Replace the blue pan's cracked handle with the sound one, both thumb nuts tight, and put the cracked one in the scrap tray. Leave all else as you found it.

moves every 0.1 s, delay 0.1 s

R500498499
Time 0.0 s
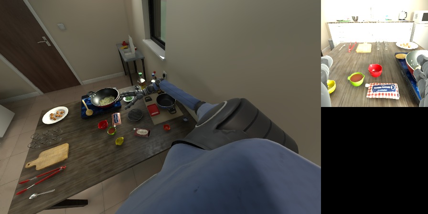C549 R422666413411517457458507590152t500408677i515590678m485590678e577645370

B503503504
B511512514
B522523526
B531533536
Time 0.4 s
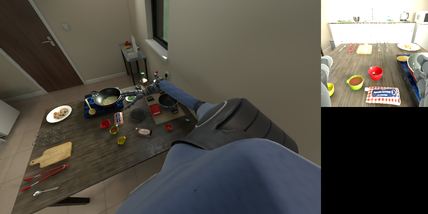C549 R421665413411517457458507590152t500408677i515590678m485590678e577645370

B536539544
B538541547
R502498498 B537540545
B532534538
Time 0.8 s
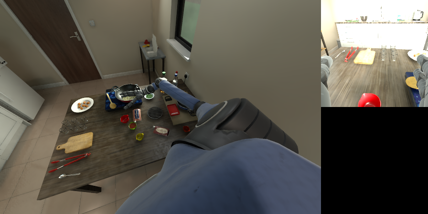C549 R422666413411518457458507590152t500408677i515590678m485590678e582645369

B522524528
B512512515
hold
hold
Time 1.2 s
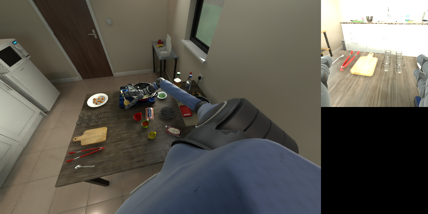C549 R425666413411518457458507590152t500408677i515590678m485590678e581644370

hold
hold
R502499500501501497500t500501500i500499500m500499500
R513497504502501494500t500510500i500490500m500490500
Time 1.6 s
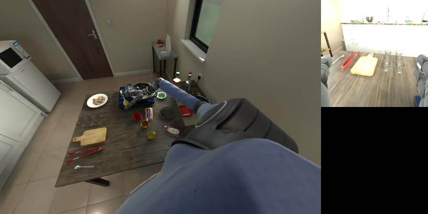C549 R422666413411517457458507590152t500408677i515590678m485590678e576645370

R527495508503502489500t500512500i500488500m500488500
R537495511503503485500t500511499i500489499m500489499
R547494515504505482500t500508499i500490499m500490499
R551494518506506479500t500507500i500489500m500489500
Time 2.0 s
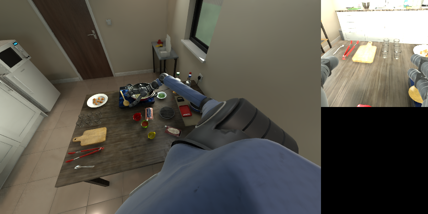C549 R435665418414535462463510592134t500421677i515577678m485577678e586638373

R552495519507506478500t500506500i500488500m500488500
R553496519506507477500t500506500i500488500m500488500
R552496518506507478500t500507500i500488500m500488500
R553495518507508478500t500508500i500488500m500488500
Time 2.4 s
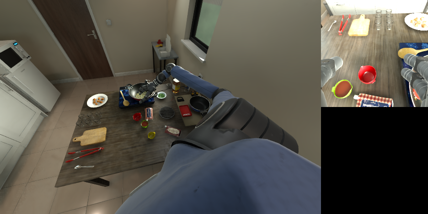C549 R458665427427563475477511597112t500429677i515563678m485563678e602621377

R553497518508509479500t500508500i500488500m500488500
R552497518509509479500t500509500i500488500m500488500
R552498517509509479500t500509500i500488500m500488500
R552499518509510480500t500510500i500488500m500488500
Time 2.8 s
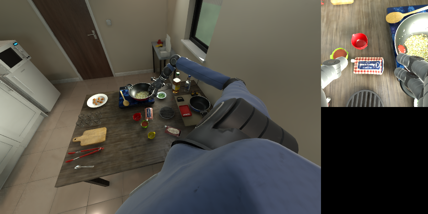C549 R481664436447584493493503600088t500439677i515549678m485549678e613603380

R552501517510511480500t500510500i500488500m500488500
R552501518511511481500t500510500i500488500m500488500e513463504
R552501517511511481500t500511500i500488500m500488500e512461504
R552501517512511482500t500512500i500488500m500488500
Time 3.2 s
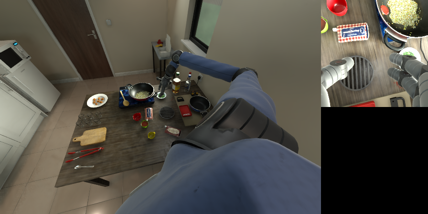C549 R504665446472595514508488599062t500450677i515535678m485535678e620587381

R551503517513511483500t500512500i500495500m500495500
R551505517512511484500t500512500i500495500m500495500
R552505518511511486500t500512500i500497500m500497500
R554506519510510488500t500501500i500499500m500499500
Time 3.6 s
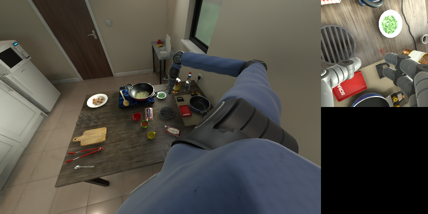C549 R526667455498594533519468593039t500465677i515527678m485527678e624576382

R555507519508510493500t500509497i500491498m500491498
R556508518505509497500t500504500i500499500m500499500
R556507520500509501500t500511497i500493498m500493498
R556508521495508504500t500522493i500485495m500485495
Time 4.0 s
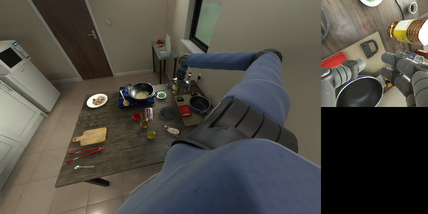C549 R550671464511591541528458586027t500473676i515522677m485522677e630562379

R555509521491508506500t500502500i500499500m500499500
R556510522488508507500t500495503i500507502m500507502
R555513522485508507500t500488505
R554514521484508507500
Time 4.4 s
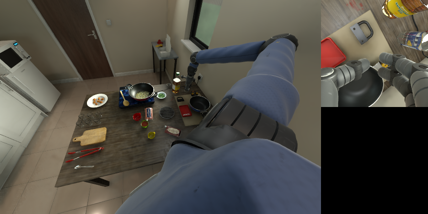C549 R574676474508596525542474587020t500478675i515520677m485520677e632546378

R546515517486507506500
R537513513488506504500
R527511507491505502500
R517508503494503501500
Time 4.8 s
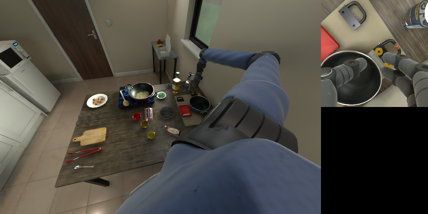C549 R592682482500600504552496585028t500474677i515524678m485524678e629564379

R508503501497502499500
R502500498
R500498497500500499500
hold
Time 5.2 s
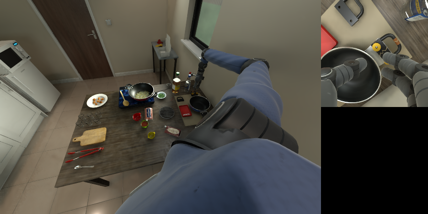C549 R596684483500600500554500584028t500474677i515524678m485524678e625574381

hold
R499503499
R498510500
R496519500
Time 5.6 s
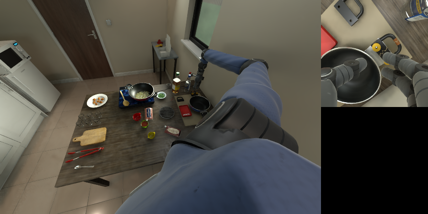C549 R595686483500600500554500584028t500474677i515524678m485524678e625574381

R495525501
R495529501
R495528502
R496522500
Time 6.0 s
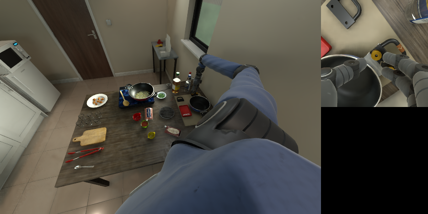C549 R593697485500600500554500584028t500474677i515524678m485524678e620583382

R498516499
R500509498
R500505498
R500502498
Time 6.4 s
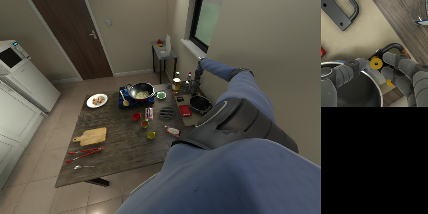C549 R593704485500600500554500584028t500474677i515524678m485524678e617589383

hold
hold
Rt500505500i500495500m500495500
hold
Rt500505500
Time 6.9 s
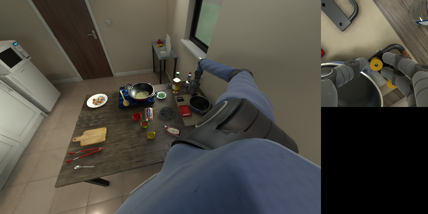C549 R593705485500600500554500584024t500476677i515523678m485523678e616589383

Rt500505500i500495500m500495500
Rt500505500i500495500m500495500
Rt500502500i500495500m500499500
Rt500510496i500493497m500492497
Rt500525488i500482492m500481492
Rt500537478i500472486m500470486
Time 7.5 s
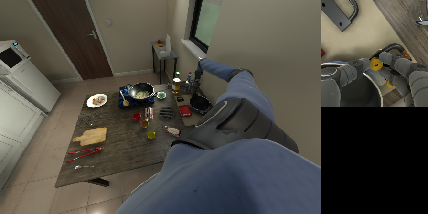C549 R593705485500600500554500584014t500481677i515517678m485519678e616589383

Rt500537477i500473486m500470485
Rt500536478i500474487m500468484
hold
Ri500475488
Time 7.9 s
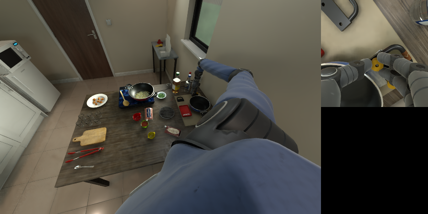C549 R593705485501600500554500584009t500484675i515514676m485518678e616589383

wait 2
R500497497500494500500
R501497497500488500500
R501497498500483501500
R501497498500478501500
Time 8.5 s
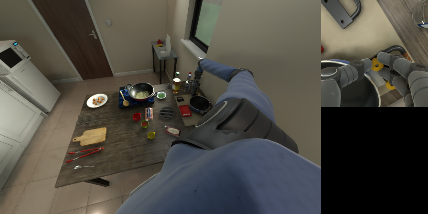C549 R593705485501600500546499589009t500484675i515514676m485518678e617589383

R501497498500471500500
R501496498500464500500
R501496498500458500500
R501496498500454501500
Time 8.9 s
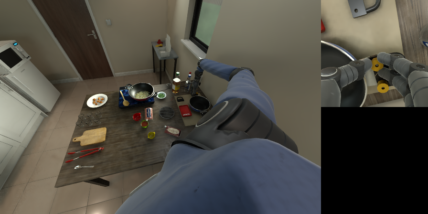C549 R593705485501600500506500600009t500484675i515514676m485518677e617587383

R502496499500452501500
R502496499500452500500
R501497500500451500500
R501497500500451500500
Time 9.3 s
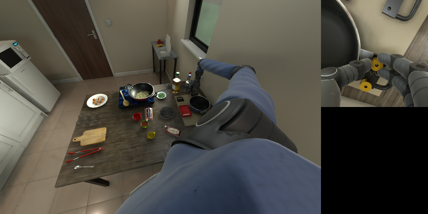C549 R594705485500600500441500581009t500484675i515514677m485517677e617584384

R500496500500451500500
R500496500500451500500
R500496500501451500500
R500496500501451500500
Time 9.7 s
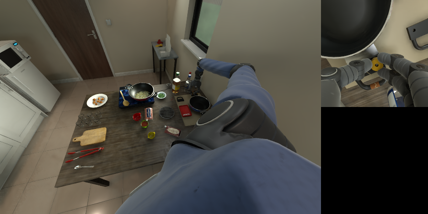C549 R594705486501600500402501521009t500484675i515515677m485517677e616582385

R500496500500452500500
R499496500500451500500
R499497500500451500500
R499497500500451500500
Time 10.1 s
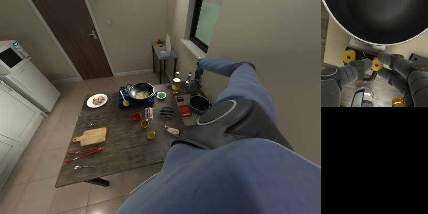C549 R594705486501600500413500451009t500485675i515515677m485517677e615580386

R498497499500452501500
R498496499500452501500
R499496499501451500500
R498497498501450500500
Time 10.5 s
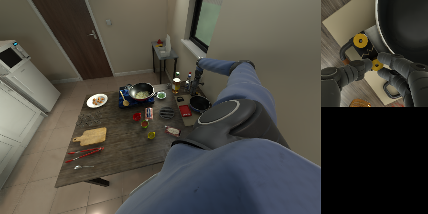C549 R594705487500600499467500406008t500485675i515515677m485517677e615579387

R498497498500450500500
R498497498500450500500
R499497497500449500500
R499497497500448500500
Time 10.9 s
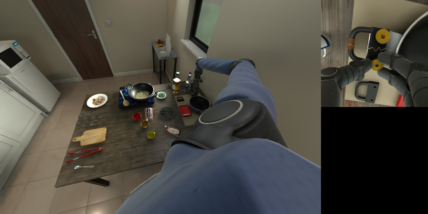C549 R593705487501600500539500408008t500485675i515515677m485517677e614577388

R499497497500448501500
R499497497500450501500t500534480i500473487m500469484
R500497497500456500500
R500497497500465500500t500525488i500481492m500477490
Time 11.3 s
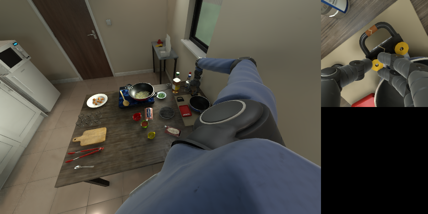C549 R592705486500600500591500460008t500485675i515515677m485517677e615575388

R500497497500479500500t500508497i500494498m500493498
R500497498500492500500t500499500i500501500m500501500
R500497498t500498500i500502500m500502500
Rt500497499i500503499m500503499
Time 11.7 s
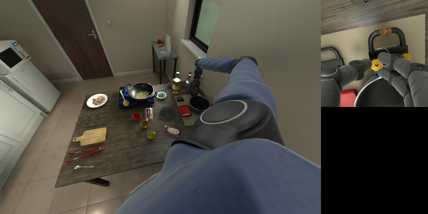C549 R592705486501600500600499493011t500483676i515516677m485518678e615574388

Rt500498499i500503499m500503499
hold
Ri500502500
hold
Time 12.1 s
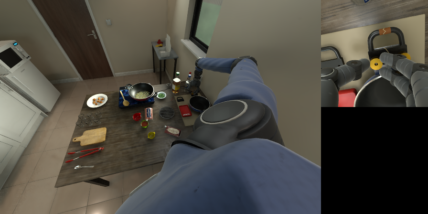C549 R592705486501600500600499493018t500480675i515519677m485521677e615574388

R499497498t500498501i500502501m500501501
R499496497t500497501i500502501
Rt500497501i500502501
Rt500497501i500502501
hold
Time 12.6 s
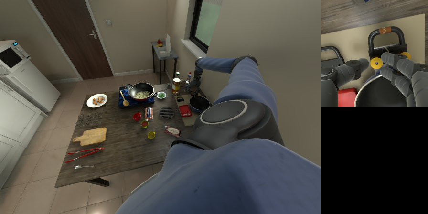C549 R592704486501600500600499493022t500478676i515521677m485523678e615574388

hold
R499493499500508500500
R499489499500518500500
R500491499500532500500
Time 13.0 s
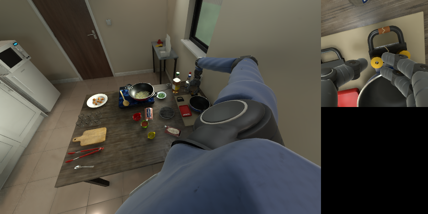C549 R592703486501600500599499485024t500476676i515523678m485523678e615573388

R501496499501543500500
R501499499501549500500
R501498499500550500500
R501498499500551500500
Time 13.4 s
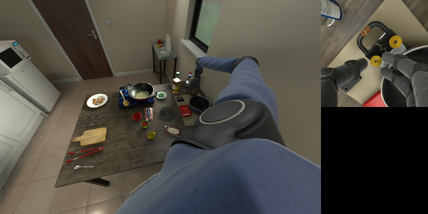C549 R592702486500600500570500429024t500476676i515523678m485523678e616574387

R501498499500551500500e492508504
R502498498500551500500
R502497498500550500500
R502498497500550499500
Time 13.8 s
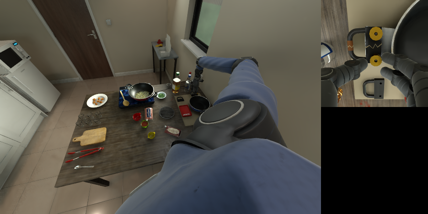C549 R593702486500600500503500400024t500476676i515523678m485523678e616575387

R502498498500550499500
R501498498500549500500
R501498497500548500500
R501498497500548500500
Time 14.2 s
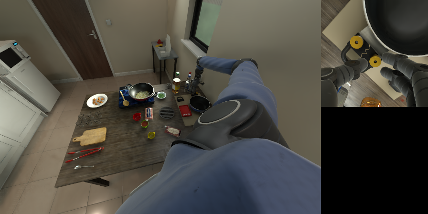C549 R593702486500600500435500424024t500476676i515523678m485523678e616576387

R501498497500548500500
R501498496500549499500
R500498496500548499500
R500498497501548500500
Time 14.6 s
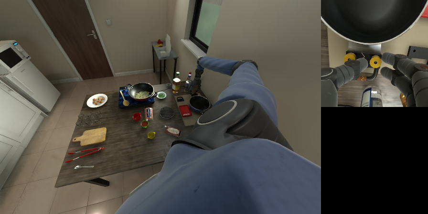C549 R594702486501600500401501485024t500476676i515523678m485523678e617578386

R500498497501549500500
R500498496500548500500
R499498497500549500500
R499498497500548500500
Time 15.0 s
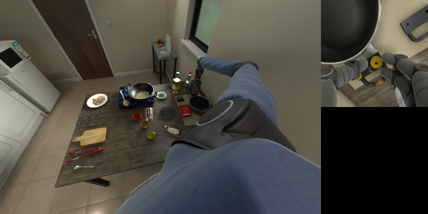C549 R593702485500600500416500554024t500476676i515523678m485523678e618579385

R499499497500549500500
R499498497500548500500e493509502
R499498497500549500500
R499497498500549500500
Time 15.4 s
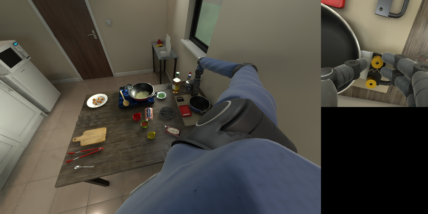C549 R593702485500600500472500596024t500476676i515523678m485523678e618582384

R498498498500549500500
R499498498500550499500
R499498498500545499500
R499498499501538500500
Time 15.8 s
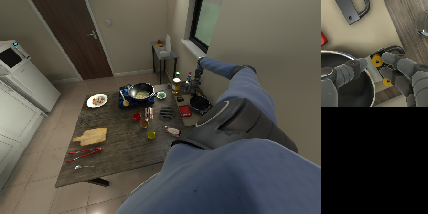C549 R593702485500600499543500590024t500476676i515523678m485523678e618584384

R500498498501523500500
R500498497500509500500
hold
hold
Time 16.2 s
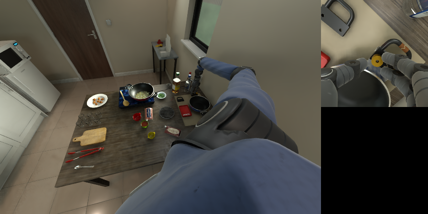C549 R592702485500600500567500574024t500476676i515523678m485523678e618586383

hold
hold
hold
R501497498
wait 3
R500504499t500502500i500498500m500498500
R500510500t500506498i500495498m500495498
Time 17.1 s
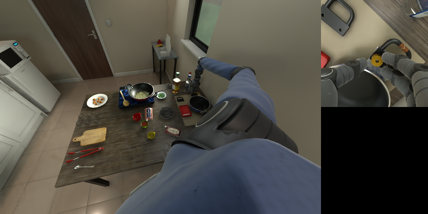C549 R592702485500600500566500575024t500476676i515523678m485523678e617586383

R500508499t500504500i500495500m500495500
R500502498501500500500t500504500i500496500m500496500
Rt500502501i500497501m500497501
Rt500503500i500501500m500501500
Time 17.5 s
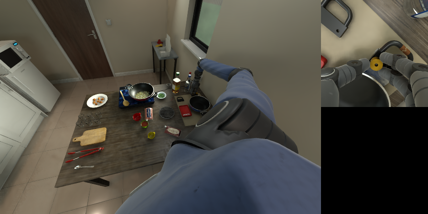C549 R592706485500600500566500575016t500480676i515519678m485519678e616588383

Ri500497499m500498499
Rt500509496i500491497m500492497
Rt500516492i500485494m500485494
R500497498500498500500t500513494i500487495m500488496
R500497498500486500500t500512495i500488496
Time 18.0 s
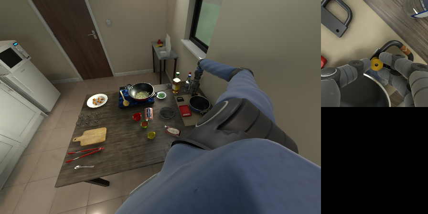C549 R592706485500600500566500575011t500483675i515517678m485516677e616588383

R500497498500472500500i500489496m500490497
R501497498500460500500
R502497498500453500500t500514494i500487495m500489496
R502496498501450500500t500516493i500486495m500487495
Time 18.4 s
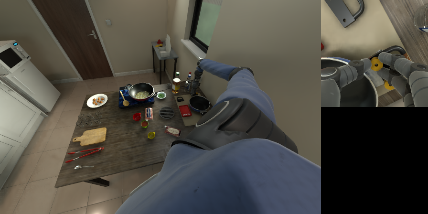C549 R592706485500600500535500594011t500483675i515517677m485516677e616587384

R502497498501449501500t500518492i500484494m500486494
R502497498500449501500i500485494
R501496498500450500500
R501496499500450500500t500518492
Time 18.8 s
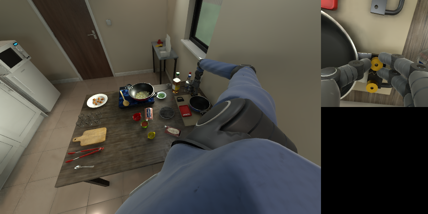C549 R593706485500600500462500593010t500483675i515516677m485515677e617583384

R502497500500451500500
R501497500500452500500
R501496499501452500500
R501496499501451500500
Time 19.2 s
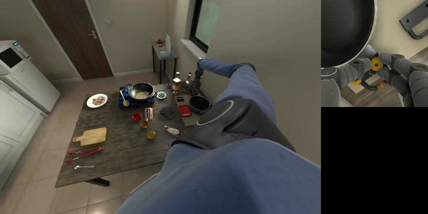C549 R594706486500600500410500544010t500483675i515516677m485515677e616582385

R501496499500452500500
R499497500500452500500
R499498500501451500500
R499497499501451500500
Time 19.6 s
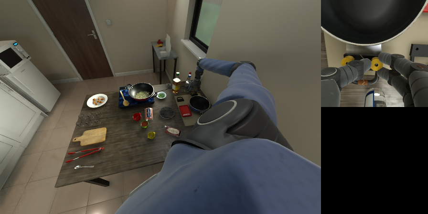C549 R594705486500600500403500474010t500483675i515516677m485515677e615580386

R499496499500451500500
R499497499500450500500
R498497499501450500500
R498497499501449500500
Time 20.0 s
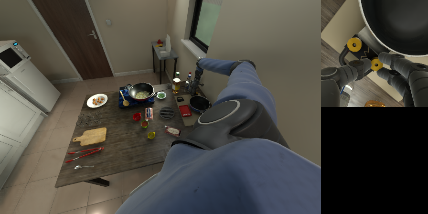C549 R594705487500600500445500416010t500483675i515516677m485515677e615578387

R499497499500450500500
R499497499500449500500
R498496498501449500500
R498496497501449500500
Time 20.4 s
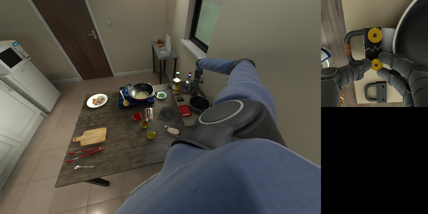C549 R593705487500600500516500401010t500483675i515516677m485515677e614577388

R499496497500450500500
R499497498500450500500
R499497498500453500500
R499497497500459500500
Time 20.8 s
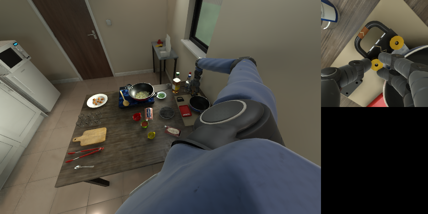C549 R592705486500600500580500439010t500483675i515516677m485516677e614575388

R500496498501469500500t500510496i500491497m500492497
R500496498501484501500t500501500i500499500m500499500
R500497498500494501500t500499500i500501500m500501500
Rt500497500i500502500m500502500
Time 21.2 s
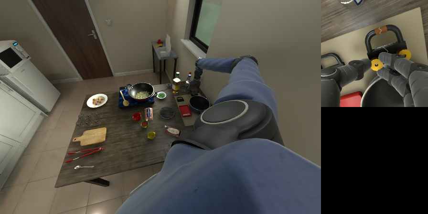C549 R593705486500600501598500480011t500483676i515517678m485516678e615573388

Rt500497499i500503499m500503499
Ri500503499m500503499
hold
R500495498500504500500t500499500m500502500
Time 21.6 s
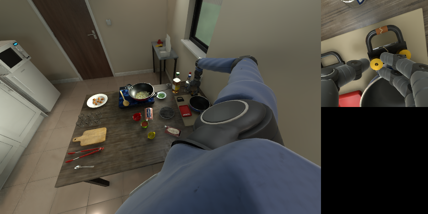C549 R592705486500600500598500481018t500479675i515520677m485519677e615573388

R500491499500511500500t500498501i500501501m500502501
R500490499500522500500t500498501i500501501m500502501
R500493499500536500500t500498501
R501497499500546499500i500501500
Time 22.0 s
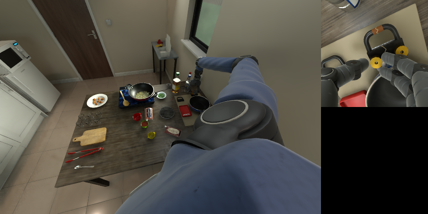C549 R592703486500600500594500465022t500478676i515522678m485522678e615573388

R501498500500550499500t500498500m500501500
R501499499500549500500e492508504
R501498499500550500500t500499500
R501497499500550500500
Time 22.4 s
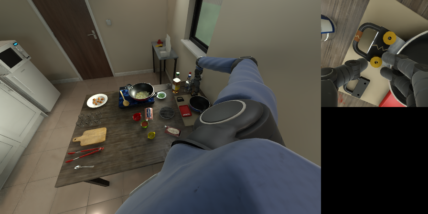C549 R593703487500600500549500413024t500476676i515523678m485522678e615574388

R502498498500550500500
R502498498500549500500
R501498497500549500500
R501498497500549499500
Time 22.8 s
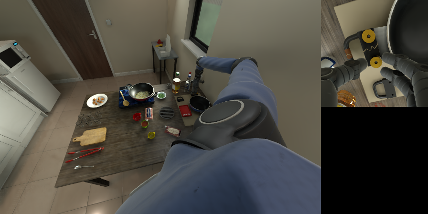C549 R593702487500600500477500403025t500475676i515523678m485523678e615575387

R502498497500550499500
R501498497500550500500
R501498497500550500500
R501498496500549500500
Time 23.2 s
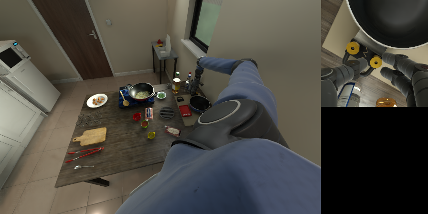C549 R594702486500600500418500443025t500475676i515523678m485523678e616577387

R500498497500549500500
R500498497500550500500
R500498496500550500500
R499498496500550500500e495508501
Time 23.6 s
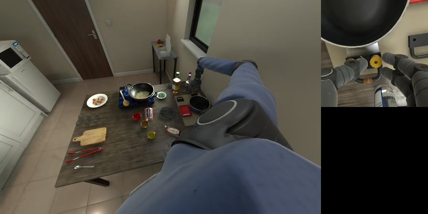C549 R594702486500600500401500513025t500475676i515523678m485523678e617578386

R499498497500550500500e494508502
R499498497500550500500
R499498497500550500500
R499498497500549500500
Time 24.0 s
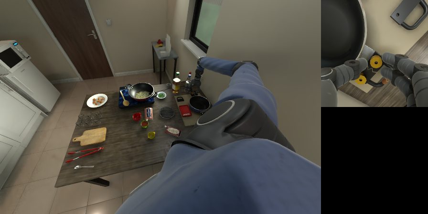C549 R594702485500600500435500576025t500475676i515523678m485523678e618579385

R499498498500549500500
R498499498500550500500
R498498498500550499500
R499498498500548499500
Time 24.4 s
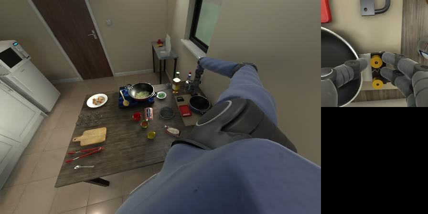C549 R593702485500600500503500600025t500475676i515523678m485523678e618582384

R499497498500543500500
R499498498500537500500
R499498498500522500500
hold
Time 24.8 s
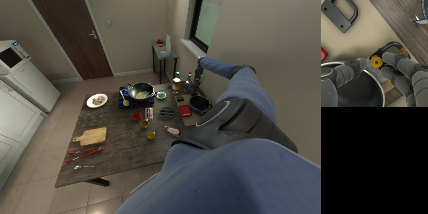C549 R592702485500600500562500578025t500475676i515523678m485523678e617585384

hold
hold
R501503499501500500500t500502500i500498500m500499500
R501508499t500507498i500494498m500495498
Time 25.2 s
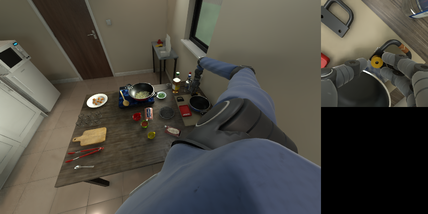C549 R592702485500600500567500574025t500476676i515523678m485523678e617585384

R501506498t500504500i500495500m500496500
Rt500503501i500496501m500496501
Rt500497501i500502501
R500498498m500496500
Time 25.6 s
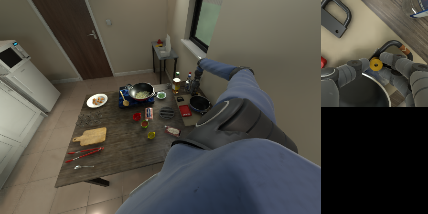C549 R592705486500600500567500574017t500480677i515519678m485519678e616586384

Rt500507498i500494498m500495498
Rt500515495i500488496m500490496
Rt500521492i500483494m500486494
R500497498500498500500t500514494i500488496m500490496
R501497498500486500500t500513495
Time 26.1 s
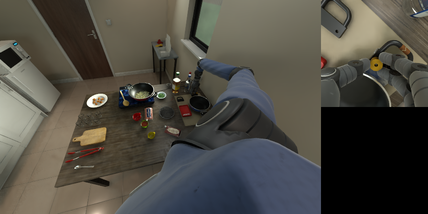C549 R592705486500600500567500574012t500482676i515517677m485516677e616587384

R501497498501472500500
R501497498501460500500
R502497498500453500500t500516493i500486495m500489496
R501497498500450500500t500518492i500485494m500487495
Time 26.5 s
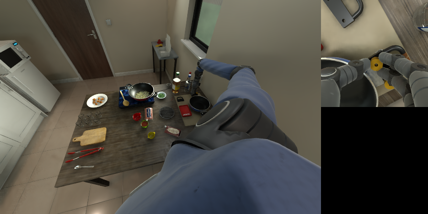C549 R593705485500600501536499593011t500482676i515517678m485516677e617585384

R501497498500449500500t500519491i500484494
R502497498500449500500
R502497498500449500500
R502497499501451500500
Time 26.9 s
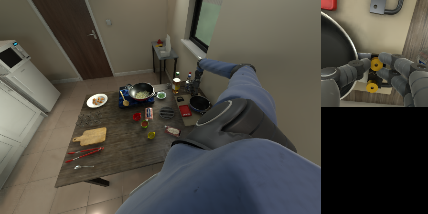C549 R593705485500600500463500593011t500483676i515517678m485515677e617582385

R501497499501451500500
R501496499500451500500
R500497499500451500500
R500497500500452500500
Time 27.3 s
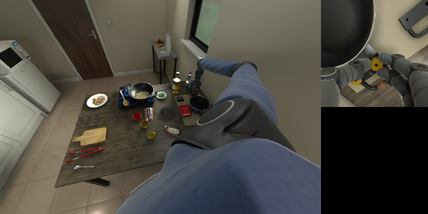C549 R594705486500600501411500545011t500483675i515517678m485515677e617580385

R500497500500452499500
R500497499501452499500
R500497499501451500500
R500496499500450500500
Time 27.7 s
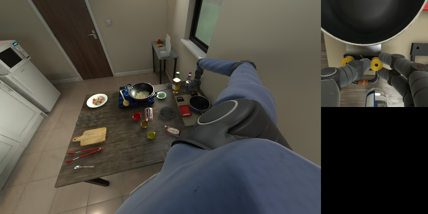C549 R594705486500600500403500476011t500483675i515517678m485515677e616579386

R499497499500449500500e489501507
R499497499501450500500
R499497499501450500500
R499497499500450500500
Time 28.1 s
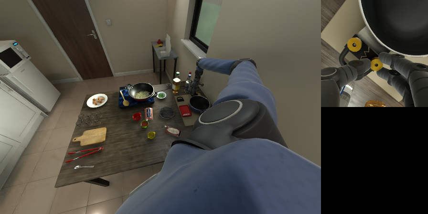C549 R594705487500600500445500417011t500483675i515517678m485515677e615576387

R498497499500449500500
R498497499501449500500
R499496498501449500500
R499496498501450500500
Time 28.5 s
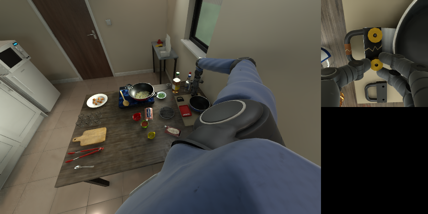C549 R593705487500600500517500401011t500483675i515517678m485515677e614575388

R498496498501450500500
R498497497500450500500
R499497497500453500500
R499497498500460500500
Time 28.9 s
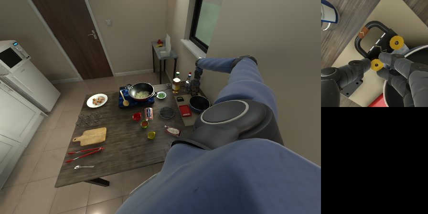C549 R593705486500600500579500439011t500483675i515517678m485515677e614573388

R499497498501471500500t500509496i500491497m500494498
R499497498501485500500t500499500i500499500m500499500
Rt500498500i500501500m500501500
R499497498500499501500t500498500i500503500m500503500
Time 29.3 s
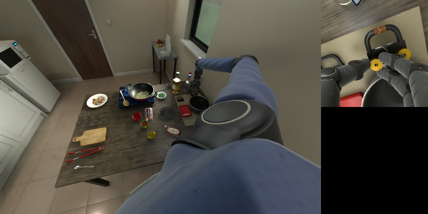C549 R593705486501600501598500478012t500482676i515517678m485516677e615572388

Rt500497500i500504500m500504500
R500497499500500500500
Rt500499499i500502499m500502499
Rt500500499
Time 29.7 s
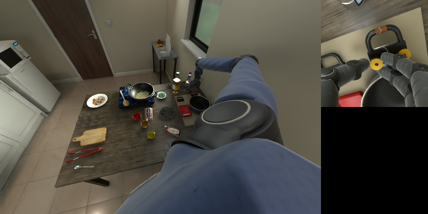C549 R592705486500600501598500479019t500478676i515521678m485520678e615572388

R500496498500504500500
R500491498500512500500
R500490498500524500500
R501493499500537500500t500499501m500501501
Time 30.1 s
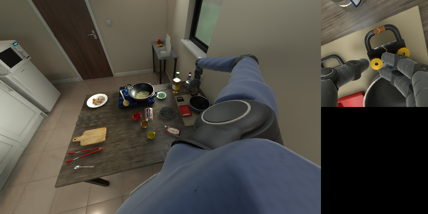C549 R592704486500600501596500471020t500479675i515522677m485520677e615572388

R501497499500546500500t500498501m500502501
R501499500500549500500
R501499499500549500500t500498501i500501501
R501498498500549500500
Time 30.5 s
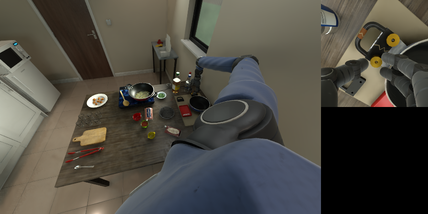C549 R593702487500600501560500420022t500477676i515522677m485522678e615573388

R502497498500550500500
R502498498500549500500
R501498498500549500500e492508504
R501498498500549500500
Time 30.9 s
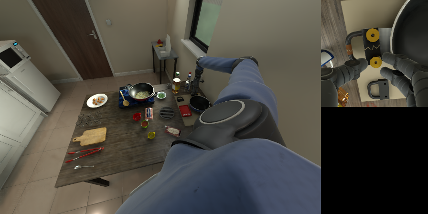C549 R594702487500600500492500400024t500476676i515523678m485522678e616574387

R501497499500549500500
R501499497500549500500
R501499497500549500500
R501498497500549500500
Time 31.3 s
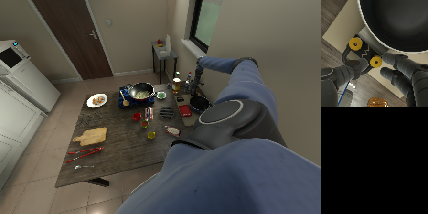C549 R594702487500600500428500431024t500476676i515523678m485522678e616575387

R501498496500550500500
R500498496500549500500
R500498496500549500500
R500498497500550500500
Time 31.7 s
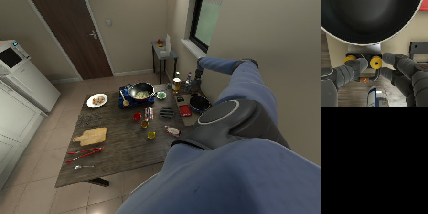C549 R594703486500600500400500496024t500476676i515523678m485522678e617577386

R500498497500549500500
R499498497500549500500
R499497497500549500500
R499498497500549500500e494509501
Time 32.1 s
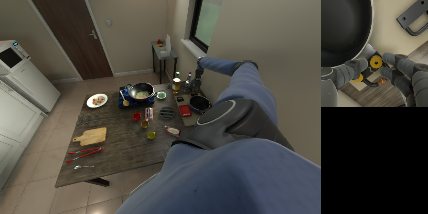C549 R594702486500600500423500564024t500476676i515523678m485522678e617579385

R499498497500549500500
R498498498500549500500
R498498498500549500500
R498498498500549500500
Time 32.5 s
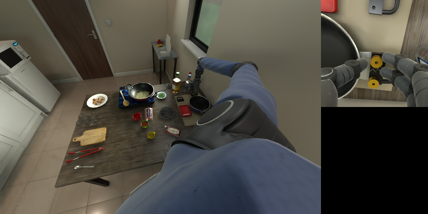C549 R593702485500600500485500599024t500476676i515523678m485522678e617580385

R499498498500548500500
R499498499501543500500
R499498499501535500500
R500498498500520500500
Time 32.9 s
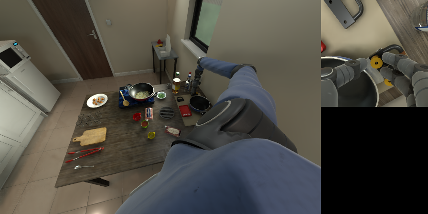C549 R593703486500600500552500586024t500476676i515523678m485522678e617583384

hold
hold
Rt500501500i500499500
R499502498t500502499i500497499m500499500
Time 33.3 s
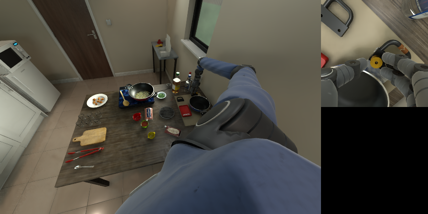C549 R593703486500600500566500575024t500476676i515523678m485522678e617584384

R499506498t500507498i500494498m500495499
R500505498t500504500i500495500m500496500
Rt500503501m500501501
R500498498t500498501i500501501m500501501
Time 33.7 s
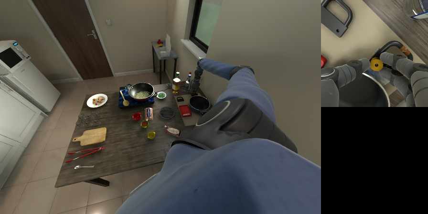C549 R592705486500600500566500575017t500480676i515519678m485520678e616585384

Rt500506497i500496498m500495498
Rt500512495i500491496m500489496
R500498498500498500500t500507497i500494497m500493497
R501498498500486500500t500508497i500494498m500493498
R501497497500473500500t500509496i500494498m500491497
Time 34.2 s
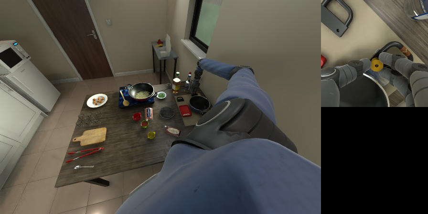C549 R592705486500600500563500578013t500482675i515517677m485519677e616586384

R501497497501461500500t500512496i500492498m500490497
R501497498501454500500t500514494i500489496m500489496
R502497498500451500500t500516493i500488496m500488496
R502497499500451500500
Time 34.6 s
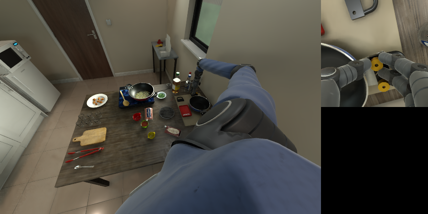C549 R593705485500600500508500600011t500483675i515517677m485517677e617583385

R502497499500451500500t500517493i500486495m500487495e492498506
R502497499500450500500i500487495
R501496499500450500500
R500497499500450500500
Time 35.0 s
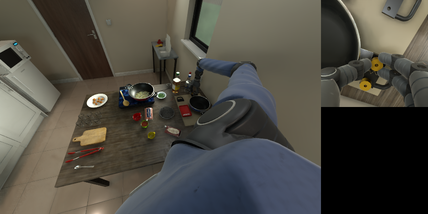C549 R594705486500600500439500580010t500483675i515516677m485517677e616580386

R500497500500451500500
R500497500500450500500
R500497500501450501500
R500497500501450501500
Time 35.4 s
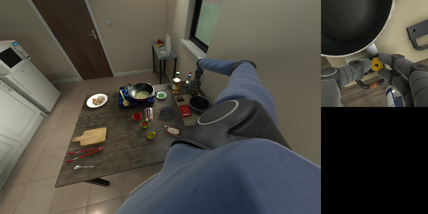C549 R594705486500600500402500518010t500483675i515516677m485517677e616579387

R500496500500451500500
R500496500500451500500
R499497500501450500500
R499497499501450500500
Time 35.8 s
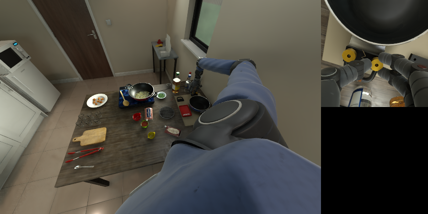C549 R594705487500600500415500448010t500484675i515516677m485517677e615577387

R499496499501450500500
R499496499500450500500
R499497499500450500500
R498497499500451500500
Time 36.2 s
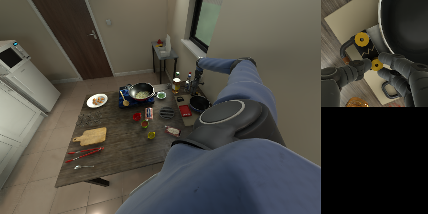C549 R593705487500600500472500404010t500484675i515516677m485517677e614576388

R499497498501450500500
R498497498501450500500
R499496497500450500500
R498497497500450500500
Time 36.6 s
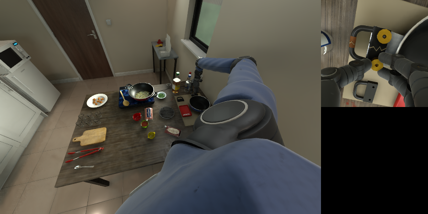C549 R593705487500600500544500410010t500484675i515516677m485517677e614574388

R499497497500451500500
R499497497500456500500
R499497497500463500500t500515494i500489496m500489496
R500497497500476501500t500506498i500495499m500495499
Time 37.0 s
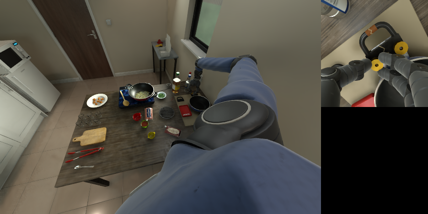C549 R592705486501600500591499458010t500484675i515516677m485517677e614573389

R500497498500489501500t500499500i500501500m500501500
Rt500498500i500502500m500502500
Rt500497499i500503499m500503499
hold
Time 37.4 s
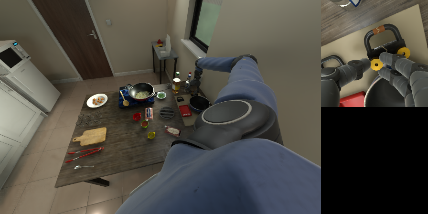C549 R592705486500600500596500473016t500481676i515519677m485519677e614572389

Ri500502500m500502500
Rt500499500m500501500
hold
Rt500499501
R499499498t500497501i500501500m500501500
Rt500497501i500502501m500502501
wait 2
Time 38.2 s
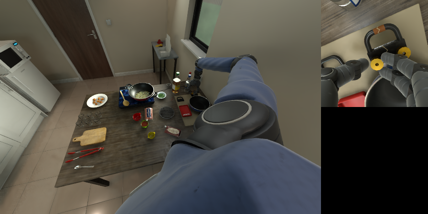C549 R592705486500600500596500473021t500477676i515521677m485521677e614572389

R500493499501508500500
R501489499501518500500t500499501
R501491499500532500500
R500495499500543500500
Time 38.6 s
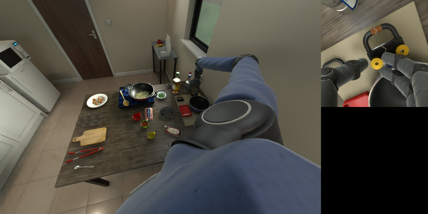C549 R592703486500600501592500461023t500476676i515523678m485522678e615571388

R500498499500549500500e491508506
R501499499500550500500
R501498500500551500500
R502498498500551500500
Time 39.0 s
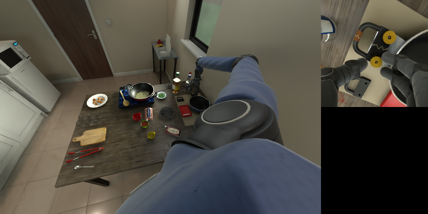C549 R592702487500600501547501412024t500476677i515523678m485522678e615572388

R501498498500551500500
R502498497500551500500
R502498498500551500500
R502498498500550500500
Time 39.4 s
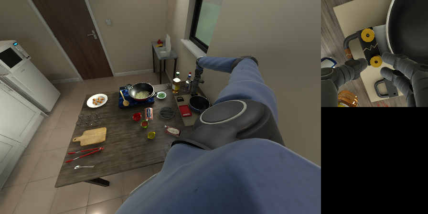C549 R593702487500600500474500404024t500476677i515523678m485522678e615574388

R501498497500549500500
R500498497500549500500
R501498497500549500500
R501498497500548500500
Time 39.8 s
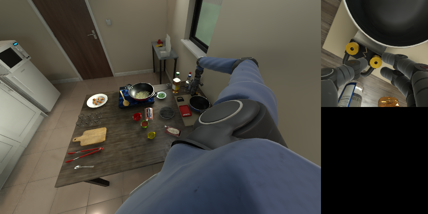C549 R594702487500600501416500446024t500476677i515523678m485522678e616575387

R501498496500548500500
R500498496500549500500
R499498497500548500500e493508503
R500498497500548500500
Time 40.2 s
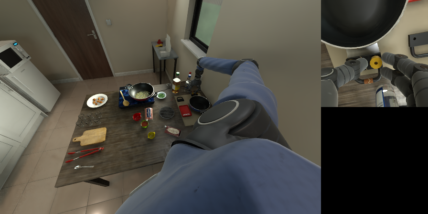C549 R594702486500600500401500515024t500476677i515523678m485522678e617577386

R499497498500548500500
R500498497500548500500
R499498497500548500500
R499498497500549500500
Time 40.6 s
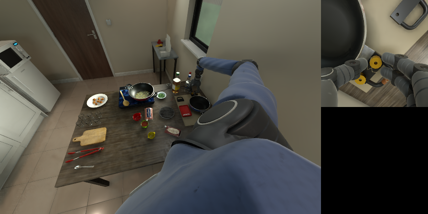C549 R593702486500600500435500576024t500476677i515523678m485522678e617578386

R498498497500549500500
R498498498500550500500
R498498498500550500500
R498499498500548500500
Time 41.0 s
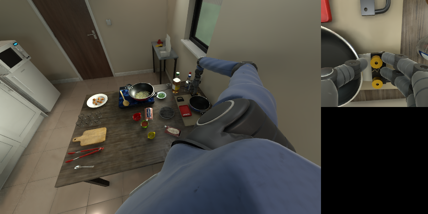C549 R593702486500600500502500600024t500476677i515523678m485522678e617580385

R499498499500542500500
R500498499500532500500
R500497498501517500500
hold
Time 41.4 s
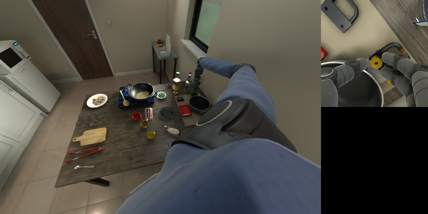C549 R592702486500600500559500581024t500476677i515523678m485522678e617583385

hold
hold
R500503499t500501500i500499500m500499500
R500506499499500500500t500505500i500496500m500496500
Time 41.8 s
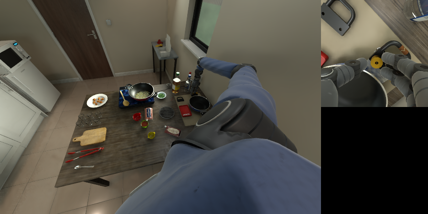C549 R592702486500600500563500578024t500476677i515523678m485522678e617583384

R500505498t500506500i500495500
Rt500506500i500495500m500495500
Rt500506500i500495500m500501500
Rt500504498i500497499m500497499
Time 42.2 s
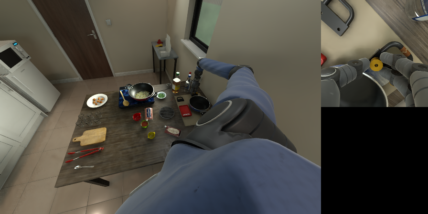C549 R592705486500600499563501578016t500480677i515519678m485520678e615585385

Rt500512494i500491496m500491496
Rt500515493i500488495m500487496
Rt500514494m500489496
R500496498501497500500i500488496
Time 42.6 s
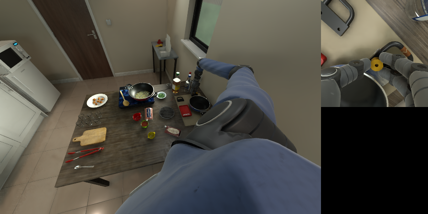C549 R592705486500600499563501578012t500483676i515518678m485518677e615585385

R500496498501485500500t500514494e494501505
R501497498500472500500e492500505
R501497498500461500500
R501496498500454500500t500517493i500486495m500488496
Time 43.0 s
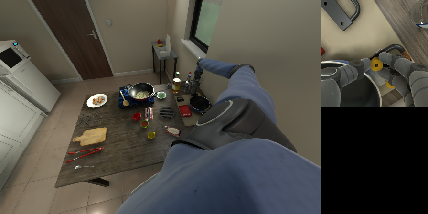C549 R592705486500600500545500589012t500483676i515517678m485517677e616583385

R502496498500452501500t500519492i500485494m500487496
R502496499500451501500t500520491i500484493m500486495
R502496499501451500500
R501497499501451500500
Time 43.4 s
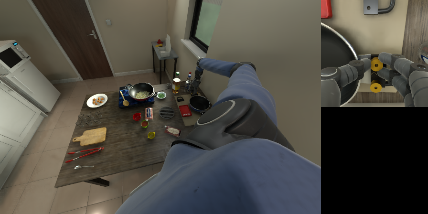C549 R593705485500600499477501597011t500483676i515517678m485516677e616580386

R501497499500451500500
R500497499500451501500
R500497500500451501500
R501496500500451500500
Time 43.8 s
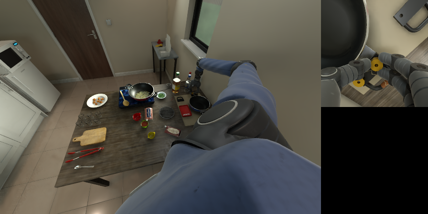C549 R593705486500600500418500558011t500483676i515517678m485516677e616579386

R500496500500451500500
R500496500501452500500
R500497500501451500500
R500496499500452500500
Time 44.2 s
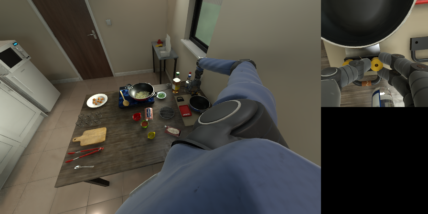C549 R594705486500600500401500489011t500483676i515517678m485516677e615577387

R499496499500451500500
R499497500500451500500
R499497499500451500500
R499497499500451500500
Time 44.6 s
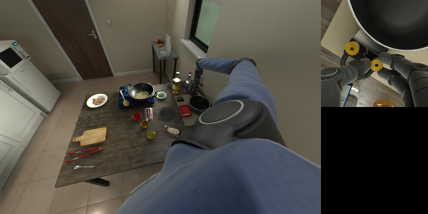C549 R594705487500600500432500426011t500483676i515517678m485516677e614576388

R499497499501451500500
R499497498500451501500
R499496498500450501500
R498497498500449500500e490499506
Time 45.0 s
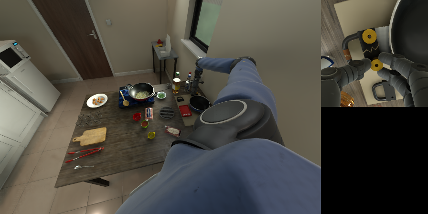C549 R593705487500600500498500400011t500483676i515517678m485516677e614575389

R498497497501448500500
R498496497501449500500
R500496497500449500500
R499497497500449500500
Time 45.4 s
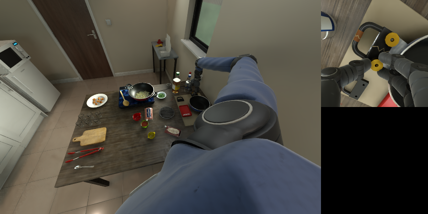C549 R593704487500600500567500426011t500483676i515517678m485516677e614572389

R499498497500455500500
R499498497500462500500
R499495497500477501500
R500492498
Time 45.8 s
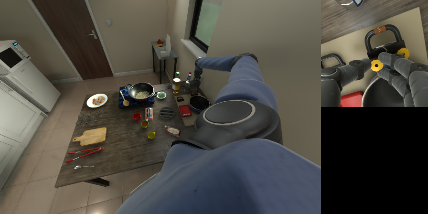C549 R592704486501600500599499483010t500483676i515516677m485516677e614571389

R500493498500499500500
hold
hold
hold
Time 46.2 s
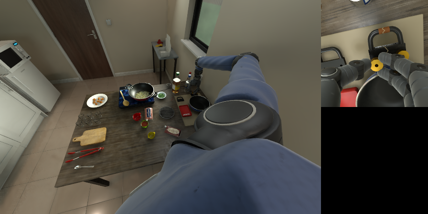C549 R592703486500600500600500491010t500483676i515516677m485516677e615570389

R500494499500502500500
R499489499500506500500
R498486499500519500500
R496486500500533500500
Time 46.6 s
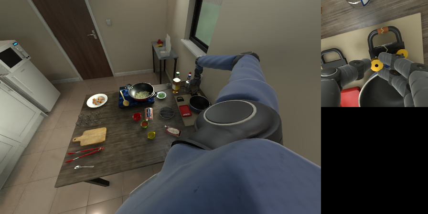C549 R592700486500600500599500483010t500483676i515516677m485516677e615569389

R494489501500543500500
R492493502500547499500
R491495502500550499500
R491495502500550500500
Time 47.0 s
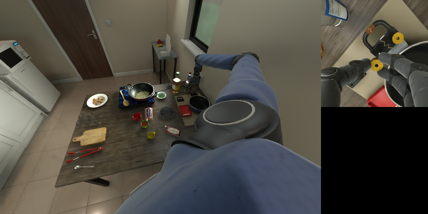C549 R589697488500600500569500428010t500483676i515516677m485516677e615569389

R491496502500550500500
R491497502500550500500
R490498502500549500500
R491498503500550499500
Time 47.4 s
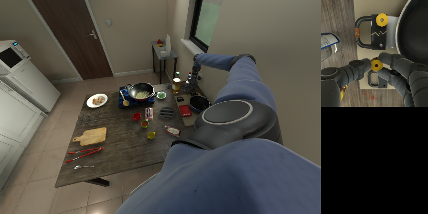C549 R585696489500600500502500400010t500483676i515516677m485516677e612572390

R491499503500550499500e483511508
R490500502500550500500
R491499503500550500500
R492501502500549499500
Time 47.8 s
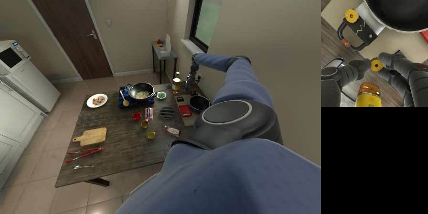C549 R581697491500600500434500425010t500483676i515516677m485516677e609575391

R491502502500549499500
R490502502500550500500
R492503502500550500500
R492504501500549500500
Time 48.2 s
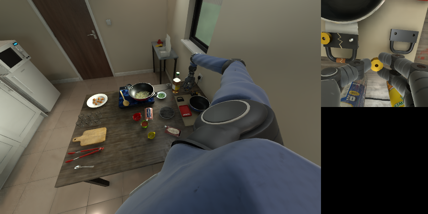C549 R578698493500600499401500488010t500483676i515516677m485516677e605579393

R493504501501550499500
R494505500500551499500
R494507500500551500500
R495508500500550500500
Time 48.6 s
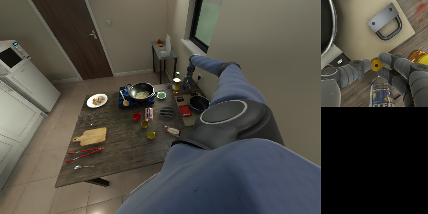C549 R575701494500600499419500559010t500483676i515516677m485516677e602584393

R496512499500547499500
R497519499501539499500
R499528498501524500500
R500533497501511500500
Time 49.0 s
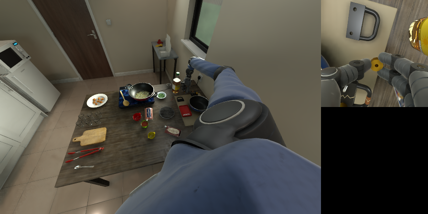C549 R573709495500600500469501595010t500483676i515516677m485516677e598591393

R500527498
R500519498
R500509498
R499503497
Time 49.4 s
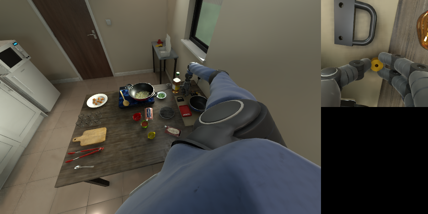C549 R573721495500600500474500597010t500483676i515516677m485516677e592597393

R500499497500500500500
hold
R500498498
hold
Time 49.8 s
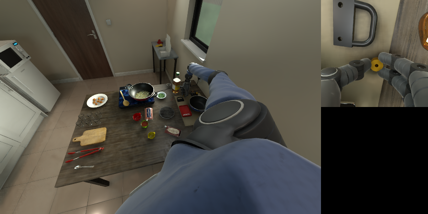C549 R573721495500600500474500597010t500483676i515516677m485516677e591598394

Rt500512496i500490497m500492497
Rt500502499i500498499m500498499
Rt500499500i500501500m500501500
Rt500498500i500502500m500502500
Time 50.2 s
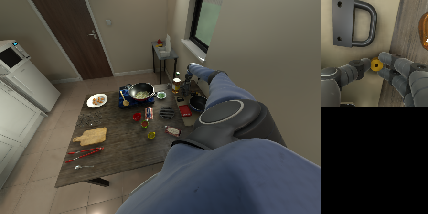C549 R573721495500600500474500597012t500482676i515517678m485517677e591598394

Rt500497500i500503500m500503500
Rt500494500i500506500m500506500
Rt500493500i500506500m500506500
Rt500495500i500504500m500504500
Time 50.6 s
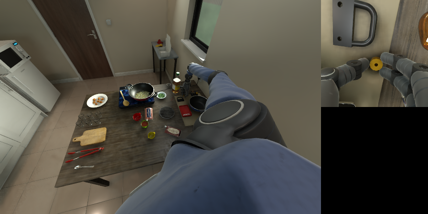C549 R573721495500600500474500597021t500478677i515522678m485521678e591598394

Rt500498500
hold
R500497498
R500494498
R500488497
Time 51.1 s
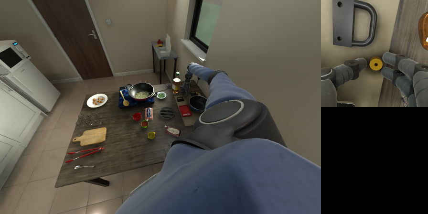C549 R573721495500600500474500597028t500474677i515524678m485524678e591598394

R500478497
R501468497500502500500e505486503
R503458497500505500500
R510454496500512500500
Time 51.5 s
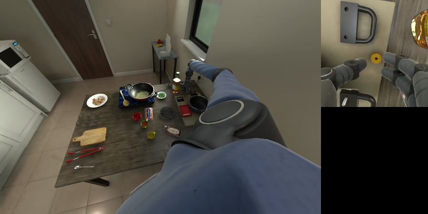C549 R574711494501600500476500597028t500474677i515524678m485524678e596594393

R522457493500523501500
R534466489500532501500
R544476487499537500500
R549485486499538500500
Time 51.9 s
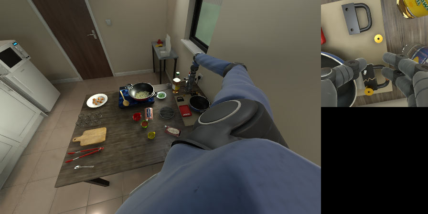C549 R584695492500600501513499599028t500474677i515524678m485524678e609584390

R550493485500538500500
R546498485500534500500
R535502488500525500500
R522502492500516500500
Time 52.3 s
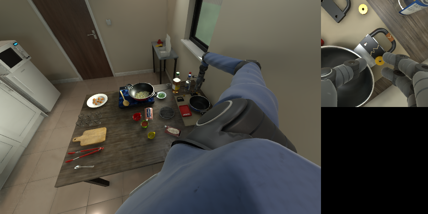C549 R604693487500600500560500580028t500474677i515524678m485524678e619577384

R509501496500507500500
hold
hold
hold
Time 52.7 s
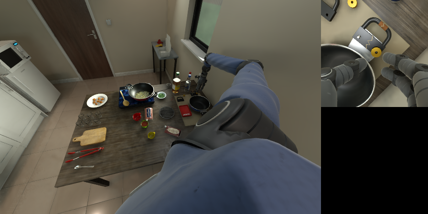C549 R608695487500600499568500573028t500474677i515524678m485524678e621576383

R500497497
R499499498
R498505499
R496511500
R495516502501501500500
R495517502
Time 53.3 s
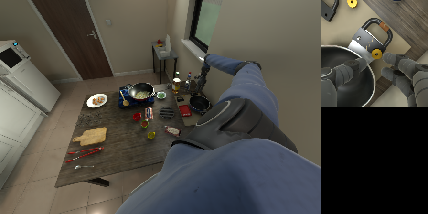C549 R607697487500600499568501574028t500474677i515524678m485524678e619579384

R497513500
R500508499
R500504498
R500502497
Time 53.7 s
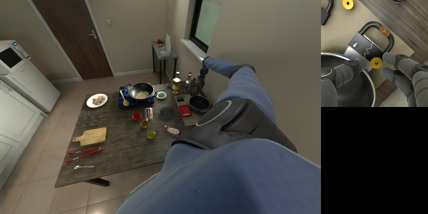C549 R606704488500600500568500573028t500474677i515524678m485524678e616584385

hold
hold
Rt500505500i500495500m500496500
hold
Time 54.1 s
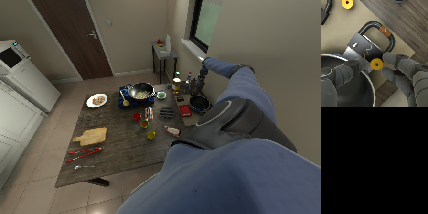C549 R605705488500600500568500573027t500474677i515524678m485524678e616584385

Rt500505500
Rt500505500i500495500m500496500
Rt500505500i500495500m500496500
Rt500505500i500499500
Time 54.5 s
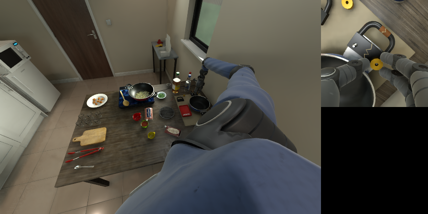C549 R605705488500600500568500573017t500480677i515519678m485520678e616584385

Rt500504499i500497499m500498500
Rt500518491i500485494m500487495
Rt500531482i500473488m500476489
Rt500532481i500472487m500476488
Rt500531483m500477490
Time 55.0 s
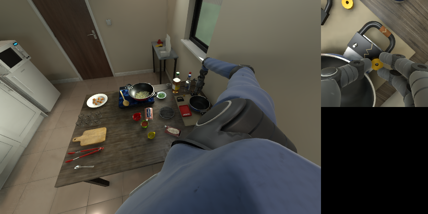C549 R605705488500600500568500573010t500484676i515518678m485516677e616584385

Rt500534481i500470486m500474488
Rt500535479i500469485m500473487
hold
hold
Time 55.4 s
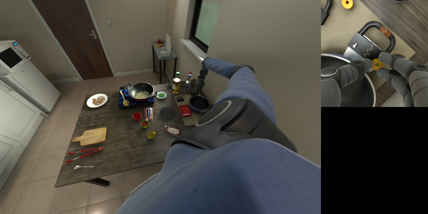C549 R605705488500600500568500573009t500485675i515517678m485516677e616584385

R500497498500494500500
R500497497500488500500
R500497497501482500500
R501497497501477500500t500533481i500470486m500475488
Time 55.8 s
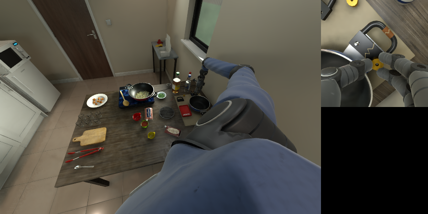C549 R605705488500600500559500580009t500485675i515517678m485516677e616584385

R501497497500471500500t500528485i500474488m500479491
R501497498500465500500t500526487i500476490m500481492
R501497498500457500500t500530484i500473487m500478490
R502497498501452500500t500535479i500469484m500473487
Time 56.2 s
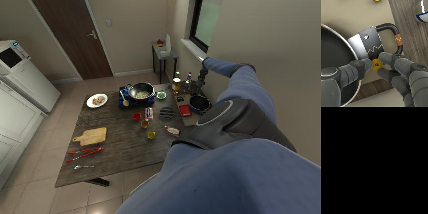C549 R606705488500600500517500599009t500485675i515517678m485516677e616582385

R501497498501450500500
R501497498501450500500e492500506
R501497498500451500500
R501497499500451500500
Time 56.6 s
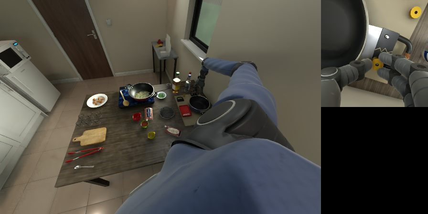C549 R606705488500600500446500584009t500485675i515517678m485516677e617580385

R501497499500452500500
R501497499501451500500
R501497499501451500500
R500497498500451500500
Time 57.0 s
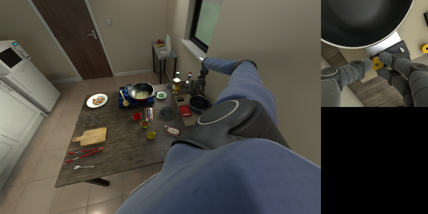C549 R607705488500600500404500528009t500485675i515517678m485516677e616578386

R500497499500451500500
R499497499500451500500
R500498498501451500500
R499498498501451500500
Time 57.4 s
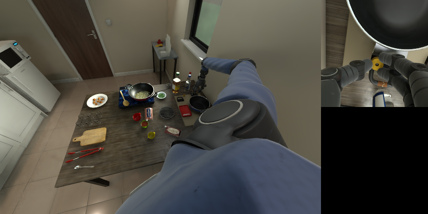C549 R607705489500600500410500457009t500485675i515517678m485516677e615577387

R500497498500452499500
R498497498500451500500
R498497497500450500500
R499497497500449500500
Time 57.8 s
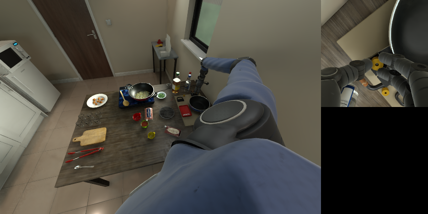C549 R606705490500600500461500408009t500485675i515517677m485515677e614575388

R499498497500449500500
R499498497500449500500
R499497497500449500500
R499497496500449500500
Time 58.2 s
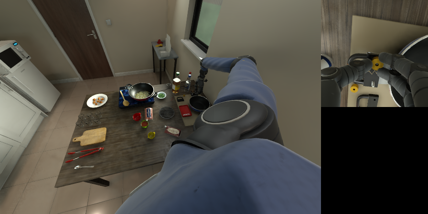C549 R606705489500600500535500406009t500485675i515517678m485515677e614574389

R499497496500449500500
R499497496500451500500
R499497497500457500500
R499498497500468500500t500522490i500480492m500483493
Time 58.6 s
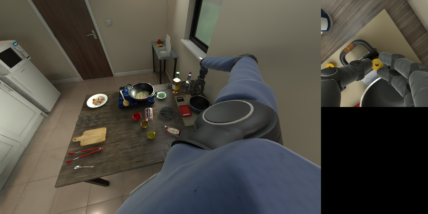C549 R606705489500600500588500453009t500485675i515517678m485516677e614572389

R499498498500482500500t500504499i500496499m500497499
R499497498t500499500i500501500m500501500
Rt500498500i500502500m500502500
Rt500497499i500503499m500503499
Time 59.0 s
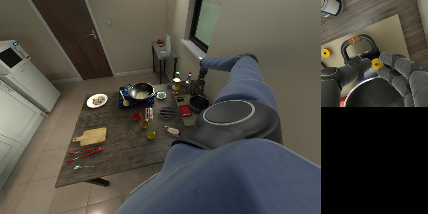C549 R605705489500600500597500475013t500483676i515519678m485517677e614571389

hold
Rt500498499i500502499m500503499
R500497498501503500500t500499500m500501500
R500492498501510500500t500497501i500501500m500502501
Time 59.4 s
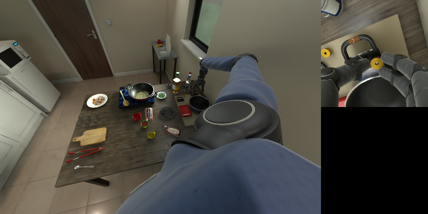C549 R605705489500600500597500474018t500480675i515521677m485520676e614571389

R501489498500520500500t500497501e493501505
R500492499500535500500t500497501i500501501m500502501
R500496500500545500500t500498501
R501499499500549500500t500498501m500501501
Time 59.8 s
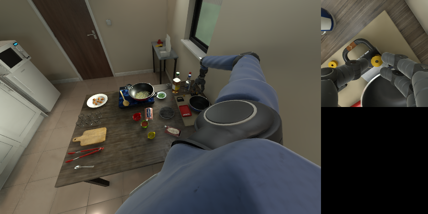C549 R606702489501600500580500440022t500477676i515522678m485522677e615569389

R501499499500550500500
R502498498500550500500
R502498498500550500500
R501498498500550500500
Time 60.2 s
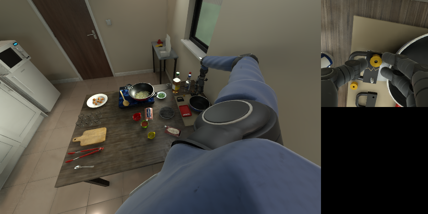C549 R606702489500600500519500402024t500476677i515523678m485523678e615571389

R501499498500550500500
R501498498501550500500
R501498497500550500500
R501498496500550500500
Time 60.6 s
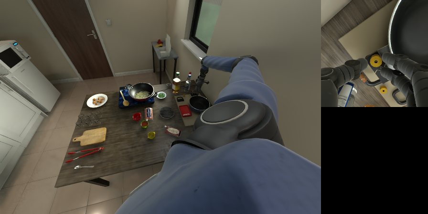C549 R607702489500600500448501415024t500476677i515523678m485523678e615573388

R500499496500550500500
R501498497500550500500
R501498497500549500500
R501498496500549500500e493508503
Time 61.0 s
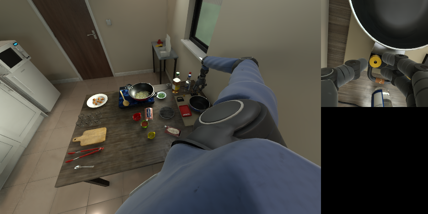C549 R607702489500600500404500472024t500476677i515523678m485523678e616575387

R500498496500550500500
R499497497500550500500
R499498496500549500500
R499498496500549500500
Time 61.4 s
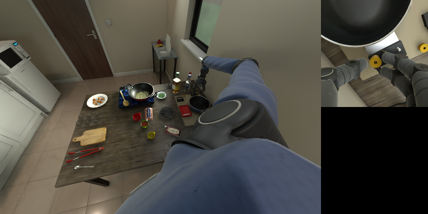C549 R607702488500600500410500544024t500476677i515523678m485523678e617575387

R499498496500550500500
R499498497500550500500
R499498497500550500500
R499498497500549500500
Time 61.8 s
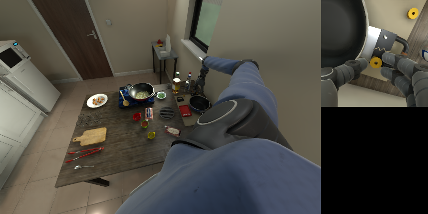C549 R606702488500600500463500593024t500476677i515523678m485523678e617577386

R499498498500549500500
R499498498500550500500
R498498498500549500500e491511503
R499499498500545500500
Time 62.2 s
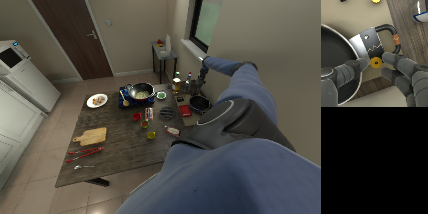C549 R606702488500600500535500594024t500476677i515523678m485523678e617580385

R499498499501537500500
R499498498500523500500
hold
hold
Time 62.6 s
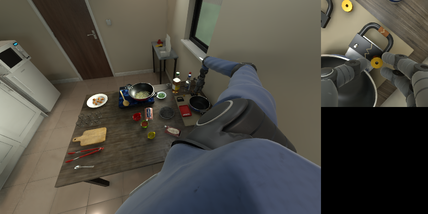C549 R605702488500600500572500569024t500476677i515523678m485523678e617581385

hold
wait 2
R501497497
hold
hold
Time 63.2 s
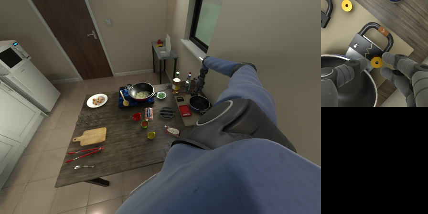C549 R605702488500600500572500570024t500476677i515523678m485523678e617581385

hold
R501504498t500501500i500499500m500499500
R501509498501500499500t500505500i500495500m500496500
R500507498m500495500
Rt500505500i500495500m500495500
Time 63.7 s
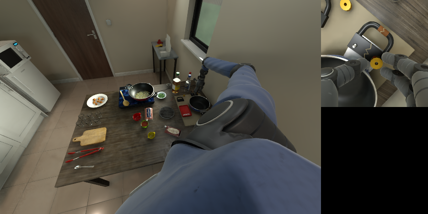C549 R606705488500600500572500570022t500477677i515522678m485522678e616583385

Rt500505500i500499500m500495500
Rt500504499i500497499m500497499
Rt500512495i500490496m500491496
Rt500519491i500484494m500486494
Rt500520490i500483493m500484493
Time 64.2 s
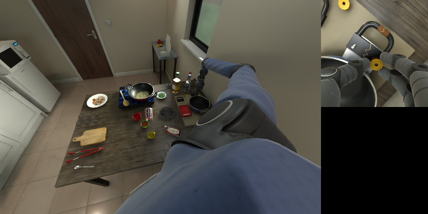C549 R606705488501600501572499570014t500481677i515519678m485518678e616583385

R500497498500498500500t500521490i500483493
R501497498500486500500t500520491
R501497497500473500500m500486495
R501497497500461500500
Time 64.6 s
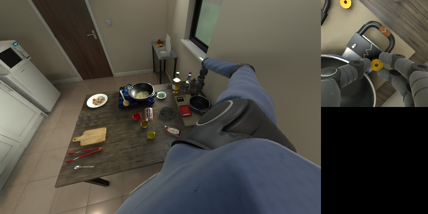C549 R606706488501600500566499575012t500483676i515518678m485516677e616583385

R501497497500454500500
R501496498500451500500
R502496498500450500500
R502497498500450500500
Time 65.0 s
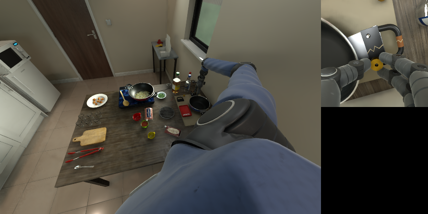C549 R606706488501600500508500600011t500483676i515518678m485516677e616580385

R501497498500450500500
R501497499500450500500
R501497499500450500500
R501496499500451500500
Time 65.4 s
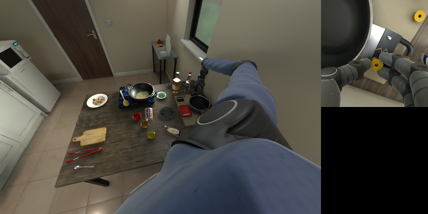C549 R607706488501600500439500579011t500483676i515518678m485516677e616578386

R501496499500451500500
R501497499500450500500
R501497499500450500500
R500497499500450500500
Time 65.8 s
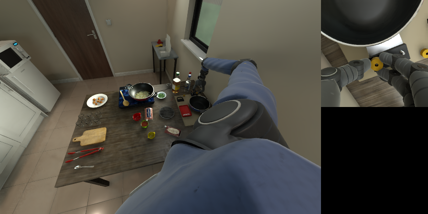C549 R607705489500600500402500518011t500483676i515518678m485516677e616577387

R499497499500450500500
R499497499501451500500e490501507
R499497499501450500500
R499496499500450499500
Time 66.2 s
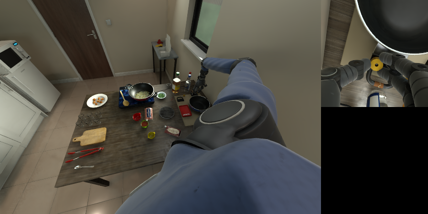C549 R607705489500600500415500447011t500483676i515518678m485516677e615575388

R498497499500451499500
R498497499500451500500
R499497498500450500500
R499497498501450500500
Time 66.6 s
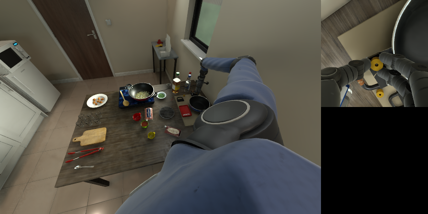C549 R607705489500600500473500404011t500483676i515518678m485516677e613574389

R499497498501451500500
R499497497500451500500
R497497497500450500500
R497497497500451500500
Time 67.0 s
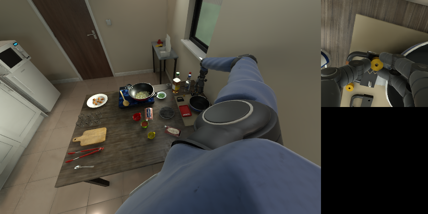C549 R606705489500600500545500410011t500483676i515518678m485516677e614572389

R499497497500456500500
R499497498500463500500t500517493i500485495m500488496
R500497498500476500500t500507497i500494498m500495498
R499497498500489500500t500499500i500501500m500501500
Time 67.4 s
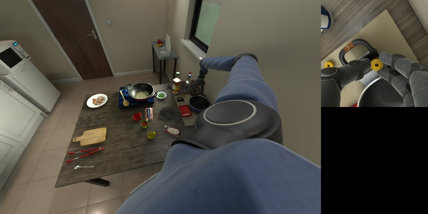C549 R606705489501600500590500455011t500483676i515518678m485516677e614571389

R500497498500497500500t500498500i500502500m500502500
Rt500497500i500503500m500503500
Rt500497500i500503500m500503500
Ri500503499
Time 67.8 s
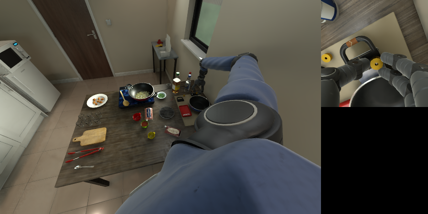C549 R606705489500600500594500465018t500480676i515521678m485519678e614570389

Rt500498500i500501500m500502500
R500498498
R500494498501506500500t500498500m500502500
R500490499501515500500
R501490499500529500500
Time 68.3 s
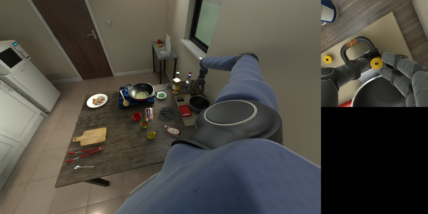C549 R606704489501600501591500459023t500477676i515523678m485522678e614570389

R500494499500542500500t500499500
R501498499500548500500
R501499499500550500500
R501499499500551500500e490509504
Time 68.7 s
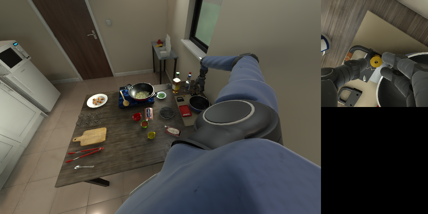C549 R606703489501600500551500414024t500476676i515523678m485523678e615571389

R501498498500551500500
R501497498501551500500
R502498497500550500500
R502499497500551500500
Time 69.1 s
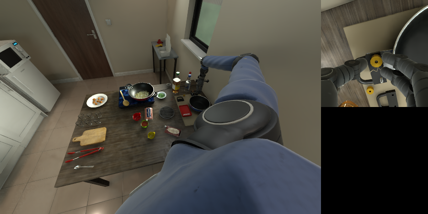C549 R607702489501600501478501402024t500476676i515523678m485523678e615571388

R501498497500551500500
R501498497500550500500
R501498497500549500500
R500498496501548500500
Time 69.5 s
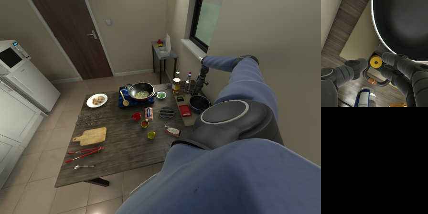C549 R607702489500600500418500443024t500476676i515523678m485523678e615573388

R500498496501548500500
R500498496500548500500
R500498497500549500500
R500498497500548500500
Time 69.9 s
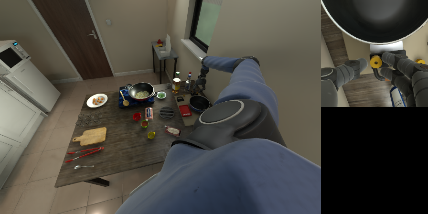C549 R607702489501600500401501511024t500476676i515523678m485523678e617574387

R500499496500548500500e491508504
R499498496500548500500e491508504
R498497497501548500500
R498499497501549500500
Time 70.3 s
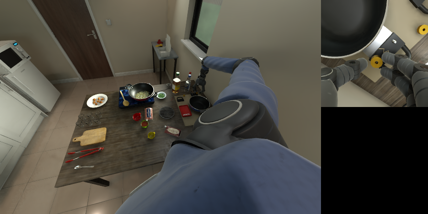C549 R607702488501600500432501573024t500476676i515523678m485523678e617575387

R499498497500549500500
R499498497500549501500
R499498498501550500500
R499498498500550500500
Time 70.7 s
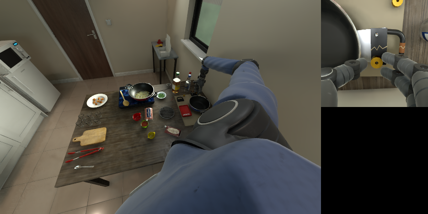C549 R606703488500600500498500600024t500476676i515523678m485523678e617577386

R499498498500549500500
R499498499500543500500
R499498498500535500500
R499498498501520500500
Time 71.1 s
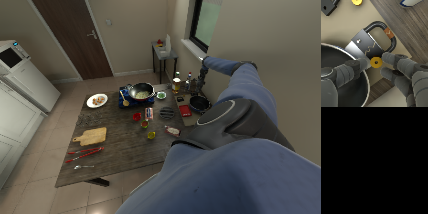C549 R606703488500600500561500579024t500476676i515523678m485523678e617579385

hold
hold
hold
R500503498500500500500t500501500i500499500m500499500
R499507498499500500500t500505499i500496499m500496499
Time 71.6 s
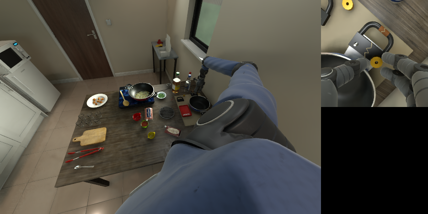C549 R606702488500600501569499572024t500476676i515523678m485523678e617580385

R499506498t500503500i500496500m500497500
Rt500504500i500495500m500495500
Rt500504500i500496500m500501500
Rt500504500i500495500
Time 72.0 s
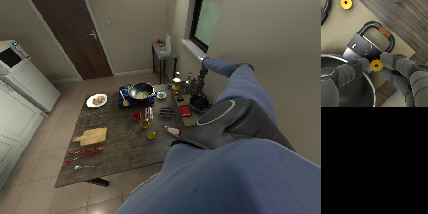C549 R606705488500600499569500572018t500479676i515519678m485520678e615582386

Rt500504500i500499500m500502500
Rt500503499i500496498m500496499
Rt500508497i500492497m500491498
Rt500510495i500490496m500490497
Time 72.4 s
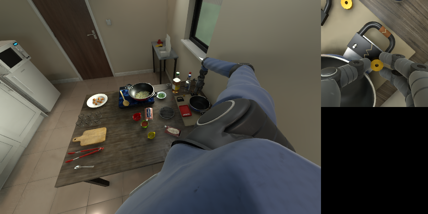C549 R605705488500600499569500572014t500482676i515518678m485520678e615582386

Rt500512495i500489496m500490497
R500497497501498500500t500513495i500489496
R501497497501485500500t500513495i500488496m500490497
R501497497500470501500
R501497497500459501500t500514494m500489496
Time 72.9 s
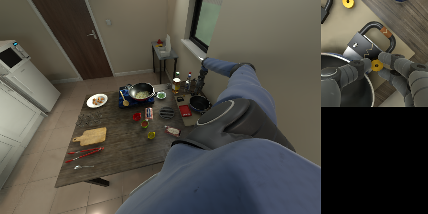C549 R606705488501600500563500578011t500483676i515516678m485518677e616581385

R501497498500453500500t500517492i500485494m500487495
R502497498500450500500t500519491i500484493m500485494
R501497498500449500500m500486495
R501497498501449500500i500485494e492499507
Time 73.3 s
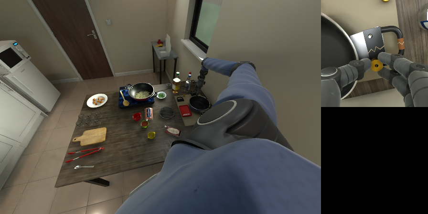C549 R606705488500600500501500600010t500483676i515515678m485517677e616580386

R501497499500450501500
R501496499500451501500
R501497499500451500500
R501496499501451500500
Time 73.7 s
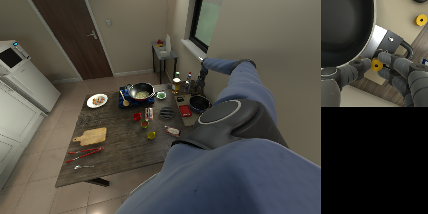C549 R607706488500600499433500575010t500484676i515515678m485517677e615577387

R501497500501452500500
R501496500500451500500
R500496500500451500500
R499496500500451500500
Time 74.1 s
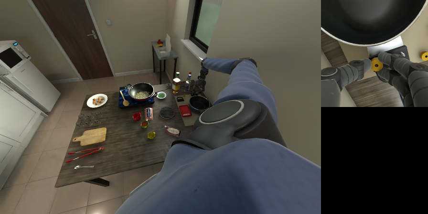C549 R607706489500600500401500512010t500484676i515516678m485517677e615576388

R500497499500451500500
R499497499500450500500
R499497499501449500500
R499497499501449500500
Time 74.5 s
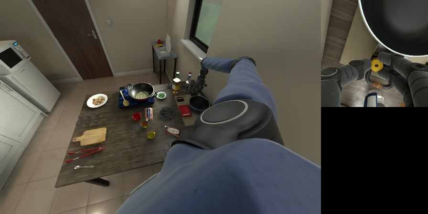C549 R607705489500600499418500443010t500484676i515516678m485517677e614575389

R499496499500449500500
R498497498500449500500
R498497498500449500500
R499497498500450500500
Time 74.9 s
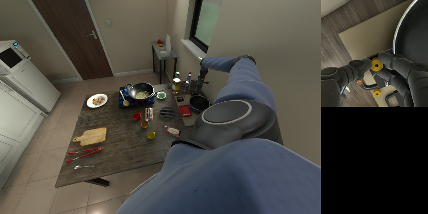C549 R606705490500600500480500402010t500484676i515516678m485517677e613573389

R498497497500449500500
R498497497500449501500
R499497497500449501500
R499498497501452500500e492500506
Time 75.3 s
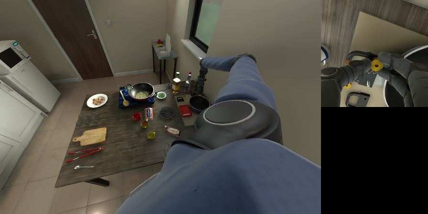C549 R606705489500600499552500415010t500484676i515515678m485517677e613572390

R499497497501457500500
R499497497500468500500t500511496i500491497m500492497
R499497497500483500500t500501500i500499500m500499500
Rt500499500i500501500m500501500
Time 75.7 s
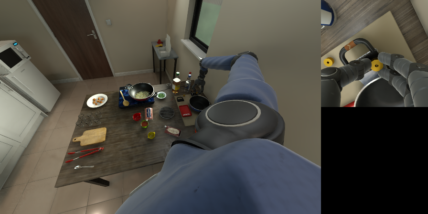C549 R606705489500600500592500461010t500484676i515516678m485517678e613569390

R500498498500499500500t500498500i500503500m500503500
Rt500497499i500503499m500504499
Rt500497499i500504499
Rt500497499m500502500
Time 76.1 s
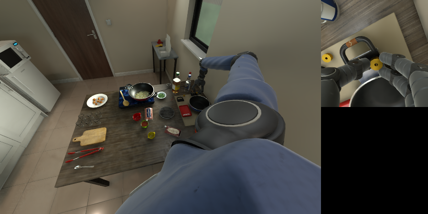C549 R605705489500600500594500465016t500480676i515519678m485520678e613569390

Rt500498500i500503500
R500496498500504500500t500498501m500501501
R500491498500511500500
R500490499500522500500
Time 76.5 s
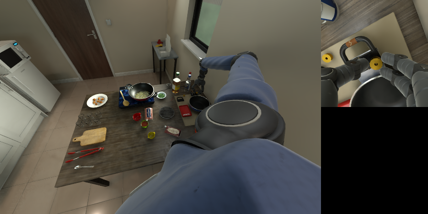C549 R606705489500600500593500463022t500477676i515522677m485522678e613569390

R501493499500536500500t500499500
R501497499500546500500
R501498499500550500500
R501498499500550500500
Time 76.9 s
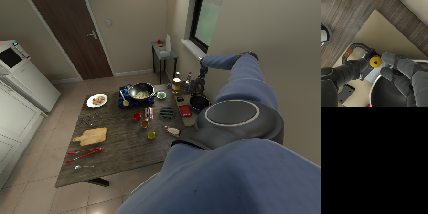C549 R606702489500600500565500424024t500476676i515522678m485523678e614569390

R501498498500550500500
R501499498500550499500
R501498497500551499500
R501498497500550500500
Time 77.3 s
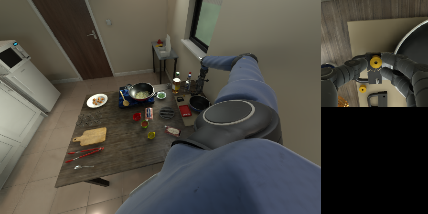C549 R607702490500600500497500400024t500476676i515522678m485523678e614571389

R502498497500550500500e492508503
R501499497500550500500
R500498498500550500500
R501498497500550499500
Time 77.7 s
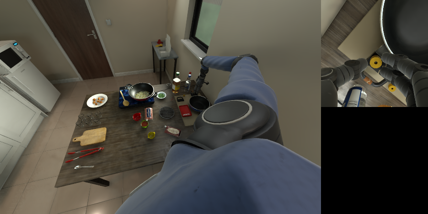C549 R607702489500600500430500429024t500476676i515522678m485523678e615572389

R501498496500550499500
R500498496500550500500
R500498496500550500500
R500498496500551500500
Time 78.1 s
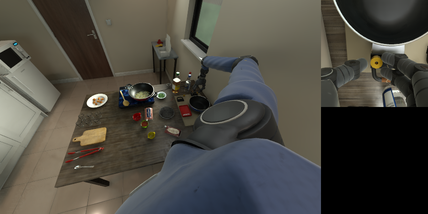C549 R607702489500600500400500494024t500476676i515522678m485523678e616573388

R499499496500551500500
R499498497500550500500
R499498497500550500500e492509503
R499498497500550500500
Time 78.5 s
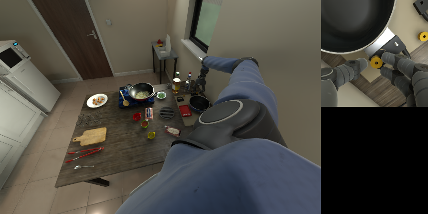C549 R607702488500600500423500564024t500476676i515522678m485523678e616575387

R499498497500550500500
R499498497500551500500
R498498498500550500500
R498498498500549499500
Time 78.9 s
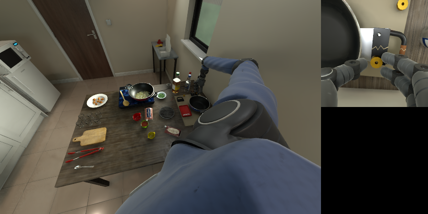C549 R606703488500600500487500599024t500476676i515522678m485523678e617576386

R499498498500548499500
R499497498500543500500
R499498498500532500500
R499498498500517500500
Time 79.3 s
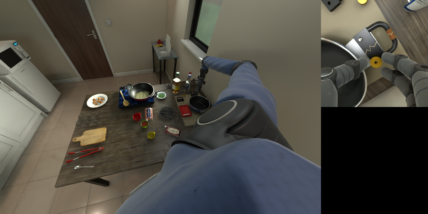C549 R606702488500600500553500585024t500476676i515522678m485523678e616579386

hold
R500497498501501500500
hold
hold
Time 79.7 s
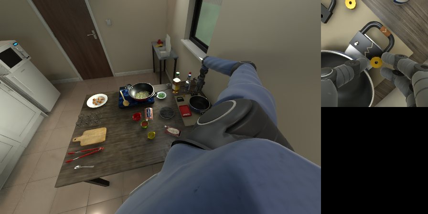C549 R606702488500600500566500575024t500476676i515522678m485523678e616579386

R500504498t500501500m500499500
R500508498t500506498i500496499m500495498
R499506498t500504500i500496500m500495500
R500500498t500504500
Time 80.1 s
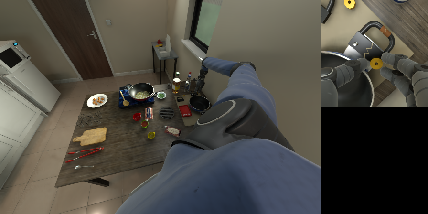C549 R605705489500600500566500575022t500477676i515522677m485521678e616581386

Rt500502501i500497501m500502501
Rt500499500i500501500m500499500
Rt500507497i500495498m500493497
Rt500513495i500490496m500487496
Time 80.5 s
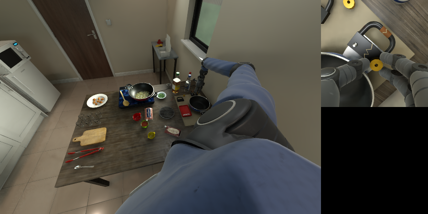C549 R605705489500600500566500575017t500480676i515519678m485520678e615581386

Rt500508497i500494498m500493498
R500497497500497500500t500509497i500493498m500492498
R500497497500485500500t500511496i500492497m500491497e491502505
R501498497500471500500t500512495i500490496m500490496
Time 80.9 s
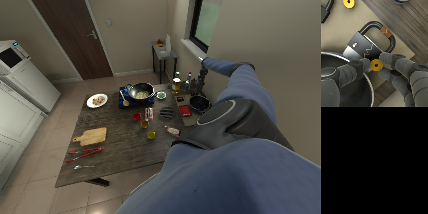C549 R605705488500600500565500576014t500482676i515518677m485518678e615581386

R501497497500459500500t500512495i500489496m500489496
R501497497501452500500t500515494i500487496m500487495
R501497498501449501500t500517493i500486495m500485495
R502497498500449501500t500518492m500484494
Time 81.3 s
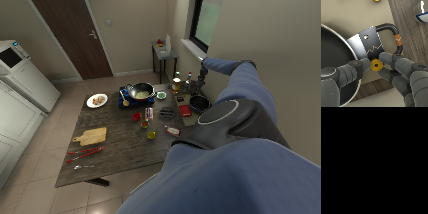C549 R606705488500600500515500599012t500482675i515517677m485518677e616578386

R502497498500450500500t500518492i500486495
R501497499500451500500
R501497499500451500500
R501497499500451500500
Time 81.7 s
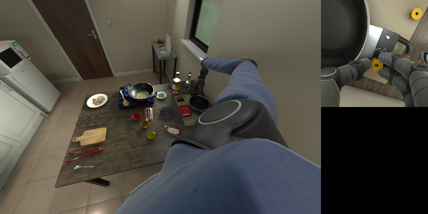C549 R607705488500600500444500583011t500483675i515516677m485517678e616577387

R502497499501451500500
R501497499501452500500
R501496499500452500500
R499497499500451500500
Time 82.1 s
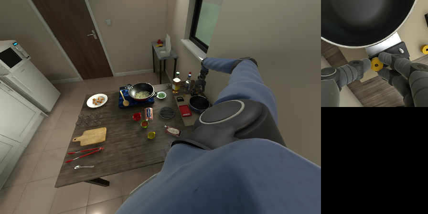C549 R607705489500600500403500525011t500483675i515516677m485517677e615575387

R499497499500452500500
R500497499500451500500
R499497499501450500500
R499497499501449500500e490501506
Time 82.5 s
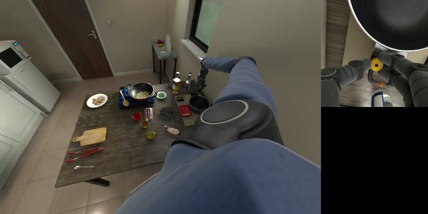C549 R607705489500600500411500455011t500483675i515516677m485517677e614574389

R499497499500449500500
R498497499500450500500
R498497499501449500500
R499497498501449500500
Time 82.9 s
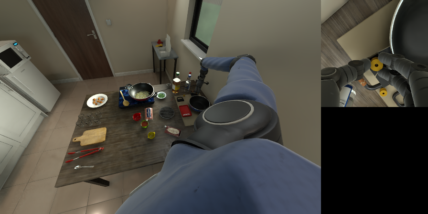C549 R606705490500600500465500406011t500483675i515516677m485517677e613572390

R499497497500449500500
R498497497500449500500
R498497497500449500500
R498497497500449500500
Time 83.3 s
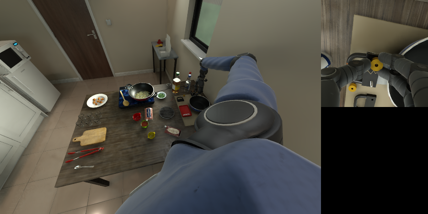C549 R606705489500600500539500408011t500483675i515516677m485517677e613571390

R498497497500452500500
R499497497501458500500
R500497497501468501500t500510496i500493497m500492497
R500497498500482501500t500501500i500499500m500499500
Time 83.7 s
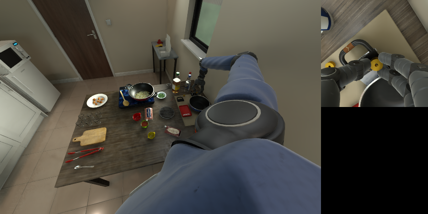C549 R606705489501600500589500454011t500483675i515516677m485516677e613569390

Rt500499500i500501500m500502500
R499498498500499500500t500497500i500502500m500503500
R500497498t500497499i500503499m500503499
hold
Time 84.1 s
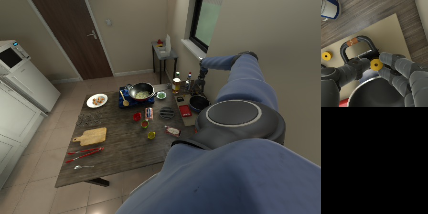C549 R605705489500600500595500469015t500480676i515518678m485519678e613569390

Rm500502500
R499496498500504500500i500501500
R500492498500511500500t500499501i500502501m500502501
R500490499500522500500t500498501
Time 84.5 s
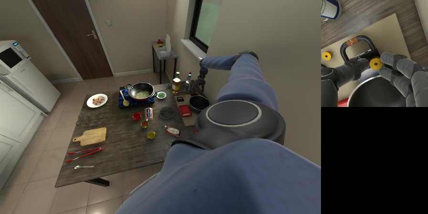C549 R605704489500600500595500467020t500478675i515520677m485521677e614569390

R501493499500537500500
R501497499500547500500m500501500e490509506
R501499498500550500500i500501500
R500498499500550500500m500501500
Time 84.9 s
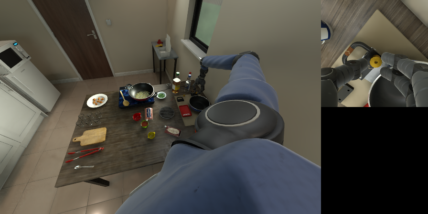C549 R606702489500600500568500427023t500477676i515522678m485522678e614568390

R502498498500550500500
R502498498500550500500t500499500
R502498498500551499500
R501498498500551500500
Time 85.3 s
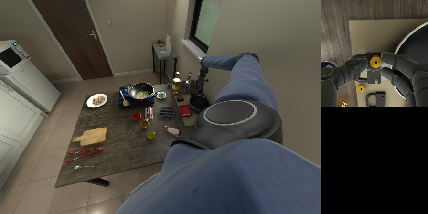C549 R606702489500600500500500400024t500476676i515523678m485523678e615570389

R501499498500551500500
R501498497500551500500
R500498496500551500500e491509506
R501498496500550500500e492508505
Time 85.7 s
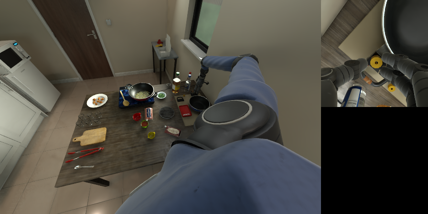C549 R607702490500600500431500427024t500476676i515523678m485523678e615572388

R500498497500550500500e492510503
R500499497500548500500
R500498497500549500500
R499498496500548500500
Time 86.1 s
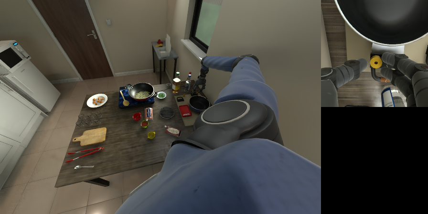C549 R607702489500600500400500492024t500476676i515523678m485523678e616572388

R499498496500548500500
R500498497500548500500
R499498497500548500500
R499499496500548500500
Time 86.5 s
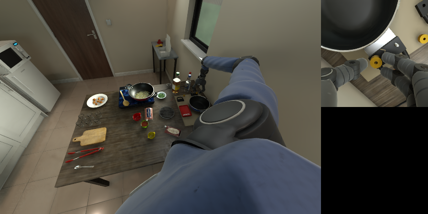C549 R607702489500600500419500559024t500476676i515523678m485523678e616574387

R498498497500548500500e491509505
R498498498500549500500
R498497498500550500500
R499499497500551500500
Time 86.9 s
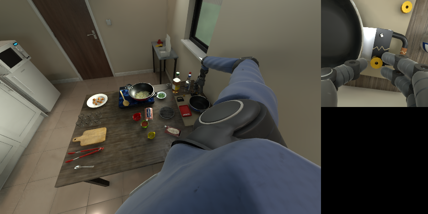C549 R606702488500600500478500598024t500476676i515523678m485523678e616575387

R499498498500550500500
R499498499500545500500
R499498499500538500500
R499498498501524500500
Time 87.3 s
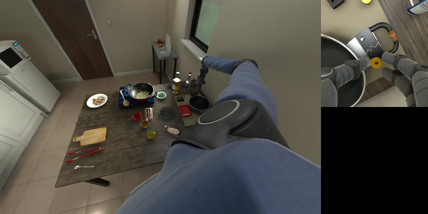C549 R606702488500600500548500588024t500476676i515523678m485523678e616577387

hold
hold
R500497498500500500500
hold
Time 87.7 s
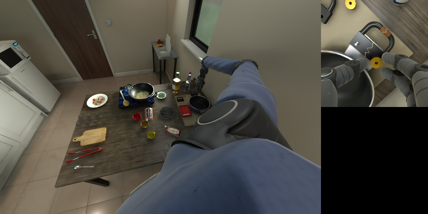C549 R605703488500600500566500576024t500476676i515523678m485523678e617577386

Rt500501500i500499500m500499500
R500501498t500503499i500498499m500497499
R500505498t500500501i500499500m500498500
R500505498t500503500i500496500m500495500
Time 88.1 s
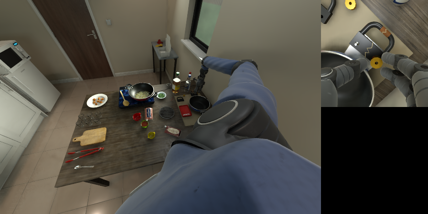C549 R605703488500600500566500575023t500477676i515522678m485522678e616578386

Rt500503501i500497501
Rt500504500i500496500m500496500
Rt500504500i500496500m500501500
Rt500505500i500495500m500501500
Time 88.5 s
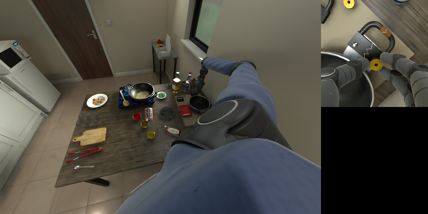C549 R605705488500600500566500575016t500480677i515519678m485519678e616579386

Rt500505498i500496498m500495498
Rt500512495i500490496m500488496
R500498498500499500500t500513494i500489495m500486495
R500497498500488500500t500514494i500488496m500488496
R500497498500474500500
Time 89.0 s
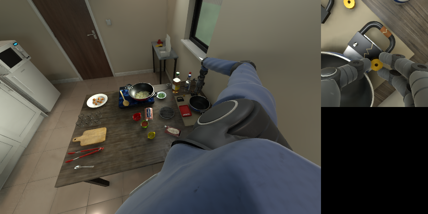C549 R605705488500600500565500576012t500482676i515517678m485516677e615579386

R501497498500462500500
R501497497500454500500t500516493i500487495m500488496
R502497498501450500500t500519491i500485494m500486495
R502497498500449501500
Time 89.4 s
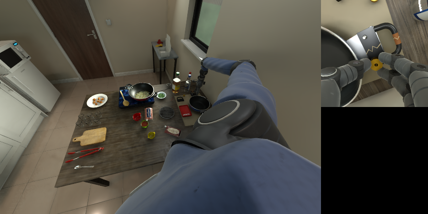C549 R606705488500600500520500598011t500483676i515517678m485516677e615578387

R502497498500450500500
R501497499500452500500
R502496498500451500500e490500507
R502496499500451500500
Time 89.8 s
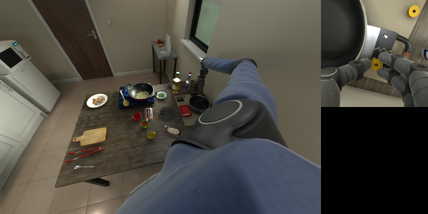C549 R606705488500600500449500586010t500483676i515516678m485515677e615576387

R501496499500452500500
R500497499500452500500
R500497499500452500500
R500497499500451500500
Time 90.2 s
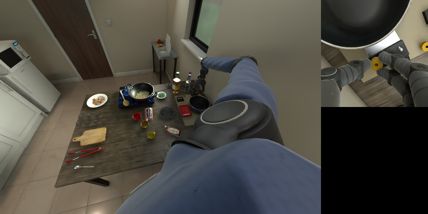C549 R607704489500600500405501531010t500483676i515516678m485515677e615574388

R500497500500451501500
R500497500500450501500
R499497499501450500500
R498497499501449500500
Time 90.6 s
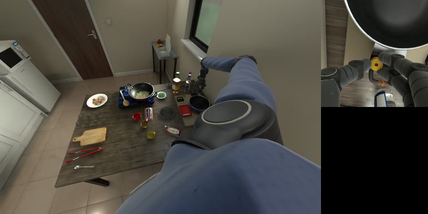C549 R607704489500600499408499460010t500483676i515517678m485515677e614573389

R499497499500449500500
R498497499500450500500
R498497499500449500500
R499497498501449500500
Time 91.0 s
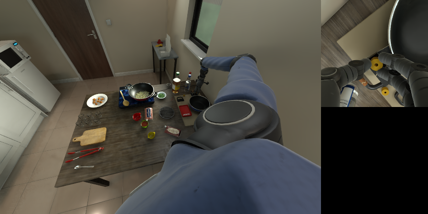C549 R606704490500600499461499408010t500483676i515517678m485515677e613572390

R499497498501449500500
R499496498500449500500e488500506
R497497498500450500500
R497497498500450500500
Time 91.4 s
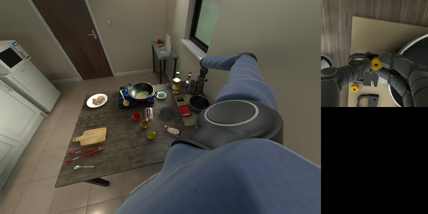C549 R606704489500600500534500406010t500483676i515516678m485515677e612570390

R499497497500449500500
R499497497500451500500
R500497497500457501500
R500497497500467501500
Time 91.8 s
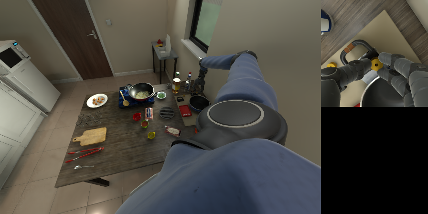C549 R606704489501600500589499453010t500483675i515516678m485516678e612568391

R500494497501482500500
R499492498
hold
R500496498
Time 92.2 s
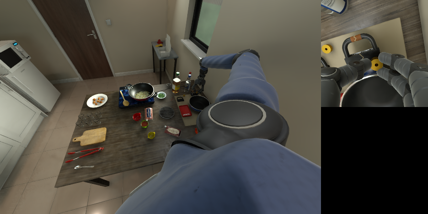C549 R605703489500600500599500483010t500483675i515516678m485516678e614566390

hold
hold
R499494497500502500500
R496489496500507500500
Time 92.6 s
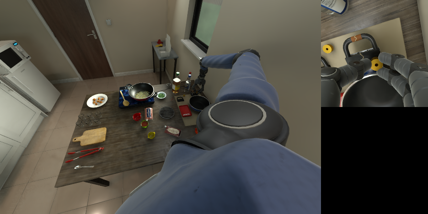C549 R605703489500600500598500482010t500483675i515516678m485516678e614566390

R487485492500521500500
R477485487500534500500
R473489485500540500500t500518492i500484493
R473493484499541500500
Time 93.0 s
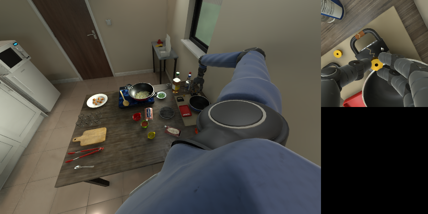C549 R599697485501600500586500449010t500483675i515516678m485516678e617564388

R472496485499541500500
R472497486500541500500
R473498485500541501500
R474498485500540501500
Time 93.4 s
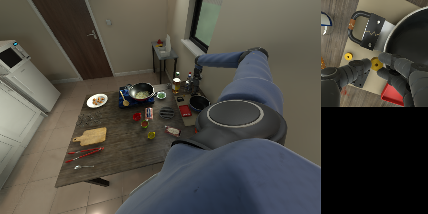C549 R587696480501600500541500409010t500483676i515516677m485516678e620563387

R473498485500541500500e495502503
R473500485500541500500e494503504
R472501485500542500500e492503506
R473502484499542500500e491506506
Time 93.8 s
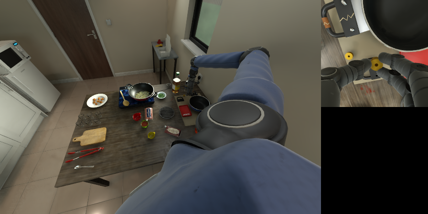C549 R576697474500600500482501402010t500483676i515516677m485516678e620562386

R471503485500543500500
R472505485500543500500
R472506485500543501500
R474512485500543501500
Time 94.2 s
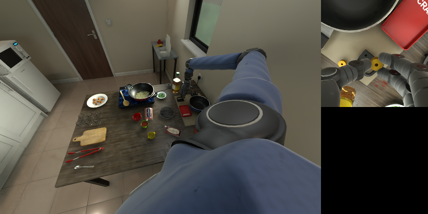C549 R564699468501600500427501431010t500483676i515516677m485516678e619564387

R476520486499543500500
R482529490499533500500
R490536494500518500500
R498534497501507500500
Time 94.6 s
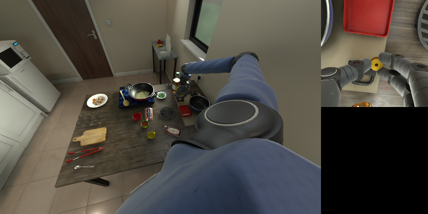C549 R555710463500600499403500478010t500483676i515516677m485516678e614569390

R500526498
R501515498
R500507497500500501500
R500502498
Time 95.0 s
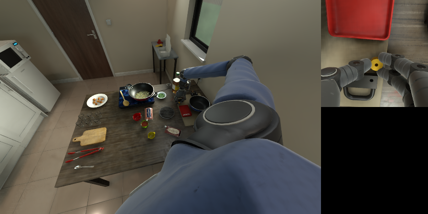C549 R555721463500600500402500481010t500483676i515516677m485516678e611575391

R500499499
hold
hold
R500498499501500499500t500516493i500486494m500487495
Rt500507498i500493498m500494498
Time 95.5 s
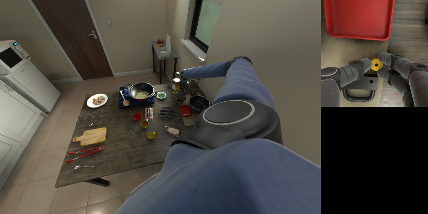C549 R555721463500600499402500481010t500483676i515516677m485516678e610575391

Rt500499500i500501500m500501500
Rt500498500i500502500m500502500
Rt500498499i500503500m500503500
Rt500497500i500503500m500504500
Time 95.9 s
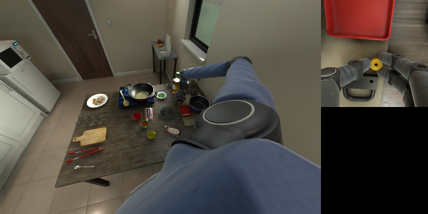C549 R555721463500600500402500481014t500481676i515518678m485517678e610575391

Rt500494500i500505500m500507500
Ri500505500
hold
hold
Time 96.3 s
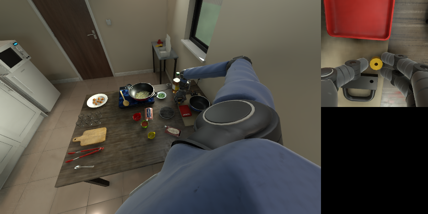C549 R555721463500600500402500481024t500476676i515523678m485523678e610575391

hold
R500496498
R500493498
R500485499
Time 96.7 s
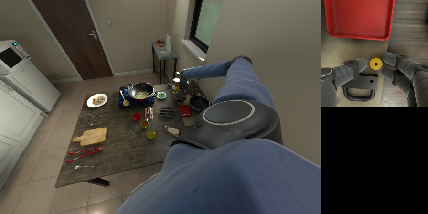C549 R555721463501600500402501481027t500474676i515524678m485525678e611575391

R499476499t500497500i500502500m500502500e502491500
R501466500t500489500i500511500m500511500e505487499
R504459501t500481500i500519500m500519500e509486496
R513460506t500475500i500525500m500525500e509489496
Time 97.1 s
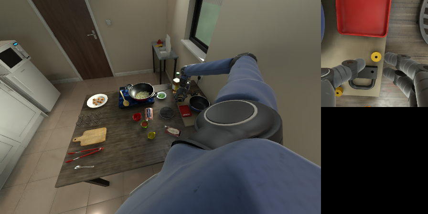C549 R555710463501600501402501481039t500468676i515530678m485530678e614571390

R522465512t500478500i500522500m500522500e507490497
R530474517i500515500
R536481521
R539488521m500503500
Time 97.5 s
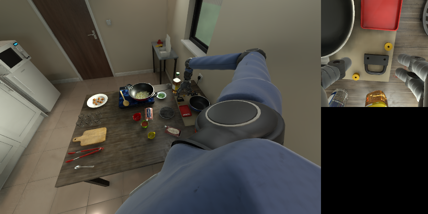C549 R565697470500600500402500481087t500444676i515554678m485554678e619564388

R541492522
R541495522
R541497522
R539500521
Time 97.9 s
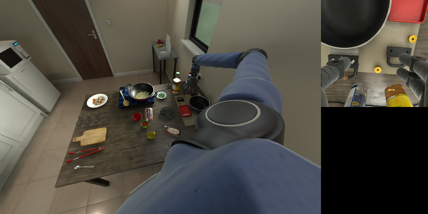C549 R583695480500600500402500481089t500443676i515555678m485555678e619564387

R538503520
R531505516
R522505511
R511502505
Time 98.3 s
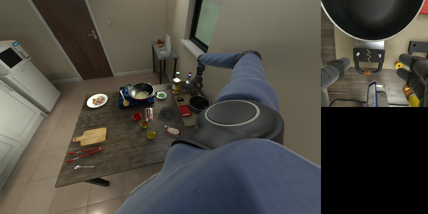C549 R597697488500600499402500481089t500443676i515555678m485555678e615567389

hold
R500498498
hold
hold
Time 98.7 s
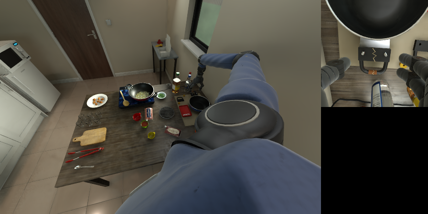C549 R599698489500600500402500481089t500443676i515555678m485555678e614568389

hold
hold
R499499499
hold
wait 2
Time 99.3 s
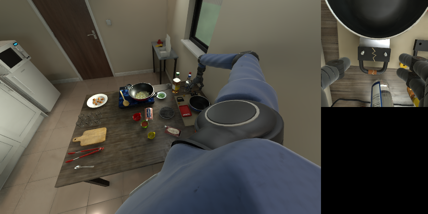C549 R599698490500600500402500481089t500443676i515555678m485555678e614568390

R500506497500499500500
R501514497
R501518497
R501517497e485511508
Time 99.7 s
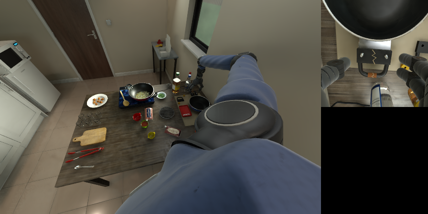C549 R599702490500600500402500480089t500443676i515555678m485555678e613570390

R500513497e486510508
R500508498
R500506498
R500504498
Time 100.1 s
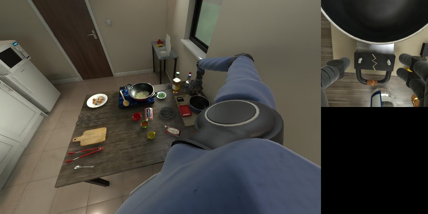C549 R600708489500600500402500480089t500443676i515555678m485555678e611572391

hold
R500499498
Rt500505500i500496500m500496500
Rt500506500i500495500m500495500
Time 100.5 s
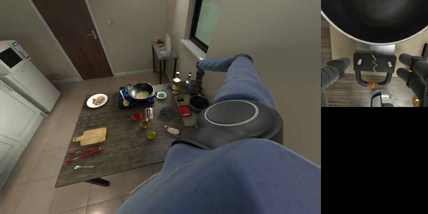C549 R599710489500600500402500480089t500443676i515555678m485555678e610573391

hold
Rt500505500i500495500m500495500
Rt500505500i500495500m500495500
Rt500505500i500495500m500495500
Rt500502500i500499500m500499500
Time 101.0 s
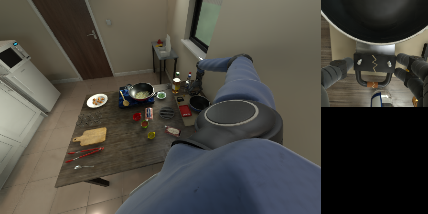C549 R599710489500600500402500480077t500450676i515549678m485549678e610573391

Rt500507500i500495500m500496500
Rt500512499i500492499m500492499
Rt500513499i500491499m500491499
R500498498500500501500t500513499i500489499m500489499
R500496498t500513498
R500494498
R499491498
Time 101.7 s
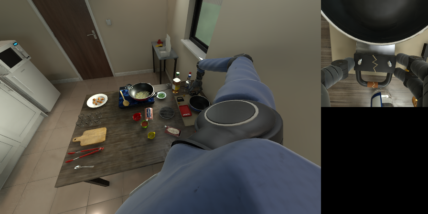C549 R600709489500600500402500480075t500451677i515549678m485549678e610572391

R500488498
R500487498
R500488498
R500492498
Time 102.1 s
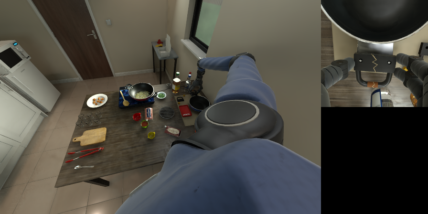C549 R599706489500600500402500480075t500451677i515549678m485549678e612571391

hold
hold
R499493498
R498486497500502500500
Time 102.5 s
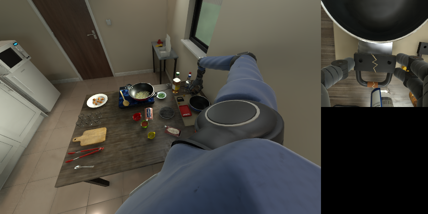C549 R599704489500600500402500480075t500451677i515549678m485549678e612570390

R495477490500509500500
R489471482500517500500
R482470472500525500500
R476475464499530500500
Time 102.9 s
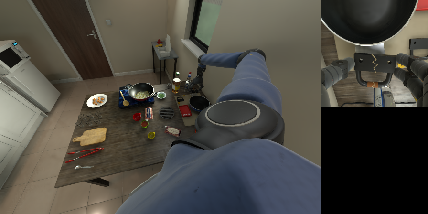C549 R596695484500600500400500498075t500451676i515549678m485549678e618565387

R472482459499532500500
R470488458499532500500
R469495456499533501500
R468499454499534501500
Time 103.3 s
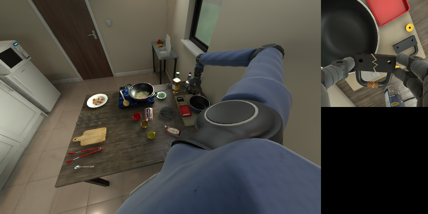C549 R584688468501600500410501544075t500451676i515549678m485549678e629557380

R468503453499535501500
R468507454499534501500
R469513456500535501500
R472520458499534500500
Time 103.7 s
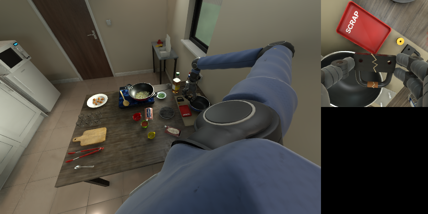C549 R571691448500600500443500582075t500451676i515549678m485549678e633553377

R478528467499529501500
R484534476499524501500
R492528486500515500500
R497519494500506500500
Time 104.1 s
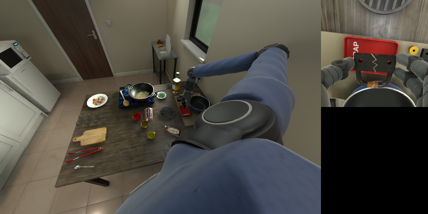C549 R563704436500600500480500598075t500451676i515549678m485549678e632556378

R500509498
hold
hold
hold
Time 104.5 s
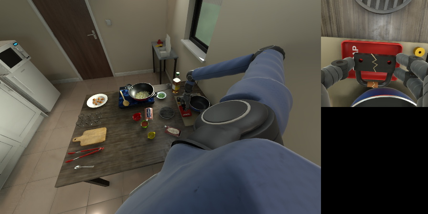C549 R563708436500600500482500598075t500451676i515549678m485549678e630558379

R499506496
R499513495
R499517495
R499517496501499500500
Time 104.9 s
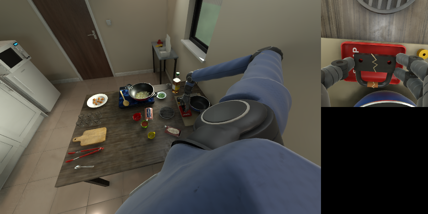C549 R562712435500600499482501598075t500451676i515549678m485549678e629560380

R499515497
R500513498
R500510498
R500506498
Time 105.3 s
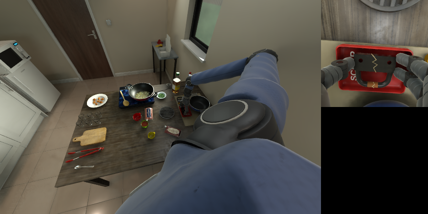C549 R562719434500600500481500598075t500451676i515549678m485549678e627563381

R500502499
hold
hold
hold
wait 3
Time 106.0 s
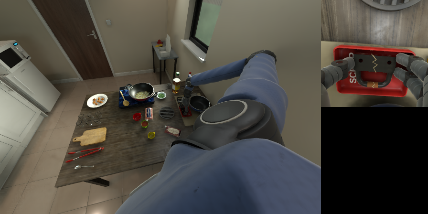C549 R562721434500600500481500598075t500451677i515549678m485549678e627564382

hold
Rt500506500i500495500m500495500
Rt500500499i500499500m500499500
Rt500498500i500502500m500502500
Rt500498500i500503500m500503500
Rt500497500i500504500m500504500
Rt500496500i500504500
Ri500502500
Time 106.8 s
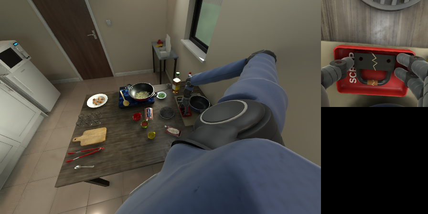C549 R562721434500600500481500598080t500448676i515552678m485551678e627564382

hold
R500496499
R500493499
R500488499
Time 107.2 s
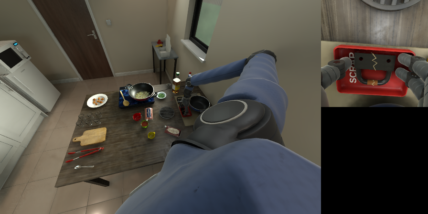C549 R562720434500600500481500598085t500445676i515554678m485553678e627564382

R500482499
R499477502504494500500
R499475507508486498500
R500476514513478496500
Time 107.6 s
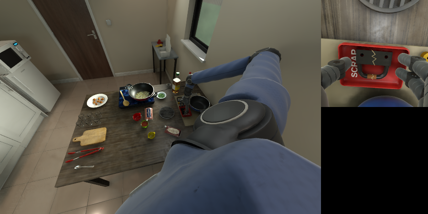C549 R562714435500600503478498598086t500445676i515554678m485553678e629560380

R499479522517471493500
R499483528519467491500
R498488532518466489500
R498493534513467488500
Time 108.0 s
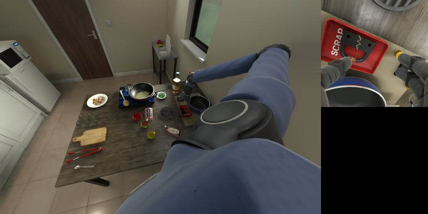C549 R562705445503597526441481579086t500445676i515554678m485553678e633556377

R498496536505467488500
R498499537495467490500
R499501538487467491500e478519518
R500504537482468493500e467522525
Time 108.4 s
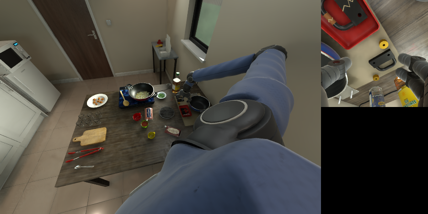C549 R561704460503594534409489539086t500445676i515554678m485553678e630558379

R499508536479466495500e455528531
R498511534479466497500e447533534
R497511523484475499500
R499509510491486499500
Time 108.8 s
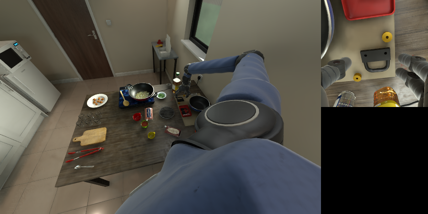C549 R561708474500600509400500496086t500445676i515554678m485553678e615568389

R501501502496494499500
R501498498
hold
hold
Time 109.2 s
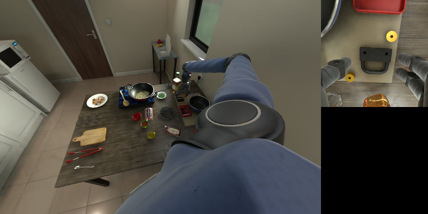C549 R561711476500600500402500483086t500445676i515554678m485553678e608572393

hold
hold
R499499499
hold
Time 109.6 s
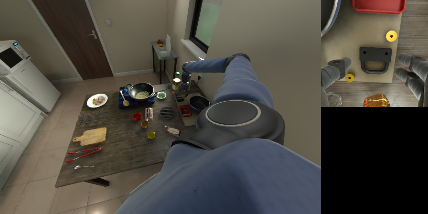C549 R561711477500600500401500483086t500445676i515554678m485553678e608572393

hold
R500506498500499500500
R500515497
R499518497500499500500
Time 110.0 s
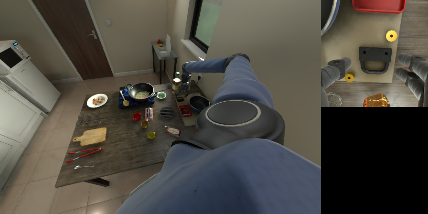C549 R560712477500600500402500482086t500445676i515554678m485553678e607573393

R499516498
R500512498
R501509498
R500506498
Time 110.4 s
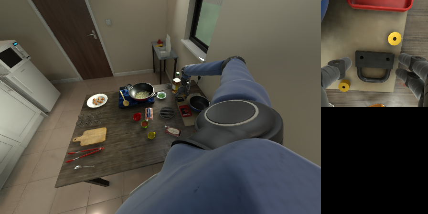C549 R560720476500600500402500481086t500445676i515554678m485553678e604577394

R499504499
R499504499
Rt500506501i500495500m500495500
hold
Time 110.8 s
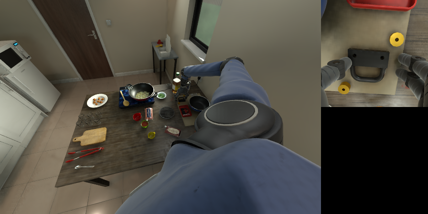C549 R561721477501600500402501482085t500445676i515554678m485553678e603578395

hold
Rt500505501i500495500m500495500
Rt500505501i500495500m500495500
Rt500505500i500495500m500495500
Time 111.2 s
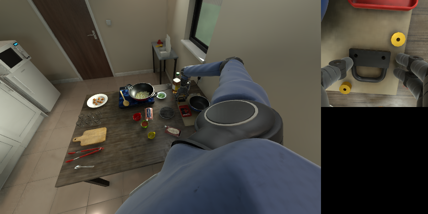C549 R561721477502600500402502482078t500448676i515549678m485548678e603578395

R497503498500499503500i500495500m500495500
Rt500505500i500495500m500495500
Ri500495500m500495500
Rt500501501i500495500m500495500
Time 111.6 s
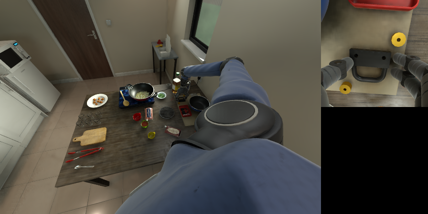C549 R561721477502600501402502482071t500449676i515543678m485542678e603578395

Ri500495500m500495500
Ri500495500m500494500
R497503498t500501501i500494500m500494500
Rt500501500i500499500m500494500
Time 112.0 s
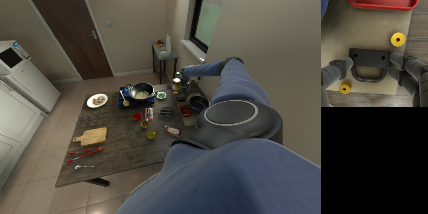C549 R561721477502600501402502482067t500447676i515538678m485537678e603578395

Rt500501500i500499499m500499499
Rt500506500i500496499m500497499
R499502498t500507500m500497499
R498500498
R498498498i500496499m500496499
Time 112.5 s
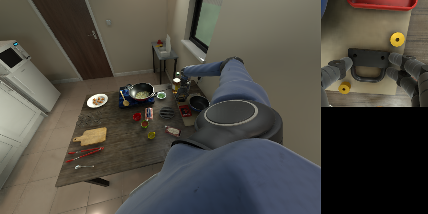C549 R561721477502600501402502482065t500447676i515536678m485534678e603578395

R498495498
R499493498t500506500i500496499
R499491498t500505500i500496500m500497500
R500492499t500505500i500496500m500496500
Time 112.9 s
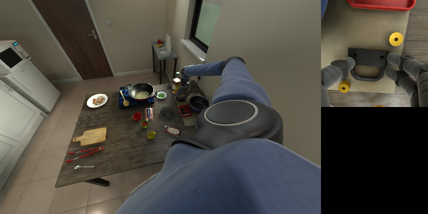C549 R560720476501600500402501481057t500452676i515532677m485530677e604577394

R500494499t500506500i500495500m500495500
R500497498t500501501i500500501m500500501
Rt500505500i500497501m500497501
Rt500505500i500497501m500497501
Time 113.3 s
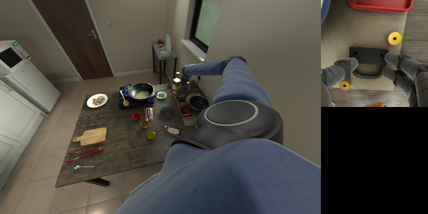C549 R560718477500600500402500481047t500458676i515528677m485526677e605576394

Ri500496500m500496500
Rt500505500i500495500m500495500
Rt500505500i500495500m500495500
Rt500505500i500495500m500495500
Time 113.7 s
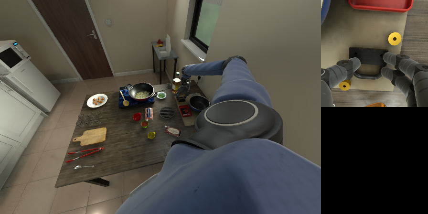C549 R560719476500600500402500481039t500462676i515525678m485523678e605576393

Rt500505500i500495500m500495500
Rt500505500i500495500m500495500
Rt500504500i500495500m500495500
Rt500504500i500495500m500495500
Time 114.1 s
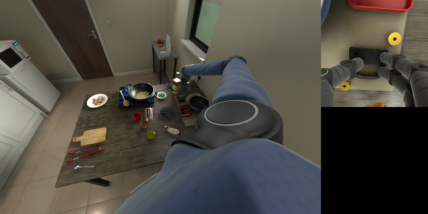C549 R560719476500600500402500481027t500469676i515519678m485517678e605576393

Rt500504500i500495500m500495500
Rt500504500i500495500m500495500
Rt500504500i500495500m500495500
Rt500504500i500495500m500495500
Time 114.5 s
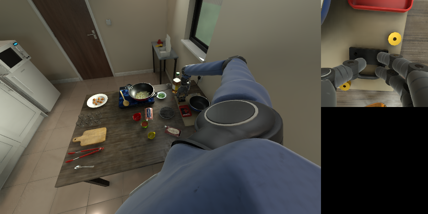C549 R560719476500600500402500481016t500473676i515513678m485512678e605576393

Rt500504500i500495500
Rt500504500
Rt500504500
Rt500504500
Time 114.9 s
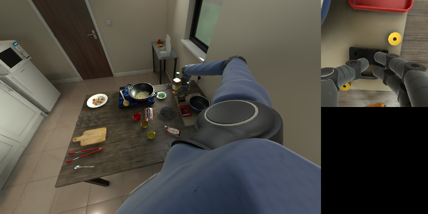C549 R560719476500600500402500481007t500478676i515508678m485507678e605576393

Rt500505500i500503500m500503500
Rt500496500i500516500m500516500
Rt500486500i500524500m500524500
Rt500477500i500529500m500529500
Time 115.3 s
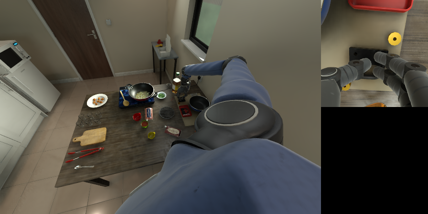C549 R560719476500600500402500481006t500482676i515511678m485510678e605576393

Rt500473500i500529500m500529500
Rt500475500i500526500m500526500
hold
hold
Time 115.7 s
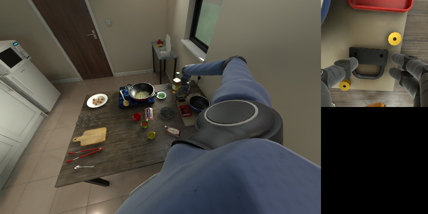C549 R560719476500600500402500481068t500453677i515544678m485544678e605576393

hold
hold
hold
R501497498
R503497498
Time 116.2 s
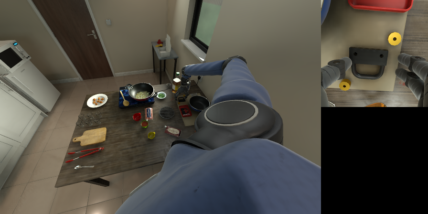C549 R560719476500600500402500481085t500445677i515553678m485553678e605576393

R505497498500501500500
R506497497
R506497497
R505497498500501500500
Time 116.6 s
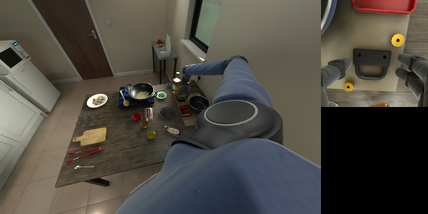C549 R563718476500600500402500482085t500445677i515553678m485553678e607575393

R503497498
hold
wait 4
R501497498
hold
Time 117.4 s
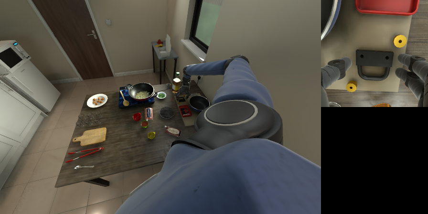C549 R564718476500600500401500483085t500445677i515553678m485553678e608575392

hold
hold
R500499498
R500500498500499499500
R500503498
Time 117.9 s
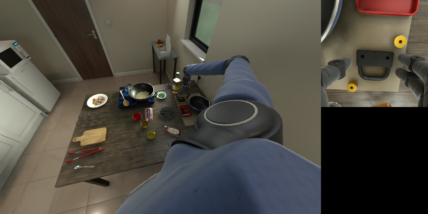C549 R564718476500600500401500483085t500445677i515553678m485553678e608575392

R500505498
R500507498
R500507498
R500506498
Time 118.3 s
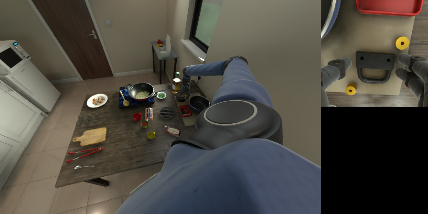C549 R564720475501600500402501482085t500445677i515553678m485553678e606576393

R500504499
hold
Rm500501500
hold
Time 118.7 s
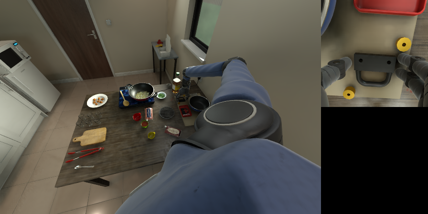C549 R564723476500600500402500482085t500445677i515553678m485553678e606578393

Rt500504500i500496500m500496500
Rt500505500i500495500m500495500
Rt500505500m500495500
Rt500505500i500495500m500495500
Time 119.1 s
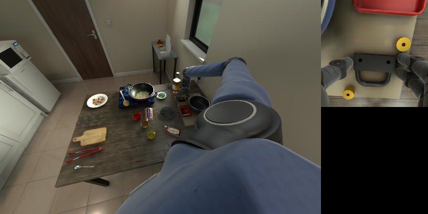C549 R564723476500600500402500482081t500448677i515552678m485551678e606578393

Rt500505500i500495500m500495500
Rt500501500m500495500
Rt500502500i500498500m500498500
Rt500506499i500495500m500495500
Rt500511499i500491500m500491500
Rt500513498i500489499m500489499
Ri500488499m500488499
R502498499
R502497498i500488499m500488499
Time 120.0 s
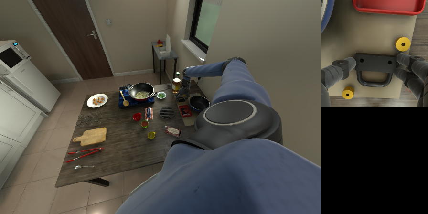C549 R564723476500600500402500482075t500453676i515551678m485550678e606578393

R501496498
R500494498
R499492499
R500491499
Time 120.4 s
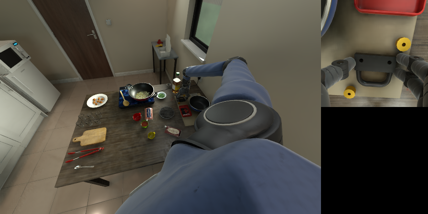C549 R564722475501600500402501482075t500452676i515550678m485549678e606577393

R500491499
R500491499
hold
R499497498
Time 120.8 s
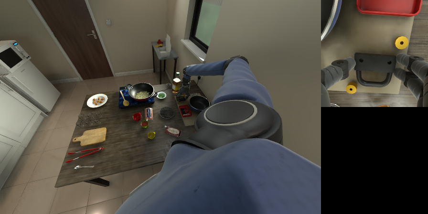C549 R564719476501600500402501482075t500452676i515550678m485549678e607576393

hold
hold
R501491499501500500500
R501483499503500500500
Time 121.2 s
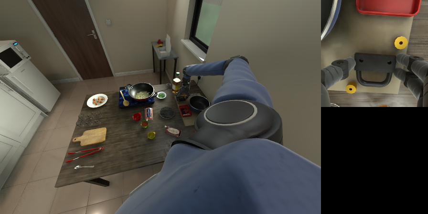C549 R564719475501600500402501482075t500452676i515550678m485549678e607576392

R504474500508500499500
R508467500514499498500
R513465502518499498500
R518467504520500497500
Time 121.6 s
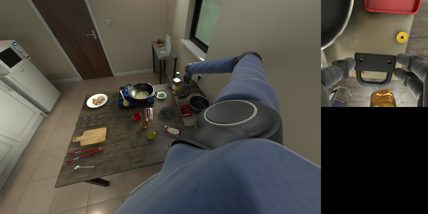C549 R567708476503599515402506482075t500452676i515550678m485549678e617568388

R522472507520500497500
R525477510517500497500
R530482513507499498500
R532486515498499499500
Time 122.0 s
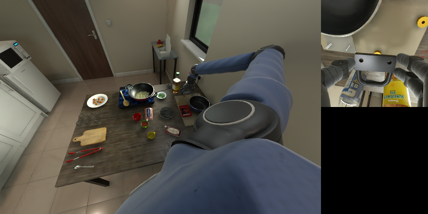C549 R576697481507592539402515484075t500452676i515550678m485549678e630558380

R534490517489500501500
R533495517483500503500
R530499516482500503500
R526504513483500503500
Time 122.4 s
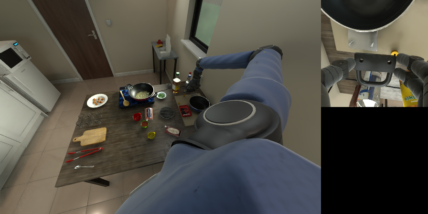C549 R590694489505597522402509481075t500452676i515550678m485549678e628558381

R521505510485500503500
R515506506487500502500e453526528
R509504503492500501500
R503500501497500500500
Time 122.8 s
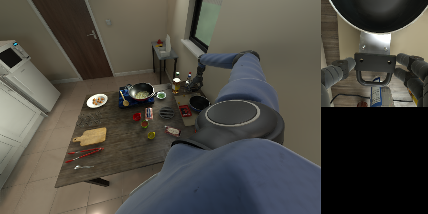C549 R598698492500600502402500480075t500452676i515550678m485549678e614567389

hold
R500498498500500499500
hold
hold
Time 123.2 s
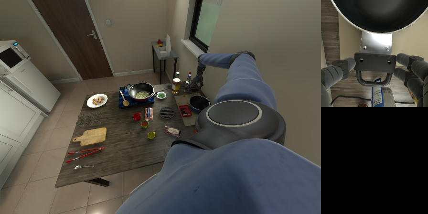C549 R599698493500600500402500480075t500452676i515550678m485549678e611569392

R500500495
R500502492
R501505490500501500500
R501506490
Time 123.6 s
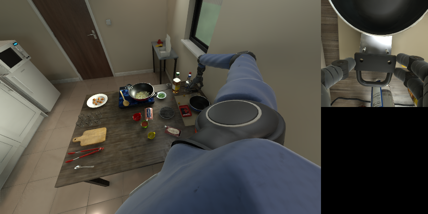C549 R599699491501600500402501480075t500452676i515550678m485549678e612569391

R500507492
R500507495
R500508498
R500508499
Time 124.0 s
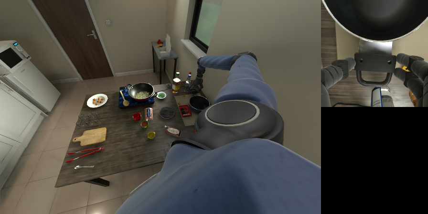C549 R600703489501600500402501480075t500452676i515550678m485549678e613570390

R499509498
R500509498
R500508498
R500506498
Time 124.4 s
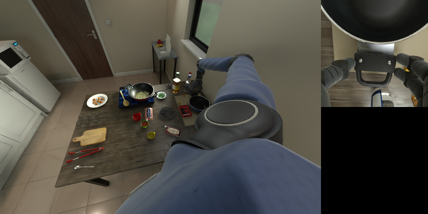C549 R600708489501600500402500480075t500452676i515550678m485549678e611572391

hold
hold
R500499498
hold
Rt500510499i500492500m500492500
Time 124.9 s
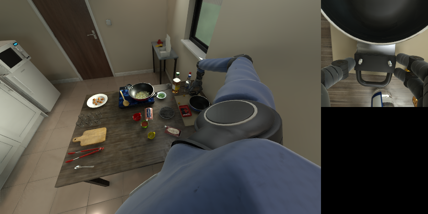C549 R600709489500600500402500480075t500452676i515550678m485549678e610573391

Rt500503500i500497500m500497500
Rt500499500i500501500m500501500
Rt500498500i500502500m500502500
Rt500497500i500504500m500504500
Rt500496500i500504500m500504500
hold
Rt500497500i500501500m500501500
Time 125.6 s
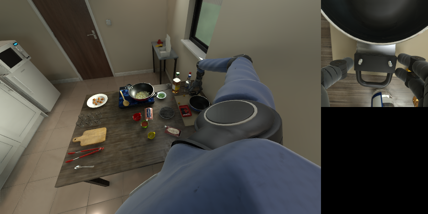C549 R600710489500600500402500480082t500448676i515553678m485553678e610573391

Rt500498500i500499500
R500495498i500499500
R499491498
R499483498
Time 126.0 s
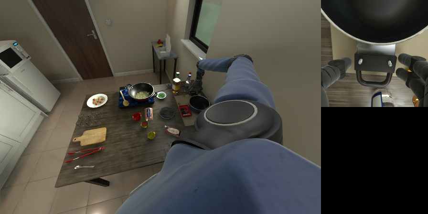C549 R600709489501600500402501480086t500446676i515554678m485554678e610573391

R498476498500497500500t500504500i500496500m500496500
R494471495500487500500t500512500i500488500m500488500
R487472490500475500500t500512500i500488500m500488500
R479479485500461500500t500512500i500488500m500488500
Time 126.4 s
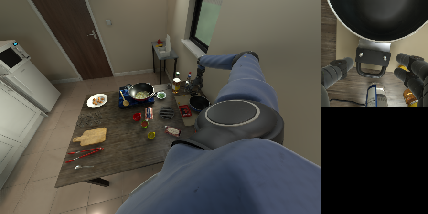C549 R598699488501600500405501468073t500452677i515547678m485547678e614568389

R473486482499450500500t500512500i500488500m500488500
R469492480499446501500t500512500i500488500m500488500
R468495480499445501500t500512500i500488500m500488500
R468497479499445500500t500503500i500498500m500498500
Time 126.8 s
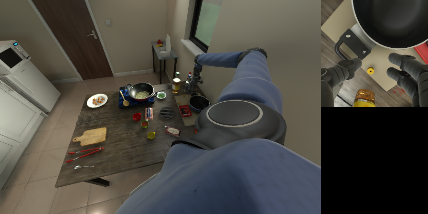C549 R586695481501600500450500413044t500466677i515533678m485533678e619563387

R467498479500445500500t500504499i500497499m500497499
R469500479500445501500t500503500i500497500m500497500
R469502479499444501500t500504500i500495500
R469504480499445500500m500496501e491501506
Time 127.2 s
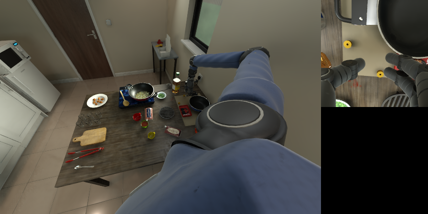C549 R573695473501600500530500405034t500472676i515529678m485529678e620562386

R468507480499445501500i500499500m500499500
R469509480500445501500t500506498i500497499m500496499
R473514480500446500500t500501500i500498500m500498500
R477519484500450500500t500503499i500497499m500497499
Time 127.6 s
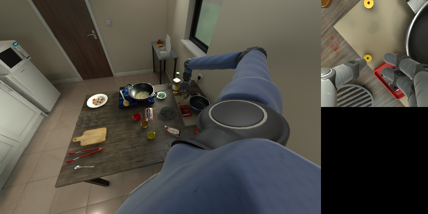C549 R560699464501600500590500457027t500476676i515526677m485525678e618562388

R483522488499458501500t500506499i500495499m500494499
R490519492500473501500t500498501i500500501m500500501
R495514495500487500500i500501501m500501501
R499506497500496500500m500503501
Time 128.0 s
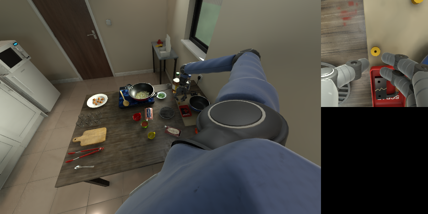C549 R554709460501600500600499507022t500478676i515523677m485522678e615566390

R500500499
R501498499
hold
R500499499
R500505501
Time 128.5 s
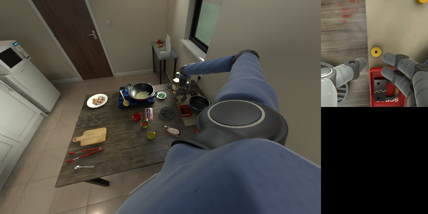C549 R553710460501600500600500509027t500474677i515524678m485524678e614567390

R500513503
R499519504
R499521503501500501500
R500517501
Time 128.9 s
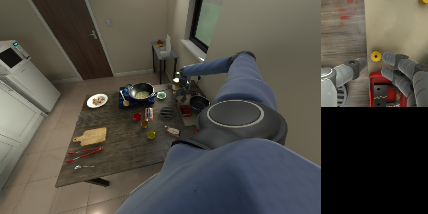C549 R553715462501600499600500509027t500474677i515524678m485525678e611570392

R500510500
R499505499
R500503498
R500501499
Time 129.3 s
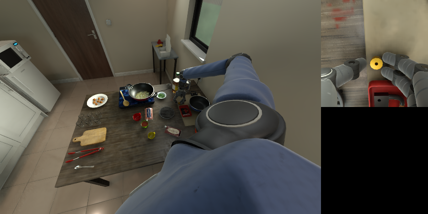C549 R553721463500600500600500509027t500474677i515524678m485525678e609572392

hold
hold
Rt500504500i500496500m500495500
Rt500505500i500495500
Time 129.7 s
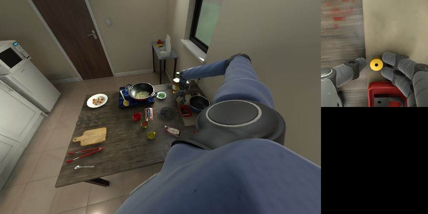C549 R553722463500600500600500509027t500474677i515524678m485524678e608573392

R500498498t500505500m500495500
Rt500505500i500495500m500495500
Rt500505500i500495500m500495500
Rt500505500i500495500m500495500
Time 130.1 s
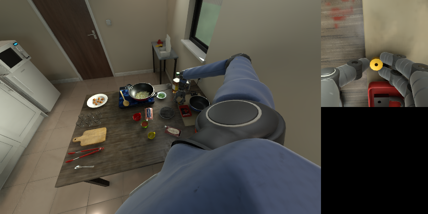C549 R553722463500600500600500509016t500480677i515519678m485519678e609573392

Rt500501500i500499500m500499500
Rt500508496i500494497m500494497
Rt500516493i500488495m500488495
Rt500521490i500484493m500483493
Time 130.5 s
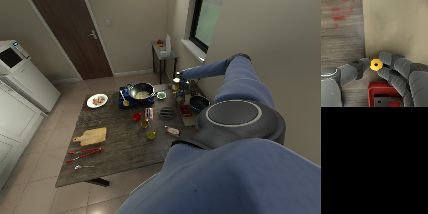C549 R553722463500600500600500509012t500482677i515517678m485517678e609573392

R500497499
R500494499i500484494m500483493
R500490499
R500489499
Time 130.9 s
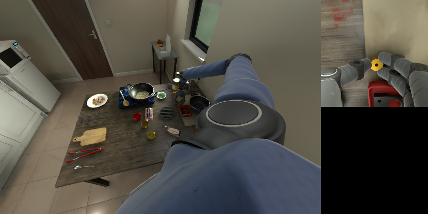C549 R553721463500600500600500509010t500484676i515516678m485516678e609572392

R500489498
hold
R500496498
hold
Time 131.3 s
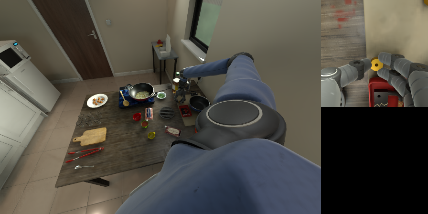C549 R553718463500600500600500509010t500484676i515516678m485516678e610571392

hold
R500496499
R500492499
R500483499
R501474499
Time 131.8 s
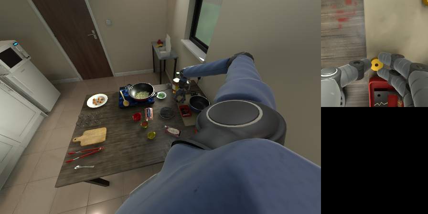C549 R553717463500600500600500509010t500484676i515516678m485516678e611570392

R508464501500501500500
R516460505500502500500
R531465511500503500500
R542473516499504500500
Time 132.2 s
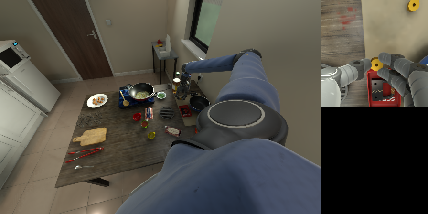C549 R557704464500600501600500507010t500484676i515516678m485516678e617565389

R550481519499505500500
R552487519500506500500
R553492519500506499500
R553494520500505499500
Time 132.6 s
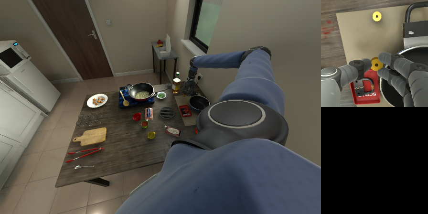C549 R576696472499600500600501500010t500484676i515516678m485516678e622561385

R553497520501505500500
R550500518501505500500
R541502514501504499500e489506508
R526502509501503499500
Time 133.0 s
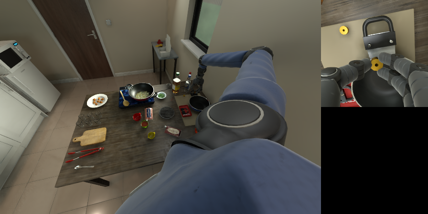C549 R599695481499600500600501492010t500484676i515516678m485516678e622561385

R512500504
R505499500
hold
hold
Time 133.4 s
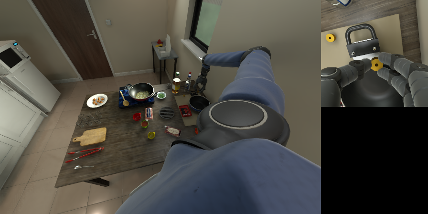C549 R606696484499600500599501490010t500484676i515516678m485516678e621561386

R499501502
R499505506500500499500
R498508509
R497509509
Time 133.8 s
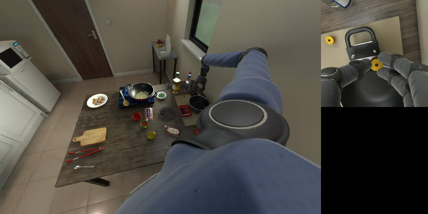C549 R606698487500600500599500490010t500484676i515516678m485516678e619563387

R498508505
R499506501
R501505499
R501506498
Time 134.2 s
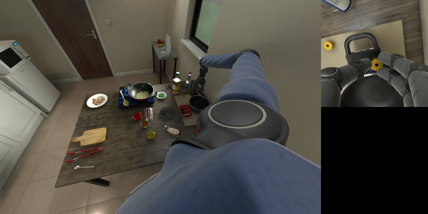C549 R605702489500600500599500490010t500484676i515516678m485516678e614566390

R500505498
R499504498
hold
hold
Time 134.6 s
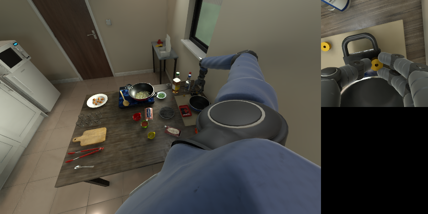C549 R606705489501600500599499490010t500484676i515516678m485516678e613568391

hold
hold
hold
R499497498
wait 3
R499497498500507500500
R499497498500515500500
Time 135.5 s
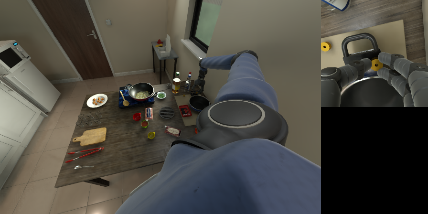C549 R605705489501600500599499490010t500484676i515516678m485516678e613568390

R500498498500524500500
R501498499500531500500
R501498499500540501500
R501498499501547500500
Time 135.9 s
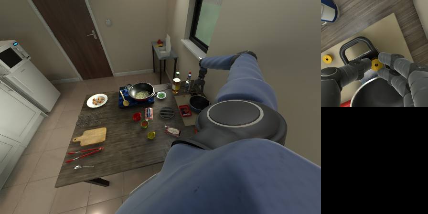C549 R605705489501600500591499458010t500483676i515516678m485516678e612569391

R502498498500551500500
R501498498500551500500
R501498498500551500500
R501498498501551500500
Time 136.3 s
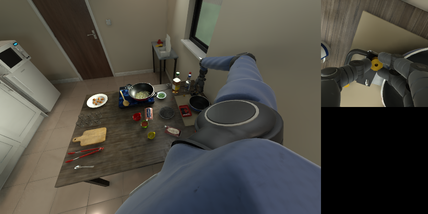C549 R606705490500600500541500409010t500483676i515516678m485516678e612571390

R501498498501551500500
R502498497500550500500
R501498497500551500500e490510505
R501498497500552500500
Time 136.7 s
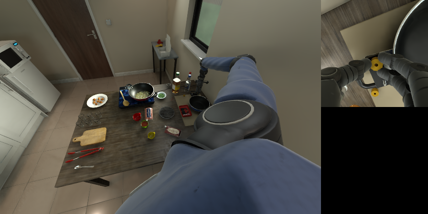C549 R606705490500600500468500405010t500483676i515515678m485516678e613573390

R501498497500551500500
R501498496500550500500
R501498496500549499500
R500499496500548499500
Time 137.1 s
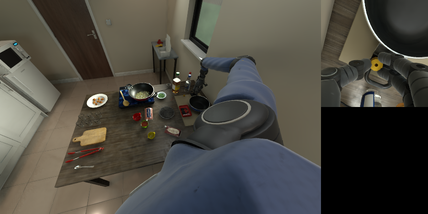C549 R607705490500600500412500453010t500483676i515515678m485516678e613574389

R499499496501549500500
R499499496501549500500
R500499496500549500500
R499499497500549500500
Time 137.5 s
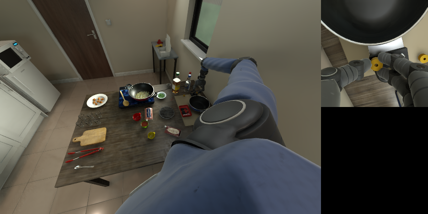C549 R607705489500600500403500523010t500483676i515515677m485516678e615575388

R499499497500548500500e491510504
R499499497500548500500
R498499497500549500500
R498499497500550500500
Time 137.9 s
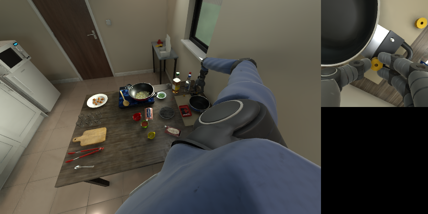C549 R607705489500600500442500581010t500483676i515515677m485516678e615577387

R498499497500551500500
R498499498500551500500
R498499498500551500500
R498499498500551500500
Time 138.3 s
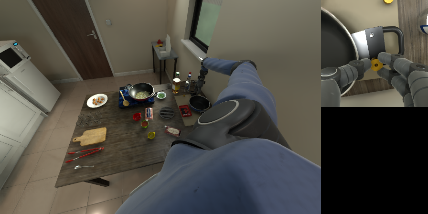C549 R606705489500600500513500599010t500483676i515515677m485516678e616579387

R498499499500549500500
R499499499500544500500e488512505
R499499498500535500500t500512495i500490496m500489496
R500499498500520500500t500503499i500498499m500497499
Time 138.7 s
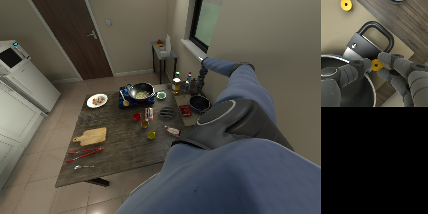C549 R605705489500600500574500567010t500483676i515515677m485516678e615581386

R500499498500508500500t500499500i500501500m500501500
Rt500498500i500502500m500502500
Rt500497500i500503500m500503500
Rt500496500i500505500m500505500
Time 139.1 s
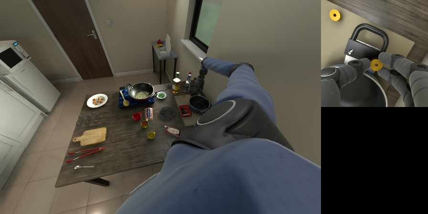C549 R605705489500600500586500551014t500481676i515517678m485518678e615582386

Rt500495500i500506500m500505500
Rt500497500
Rt500498500i500502500
hold
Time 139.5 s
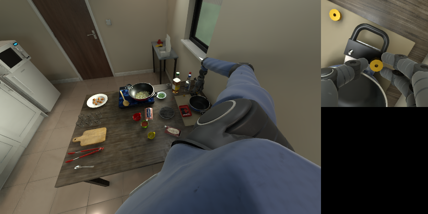C549 R605705489500600500586500552024t500476676i515523678m485523678e615582386

R501498497
hold
hold
R500492498500492500500
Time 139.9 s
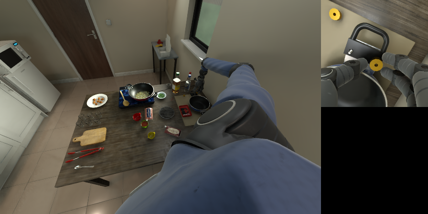C549 R605705489500600500586500552025t500476676i515523678m485523678e615582386

R500488497500482500500
R501490497500468500500
R501495497500456500500
R501498497500450500500
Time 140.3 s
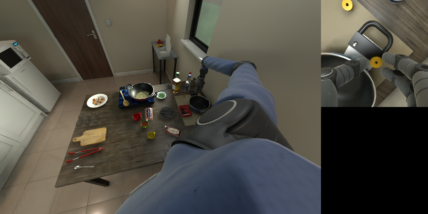C549 R606703489501600500563500578025t500476676i515523678m485523678e616579386

R501498497500450500500
R501498498500450501500
R502497498500451501500
R502497498500451500500
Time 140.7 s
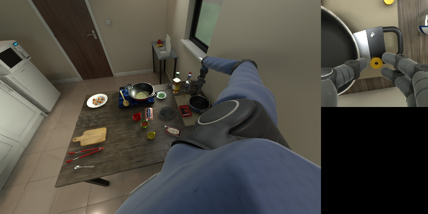C549 R606703488500600500494500600025t500476676i515523678m485523678e616577386

R501497499501451500500
R501498499500451500500
R502498498500450500500
R501498499500451500500
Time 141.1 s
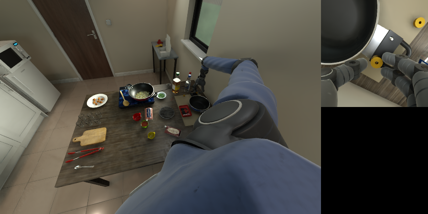C549 R607703489500600500429500570025t500476676i515523678m485523678e616576387

R501497499500451500500
R500497499500450500500
R500498500500451500500e488502506
R500498500500451500500
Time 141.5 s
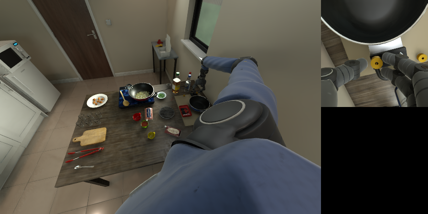C549 R607703489501600500400501505025t500476676i515523678m485523678e615575388

R499497500500451500500
R499498499500451500500
R499498498500450500500
R499498499500451501500
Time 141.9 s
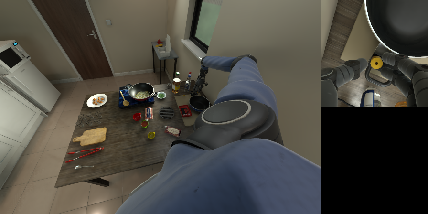C549 R607703490501600500422500437025t500476676i515523678m485523678e614573389

R499497499500451501500
R498498499500451500500
R498498498501450500500
R498498498501451500500
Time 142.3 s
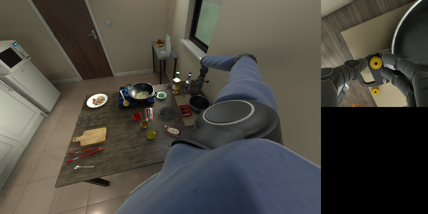C549 R606703490500600500484500401025t500476676i515523678m485523678e613572389

R499497497500451500500
R498498497500451500500
R498498498500451500500
R499498497500450500500
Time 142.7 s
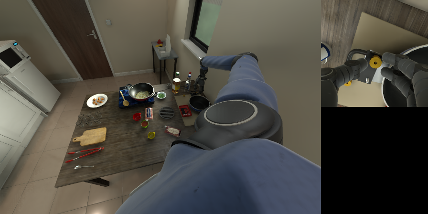C549 R606703490501600500554500416025t500476676i515523678m485523678e614570390

R498497497500451500500
R499497497500454500500
R500498497500459500500e490501506
R500498497500471500500
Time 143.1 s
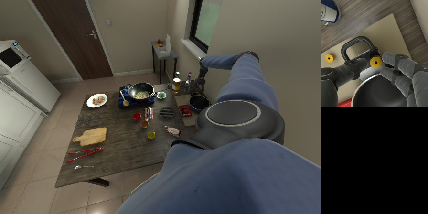C549 R605703489501600500595499470025t500476676i515523678m485523678e614569390

R499497498500486500500
hold
R500498498
hold
hold
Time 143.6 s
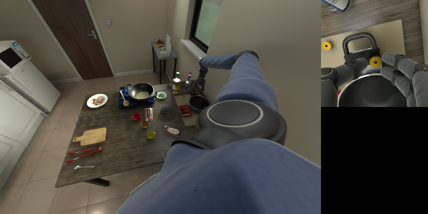C549 R605703489501600500599499489025t500476676i515523678m485523678e614568390

hold
R499498498
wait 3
R500504499500500501500t500502500i500499500m500499500
R499509499t500507498i500495499m500494499
Rt500504500i500496500m500495500
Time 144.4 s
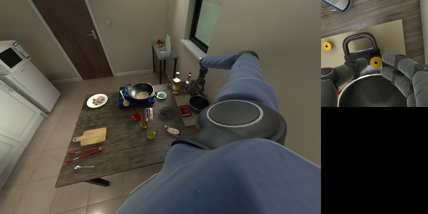C549 R605704489500600500599500489025t500476676i515523678m485523678e613568390

R500501498t500504500
Ri500497501m500501501
Rt500503501i500496501
Rt500499500i500496500
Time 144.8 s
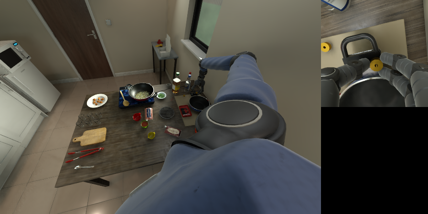C549 R605706489500600500599500489016t500481676i515519678m485519678e612569391

Rt500502499i500498499m500497499
Rt500509496i500493497m500491497
Rt500516493i500489495m500486495
Rm500489496
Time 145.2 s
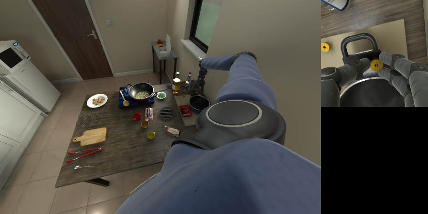C549 R605706489500600500599500489012t500482676i515517678m485517677e612569391

R500497498500503500500t500513495m500491497
R500497499500514500500
R500497499500528500500
R500497499500540500500
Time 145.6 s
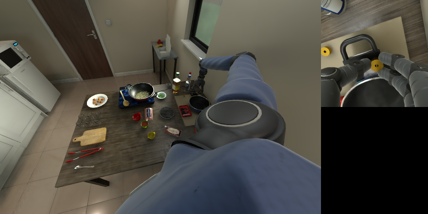C549 R605706489500600500597500475011t500483675i515517677m485517677e612570391

R501498499500547500500t500515493i500487495m500488495
R501498499500550500500t500517493i500486495m500487495
R501498499500551500500t500518492i500485494m500486495
R501498499500551500500
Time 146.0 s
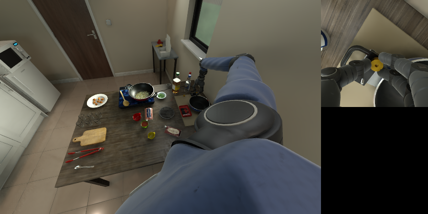C549 R605706490500600500559500419010t500484675i515517677m485516677e612572390

R501498498500551500500
R501498498500551500500
R501498498500550499500
R501498497500550499500e491509504
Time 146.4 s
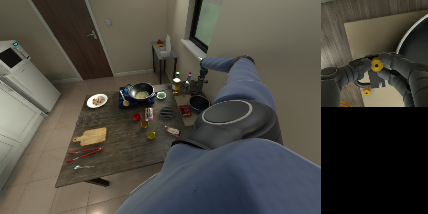C549 R606706490499600500488500401010t500484675i515517677m485516677e612574390

R501498497500551500500
R501498497500551500500
R501498497500551500500
R501498496500551500500
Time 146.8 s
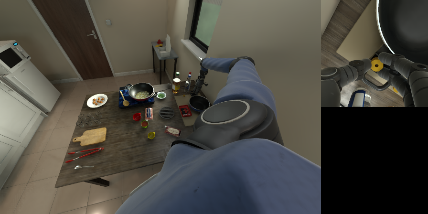C549 R607706490500600500423500436010t500484675i515516677m485516677e613575389

R501498496500550500500
R500499496500550500500
R500498497500550500500
R499498497499551500500
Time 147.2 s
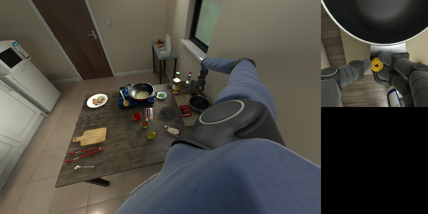C549 R607706489500600500400500504010t500484675i515516677m485516677e614577388

R499499497499551500500
R499499497500550500500
R499499497500551500500e493509502
R499499497500551500500
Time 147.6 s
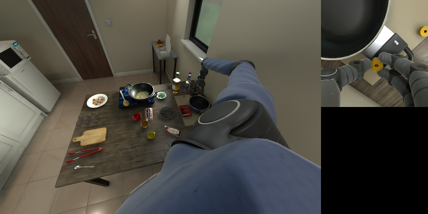C549 R606706489500600500430500572010t500484675i515516677m485516677e615579387

R498499498500550500500
R498499498500551500500
R498499498499550500500
R498499498499551500500
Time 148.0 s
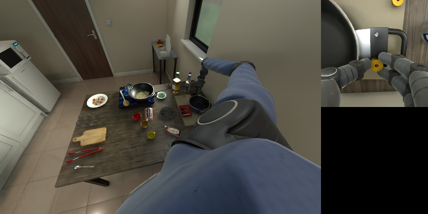C549 R606706489500600500498500600010t500484675i515516677m485516677e615580387

R498499499500550500500
R499499499500550500500
R499499499500546500500
R498499499500540500500t500516493i500487495m500488495
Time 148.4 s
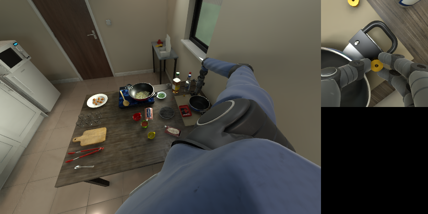C549 R605706489500600500565500576010t500484675i515516677m485516677e615583386

R499499498500526500500t500507497i500494498m500495498
R499499498500512500500t500499500i500501500m500501500
Rt500498500i500502500m500502500
Rt500497500i500503500m500503500
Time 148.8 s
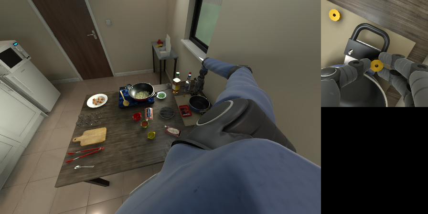C549 R605706489500600500586500551013t500482676i515517677m485517677e614585386

Rt500496500i500503500m500503500
Ri500503500
Rt500498500i500503500m500502500
R501495498500495500500i500503501
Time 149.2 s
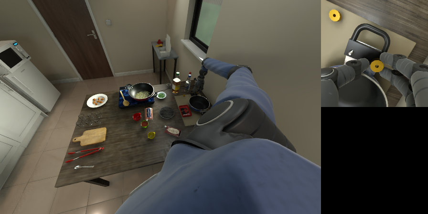C549 R605706489500600500586500551019t500478676i515519677m485521678e614585386

R501490497500487500500i500503501
R501489497501473500500
R501493497501459500500t500499500m500501500
R500497496500450500500t500498500
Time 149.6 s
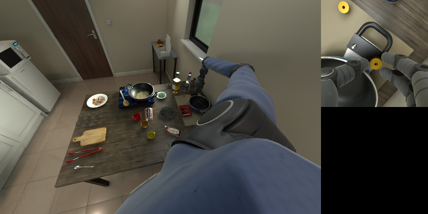C549 R605704489500600500568500574021t500478676i515522678m485522677e616583385

R501498497500449500500t500498501e490499507
R502498498500449501500
R502497499501450501500t500499501
R501497497501451500500
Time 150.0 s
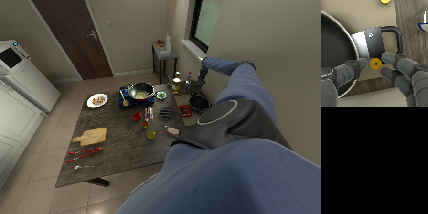C549 R606704489499600500499500600024t500476676i515522678m485522678e615580386

R501497497501451500500
R501498498500451500500
R502498499500451500500
R500498500500451500500
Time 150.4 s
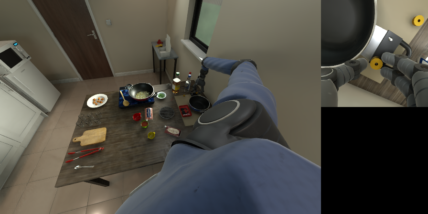C549 R606704489500600500433500574024t500476677i515522678m485522678e616578387

R500498499501451500500
R500497499501450500500
R501497499501451500500
R500497499500451500500
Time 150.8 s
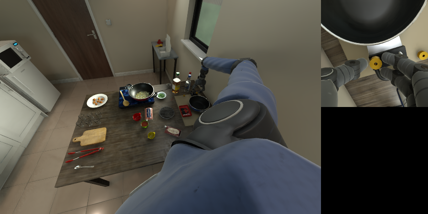C549 R607704489500600500400500510024t500476677i515522678m485522678e615576387

R500498499500451500500
R499498500501451500500
R499498500501451500500
R499497498500451500500
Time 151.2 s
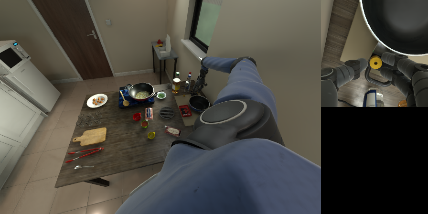C549 R607704490500600500419500441024t500476677i515522678m485522678e614575388

R498497498500451500500
R499497499501451500500
R498498499501451500500
R499498498500450500500
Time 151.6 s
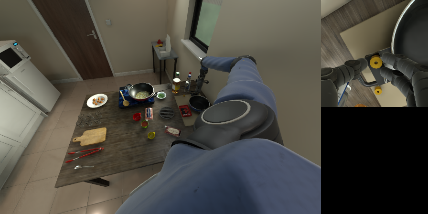C549 R606704490500600500478500402024t500476677i515522678m485522678e614574389

R498498498500449500500
R499498497501449500500e492500507
R498497497501448500500
R499496497501448500500
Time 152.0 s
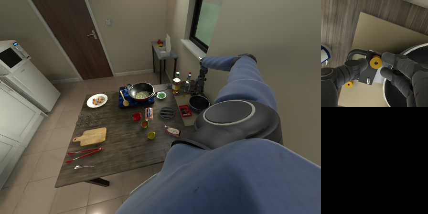C549 R606704490500600500551500414024t500476677i515522678m485522678e613571389

R498498497500449500500
R499498497500453500500
R499498497500460500500
R500498497500473500500
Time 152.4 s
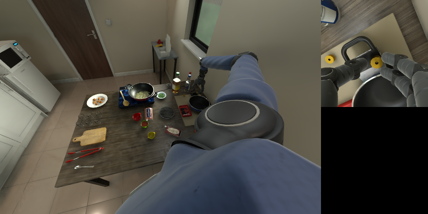C549 R605704489500600500595500469024t500476677i515522678m485522678e613569390

R499498498500488501500
R500498498500497500500
hold
Rt500501500
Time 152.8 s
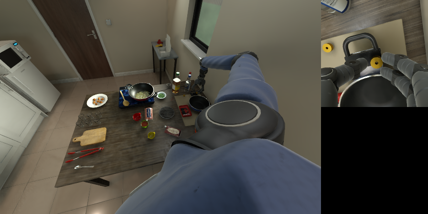C549 R605704489500600500599500486024t500476677i515522678m485522678e613569390

R500501498t500503499i500499500m500499500
R500505498t500508498i500495499m500495499
R500506498t500505500i500496500m500496500
Ri500496501
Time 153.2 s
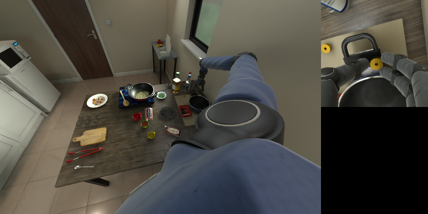C549 R605705489500600500599500486017t500480676i515520677m485520677e613570390

Rt500497501i500501501m500497501
Rt500504498i500498499m500498499
Rt500512495i500492496m500493497
Rt500518493i500487495m500489495
R500498498500509500500t500513495i500491497m500492497
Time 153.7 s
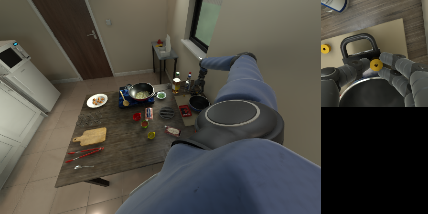C549 R605706489500600500599500486013t500482676i515518677m485517677e612570390

R500497499500523500500i500490497m500491497
R501497499500536500500t500513495i500489496m500490497
R501498499500544500500i500488496
R501498499500549500500t500517493i500486495m500487496
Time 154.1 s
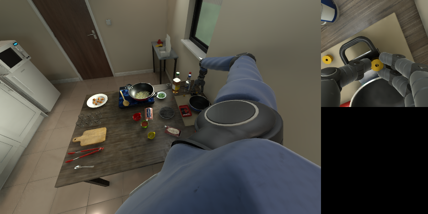C549 R605706490500600500590500457011t500484675i515518677m485517677e612571390

R501498499500551500500t500517492i500485494m500487495
R501498498500550500500
R501498498500550500500
R501498498500551500500
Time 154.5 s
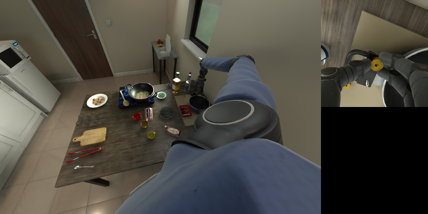C549 R606706490500600500538500408010t500484675i515517677m485516677e612573390

R501498497500550500500e491509504
R501498497500550499500
R501498497500551499500
R501499496500551500500
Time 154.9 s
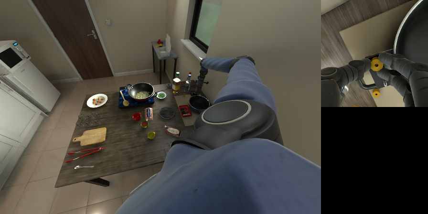C549 R606706490500600500465500406010t500483675i515517677m485516677e612574389

R501498496500551500500
R501498496500551500500
R500499496500551500500
R500499496500550500500
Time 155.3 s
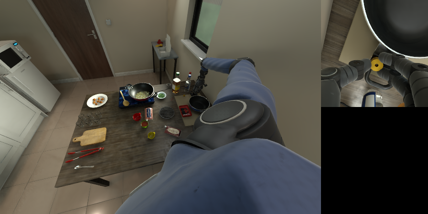C549 R607706490500600500410500456010t500484675i515517677m485516677e614576388

R500499495500550500500
R500499495500550500500
R499499496500551500500
R499499496500551500500
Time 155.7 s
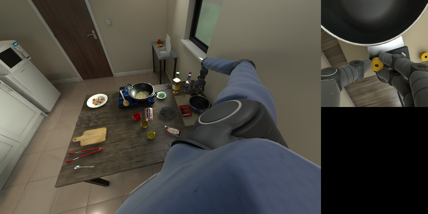C549 R607706489500600501404500528010t500484675i515517677m485516677e615578387

R498499496500550500500
R498499496499550500500e488512504
R498499497500551500500
R498499497500551500500
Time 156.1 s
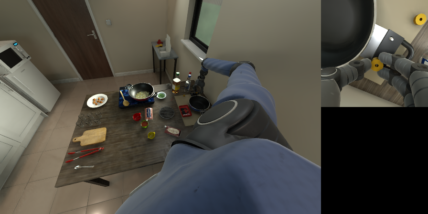C549 R606706489500600500448500586010t500484675i515517677m485516677e615580387

R499499497500551500500
R499499498500551500500
R498499498500551500500
R498499499500551500500
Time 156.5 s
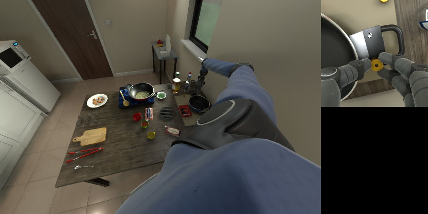C549 R606706489500600500521500598010t500484675i515517677m485516677e615583386

R499499499500548500500
R499499499500542500500
R500499498500531500500t500511495i500492497m500493497
R500499498500518500500t500502500i500498500m500499500
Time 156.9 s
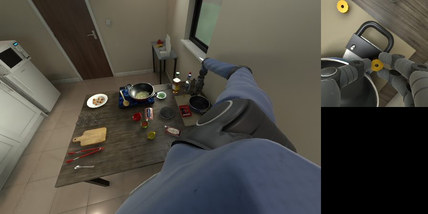C549 R605706489500600500578500562010t500484675i515517677m485516677e614586386

R500499498500507500500t500499500i500501500m500501500
Rt500498500i500503500m500503500
Rt500497499i500504500m500504500
Rm500503500
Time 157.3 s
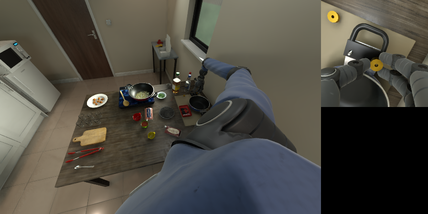C549 R605706489500600500588500548014t500481676i515518677m485517677e614587386

Rt500498500
R499496497501496500500i500503501
R500492497501489500500
R501490497500479500500
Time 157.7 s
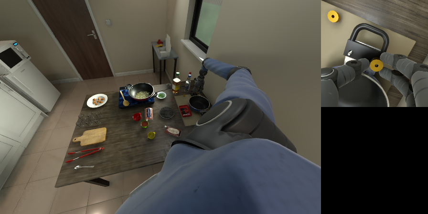C549 R605706489500600500587500549019t500479675i515520677m485520677e614587385

R501492497500464500500t500499500
R501495497500453500500t500498501m500501501e492497506
R501497497500449500500m500502501e492495506
R501497498501449501500t500498501
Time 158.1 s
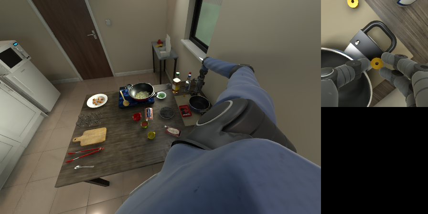C549 R605704489500600500553500585020t500478676i515522677m485520677e615583385

R502497498501450501500i500501500
R503497498500450500500t500499500m500501500
R501498497500451500500t500499500
R500498498500451500500
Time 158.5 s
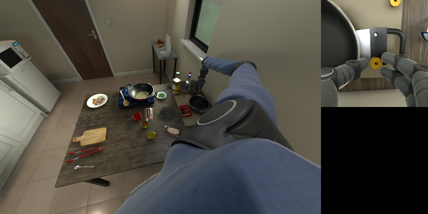C549 R606704489500600500482500598023t500477676i515522677m485522678e616579386

R501498499501451500500
R501497499501451500500
R502497499500450500500
R501497499500450500500
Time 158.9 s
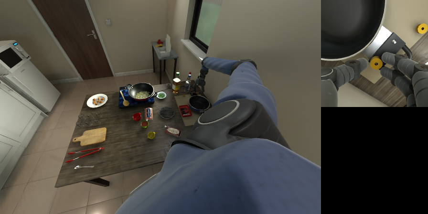C549 R606704489500600500421500561024t500476676i515523677m485522678e616577387

R500498499500450500500
R500498499501451500500
R500498500501451500500
R500497499500451500500
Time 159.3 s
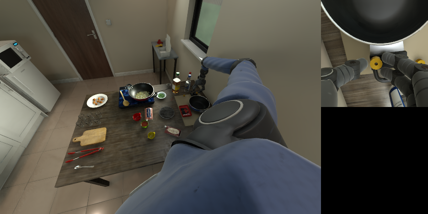C549 R607704489500600500400500492024t500476676i515523677m485522678e615576388

R499497499500451500500
R499498499501451500500
R499498499501450500500
R499498499500451500500
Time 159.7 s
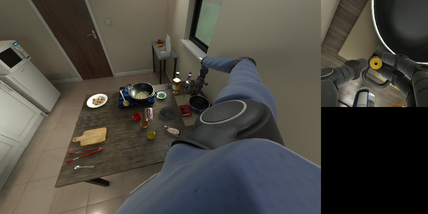C549 R607704490500600500431500428024t500476676i515523677m485522678e614575388

R498497499500451500500
R498498498500451500500
R498497498501449500500
R498497498501449500500
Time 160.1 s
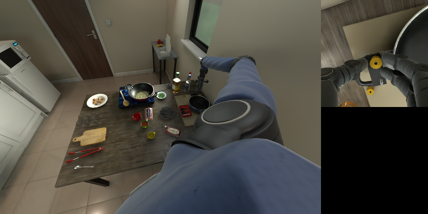C549 R606704490500600500497500400024t500476676i515523677m485522678e613574389

R499497497500449500500
R499498497500449500500
R499498497500448500500
R499498497500450500500
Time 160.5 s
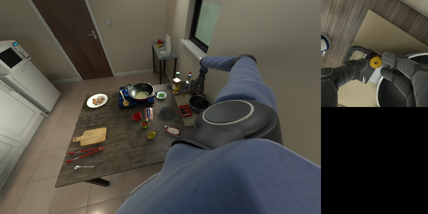C549 R605704490500600500566500425024t500476676i515523677m485522678e613572389

R498498497500456501500
R499498497500466500500
R500498497501482500500
hold
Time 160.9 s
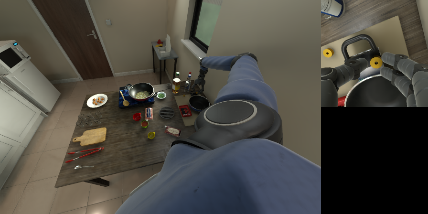C549 R605704489500600500598500480024t500476676i515523677m485523678e613570390

hold
hold
R499502499t500501500i500501500
R499505499499500500500t500505498i500497499m500497499
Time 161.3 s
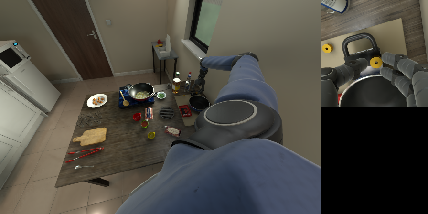C549 R605704489500600500599500485024t500476676i515523677m485522678e614570389

Rt500503500i500498500m500497500
R500500498t500504501i500497501m500496501
R501498498t500502501i500497501m500497501
Rt500504500i500496500m500496500
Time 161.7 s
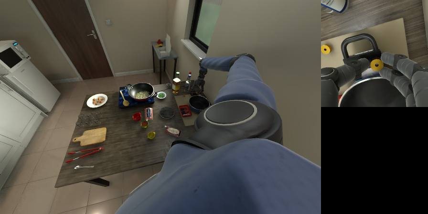C549 R605706489500600499599500485019t500479676i515521677m485520678e612572390

Rt500505500i500495500m500499500
Rt500501500i500499500
Rt500508497i500494498m500493498
Rt500514493i500489495m500487495
Rt500514493
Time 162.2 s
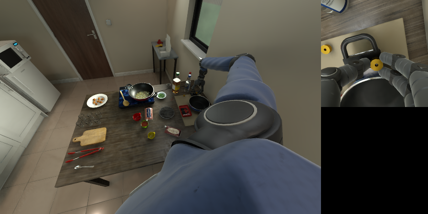C549 R605706490500600499599500485014t500482677i515519678m485519679e612572390

R500498498500503500500t500514494i500488496m500488496
R500497498500514500500e490505504
R500497499500528500500
R500497499500540500500
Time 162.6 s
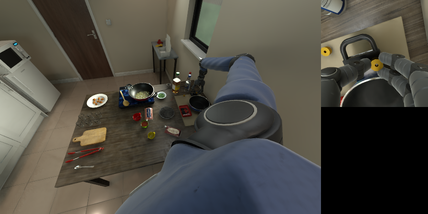C549 R605706489500600499597500476011t500483676i515517677m485516678e612572390

R500498499500547499500t500516493i500488495m500487495
R501498499500550499500t500518492i500486494m500486494
R501498499500550500500t500520491i500485494m500484494
R501498498500550500500
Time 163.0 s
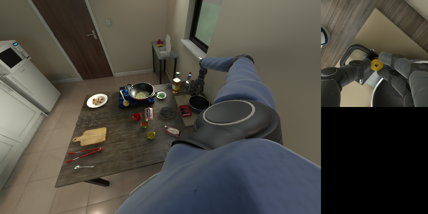C549 R605706490500600499563499422010t500483676i515517677m485516678e611573390

R501498498500551499500i500485494
R501498498500551499500m500485494
R501498497500551500500
R501498497500550500500
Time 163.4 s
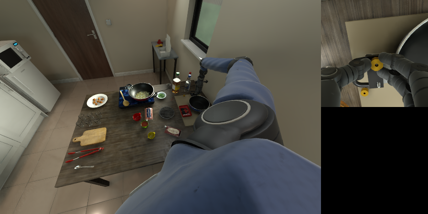C549 R606706490500600499492499400010t500484676i515517677m485516678e611576390

R501498497500550499500
R501498496500551499500
R501498496500551499500e492509501
R501498496500551500500e492509503
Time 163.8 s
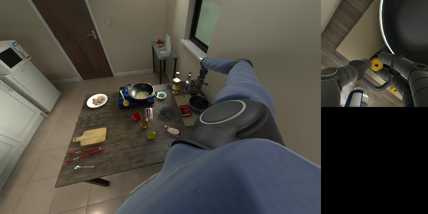C549 R606706490500600499427500432010t500483676i515516677m485516678e612578389

R501498496500550500500
R500498496500551499500
R500499496500551499500
R500499496500551500500
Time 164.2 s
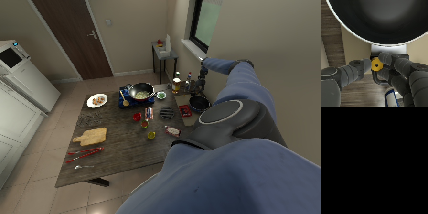C549 R607706490500600500400500500010t500484676i515516677m485516678e613579388

R500498496500550500500
R500499496500551499500
R499499496500551499500
R499499497500550500500
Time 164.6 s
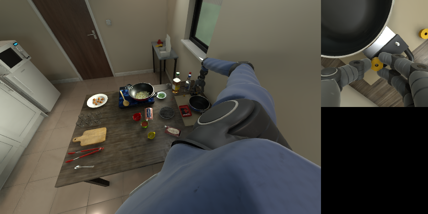C549 R606706489500600500427500568010t500484676i515517677m485516678e614581387

R499499497500550500500
R499499497500551500500
R498499498500550500500
R498499498500551500500
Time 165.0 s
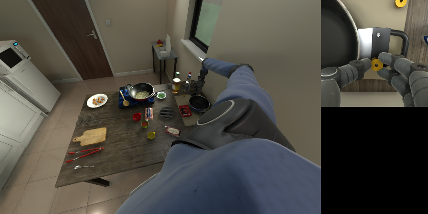C549 R606706489500600500492500600010t500484676i515516677m485516678e615584386

R498499498499551500500e486512505
R499499498499551499500
R499499499500546499500
R499499498500539500500t500518493i500486495m500486495
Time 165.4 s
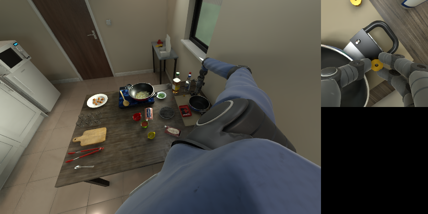C549 R605706489500600499563500578010t500484676i515516677m485516678e613586386

R500499498500526500500t500508497i500494498m500494498
R499499498500512500500t500499500i500501500m500501500
Rt500498500i500502500m500502500
Rt500497500i500503500m500503500
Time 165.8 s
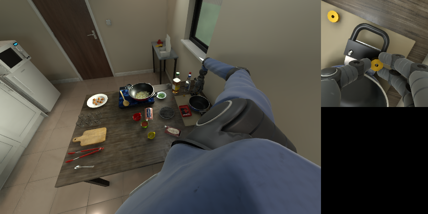C549 R605706490500600499588500547012t500483676i515517678m485517678e613588386

R500499497500500500500t500496500i500504500m500503500
Ri500504500m500503500
Rt500496500i500504501m500503500
Ri500504501
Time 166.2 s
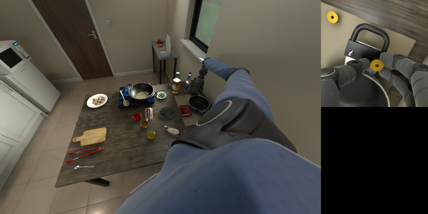C549 R605706489500600499588500547018t500480676i515520677m485520678e613588386

R500495498501494500500t500497500i500504501m500501500
R500490498501486500500i500504501
R501490497500472500500i500502501
R501494496500459500500i500499500m500501500
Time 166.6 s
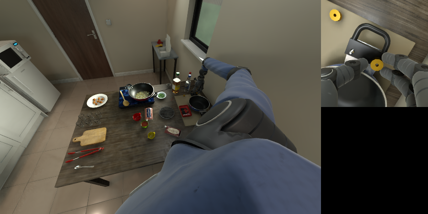C549 R605705489500600500584500555024t500476676i515523678m485522678e614587385

R501496497500452501500t500500501i500499500
R502496497500451501500
R502497497500450501500
R502498497501450500500
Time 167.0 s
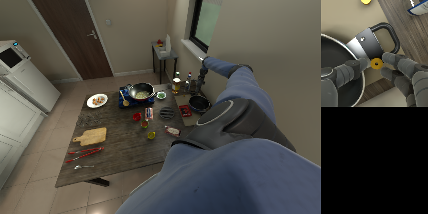C549 R605704489500600499532501595024t500476677i515523678m485523678e615584386

R501498498501450500500
R501498498500451500500
R501497499500450501500
R501497499500449501500t500499500
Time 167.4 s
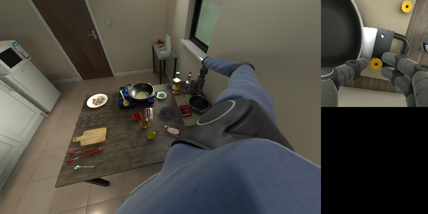C549 R606704489500600499460501592024t500476677i515523678m485523678e615581386

R501497499501450500500
R501498499501450500500
R501497499500449500500
R500498499500450500500
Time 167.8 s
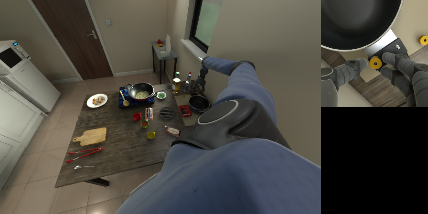C549 R606704489500600500409500541025t500475677i515523678m485523678e615579387

R499498499500450501500
R500498499500450501500
R500497499501449500500
R498497499501450500500
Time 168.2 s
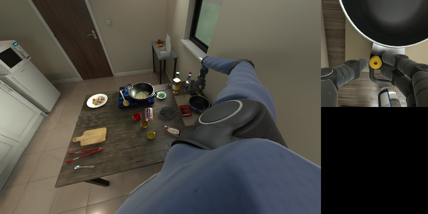C549 R607704490500600499405500468025t500475677i515523678m485523678e613578388

R498497499500450500500
R498498499500450500500
R499498498500451501500
R499498498500450501500
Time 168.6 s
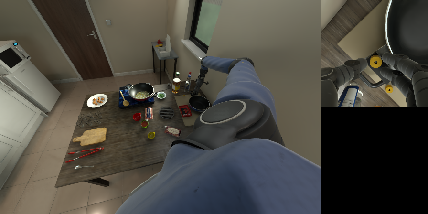C549 R606704490500600499452500412025t500475677i515523678m485523678e613576389

R498498498501450500500
R498498498501450500500
R499497498500451500500
R499497497500450501500
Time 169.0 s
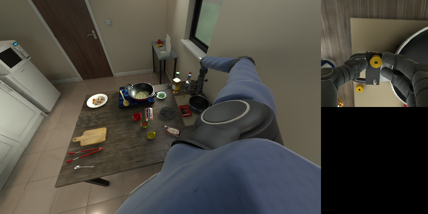C549 R606704490500600500524500403025t500475677i515523678m485523678e613574389

R498498497500450501500
R499498497501453500500
R499497497501459500500e493500505
R501497497500470500500
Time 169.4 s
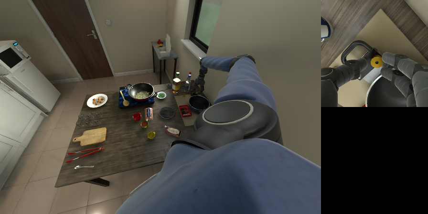C549 R605704490500600500582500443025t500475677i515523678m485523678e613573390

R499497498500485501500
hold
R500498498
hold
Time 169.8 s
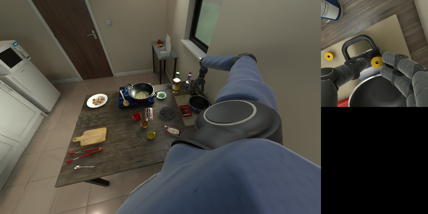C549 R605704490500600500595500468025t500475677i515523678m485523678e613571390

R500500498t500502499i500499500m500498500
R501505498t500507498i500495499m500495499
R501507498501500499500t500505500i500496500m500495500
Ri500496500m500495500
Rt500503501i500497501m500499500
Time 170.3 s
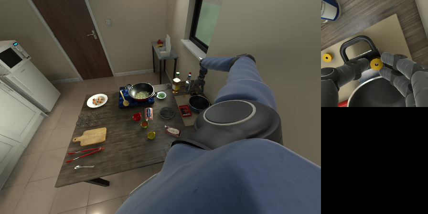C549 R605706490500600500595500468017t500480676i515520677m485519678e612572390

Rt500504500i500496500m500501500
Rt500502500i500495500
Rt500506497i500495498m500494498
Rt500521490i500484493m500483493
Rt500526487i500480491m500479492
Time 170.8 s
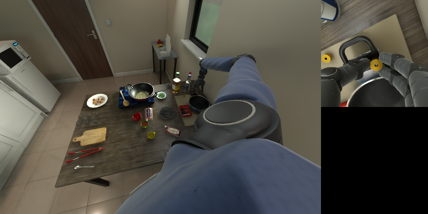C549 R605706490500600500595500468014t500482677i515517678m485519678e613572390

R500498498500506500500
R500497498500519500500t500527486i500479491m500480492
R500497499500532500500
R501498499500542500500t500529484i500477489m500478490
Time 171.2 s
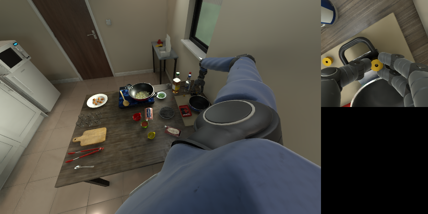C549 R605706490501600500590500456010t500484676i515516677m485516677e612573390

R501498499500548500500t500532482i500474488m500475489
R501498498500550500500t500535479i500472486m500472487
R500498498501550500500i500471486
R501498498501550500500
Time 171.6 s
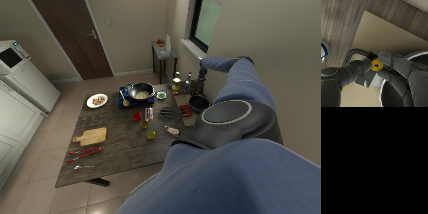C549 R606706490500600500543500410009t500484675i515516677m485516677e612575390

R501498497500550500500
R501498497500551500500
R501498497500550500500
R501498497500549500500
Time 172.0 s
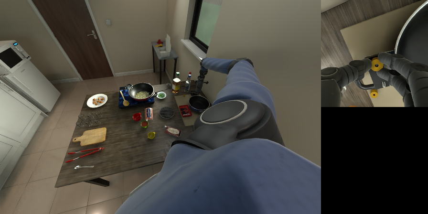C549 R606706490500600500471500404009t500484675i515515677m485516677e612577389

R501498496500550499500e491509503
R501498496500550499500
R501498496501550500500
R500498496501550500500
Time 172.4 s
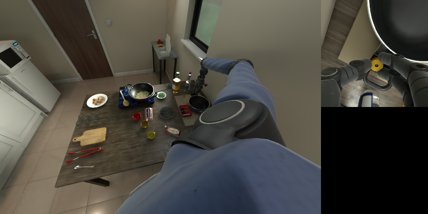C549 R607706490500600500414500449009t500484675i515515677m485516677e613578388

R500498496500548500500
R499498497500543500500
R500498497500539499500
R500498497500537499500
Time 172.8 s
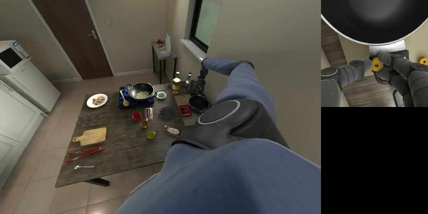C549 R607706490500600500401500515009t500484675i515515677m485515677e614580387

R500498497500537500500
R500498497500537500500
R499498497500537500500
R499498497500537500500
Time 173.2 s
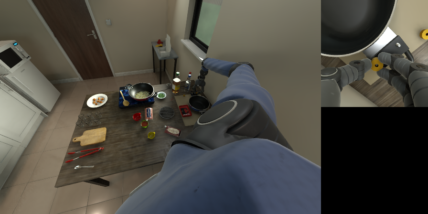C549 R607706489500600500424500565009t500484675i515515677m485516677e614582387

R499498497500537499500
R499498497500537499500
R498499497500536500500
R499498497500533500500
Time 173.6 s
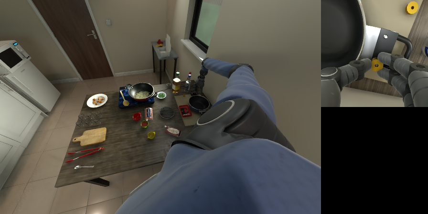C549 R606706489501600500468500595008t500484675i515515677m485516677e615583386

R498498497500529500500
R498499497500526500500
R499499497500520500500i500474486m500470485
R499498498500510500500
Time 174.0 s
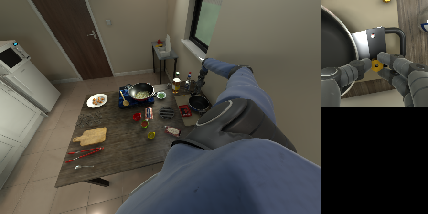C549 R606706489501600500510500599009t500484675i515514677m485517677e615585385

R498498498500504500500
hold
hold
hold
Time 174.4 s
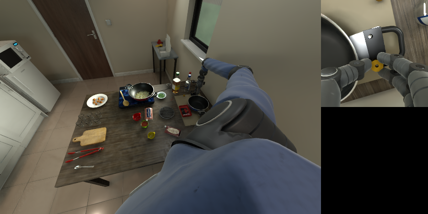C549 R606706489501600500519500598009t500484675i515514677m485517677e615585385

Rt500527486i500480491m500476490
Rt500510496i500493497m500492497
Rt500499500i500501500m500501500
R500499498t500498500i500502500m500502500
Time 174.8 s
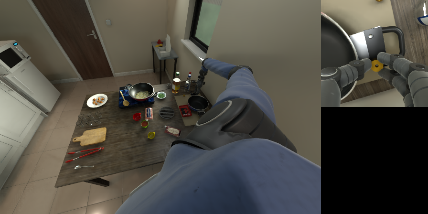C549 R606706489501600500519500598010t500484676i515514677m485518678e615585385

Rt500497500i500503500m500503500
Rt500497500i500504500m500504500
Rt500494500i500508500m500506500
Rt500494500i500509501m500507501
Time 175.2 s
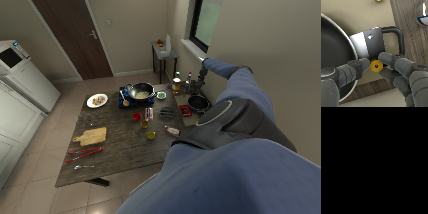C549 R606706489501600500520500598016t500480676i515517677m485520677e615586385

Ri500510501m500507501
Ri500508502m500506502
R500498498t500498501i500506502m500505502
R500496498
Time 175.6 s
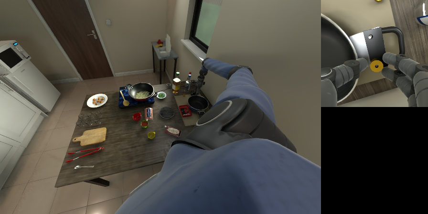C549 R606706489501600500520500598027t500475676i515525677m485525677e615586385

R500493498500499500500
R500485498500497500500t500498501i500498500
R498478498500492500500t500499500i500496499m500497499
R494476498500478500500t500501500m500496499
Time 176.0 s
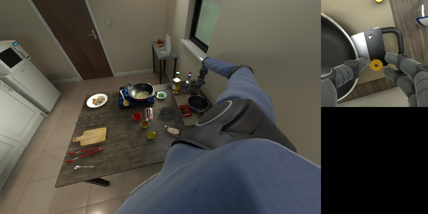C549 R605704489501600500519500598032t500474677i515529679m485529679e615584385

R489479499500464501500
R484484502500455501500t500501500
R481490503500451500500
R479494502500449500500
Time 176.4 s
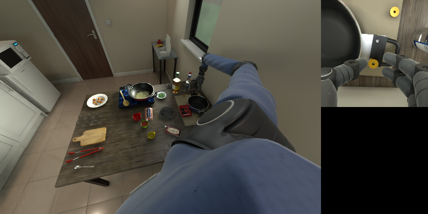C549 R601696490500600500472500596028t500474677i515525678m485525678e616579386

R479494502500448500500e484502510
R480496502500449500500
R480497502500449500500
R479499502500448500500
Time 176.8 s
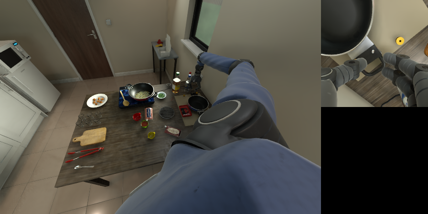C549 R592694491501600500414500550028t500474677i515525678m485525678e613578388

R479500503500449500500
R479502502500448501500
R480503502500448500500
R481504502500449500500
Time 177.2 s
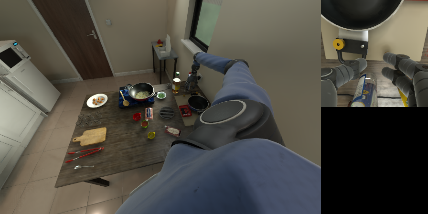C549 R583695493500600500403500476028t500474677i515525678m485525678e608579391

R481505502500450500500
R482507501500451500500
R484509501501451500500
R486512501501452501500
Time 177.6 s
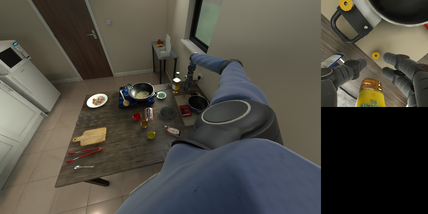C549 R576699494501600499445500417028t500474677i515525678m485525678e602581394

R489516500500454501500
R492518500500461500500
R495516500501475500500
R498511498501489500500
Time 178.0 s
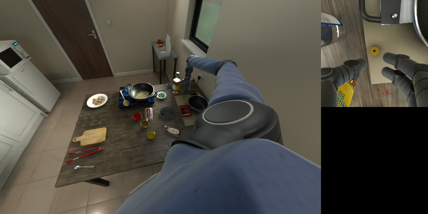C549 R571706496500600500507500400028t500474677i515525678m485525678e597583396

R501504497501497500500
R501500497500499500500
hold
hold
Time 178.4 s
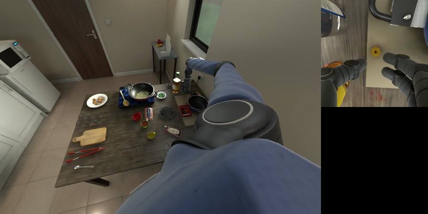C549 R571709495500600500518500402028t500474677i515525678m485525678e596585396

R502505499
R504512500
R505519500
R505520500
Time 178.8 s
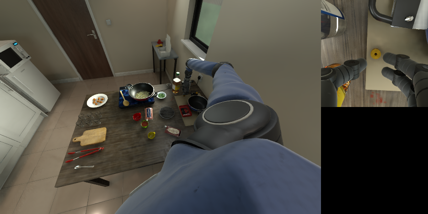C549 R572712496500600500518500402028t500474677i515525678m485525678e594587397

R503516499501500500500
R501510498
R501506497
R500503497
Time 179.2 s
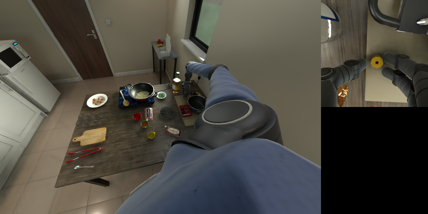C549 R573720496500600500518500402028t500474677i515525678m485525678e590591397

hold
R500499498
Rt500504500i500496500m500496500
Rt500505500i500495500m500495500
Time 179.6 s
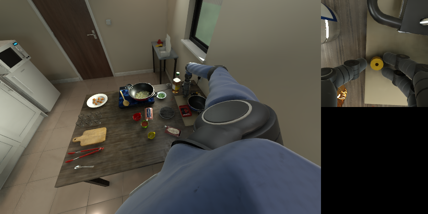C549 R573722497500600500518500402028t500474677i515525678m485525678e589592397

Rt500505500m500495500
Rt500505500i500495500m500495500
Rt500505500i500495500m500495500
Rt500505500i500495500m500495500
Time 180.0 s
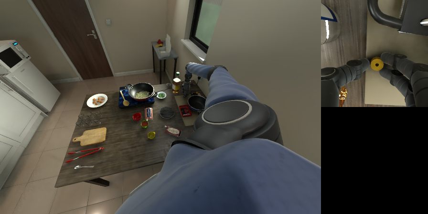C549 R573722497500600500518500402018t500480677i515520678m485520678e589592397

Rt500501500i500499500m500499500
Rt500508497i500495498m500494498
Rt500515493i500489495m500488495
Rt500521490i500484493m500483493
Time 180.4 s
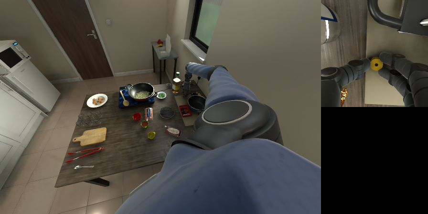C549 R573722497500600500518500402013t500482677i515518678m485518679e589592397

R500497497
R500494497i500484494m500483493
R500490497
R500488498
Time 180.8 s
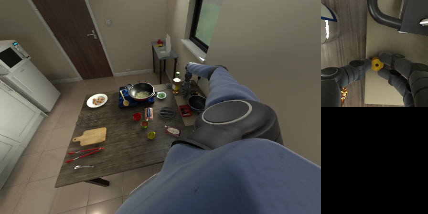C549 R573721496500600500518500402010t500484676i515517677m485517678e590591397

R500488498
R499492498
hold
hold
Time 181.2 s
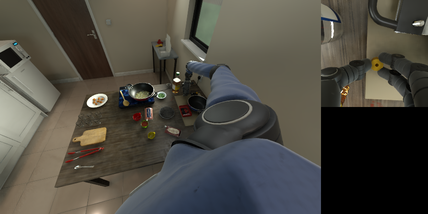C549 R573718497500600500518500402010t500484676i515517677m485517678e591589397

hold
R500496497
R500492497
R500485498
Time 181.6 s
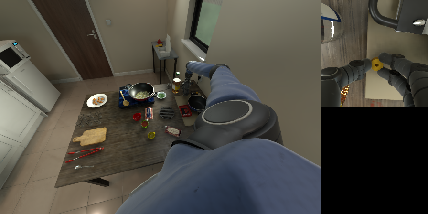C549 R573717496500600500518500402010t500484676i515517677m485517678e592589396

R500478498500499500500
R502470497500495500500
R504464496500488500500
R509464492500474500500
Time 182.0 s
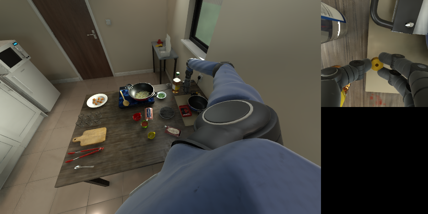C549 R573709496500600500521500402010t500484676i515517677m485517678e596584396

R515467487500462500500
R522475483500455500500
R527482480499451501500
R530491479499451500500
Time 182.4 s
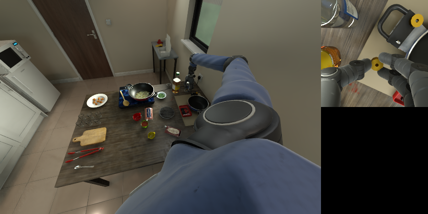C549 R579697492501600501565500424010t500484676i515517677m485517678e608574392

R529496480499454500500
R521501484500464500500
R514501489500476501500
R506501493499488501500
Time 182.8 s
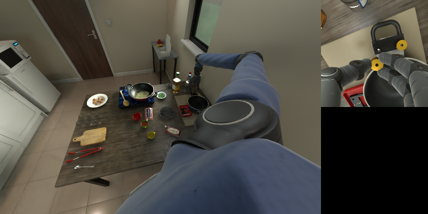C549 R590695485501600501598499479010t500484676i515517677m485517678e618567387

hold
R500498498500500500500
hold
hold
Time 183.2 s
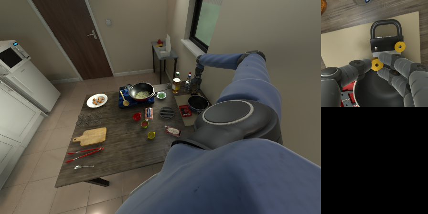C549 R592696483500600500600500490010t500484676i515517677m485517678e619566386

R500501502
R499505506
R499508509
R500509510
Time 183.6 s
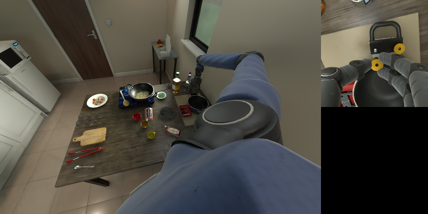C549 R592697485500600500599500490010t500484676i515517677m485517678e617568388

R500509506
R500507501501500499500
R500506498
R500506498
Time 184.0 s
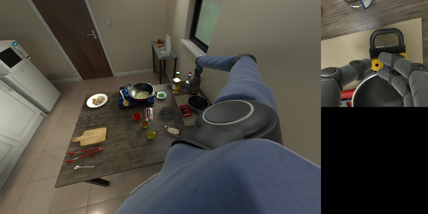C549 R592702488500600500599500490010t500484676i515517677m485517678e613572389

R500505498
R500504498
hold
hold
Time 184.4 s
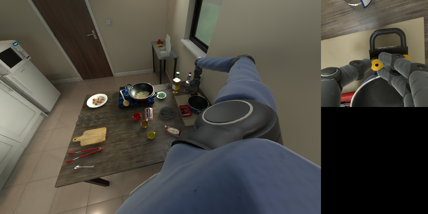C549 R592705488500600500599500490010t500484676i515517677m485516678e612573390

R500498498
hold
R500498498500501500500
R500498498500507500500
R500498499500514500500
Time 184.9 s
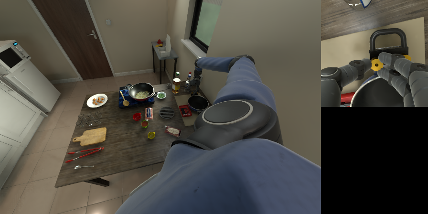C549 R592705488501600500599499489010t500484676i515516677m485516677e612573390

R500498499500523500500e490506504
R500498499501531501500
R501498499501540501500
R501498499500547500500
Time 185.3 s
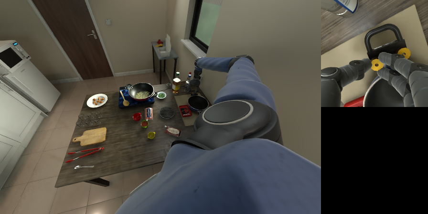C549 R592705489500600500591500459010t500484676i515516677m485516677e612574390

R501499499500550500500
R500499498500551500500
R501499498500552500500
R501499498500552500500
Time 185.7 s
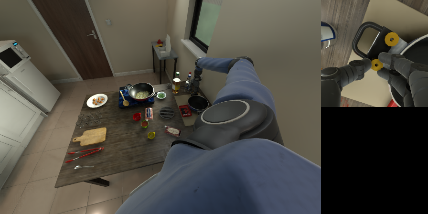C549 R593705489500600500542500409010t500484676i515516677m485516677e612576390

R501499497500551500500
R501499497501550500500
R501499497500551500500
R501499497500550500500
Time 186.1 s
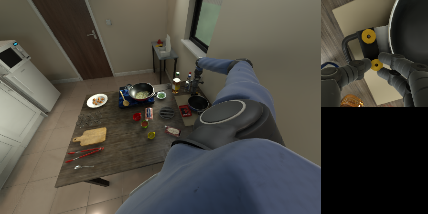C549 R593705489500600500468501405010t500484676i515516677m485516677e612578389

R500499496500549500500
R500499496500549500500
R500499496500548500500
R500499496500549500500e493508502
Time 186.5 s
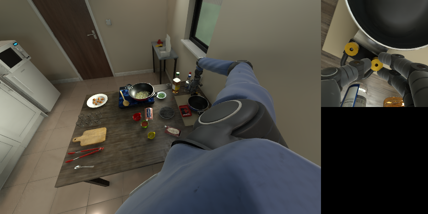C549 R594705489500600500413500451010t500484676i515516677m485516677e613580388

R500499496500549500500
R499499496500549500500
R499499496500549500500
R499500496500549500500
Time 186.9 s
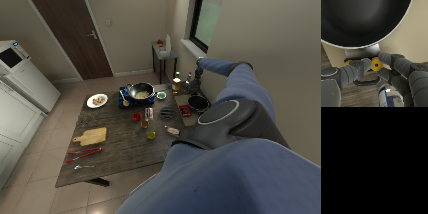C549 R594705488500600500402500521010t500484676i515516677m485516677e613581387

R499500496500549500500
R498499497500549500500
R498500497500549500500
R498500497500550500500
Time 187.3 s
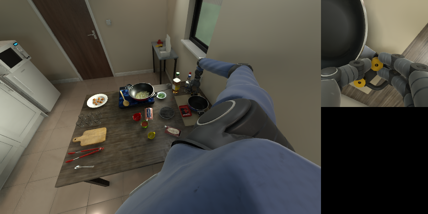C549 R594705488500600500441500581010t500484676i515516677m485516677e614583386

R498499497500550500500
R498500498500551500500
R498500498500551500500
R498500498500551500500
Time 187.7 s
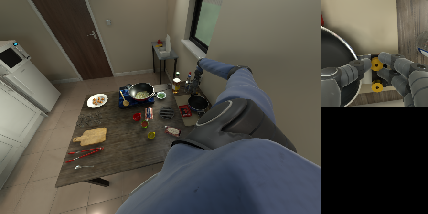C549 R593705488500600501511499599010t500484676i515516677m485516677e614586386

R499500498500549500500
R499500499500545500500
R499500499500537500500t500514494i500490496m500489496e489509505
R500500498500521500500t500504499i500497499m500497499
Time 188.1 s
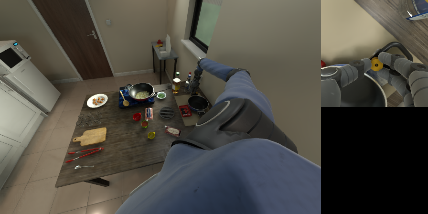C549 R592705488500600501574499568010t500484676i515516677m485516677e614590385

R500499498500508500500t500499500i500501500m500501500
R500499498500502500500t500498500i500502500m500502500
R500500498t500497500i500503500m500503500
Rt500496500i500504500m500504500
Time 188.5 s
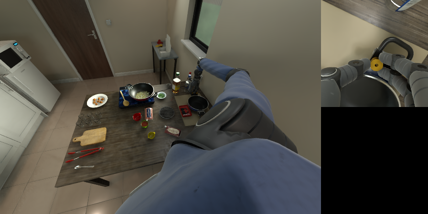C549 R592705488500600500586500551014t500482676i515518678m485518678e613590385

Rt500495500i500505500m500505500
Rm500503500
R500496497500498500500i500502500
R500492497500491500500
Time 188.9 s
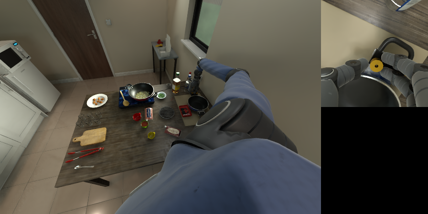C549 R592706488500600500586500552023t500477676i515523678m485522678e613590385

R501489498500482500500
R501491498500468500500
R501495497500457500500
R501498497500451500500
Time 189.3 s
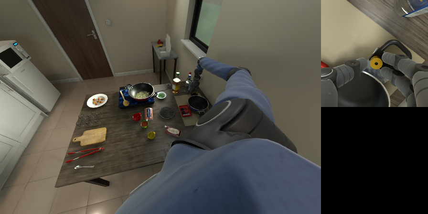C549 R592703488500600500569500573024t500476676i515523678m485523678e614588385

R502498497500451500500
R501497498500450501500
R502497498500450501500
R502497498501451500500
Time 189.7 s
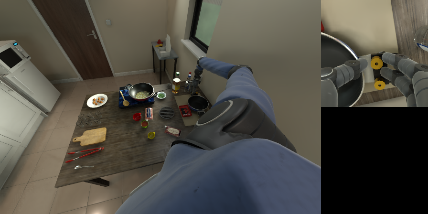C549 R593703488500600500502500600024t500476676i515523678m485523678e614585386

R502497499501451500500
R502498499500451500500
R501498499500450500500
R500498500500450500500
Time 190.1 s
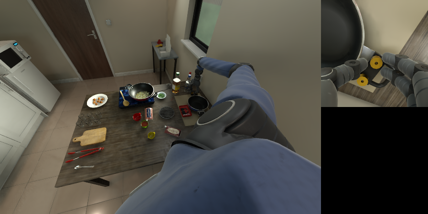C549 R593703488500600500435500576024t500476676i515523678m485523678e615582386

R501498499500451500500
R500498499500451500500
R500497499500450500500
R500497500501450500500
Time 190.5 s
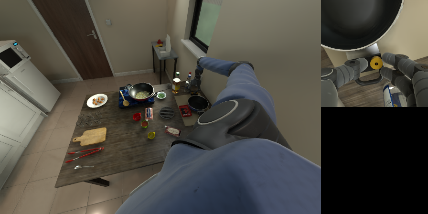C549 R594703488500600500401500513024t500476676i515523678m485523678e614580387

R500497500501451500500
R500497500500451500500
R499498499500451500500
R498498499500450500500
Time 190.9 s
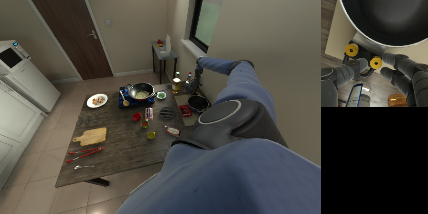C549 R594703489500600500418500443024t500476676i515523678m485523678e613579388

R499498499500451500500
R499498499500451500500
R498498498500451500500
R498497498501451500500
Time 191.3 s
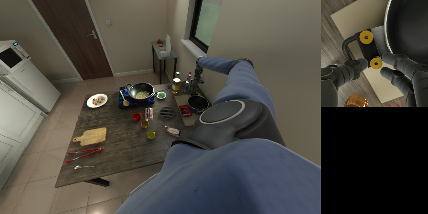C549 R593703489500600500477500403024t500476676i515523678m485523678e612577389

R498497498501451500500
R499498497500450500500
R498498497500450500500
R498498498500450500500
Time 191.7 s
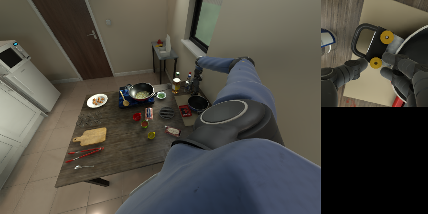C549 R593703489501600500548500412024t500476676i515523678m485523678e613575389

R499498497500451500500
R499497497500454500500
R500497497500459500500
R500497498500471500500
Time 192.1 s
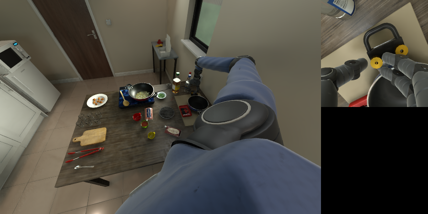C549 R592703488501600500594499465024t500476676i515523678m485523678e613573389

R501498498500487500500
hold
hold
hold
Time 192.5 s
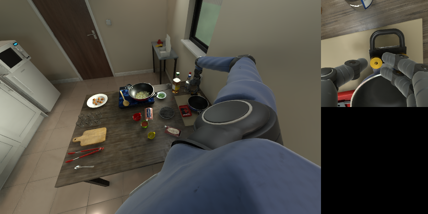C549 R592703488501600500600499491024t500476676i515523678m485523678e613573390

R499503497500500501500t500502500i500499500m500499500
R499506497t500507498i500495499m500495499
R500505498t500504500i500496500m500496500
Rt500504501m500496501
Rt500502501i500497501m500497501
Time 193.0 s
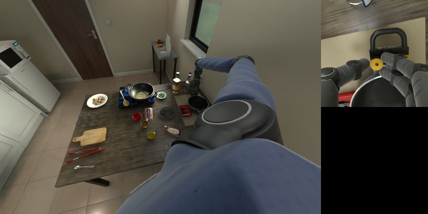C549 R592705488500600500600500491017t500480675i515520677m485519677e612574390

Rt500504500i500496500m500496500
Rt500499500i500500501m500499500
Rt500508497i500495498m500494498
Rt500516493i500489495m500488495
R499498498500502500500t500522490i500484493m500484493
R500498499500514500500t500520491
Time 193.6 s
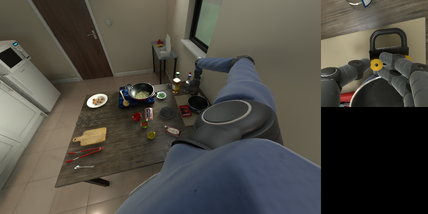C549 R592706488500600500600500491012t500483676i515518678m485516678e612574390

R500497499500528500500m500485494
R501497499500540500500
R501498499500547500500
R501498499500550500500e491509504
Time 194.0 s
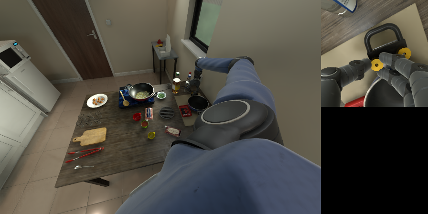C549 R592706489500600500590500456010t500484676i515517677m485516677e612575390

R501498499500551500500
R501497498500551500500
R501498498500551500500
R502498498499551500500
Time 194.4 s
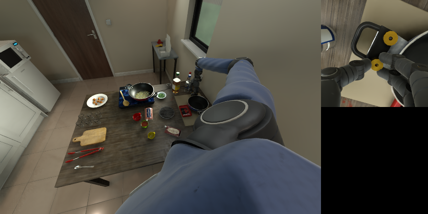C549 R593706489500600500536500407010t500484676i515517677m485515677e612576389

R502498497499551500500
R502498497500550499500
R502498496500550499500
R501498496500551500500
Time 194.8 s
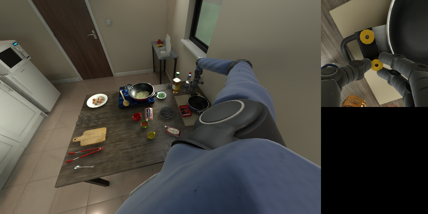C549 R593706489500600500463500407010t500484676i515517677m485516677e612579389

R501498496500551500500
R501498496499550500500
R501498496499550500500
R500498495500551500500
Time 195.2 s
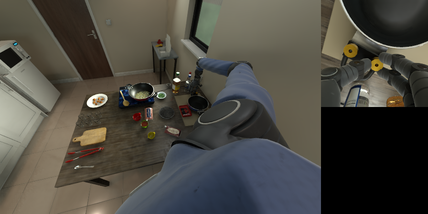C549 R594706489500600500410500457010t500484676i515517677m485516677e613581388

R500498495500551499500
R500498496500550500500
R499499496500551500500
R499498496500551500500e492511503
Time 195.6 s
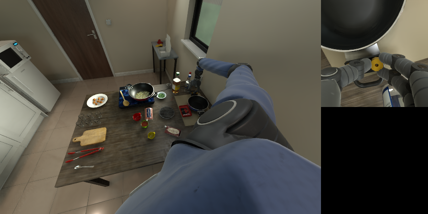C549 R594706488500600500405500530010t500484676i515517677m485516677e614583387

R499498496499551500500e490510503
R499499497499550500500
R498498497500550500500
R498498497500550500500
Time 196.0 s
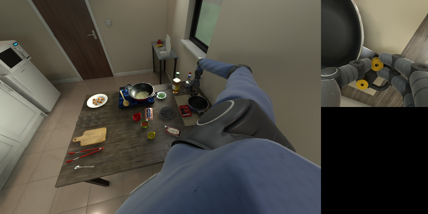C549 R593706488500600500451500587010t500484676i515517677m485516677e613585386

R499499498500551500500
R499499498500551500500
R499499499500551499500
R499499499500551500500
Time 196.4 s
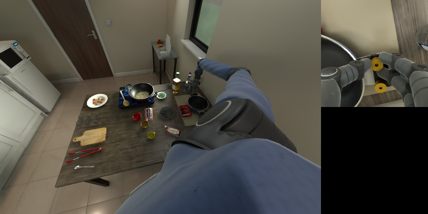C549 R592706488499600500523500597010t500484676i515517677m485516677e614588385

R499499499500546500500
R499499499500539500500t500517492i500487495m500487495
R499499499500526500500t500508497i500494498m500494498
R499499498500512500500t500499500i500501500m500501500
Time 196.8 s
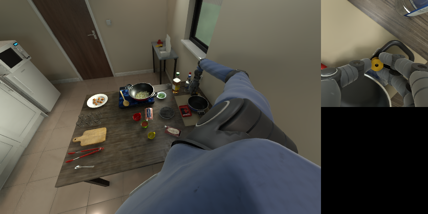C549 R592706488500600500579500562010t500484676i515517677m485516677e613592385

R500498498500503500500t500498500i500502500m500502500
Rt500497500i500503500m500503500
R500499498500500500500t500496500i500503500m500503500
R500498498i500503500m500503500
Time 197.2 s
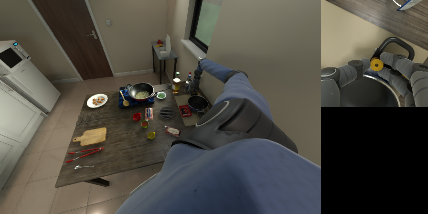C549 R592706488500600500585500553015t500481676i515520677m485518677e612593385

Rm500503500
Ri500501500
R500494498500494500500t500498500m500502500
R500489498500486500500
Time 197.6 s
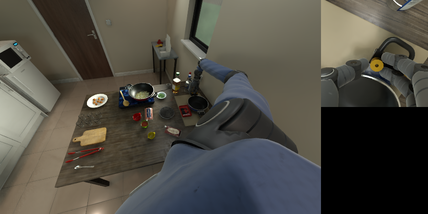C549 R592706488500600500585500553021t500478676i515522677m485521677e612593384

R501489497501473500500i500500501
R502494496501459500500i500501501
R501498497500451501500t500499501
R501498498500450501500
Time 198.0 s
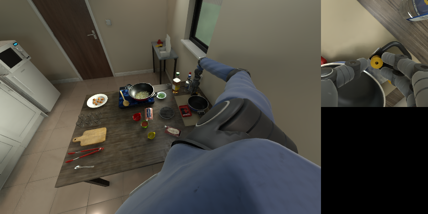C549 R592704488500600500559500581023t500476676i515523678m485522678e614589384

R502498498501451500500
R502497498501450500500
R501497498500451500500
R501497498500451500500
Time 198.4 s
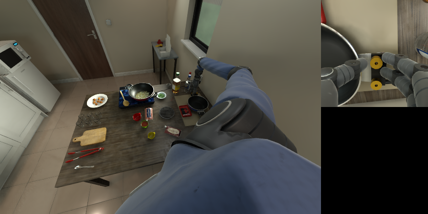C549 R593704488500600500489500599025t500476677i515523678m485522678e615586385

R502497499501451501500
R502498499501451501500
R501498499501451500500
R500498499500451500500
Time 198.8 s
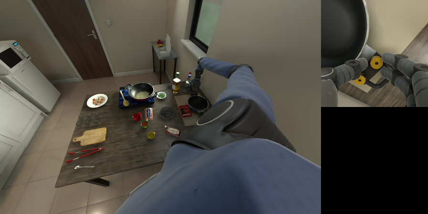C549 R594704488500600500426500567025t500476677i515523678m485522678e615583386

R500497499500451500500
R500497500501451500500
R500498500501450500500
R500498499500451500500
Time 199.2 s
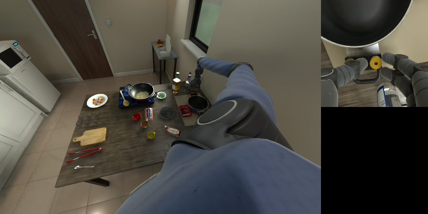C549 R594703488500600500400500500025t500476677i515523678m485522678e614581387

R499498499500451500500
R499498499501451500500
R499497499501451500500
R499497499500451500500
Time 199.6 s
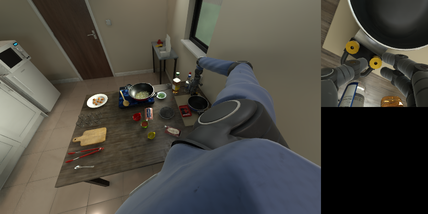C549 R593704489500600500425500434025t500476677i515523678m485522678e613580388

R499497499500451500500
R499498499501451501500
R499497498501450501500
R499497498500451500500
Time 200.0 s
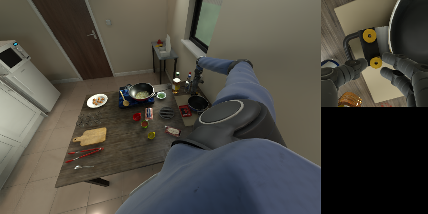C549 R593704489500600500489500401025t500476677i515523678m485522678e613578389

R498497498500451500500
R498499497501451500500
R499498497501451500500
R499498497500451500500
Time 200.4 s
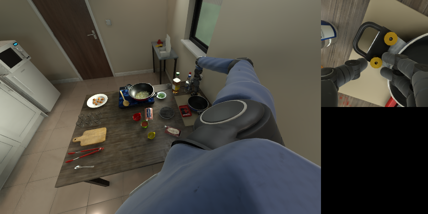C549 R592704489500600500558500419025t500476677i515523678m485522678e612576389

R498497497500453501500
R499498497500458501500
R500498497501467500500
R499498498501482500500
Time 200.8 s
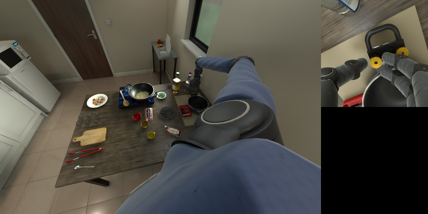C549 R592704488500600500596500474025t500476677i515523678m485522678e612574390

hold
hold
R501502498t500501500i500499500
R501506498t500504499i500497499m500499500
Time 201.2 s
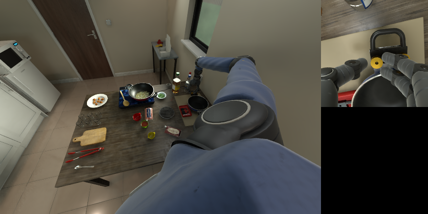C549 R592704488500600500599500490025t500476677i515523678m485522678e613574389

R501505498t500511496i500492497m500494498
Rt500506500i500495500m500496501
Rt500500501m500497501
Rt500498501i500502501m500502501
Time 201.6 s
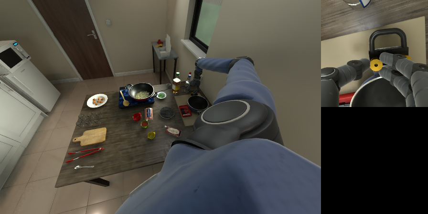C549 R592706488500600500599500489015t500481676i515518677m485519677e612575390

Rt500507497i500496498m500496498
Rt500516493i500490496m500490496
Rt500520491i500486494m500486494
R500497498500502500500
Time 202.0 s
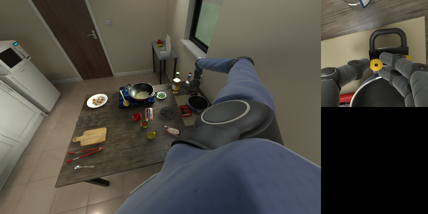C549 R592706488500600500599500489013t500482676i515518677m485517677e612575390

R500497498500514500500t500518492i500485494m500487495
R500497499500528500500i500485495m500488496
R500498499500540500500
R501498499500547499500
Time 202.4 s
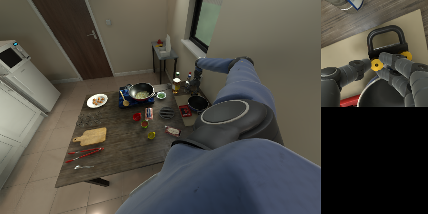C549 R592706488500600500595500469010t500484675i515517677m485516676e612576389

R501498499499550499500e488509504
R501498499500550500500
R501497498500550500500
R502498498500550500500
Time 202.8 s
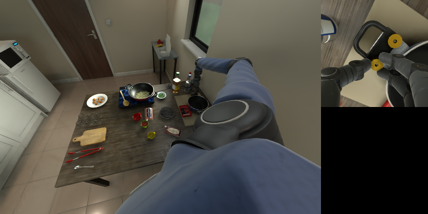C549 R593706489500600500551500414010t500484675i515517677m485516677e611577390

R502498498500551500500
R502498497500551499500
R502498497500551499500
R502498497500551500500
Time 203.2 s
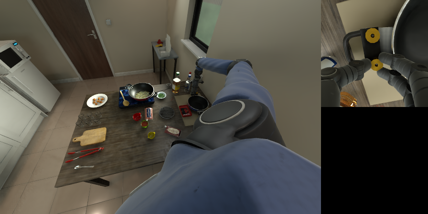C549 R593705489500600500479500402010t500483675i515517677m485516677e612579389

R502498496500550500500
R501498496500551500500
R501498496500551500500
R501498495500551499500
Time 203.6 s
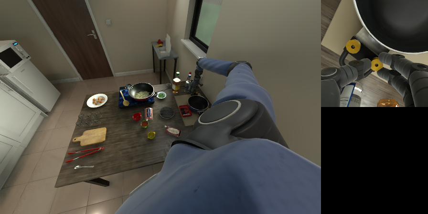C549 R594705489500600500418500442010t500483675i515517677m485516677e612581388

R500498495500551499500
R500499496500550500500
R500499496500550500500
R499498496500550500500
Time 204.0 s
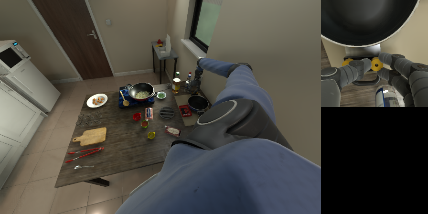C549 R594705488500600500401500514010t500484675i515517677m485516677e614583387

R499499496500551500500
R499499496500551500500
R499498496499550500500
R499499497499551499500
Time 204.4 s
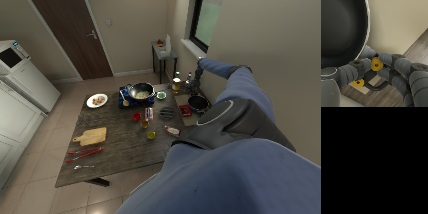C549 R594705488500600500437500577010t500484675i515517677m485516677e614586386

R498499497500551499500
R498499498500551499500
R499499498500550500500
R499499498500551500500
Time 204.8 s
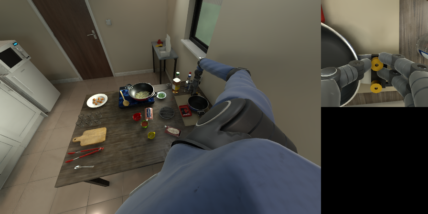C549 R593706488500600500506500600010t500484675i515517677m485516677e613589385

R499499498500551500500
R499499499500546500500
R499499499500539499500t500516494i500487495m500489496e488509504
R500499498500526499500t500507497i500494498m500495498
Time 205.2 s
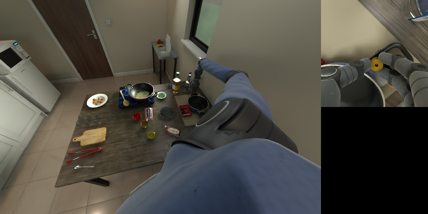C549 R592706488500600500571500571010t500483675i515517677m485516677e613593384

R500499498500513500500t500499500i500501500m500501500
Rt500498500i500502500m500502500
Rt500497500i500503500m500503500
Ri500503500m500503500
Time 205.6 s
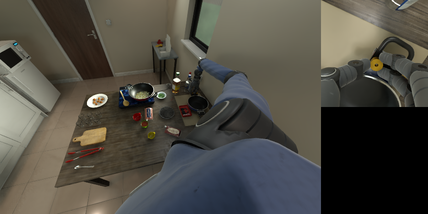C549 R592706488500600500586500551014t500481676i515518677m485517677e612594384

hold
R500497498
R500494498500494500500i500502500
R500489498500486500500t500499500
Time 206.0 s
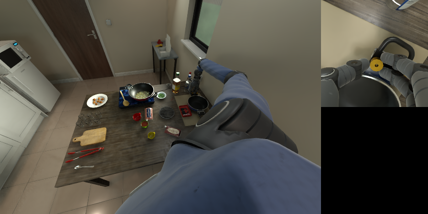C549 R592706488500600500585500552018t500479676i515521677m485520677e612594384

R501489497500473500500t500498500i500501500m500502500
R502493497501459500500m500502501
R501497497501451501500t500498501i500501501
R501498497500450501500t500498501
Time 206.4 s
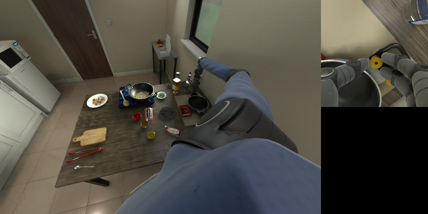C549 R593703488501600500552500585021t500478676i515522677m485521677e614590384

R502497498500451500500m500501501
R502498498500451500500t500499500m500501500
R502498498500451501500
R501498498500451501500
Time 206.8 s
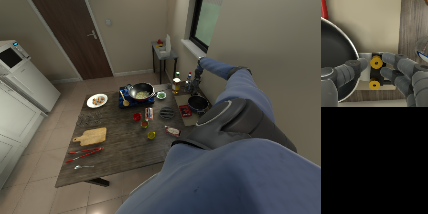C549 R593704488500600500482500598024t500476677i515523678m485523678e614587385

R501497499501451500500
R501497499501451500500
R501497499500451500500
R501497499500451500500
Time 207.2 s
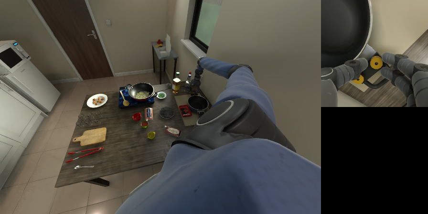C549 R594703488500600500421500561024t500476676i515523678m485523678e614584386

R501498499500450501500
R500498500500450501500
R500498500501451500500
R499497499501451500500
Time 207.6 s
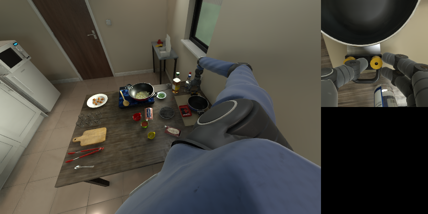C549 R594703489500600499400500492024t500476676i515523678m485523678e613582387

R499497499500451500500
R499498499500450500500
R499498499500451500500
R499498499501451501500
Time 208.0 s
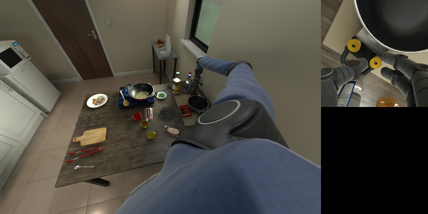C549 R594704489501600499431500428024t500476676i515523678m485523678e613581388

R499497499501451501500
R499497498500450500500
R498497498500450500500
R498498498500451500500
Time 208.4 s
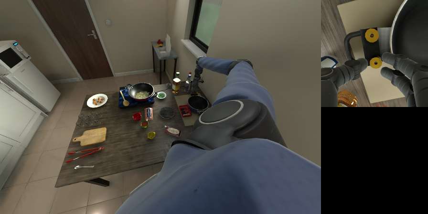C549 R593703489500600499497499400024t500476676i515523678m485523678e612579389

R499498498501451501500
R499498498501451501500
R499497497500451500500
R498498497500451500500
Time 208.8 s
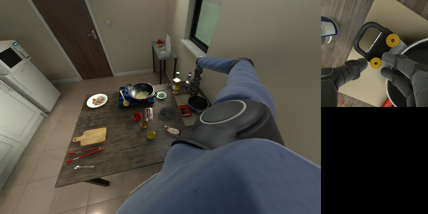C549 R593703489500600500564500424024t500476676i515523678m485523678e613576389

R499498497500453500500
R500498497500458500500
R500498497500467501500
R499498498500482501500
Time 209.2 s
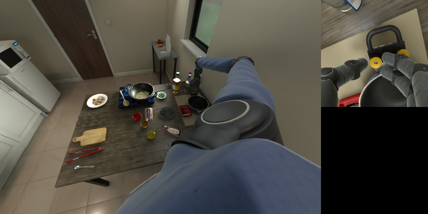C549 R592704488500600499598499479024t500476676i515523678m485523678e612575390

R500497498
hold
R500498498
R499500498501500500500t500501500i500499500
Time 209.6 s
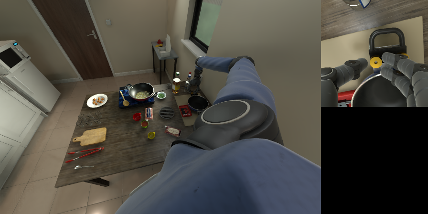C549 R592703488500600499599500489024t500476676i515523678m485523678e612574390

R499503498t500506498i500495499m500496499
R500505498t500501500i500499500m500499500
R500503498
hold
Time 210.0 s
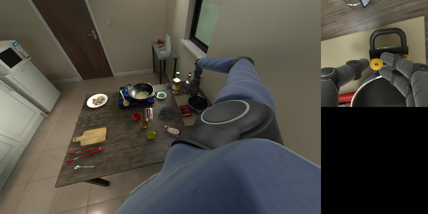C549 R592705488500600500599500489019t500479676i515520678m485521677e612575390

hold
Rt500504500i500495500m500496500
hold
Rt500504500
Rt500501500i500500499m500496500
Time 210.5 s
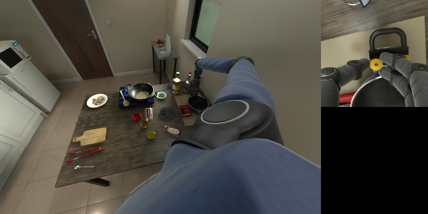C549 R592706488500600500599500489016t500480677i515519678m485519678e612575390

Rt500499500m500496500
Rt500502499i500497499m500499500
Rt500510496i500490497m500495497
Rt500515494i500487496m500491496
R500498499501504500500t500513495i500489496
R500498499501517500500t500513495i500488496m500491497
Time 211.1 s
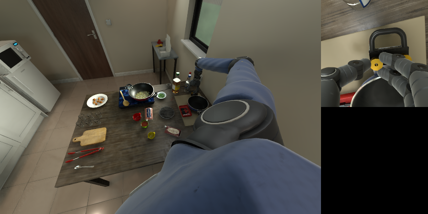C549 R592706488500600500599500488012t500482676i515517678m485516677e612575389

R500497499500531500500t500514495i500488496m500490497
R500498500500542500500t500515494i500487495m500489496
R501498500500548500500t500517492i500485494m500487495
R501498499500550500500t500518492i500483494m500486495
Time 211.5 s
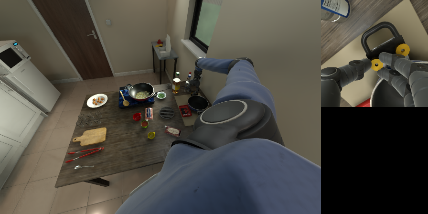C549 R592706489500600500582500443011t500483676i515517678m485516677e612576389

R502498499500551500500
R502498499500551500500
R502498498500550500500
R502498498500550500500e492508503
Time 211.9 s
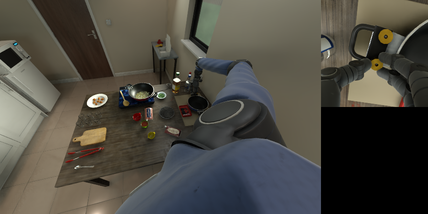C549 R593706489500600500521500402010t500483676i515517678m485515677e612579389

R501498498500551500500
R501498497500551500500
R501499497500551500500
R501499497500551500500
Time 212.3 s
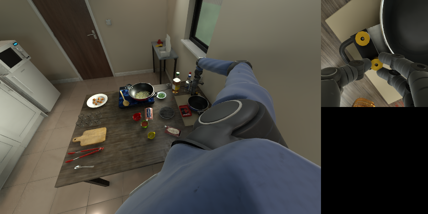C549 R593706489500600500449500414010t500483676i515516678m485515677e612580388

R501498496500550500500
R501499496500550500500
R500499496500551500500
R500499496500551500500
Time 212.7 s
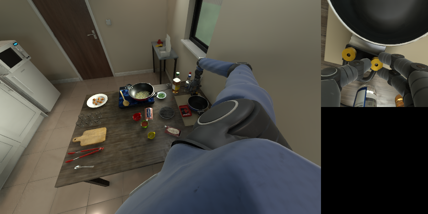C549 R594706489500600500404500472010t500483676i515516678m485515677e613582387

R499499496500550500500
R499499496500551500500
R499499496500551500500
R499499496500551500500
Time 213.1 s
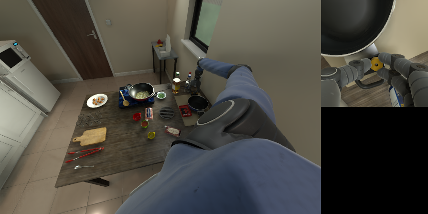C549 R594706488500600501411500545010t500483676i515516678m485515677e614584386

R499499496500550500500
R498499497500551500500
R498499497500550500500
R498499497500550500500
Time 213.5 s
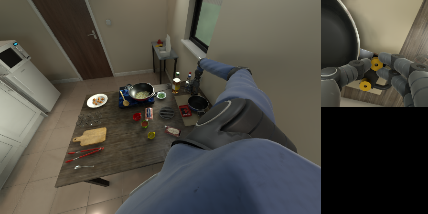C549 R593706488500600501465499594010t500483676i515516678m485515677e614587385

R498499498500551500500
R498499498500551500500
R498499498500550500500
R498499499500549500500
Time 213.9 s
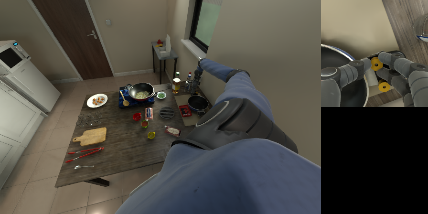C549 R592705488500600501538499592010t500483676i515516678m485515677e614591384

R499499499500545500500
R499499499500537500500t500514493i500487494m500490496
R499499498500523500500t500506498i500495498m500496499
R499499498500510500500t500499500i500501500m500501500
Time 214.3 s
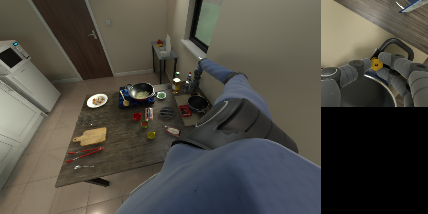C549 R592706488500600500584499554010t500483676i515516678m485515677e612595384

Rt500498500i500502500m500502500
Rt500497500i500503500m500503500
Rt500496500i500504500m500504500
hold
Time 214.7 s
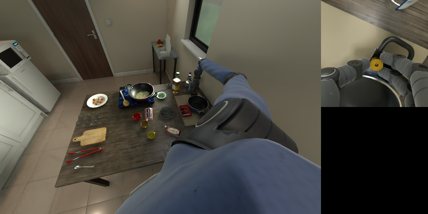C549 R592706488500600500586499550016t500480676i515519678m485518677e612595384

Ri500503500m500503500
R500493498500493500500
R501489498500484500500
R501490498501470500500t500499500
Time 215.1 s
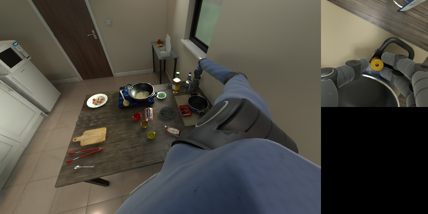C549 R592705488500600500582500557022t500477676i515522678m485521678e612595384

R501495497500457500500
R502497497500451500500m500501500
R502497497500450500500t500499500
R502498497500450501500
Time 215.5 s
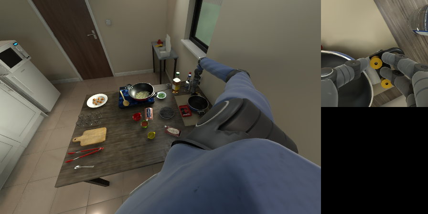C549 R592703488501600500533499594023t500477676i515523678m485522678e614591384

R502498498500450501500
R502497498501450500500
R502497498501450500500
R502497498500450500500
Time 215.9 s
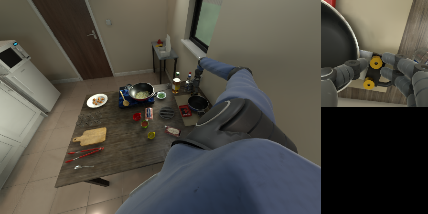C549 R593703488500600501461499592024t500476676i515523678m485523678e615587385

R501498499500450500500
R501498500500450500500
R500497500500450500500
R500497499501450500500
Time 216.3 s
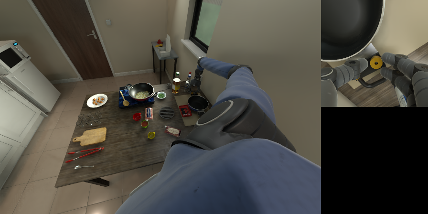C549 R594704488500600500409500541024t500476676i515523678m485523678e614585386

R501497499501450500500
R501498499500449500500
R499498500500449500500
R499498500501450500500
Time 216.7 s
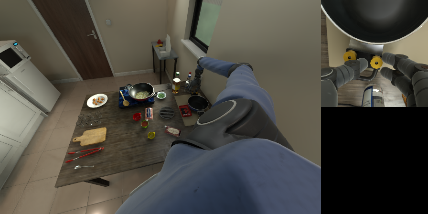C549 R594703489500600500405500468024t500476676i515523678m485523678e614582387

R499498499501450500500
R499497499500449500500
R498497499500450500500
R498498499501450500500
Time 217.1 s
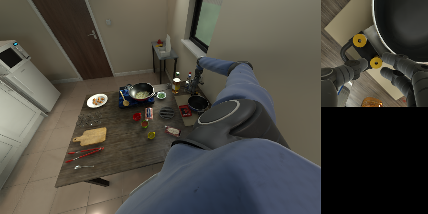C549 R593703489500600500452500412024t500476676i515523678m485523678e613580388

R499498498501450500500
R499497498500450500500
R499497498500449500500
R498498498501449500500
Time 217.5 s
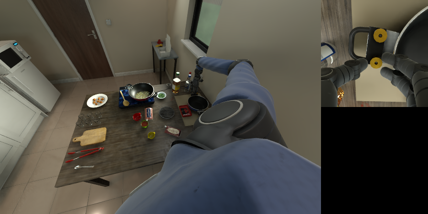C549 R593703489500600500524500403024t500476676i515523678m485523678e613578389

R499498497501450500500
R499497497500450500500
R499497497500454500500
R499498497500460500500
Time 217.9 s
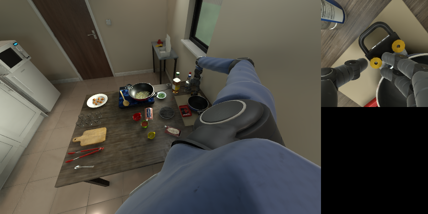C549 R592703489500600500583500445024t500476676i515523678m485523678e613576389

R500498497500473500500
hold
R499498498501498500500
hold
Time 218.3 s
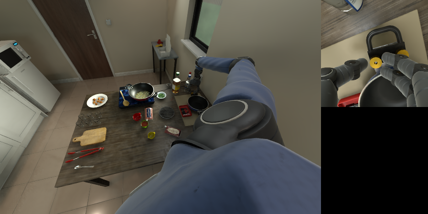C549 R592703489500600500597500474024t500476676i515523678m485523678e613575389

R500498498
hold
hold
R500502499499500500500m500501500
R500506499t500506498i500496499m500496499
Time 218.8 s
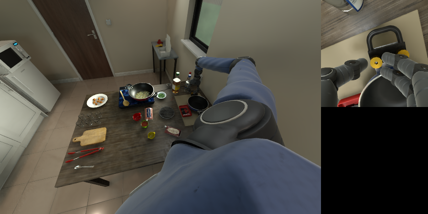C549 R592703489500600501597500474024t500476676i515523678m485523678e613575389

R499505498t500502500i500498500m500498500
Rt500503501i500496501m500496501
Rt500502502i500497501m500497501
Rt500503501i500496501m500496501
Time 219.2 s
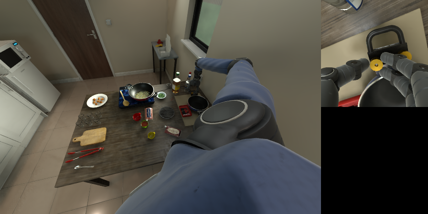C549 R592706488500600500597500474018t500479676i515520678m485520678e612577389

Rt500505500i500495500m500495500
Rt500501500i500499500m500494500
Rt500509496i500493497m500493497
Rt500523489i500482492m500482492
Rt500534481i500472487m500474487
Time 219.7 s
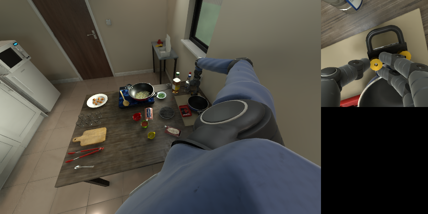C549 R592706489500600500597500474012t500482677i515517678m485516679e612577390

R500497499500502500500
R501497499500514500500t500533481i500473487m500474487
R501497499500527500500t500533481i500473487m500473487
R500497499500539500500t500535480i500471486m500472486
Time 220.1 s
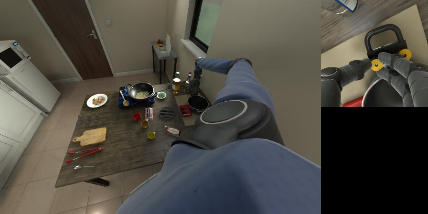C549 R592706489500600499592499461009t500484676i515516678m485515678e611577390

R500498499501547500500t500536478i500470485m500471485
R501498499501551500500
R502497498500551500500e491509504
R501497498500551500500
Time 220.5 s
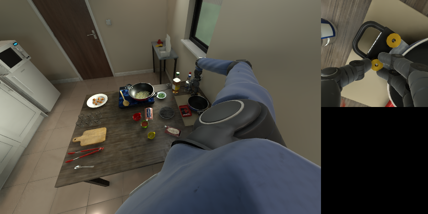C549 R593706489500600500546500411009t500484675i515516678m485515677e612579389

R501498498500551500500
R501498498500551500500
R502498497500551500500
R501498497500551499500
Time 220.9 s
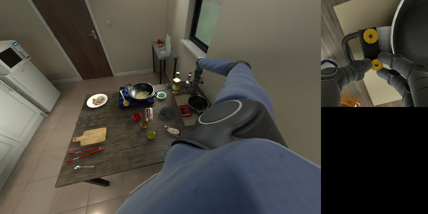C549 R593706489500600500473499404008t500484675i515516678m485515677e611581389

R501498497500551499500
R500498496500551500500
R502498496500551500500
R501498496500550499500
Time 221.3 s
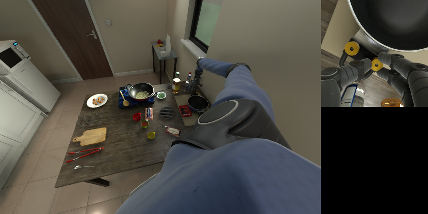C549 R594706489500600500414499448008t500484675i515516678m485515677e612583388

R501498496500548499500
R500498496500545499500
R500498496500540500500
R500498497500537500500
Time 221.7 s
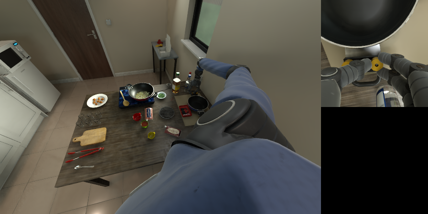C549 R594706488500600499401500514008t500484675i515516678m485515677e613585387

R500498497500536499500
R499498497500537499500
R499498497500537499500
R499498497500537500500
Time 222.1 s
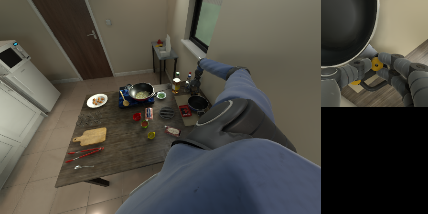C549 R594706488500600500423500563008t500484675i515516678m485515677e613587386

R499498497500537500500
R500498497500537499500
R499498497500536499500
R499498498500534500500
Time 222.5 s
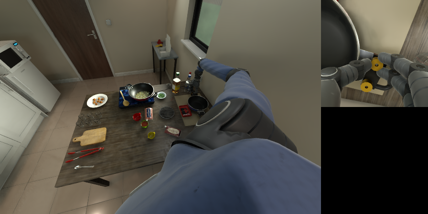C549 R593706488500600500467500594008t500484675i515515677m485515677e613590385

R499498498500531500500
R499498498500527500500
R498498498500524500500
R499498498499515500500
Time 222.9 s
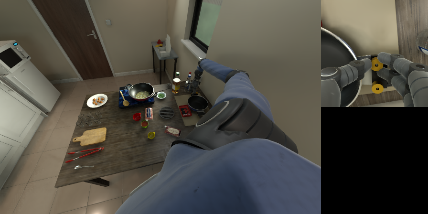C549 R593706488500600500509500600008t500484675i515515677m485516677e613592384

Rt500535479m500469484
R500498498500502500500
hold
hold
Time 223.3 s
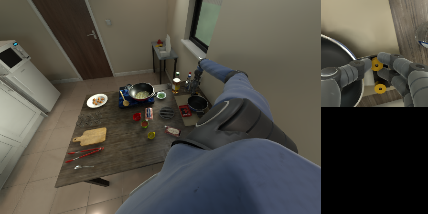C549 R593706488500600500518500598008t500484675i515514677m485516678e612593384

hold
hold
hold
hold
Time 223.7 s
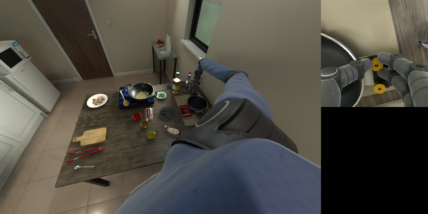C549 R593706488500600500518500598008t500484675i515514677m485516677e613593384

Rt500532482i500474487m500472486
Rt500515493i500488495m500487495
Rt500499500i500500501m500500501
R500498497t500498500i500502500m500502500
Rt500498500i500503500m500503500
Rt500497499i500504499m500503499
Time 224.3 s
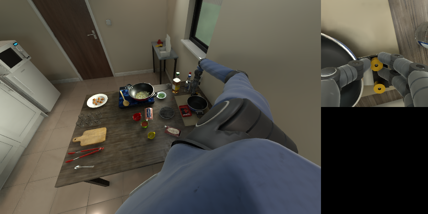C549 R593706488500600500518500598013t500482676i515516678m485518678e613593384

Rt500493500i500507500m500505500
Ri500508500m500506500
Ri500507500m500506500
Rt500498501i500503501m500506501
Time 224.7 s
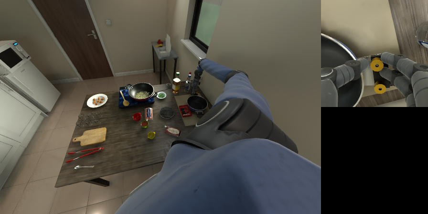C549 R593706488500600500518500598023t500476676i515522678m485522678e613593384

hold
R500496498i500499501
R500494498i500499500
R500487498501499500500m500499500
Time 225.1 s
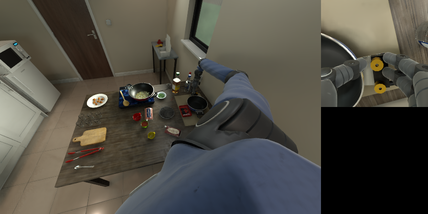C549 R593706488500600500518500598029t500474676i515525678m485527678e613593384

R500479497t500498500i500502500m500499500
R501471496504496499500t500490500i500510500m500508500e516475497
R500466495508491497500t500484500i500516500m500514500e527456494
R501463493510488497500e530445492
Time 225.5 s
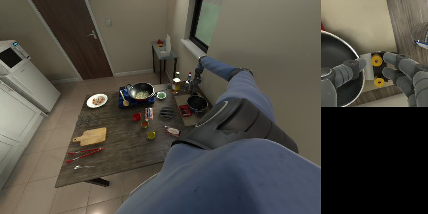C549 R592699487501600502515498599033t500471677i515527678m485528678e618586383

R499465490510487497500e527441489
R498467489511486496500
R497467488512485495500
R495465484512484494500e513440488
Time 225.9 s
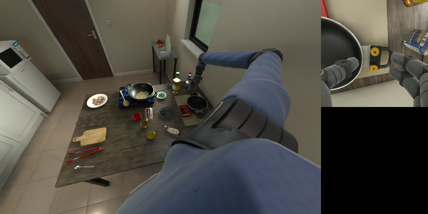C549 R592685485505598518496482598060t500458677i515540678m485540678e631557379

R494464479513483492500
R494467477512484492500
R497475478509488494500
R498488487505493497500
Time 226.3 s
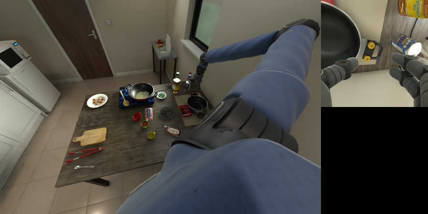C549 R590672478510592537471467590060t500458677i515541678m485541678e636531372

hold
hold
hold
hold
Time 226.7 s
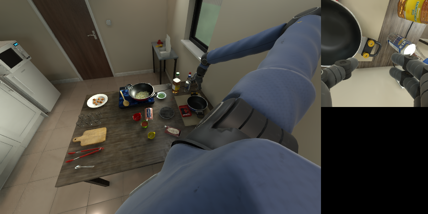C549 R590669476510590541465464586060t500458677i515541678m485541678e636525371

hold
hold
hold
R500498499
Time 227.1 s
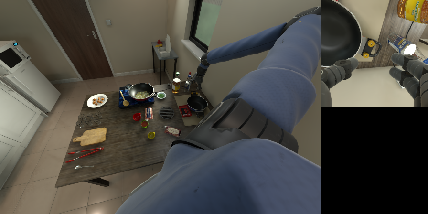C549 R590669475510590541465464587060t500458677i515541678m485541678e636525371

hold
hold
hold
hold
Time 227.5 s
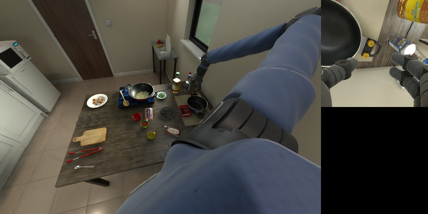C549 R590669475510591541465464587060t500458677i515541678m485541678e636525371

hold
hold
hold
hold
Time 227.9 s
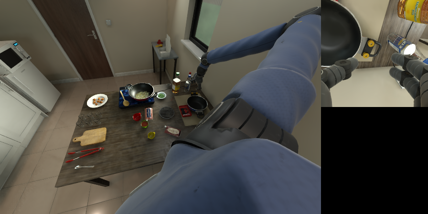C549 R590669475510591541465464587060t500458677i515541678m485541678e636525371

done
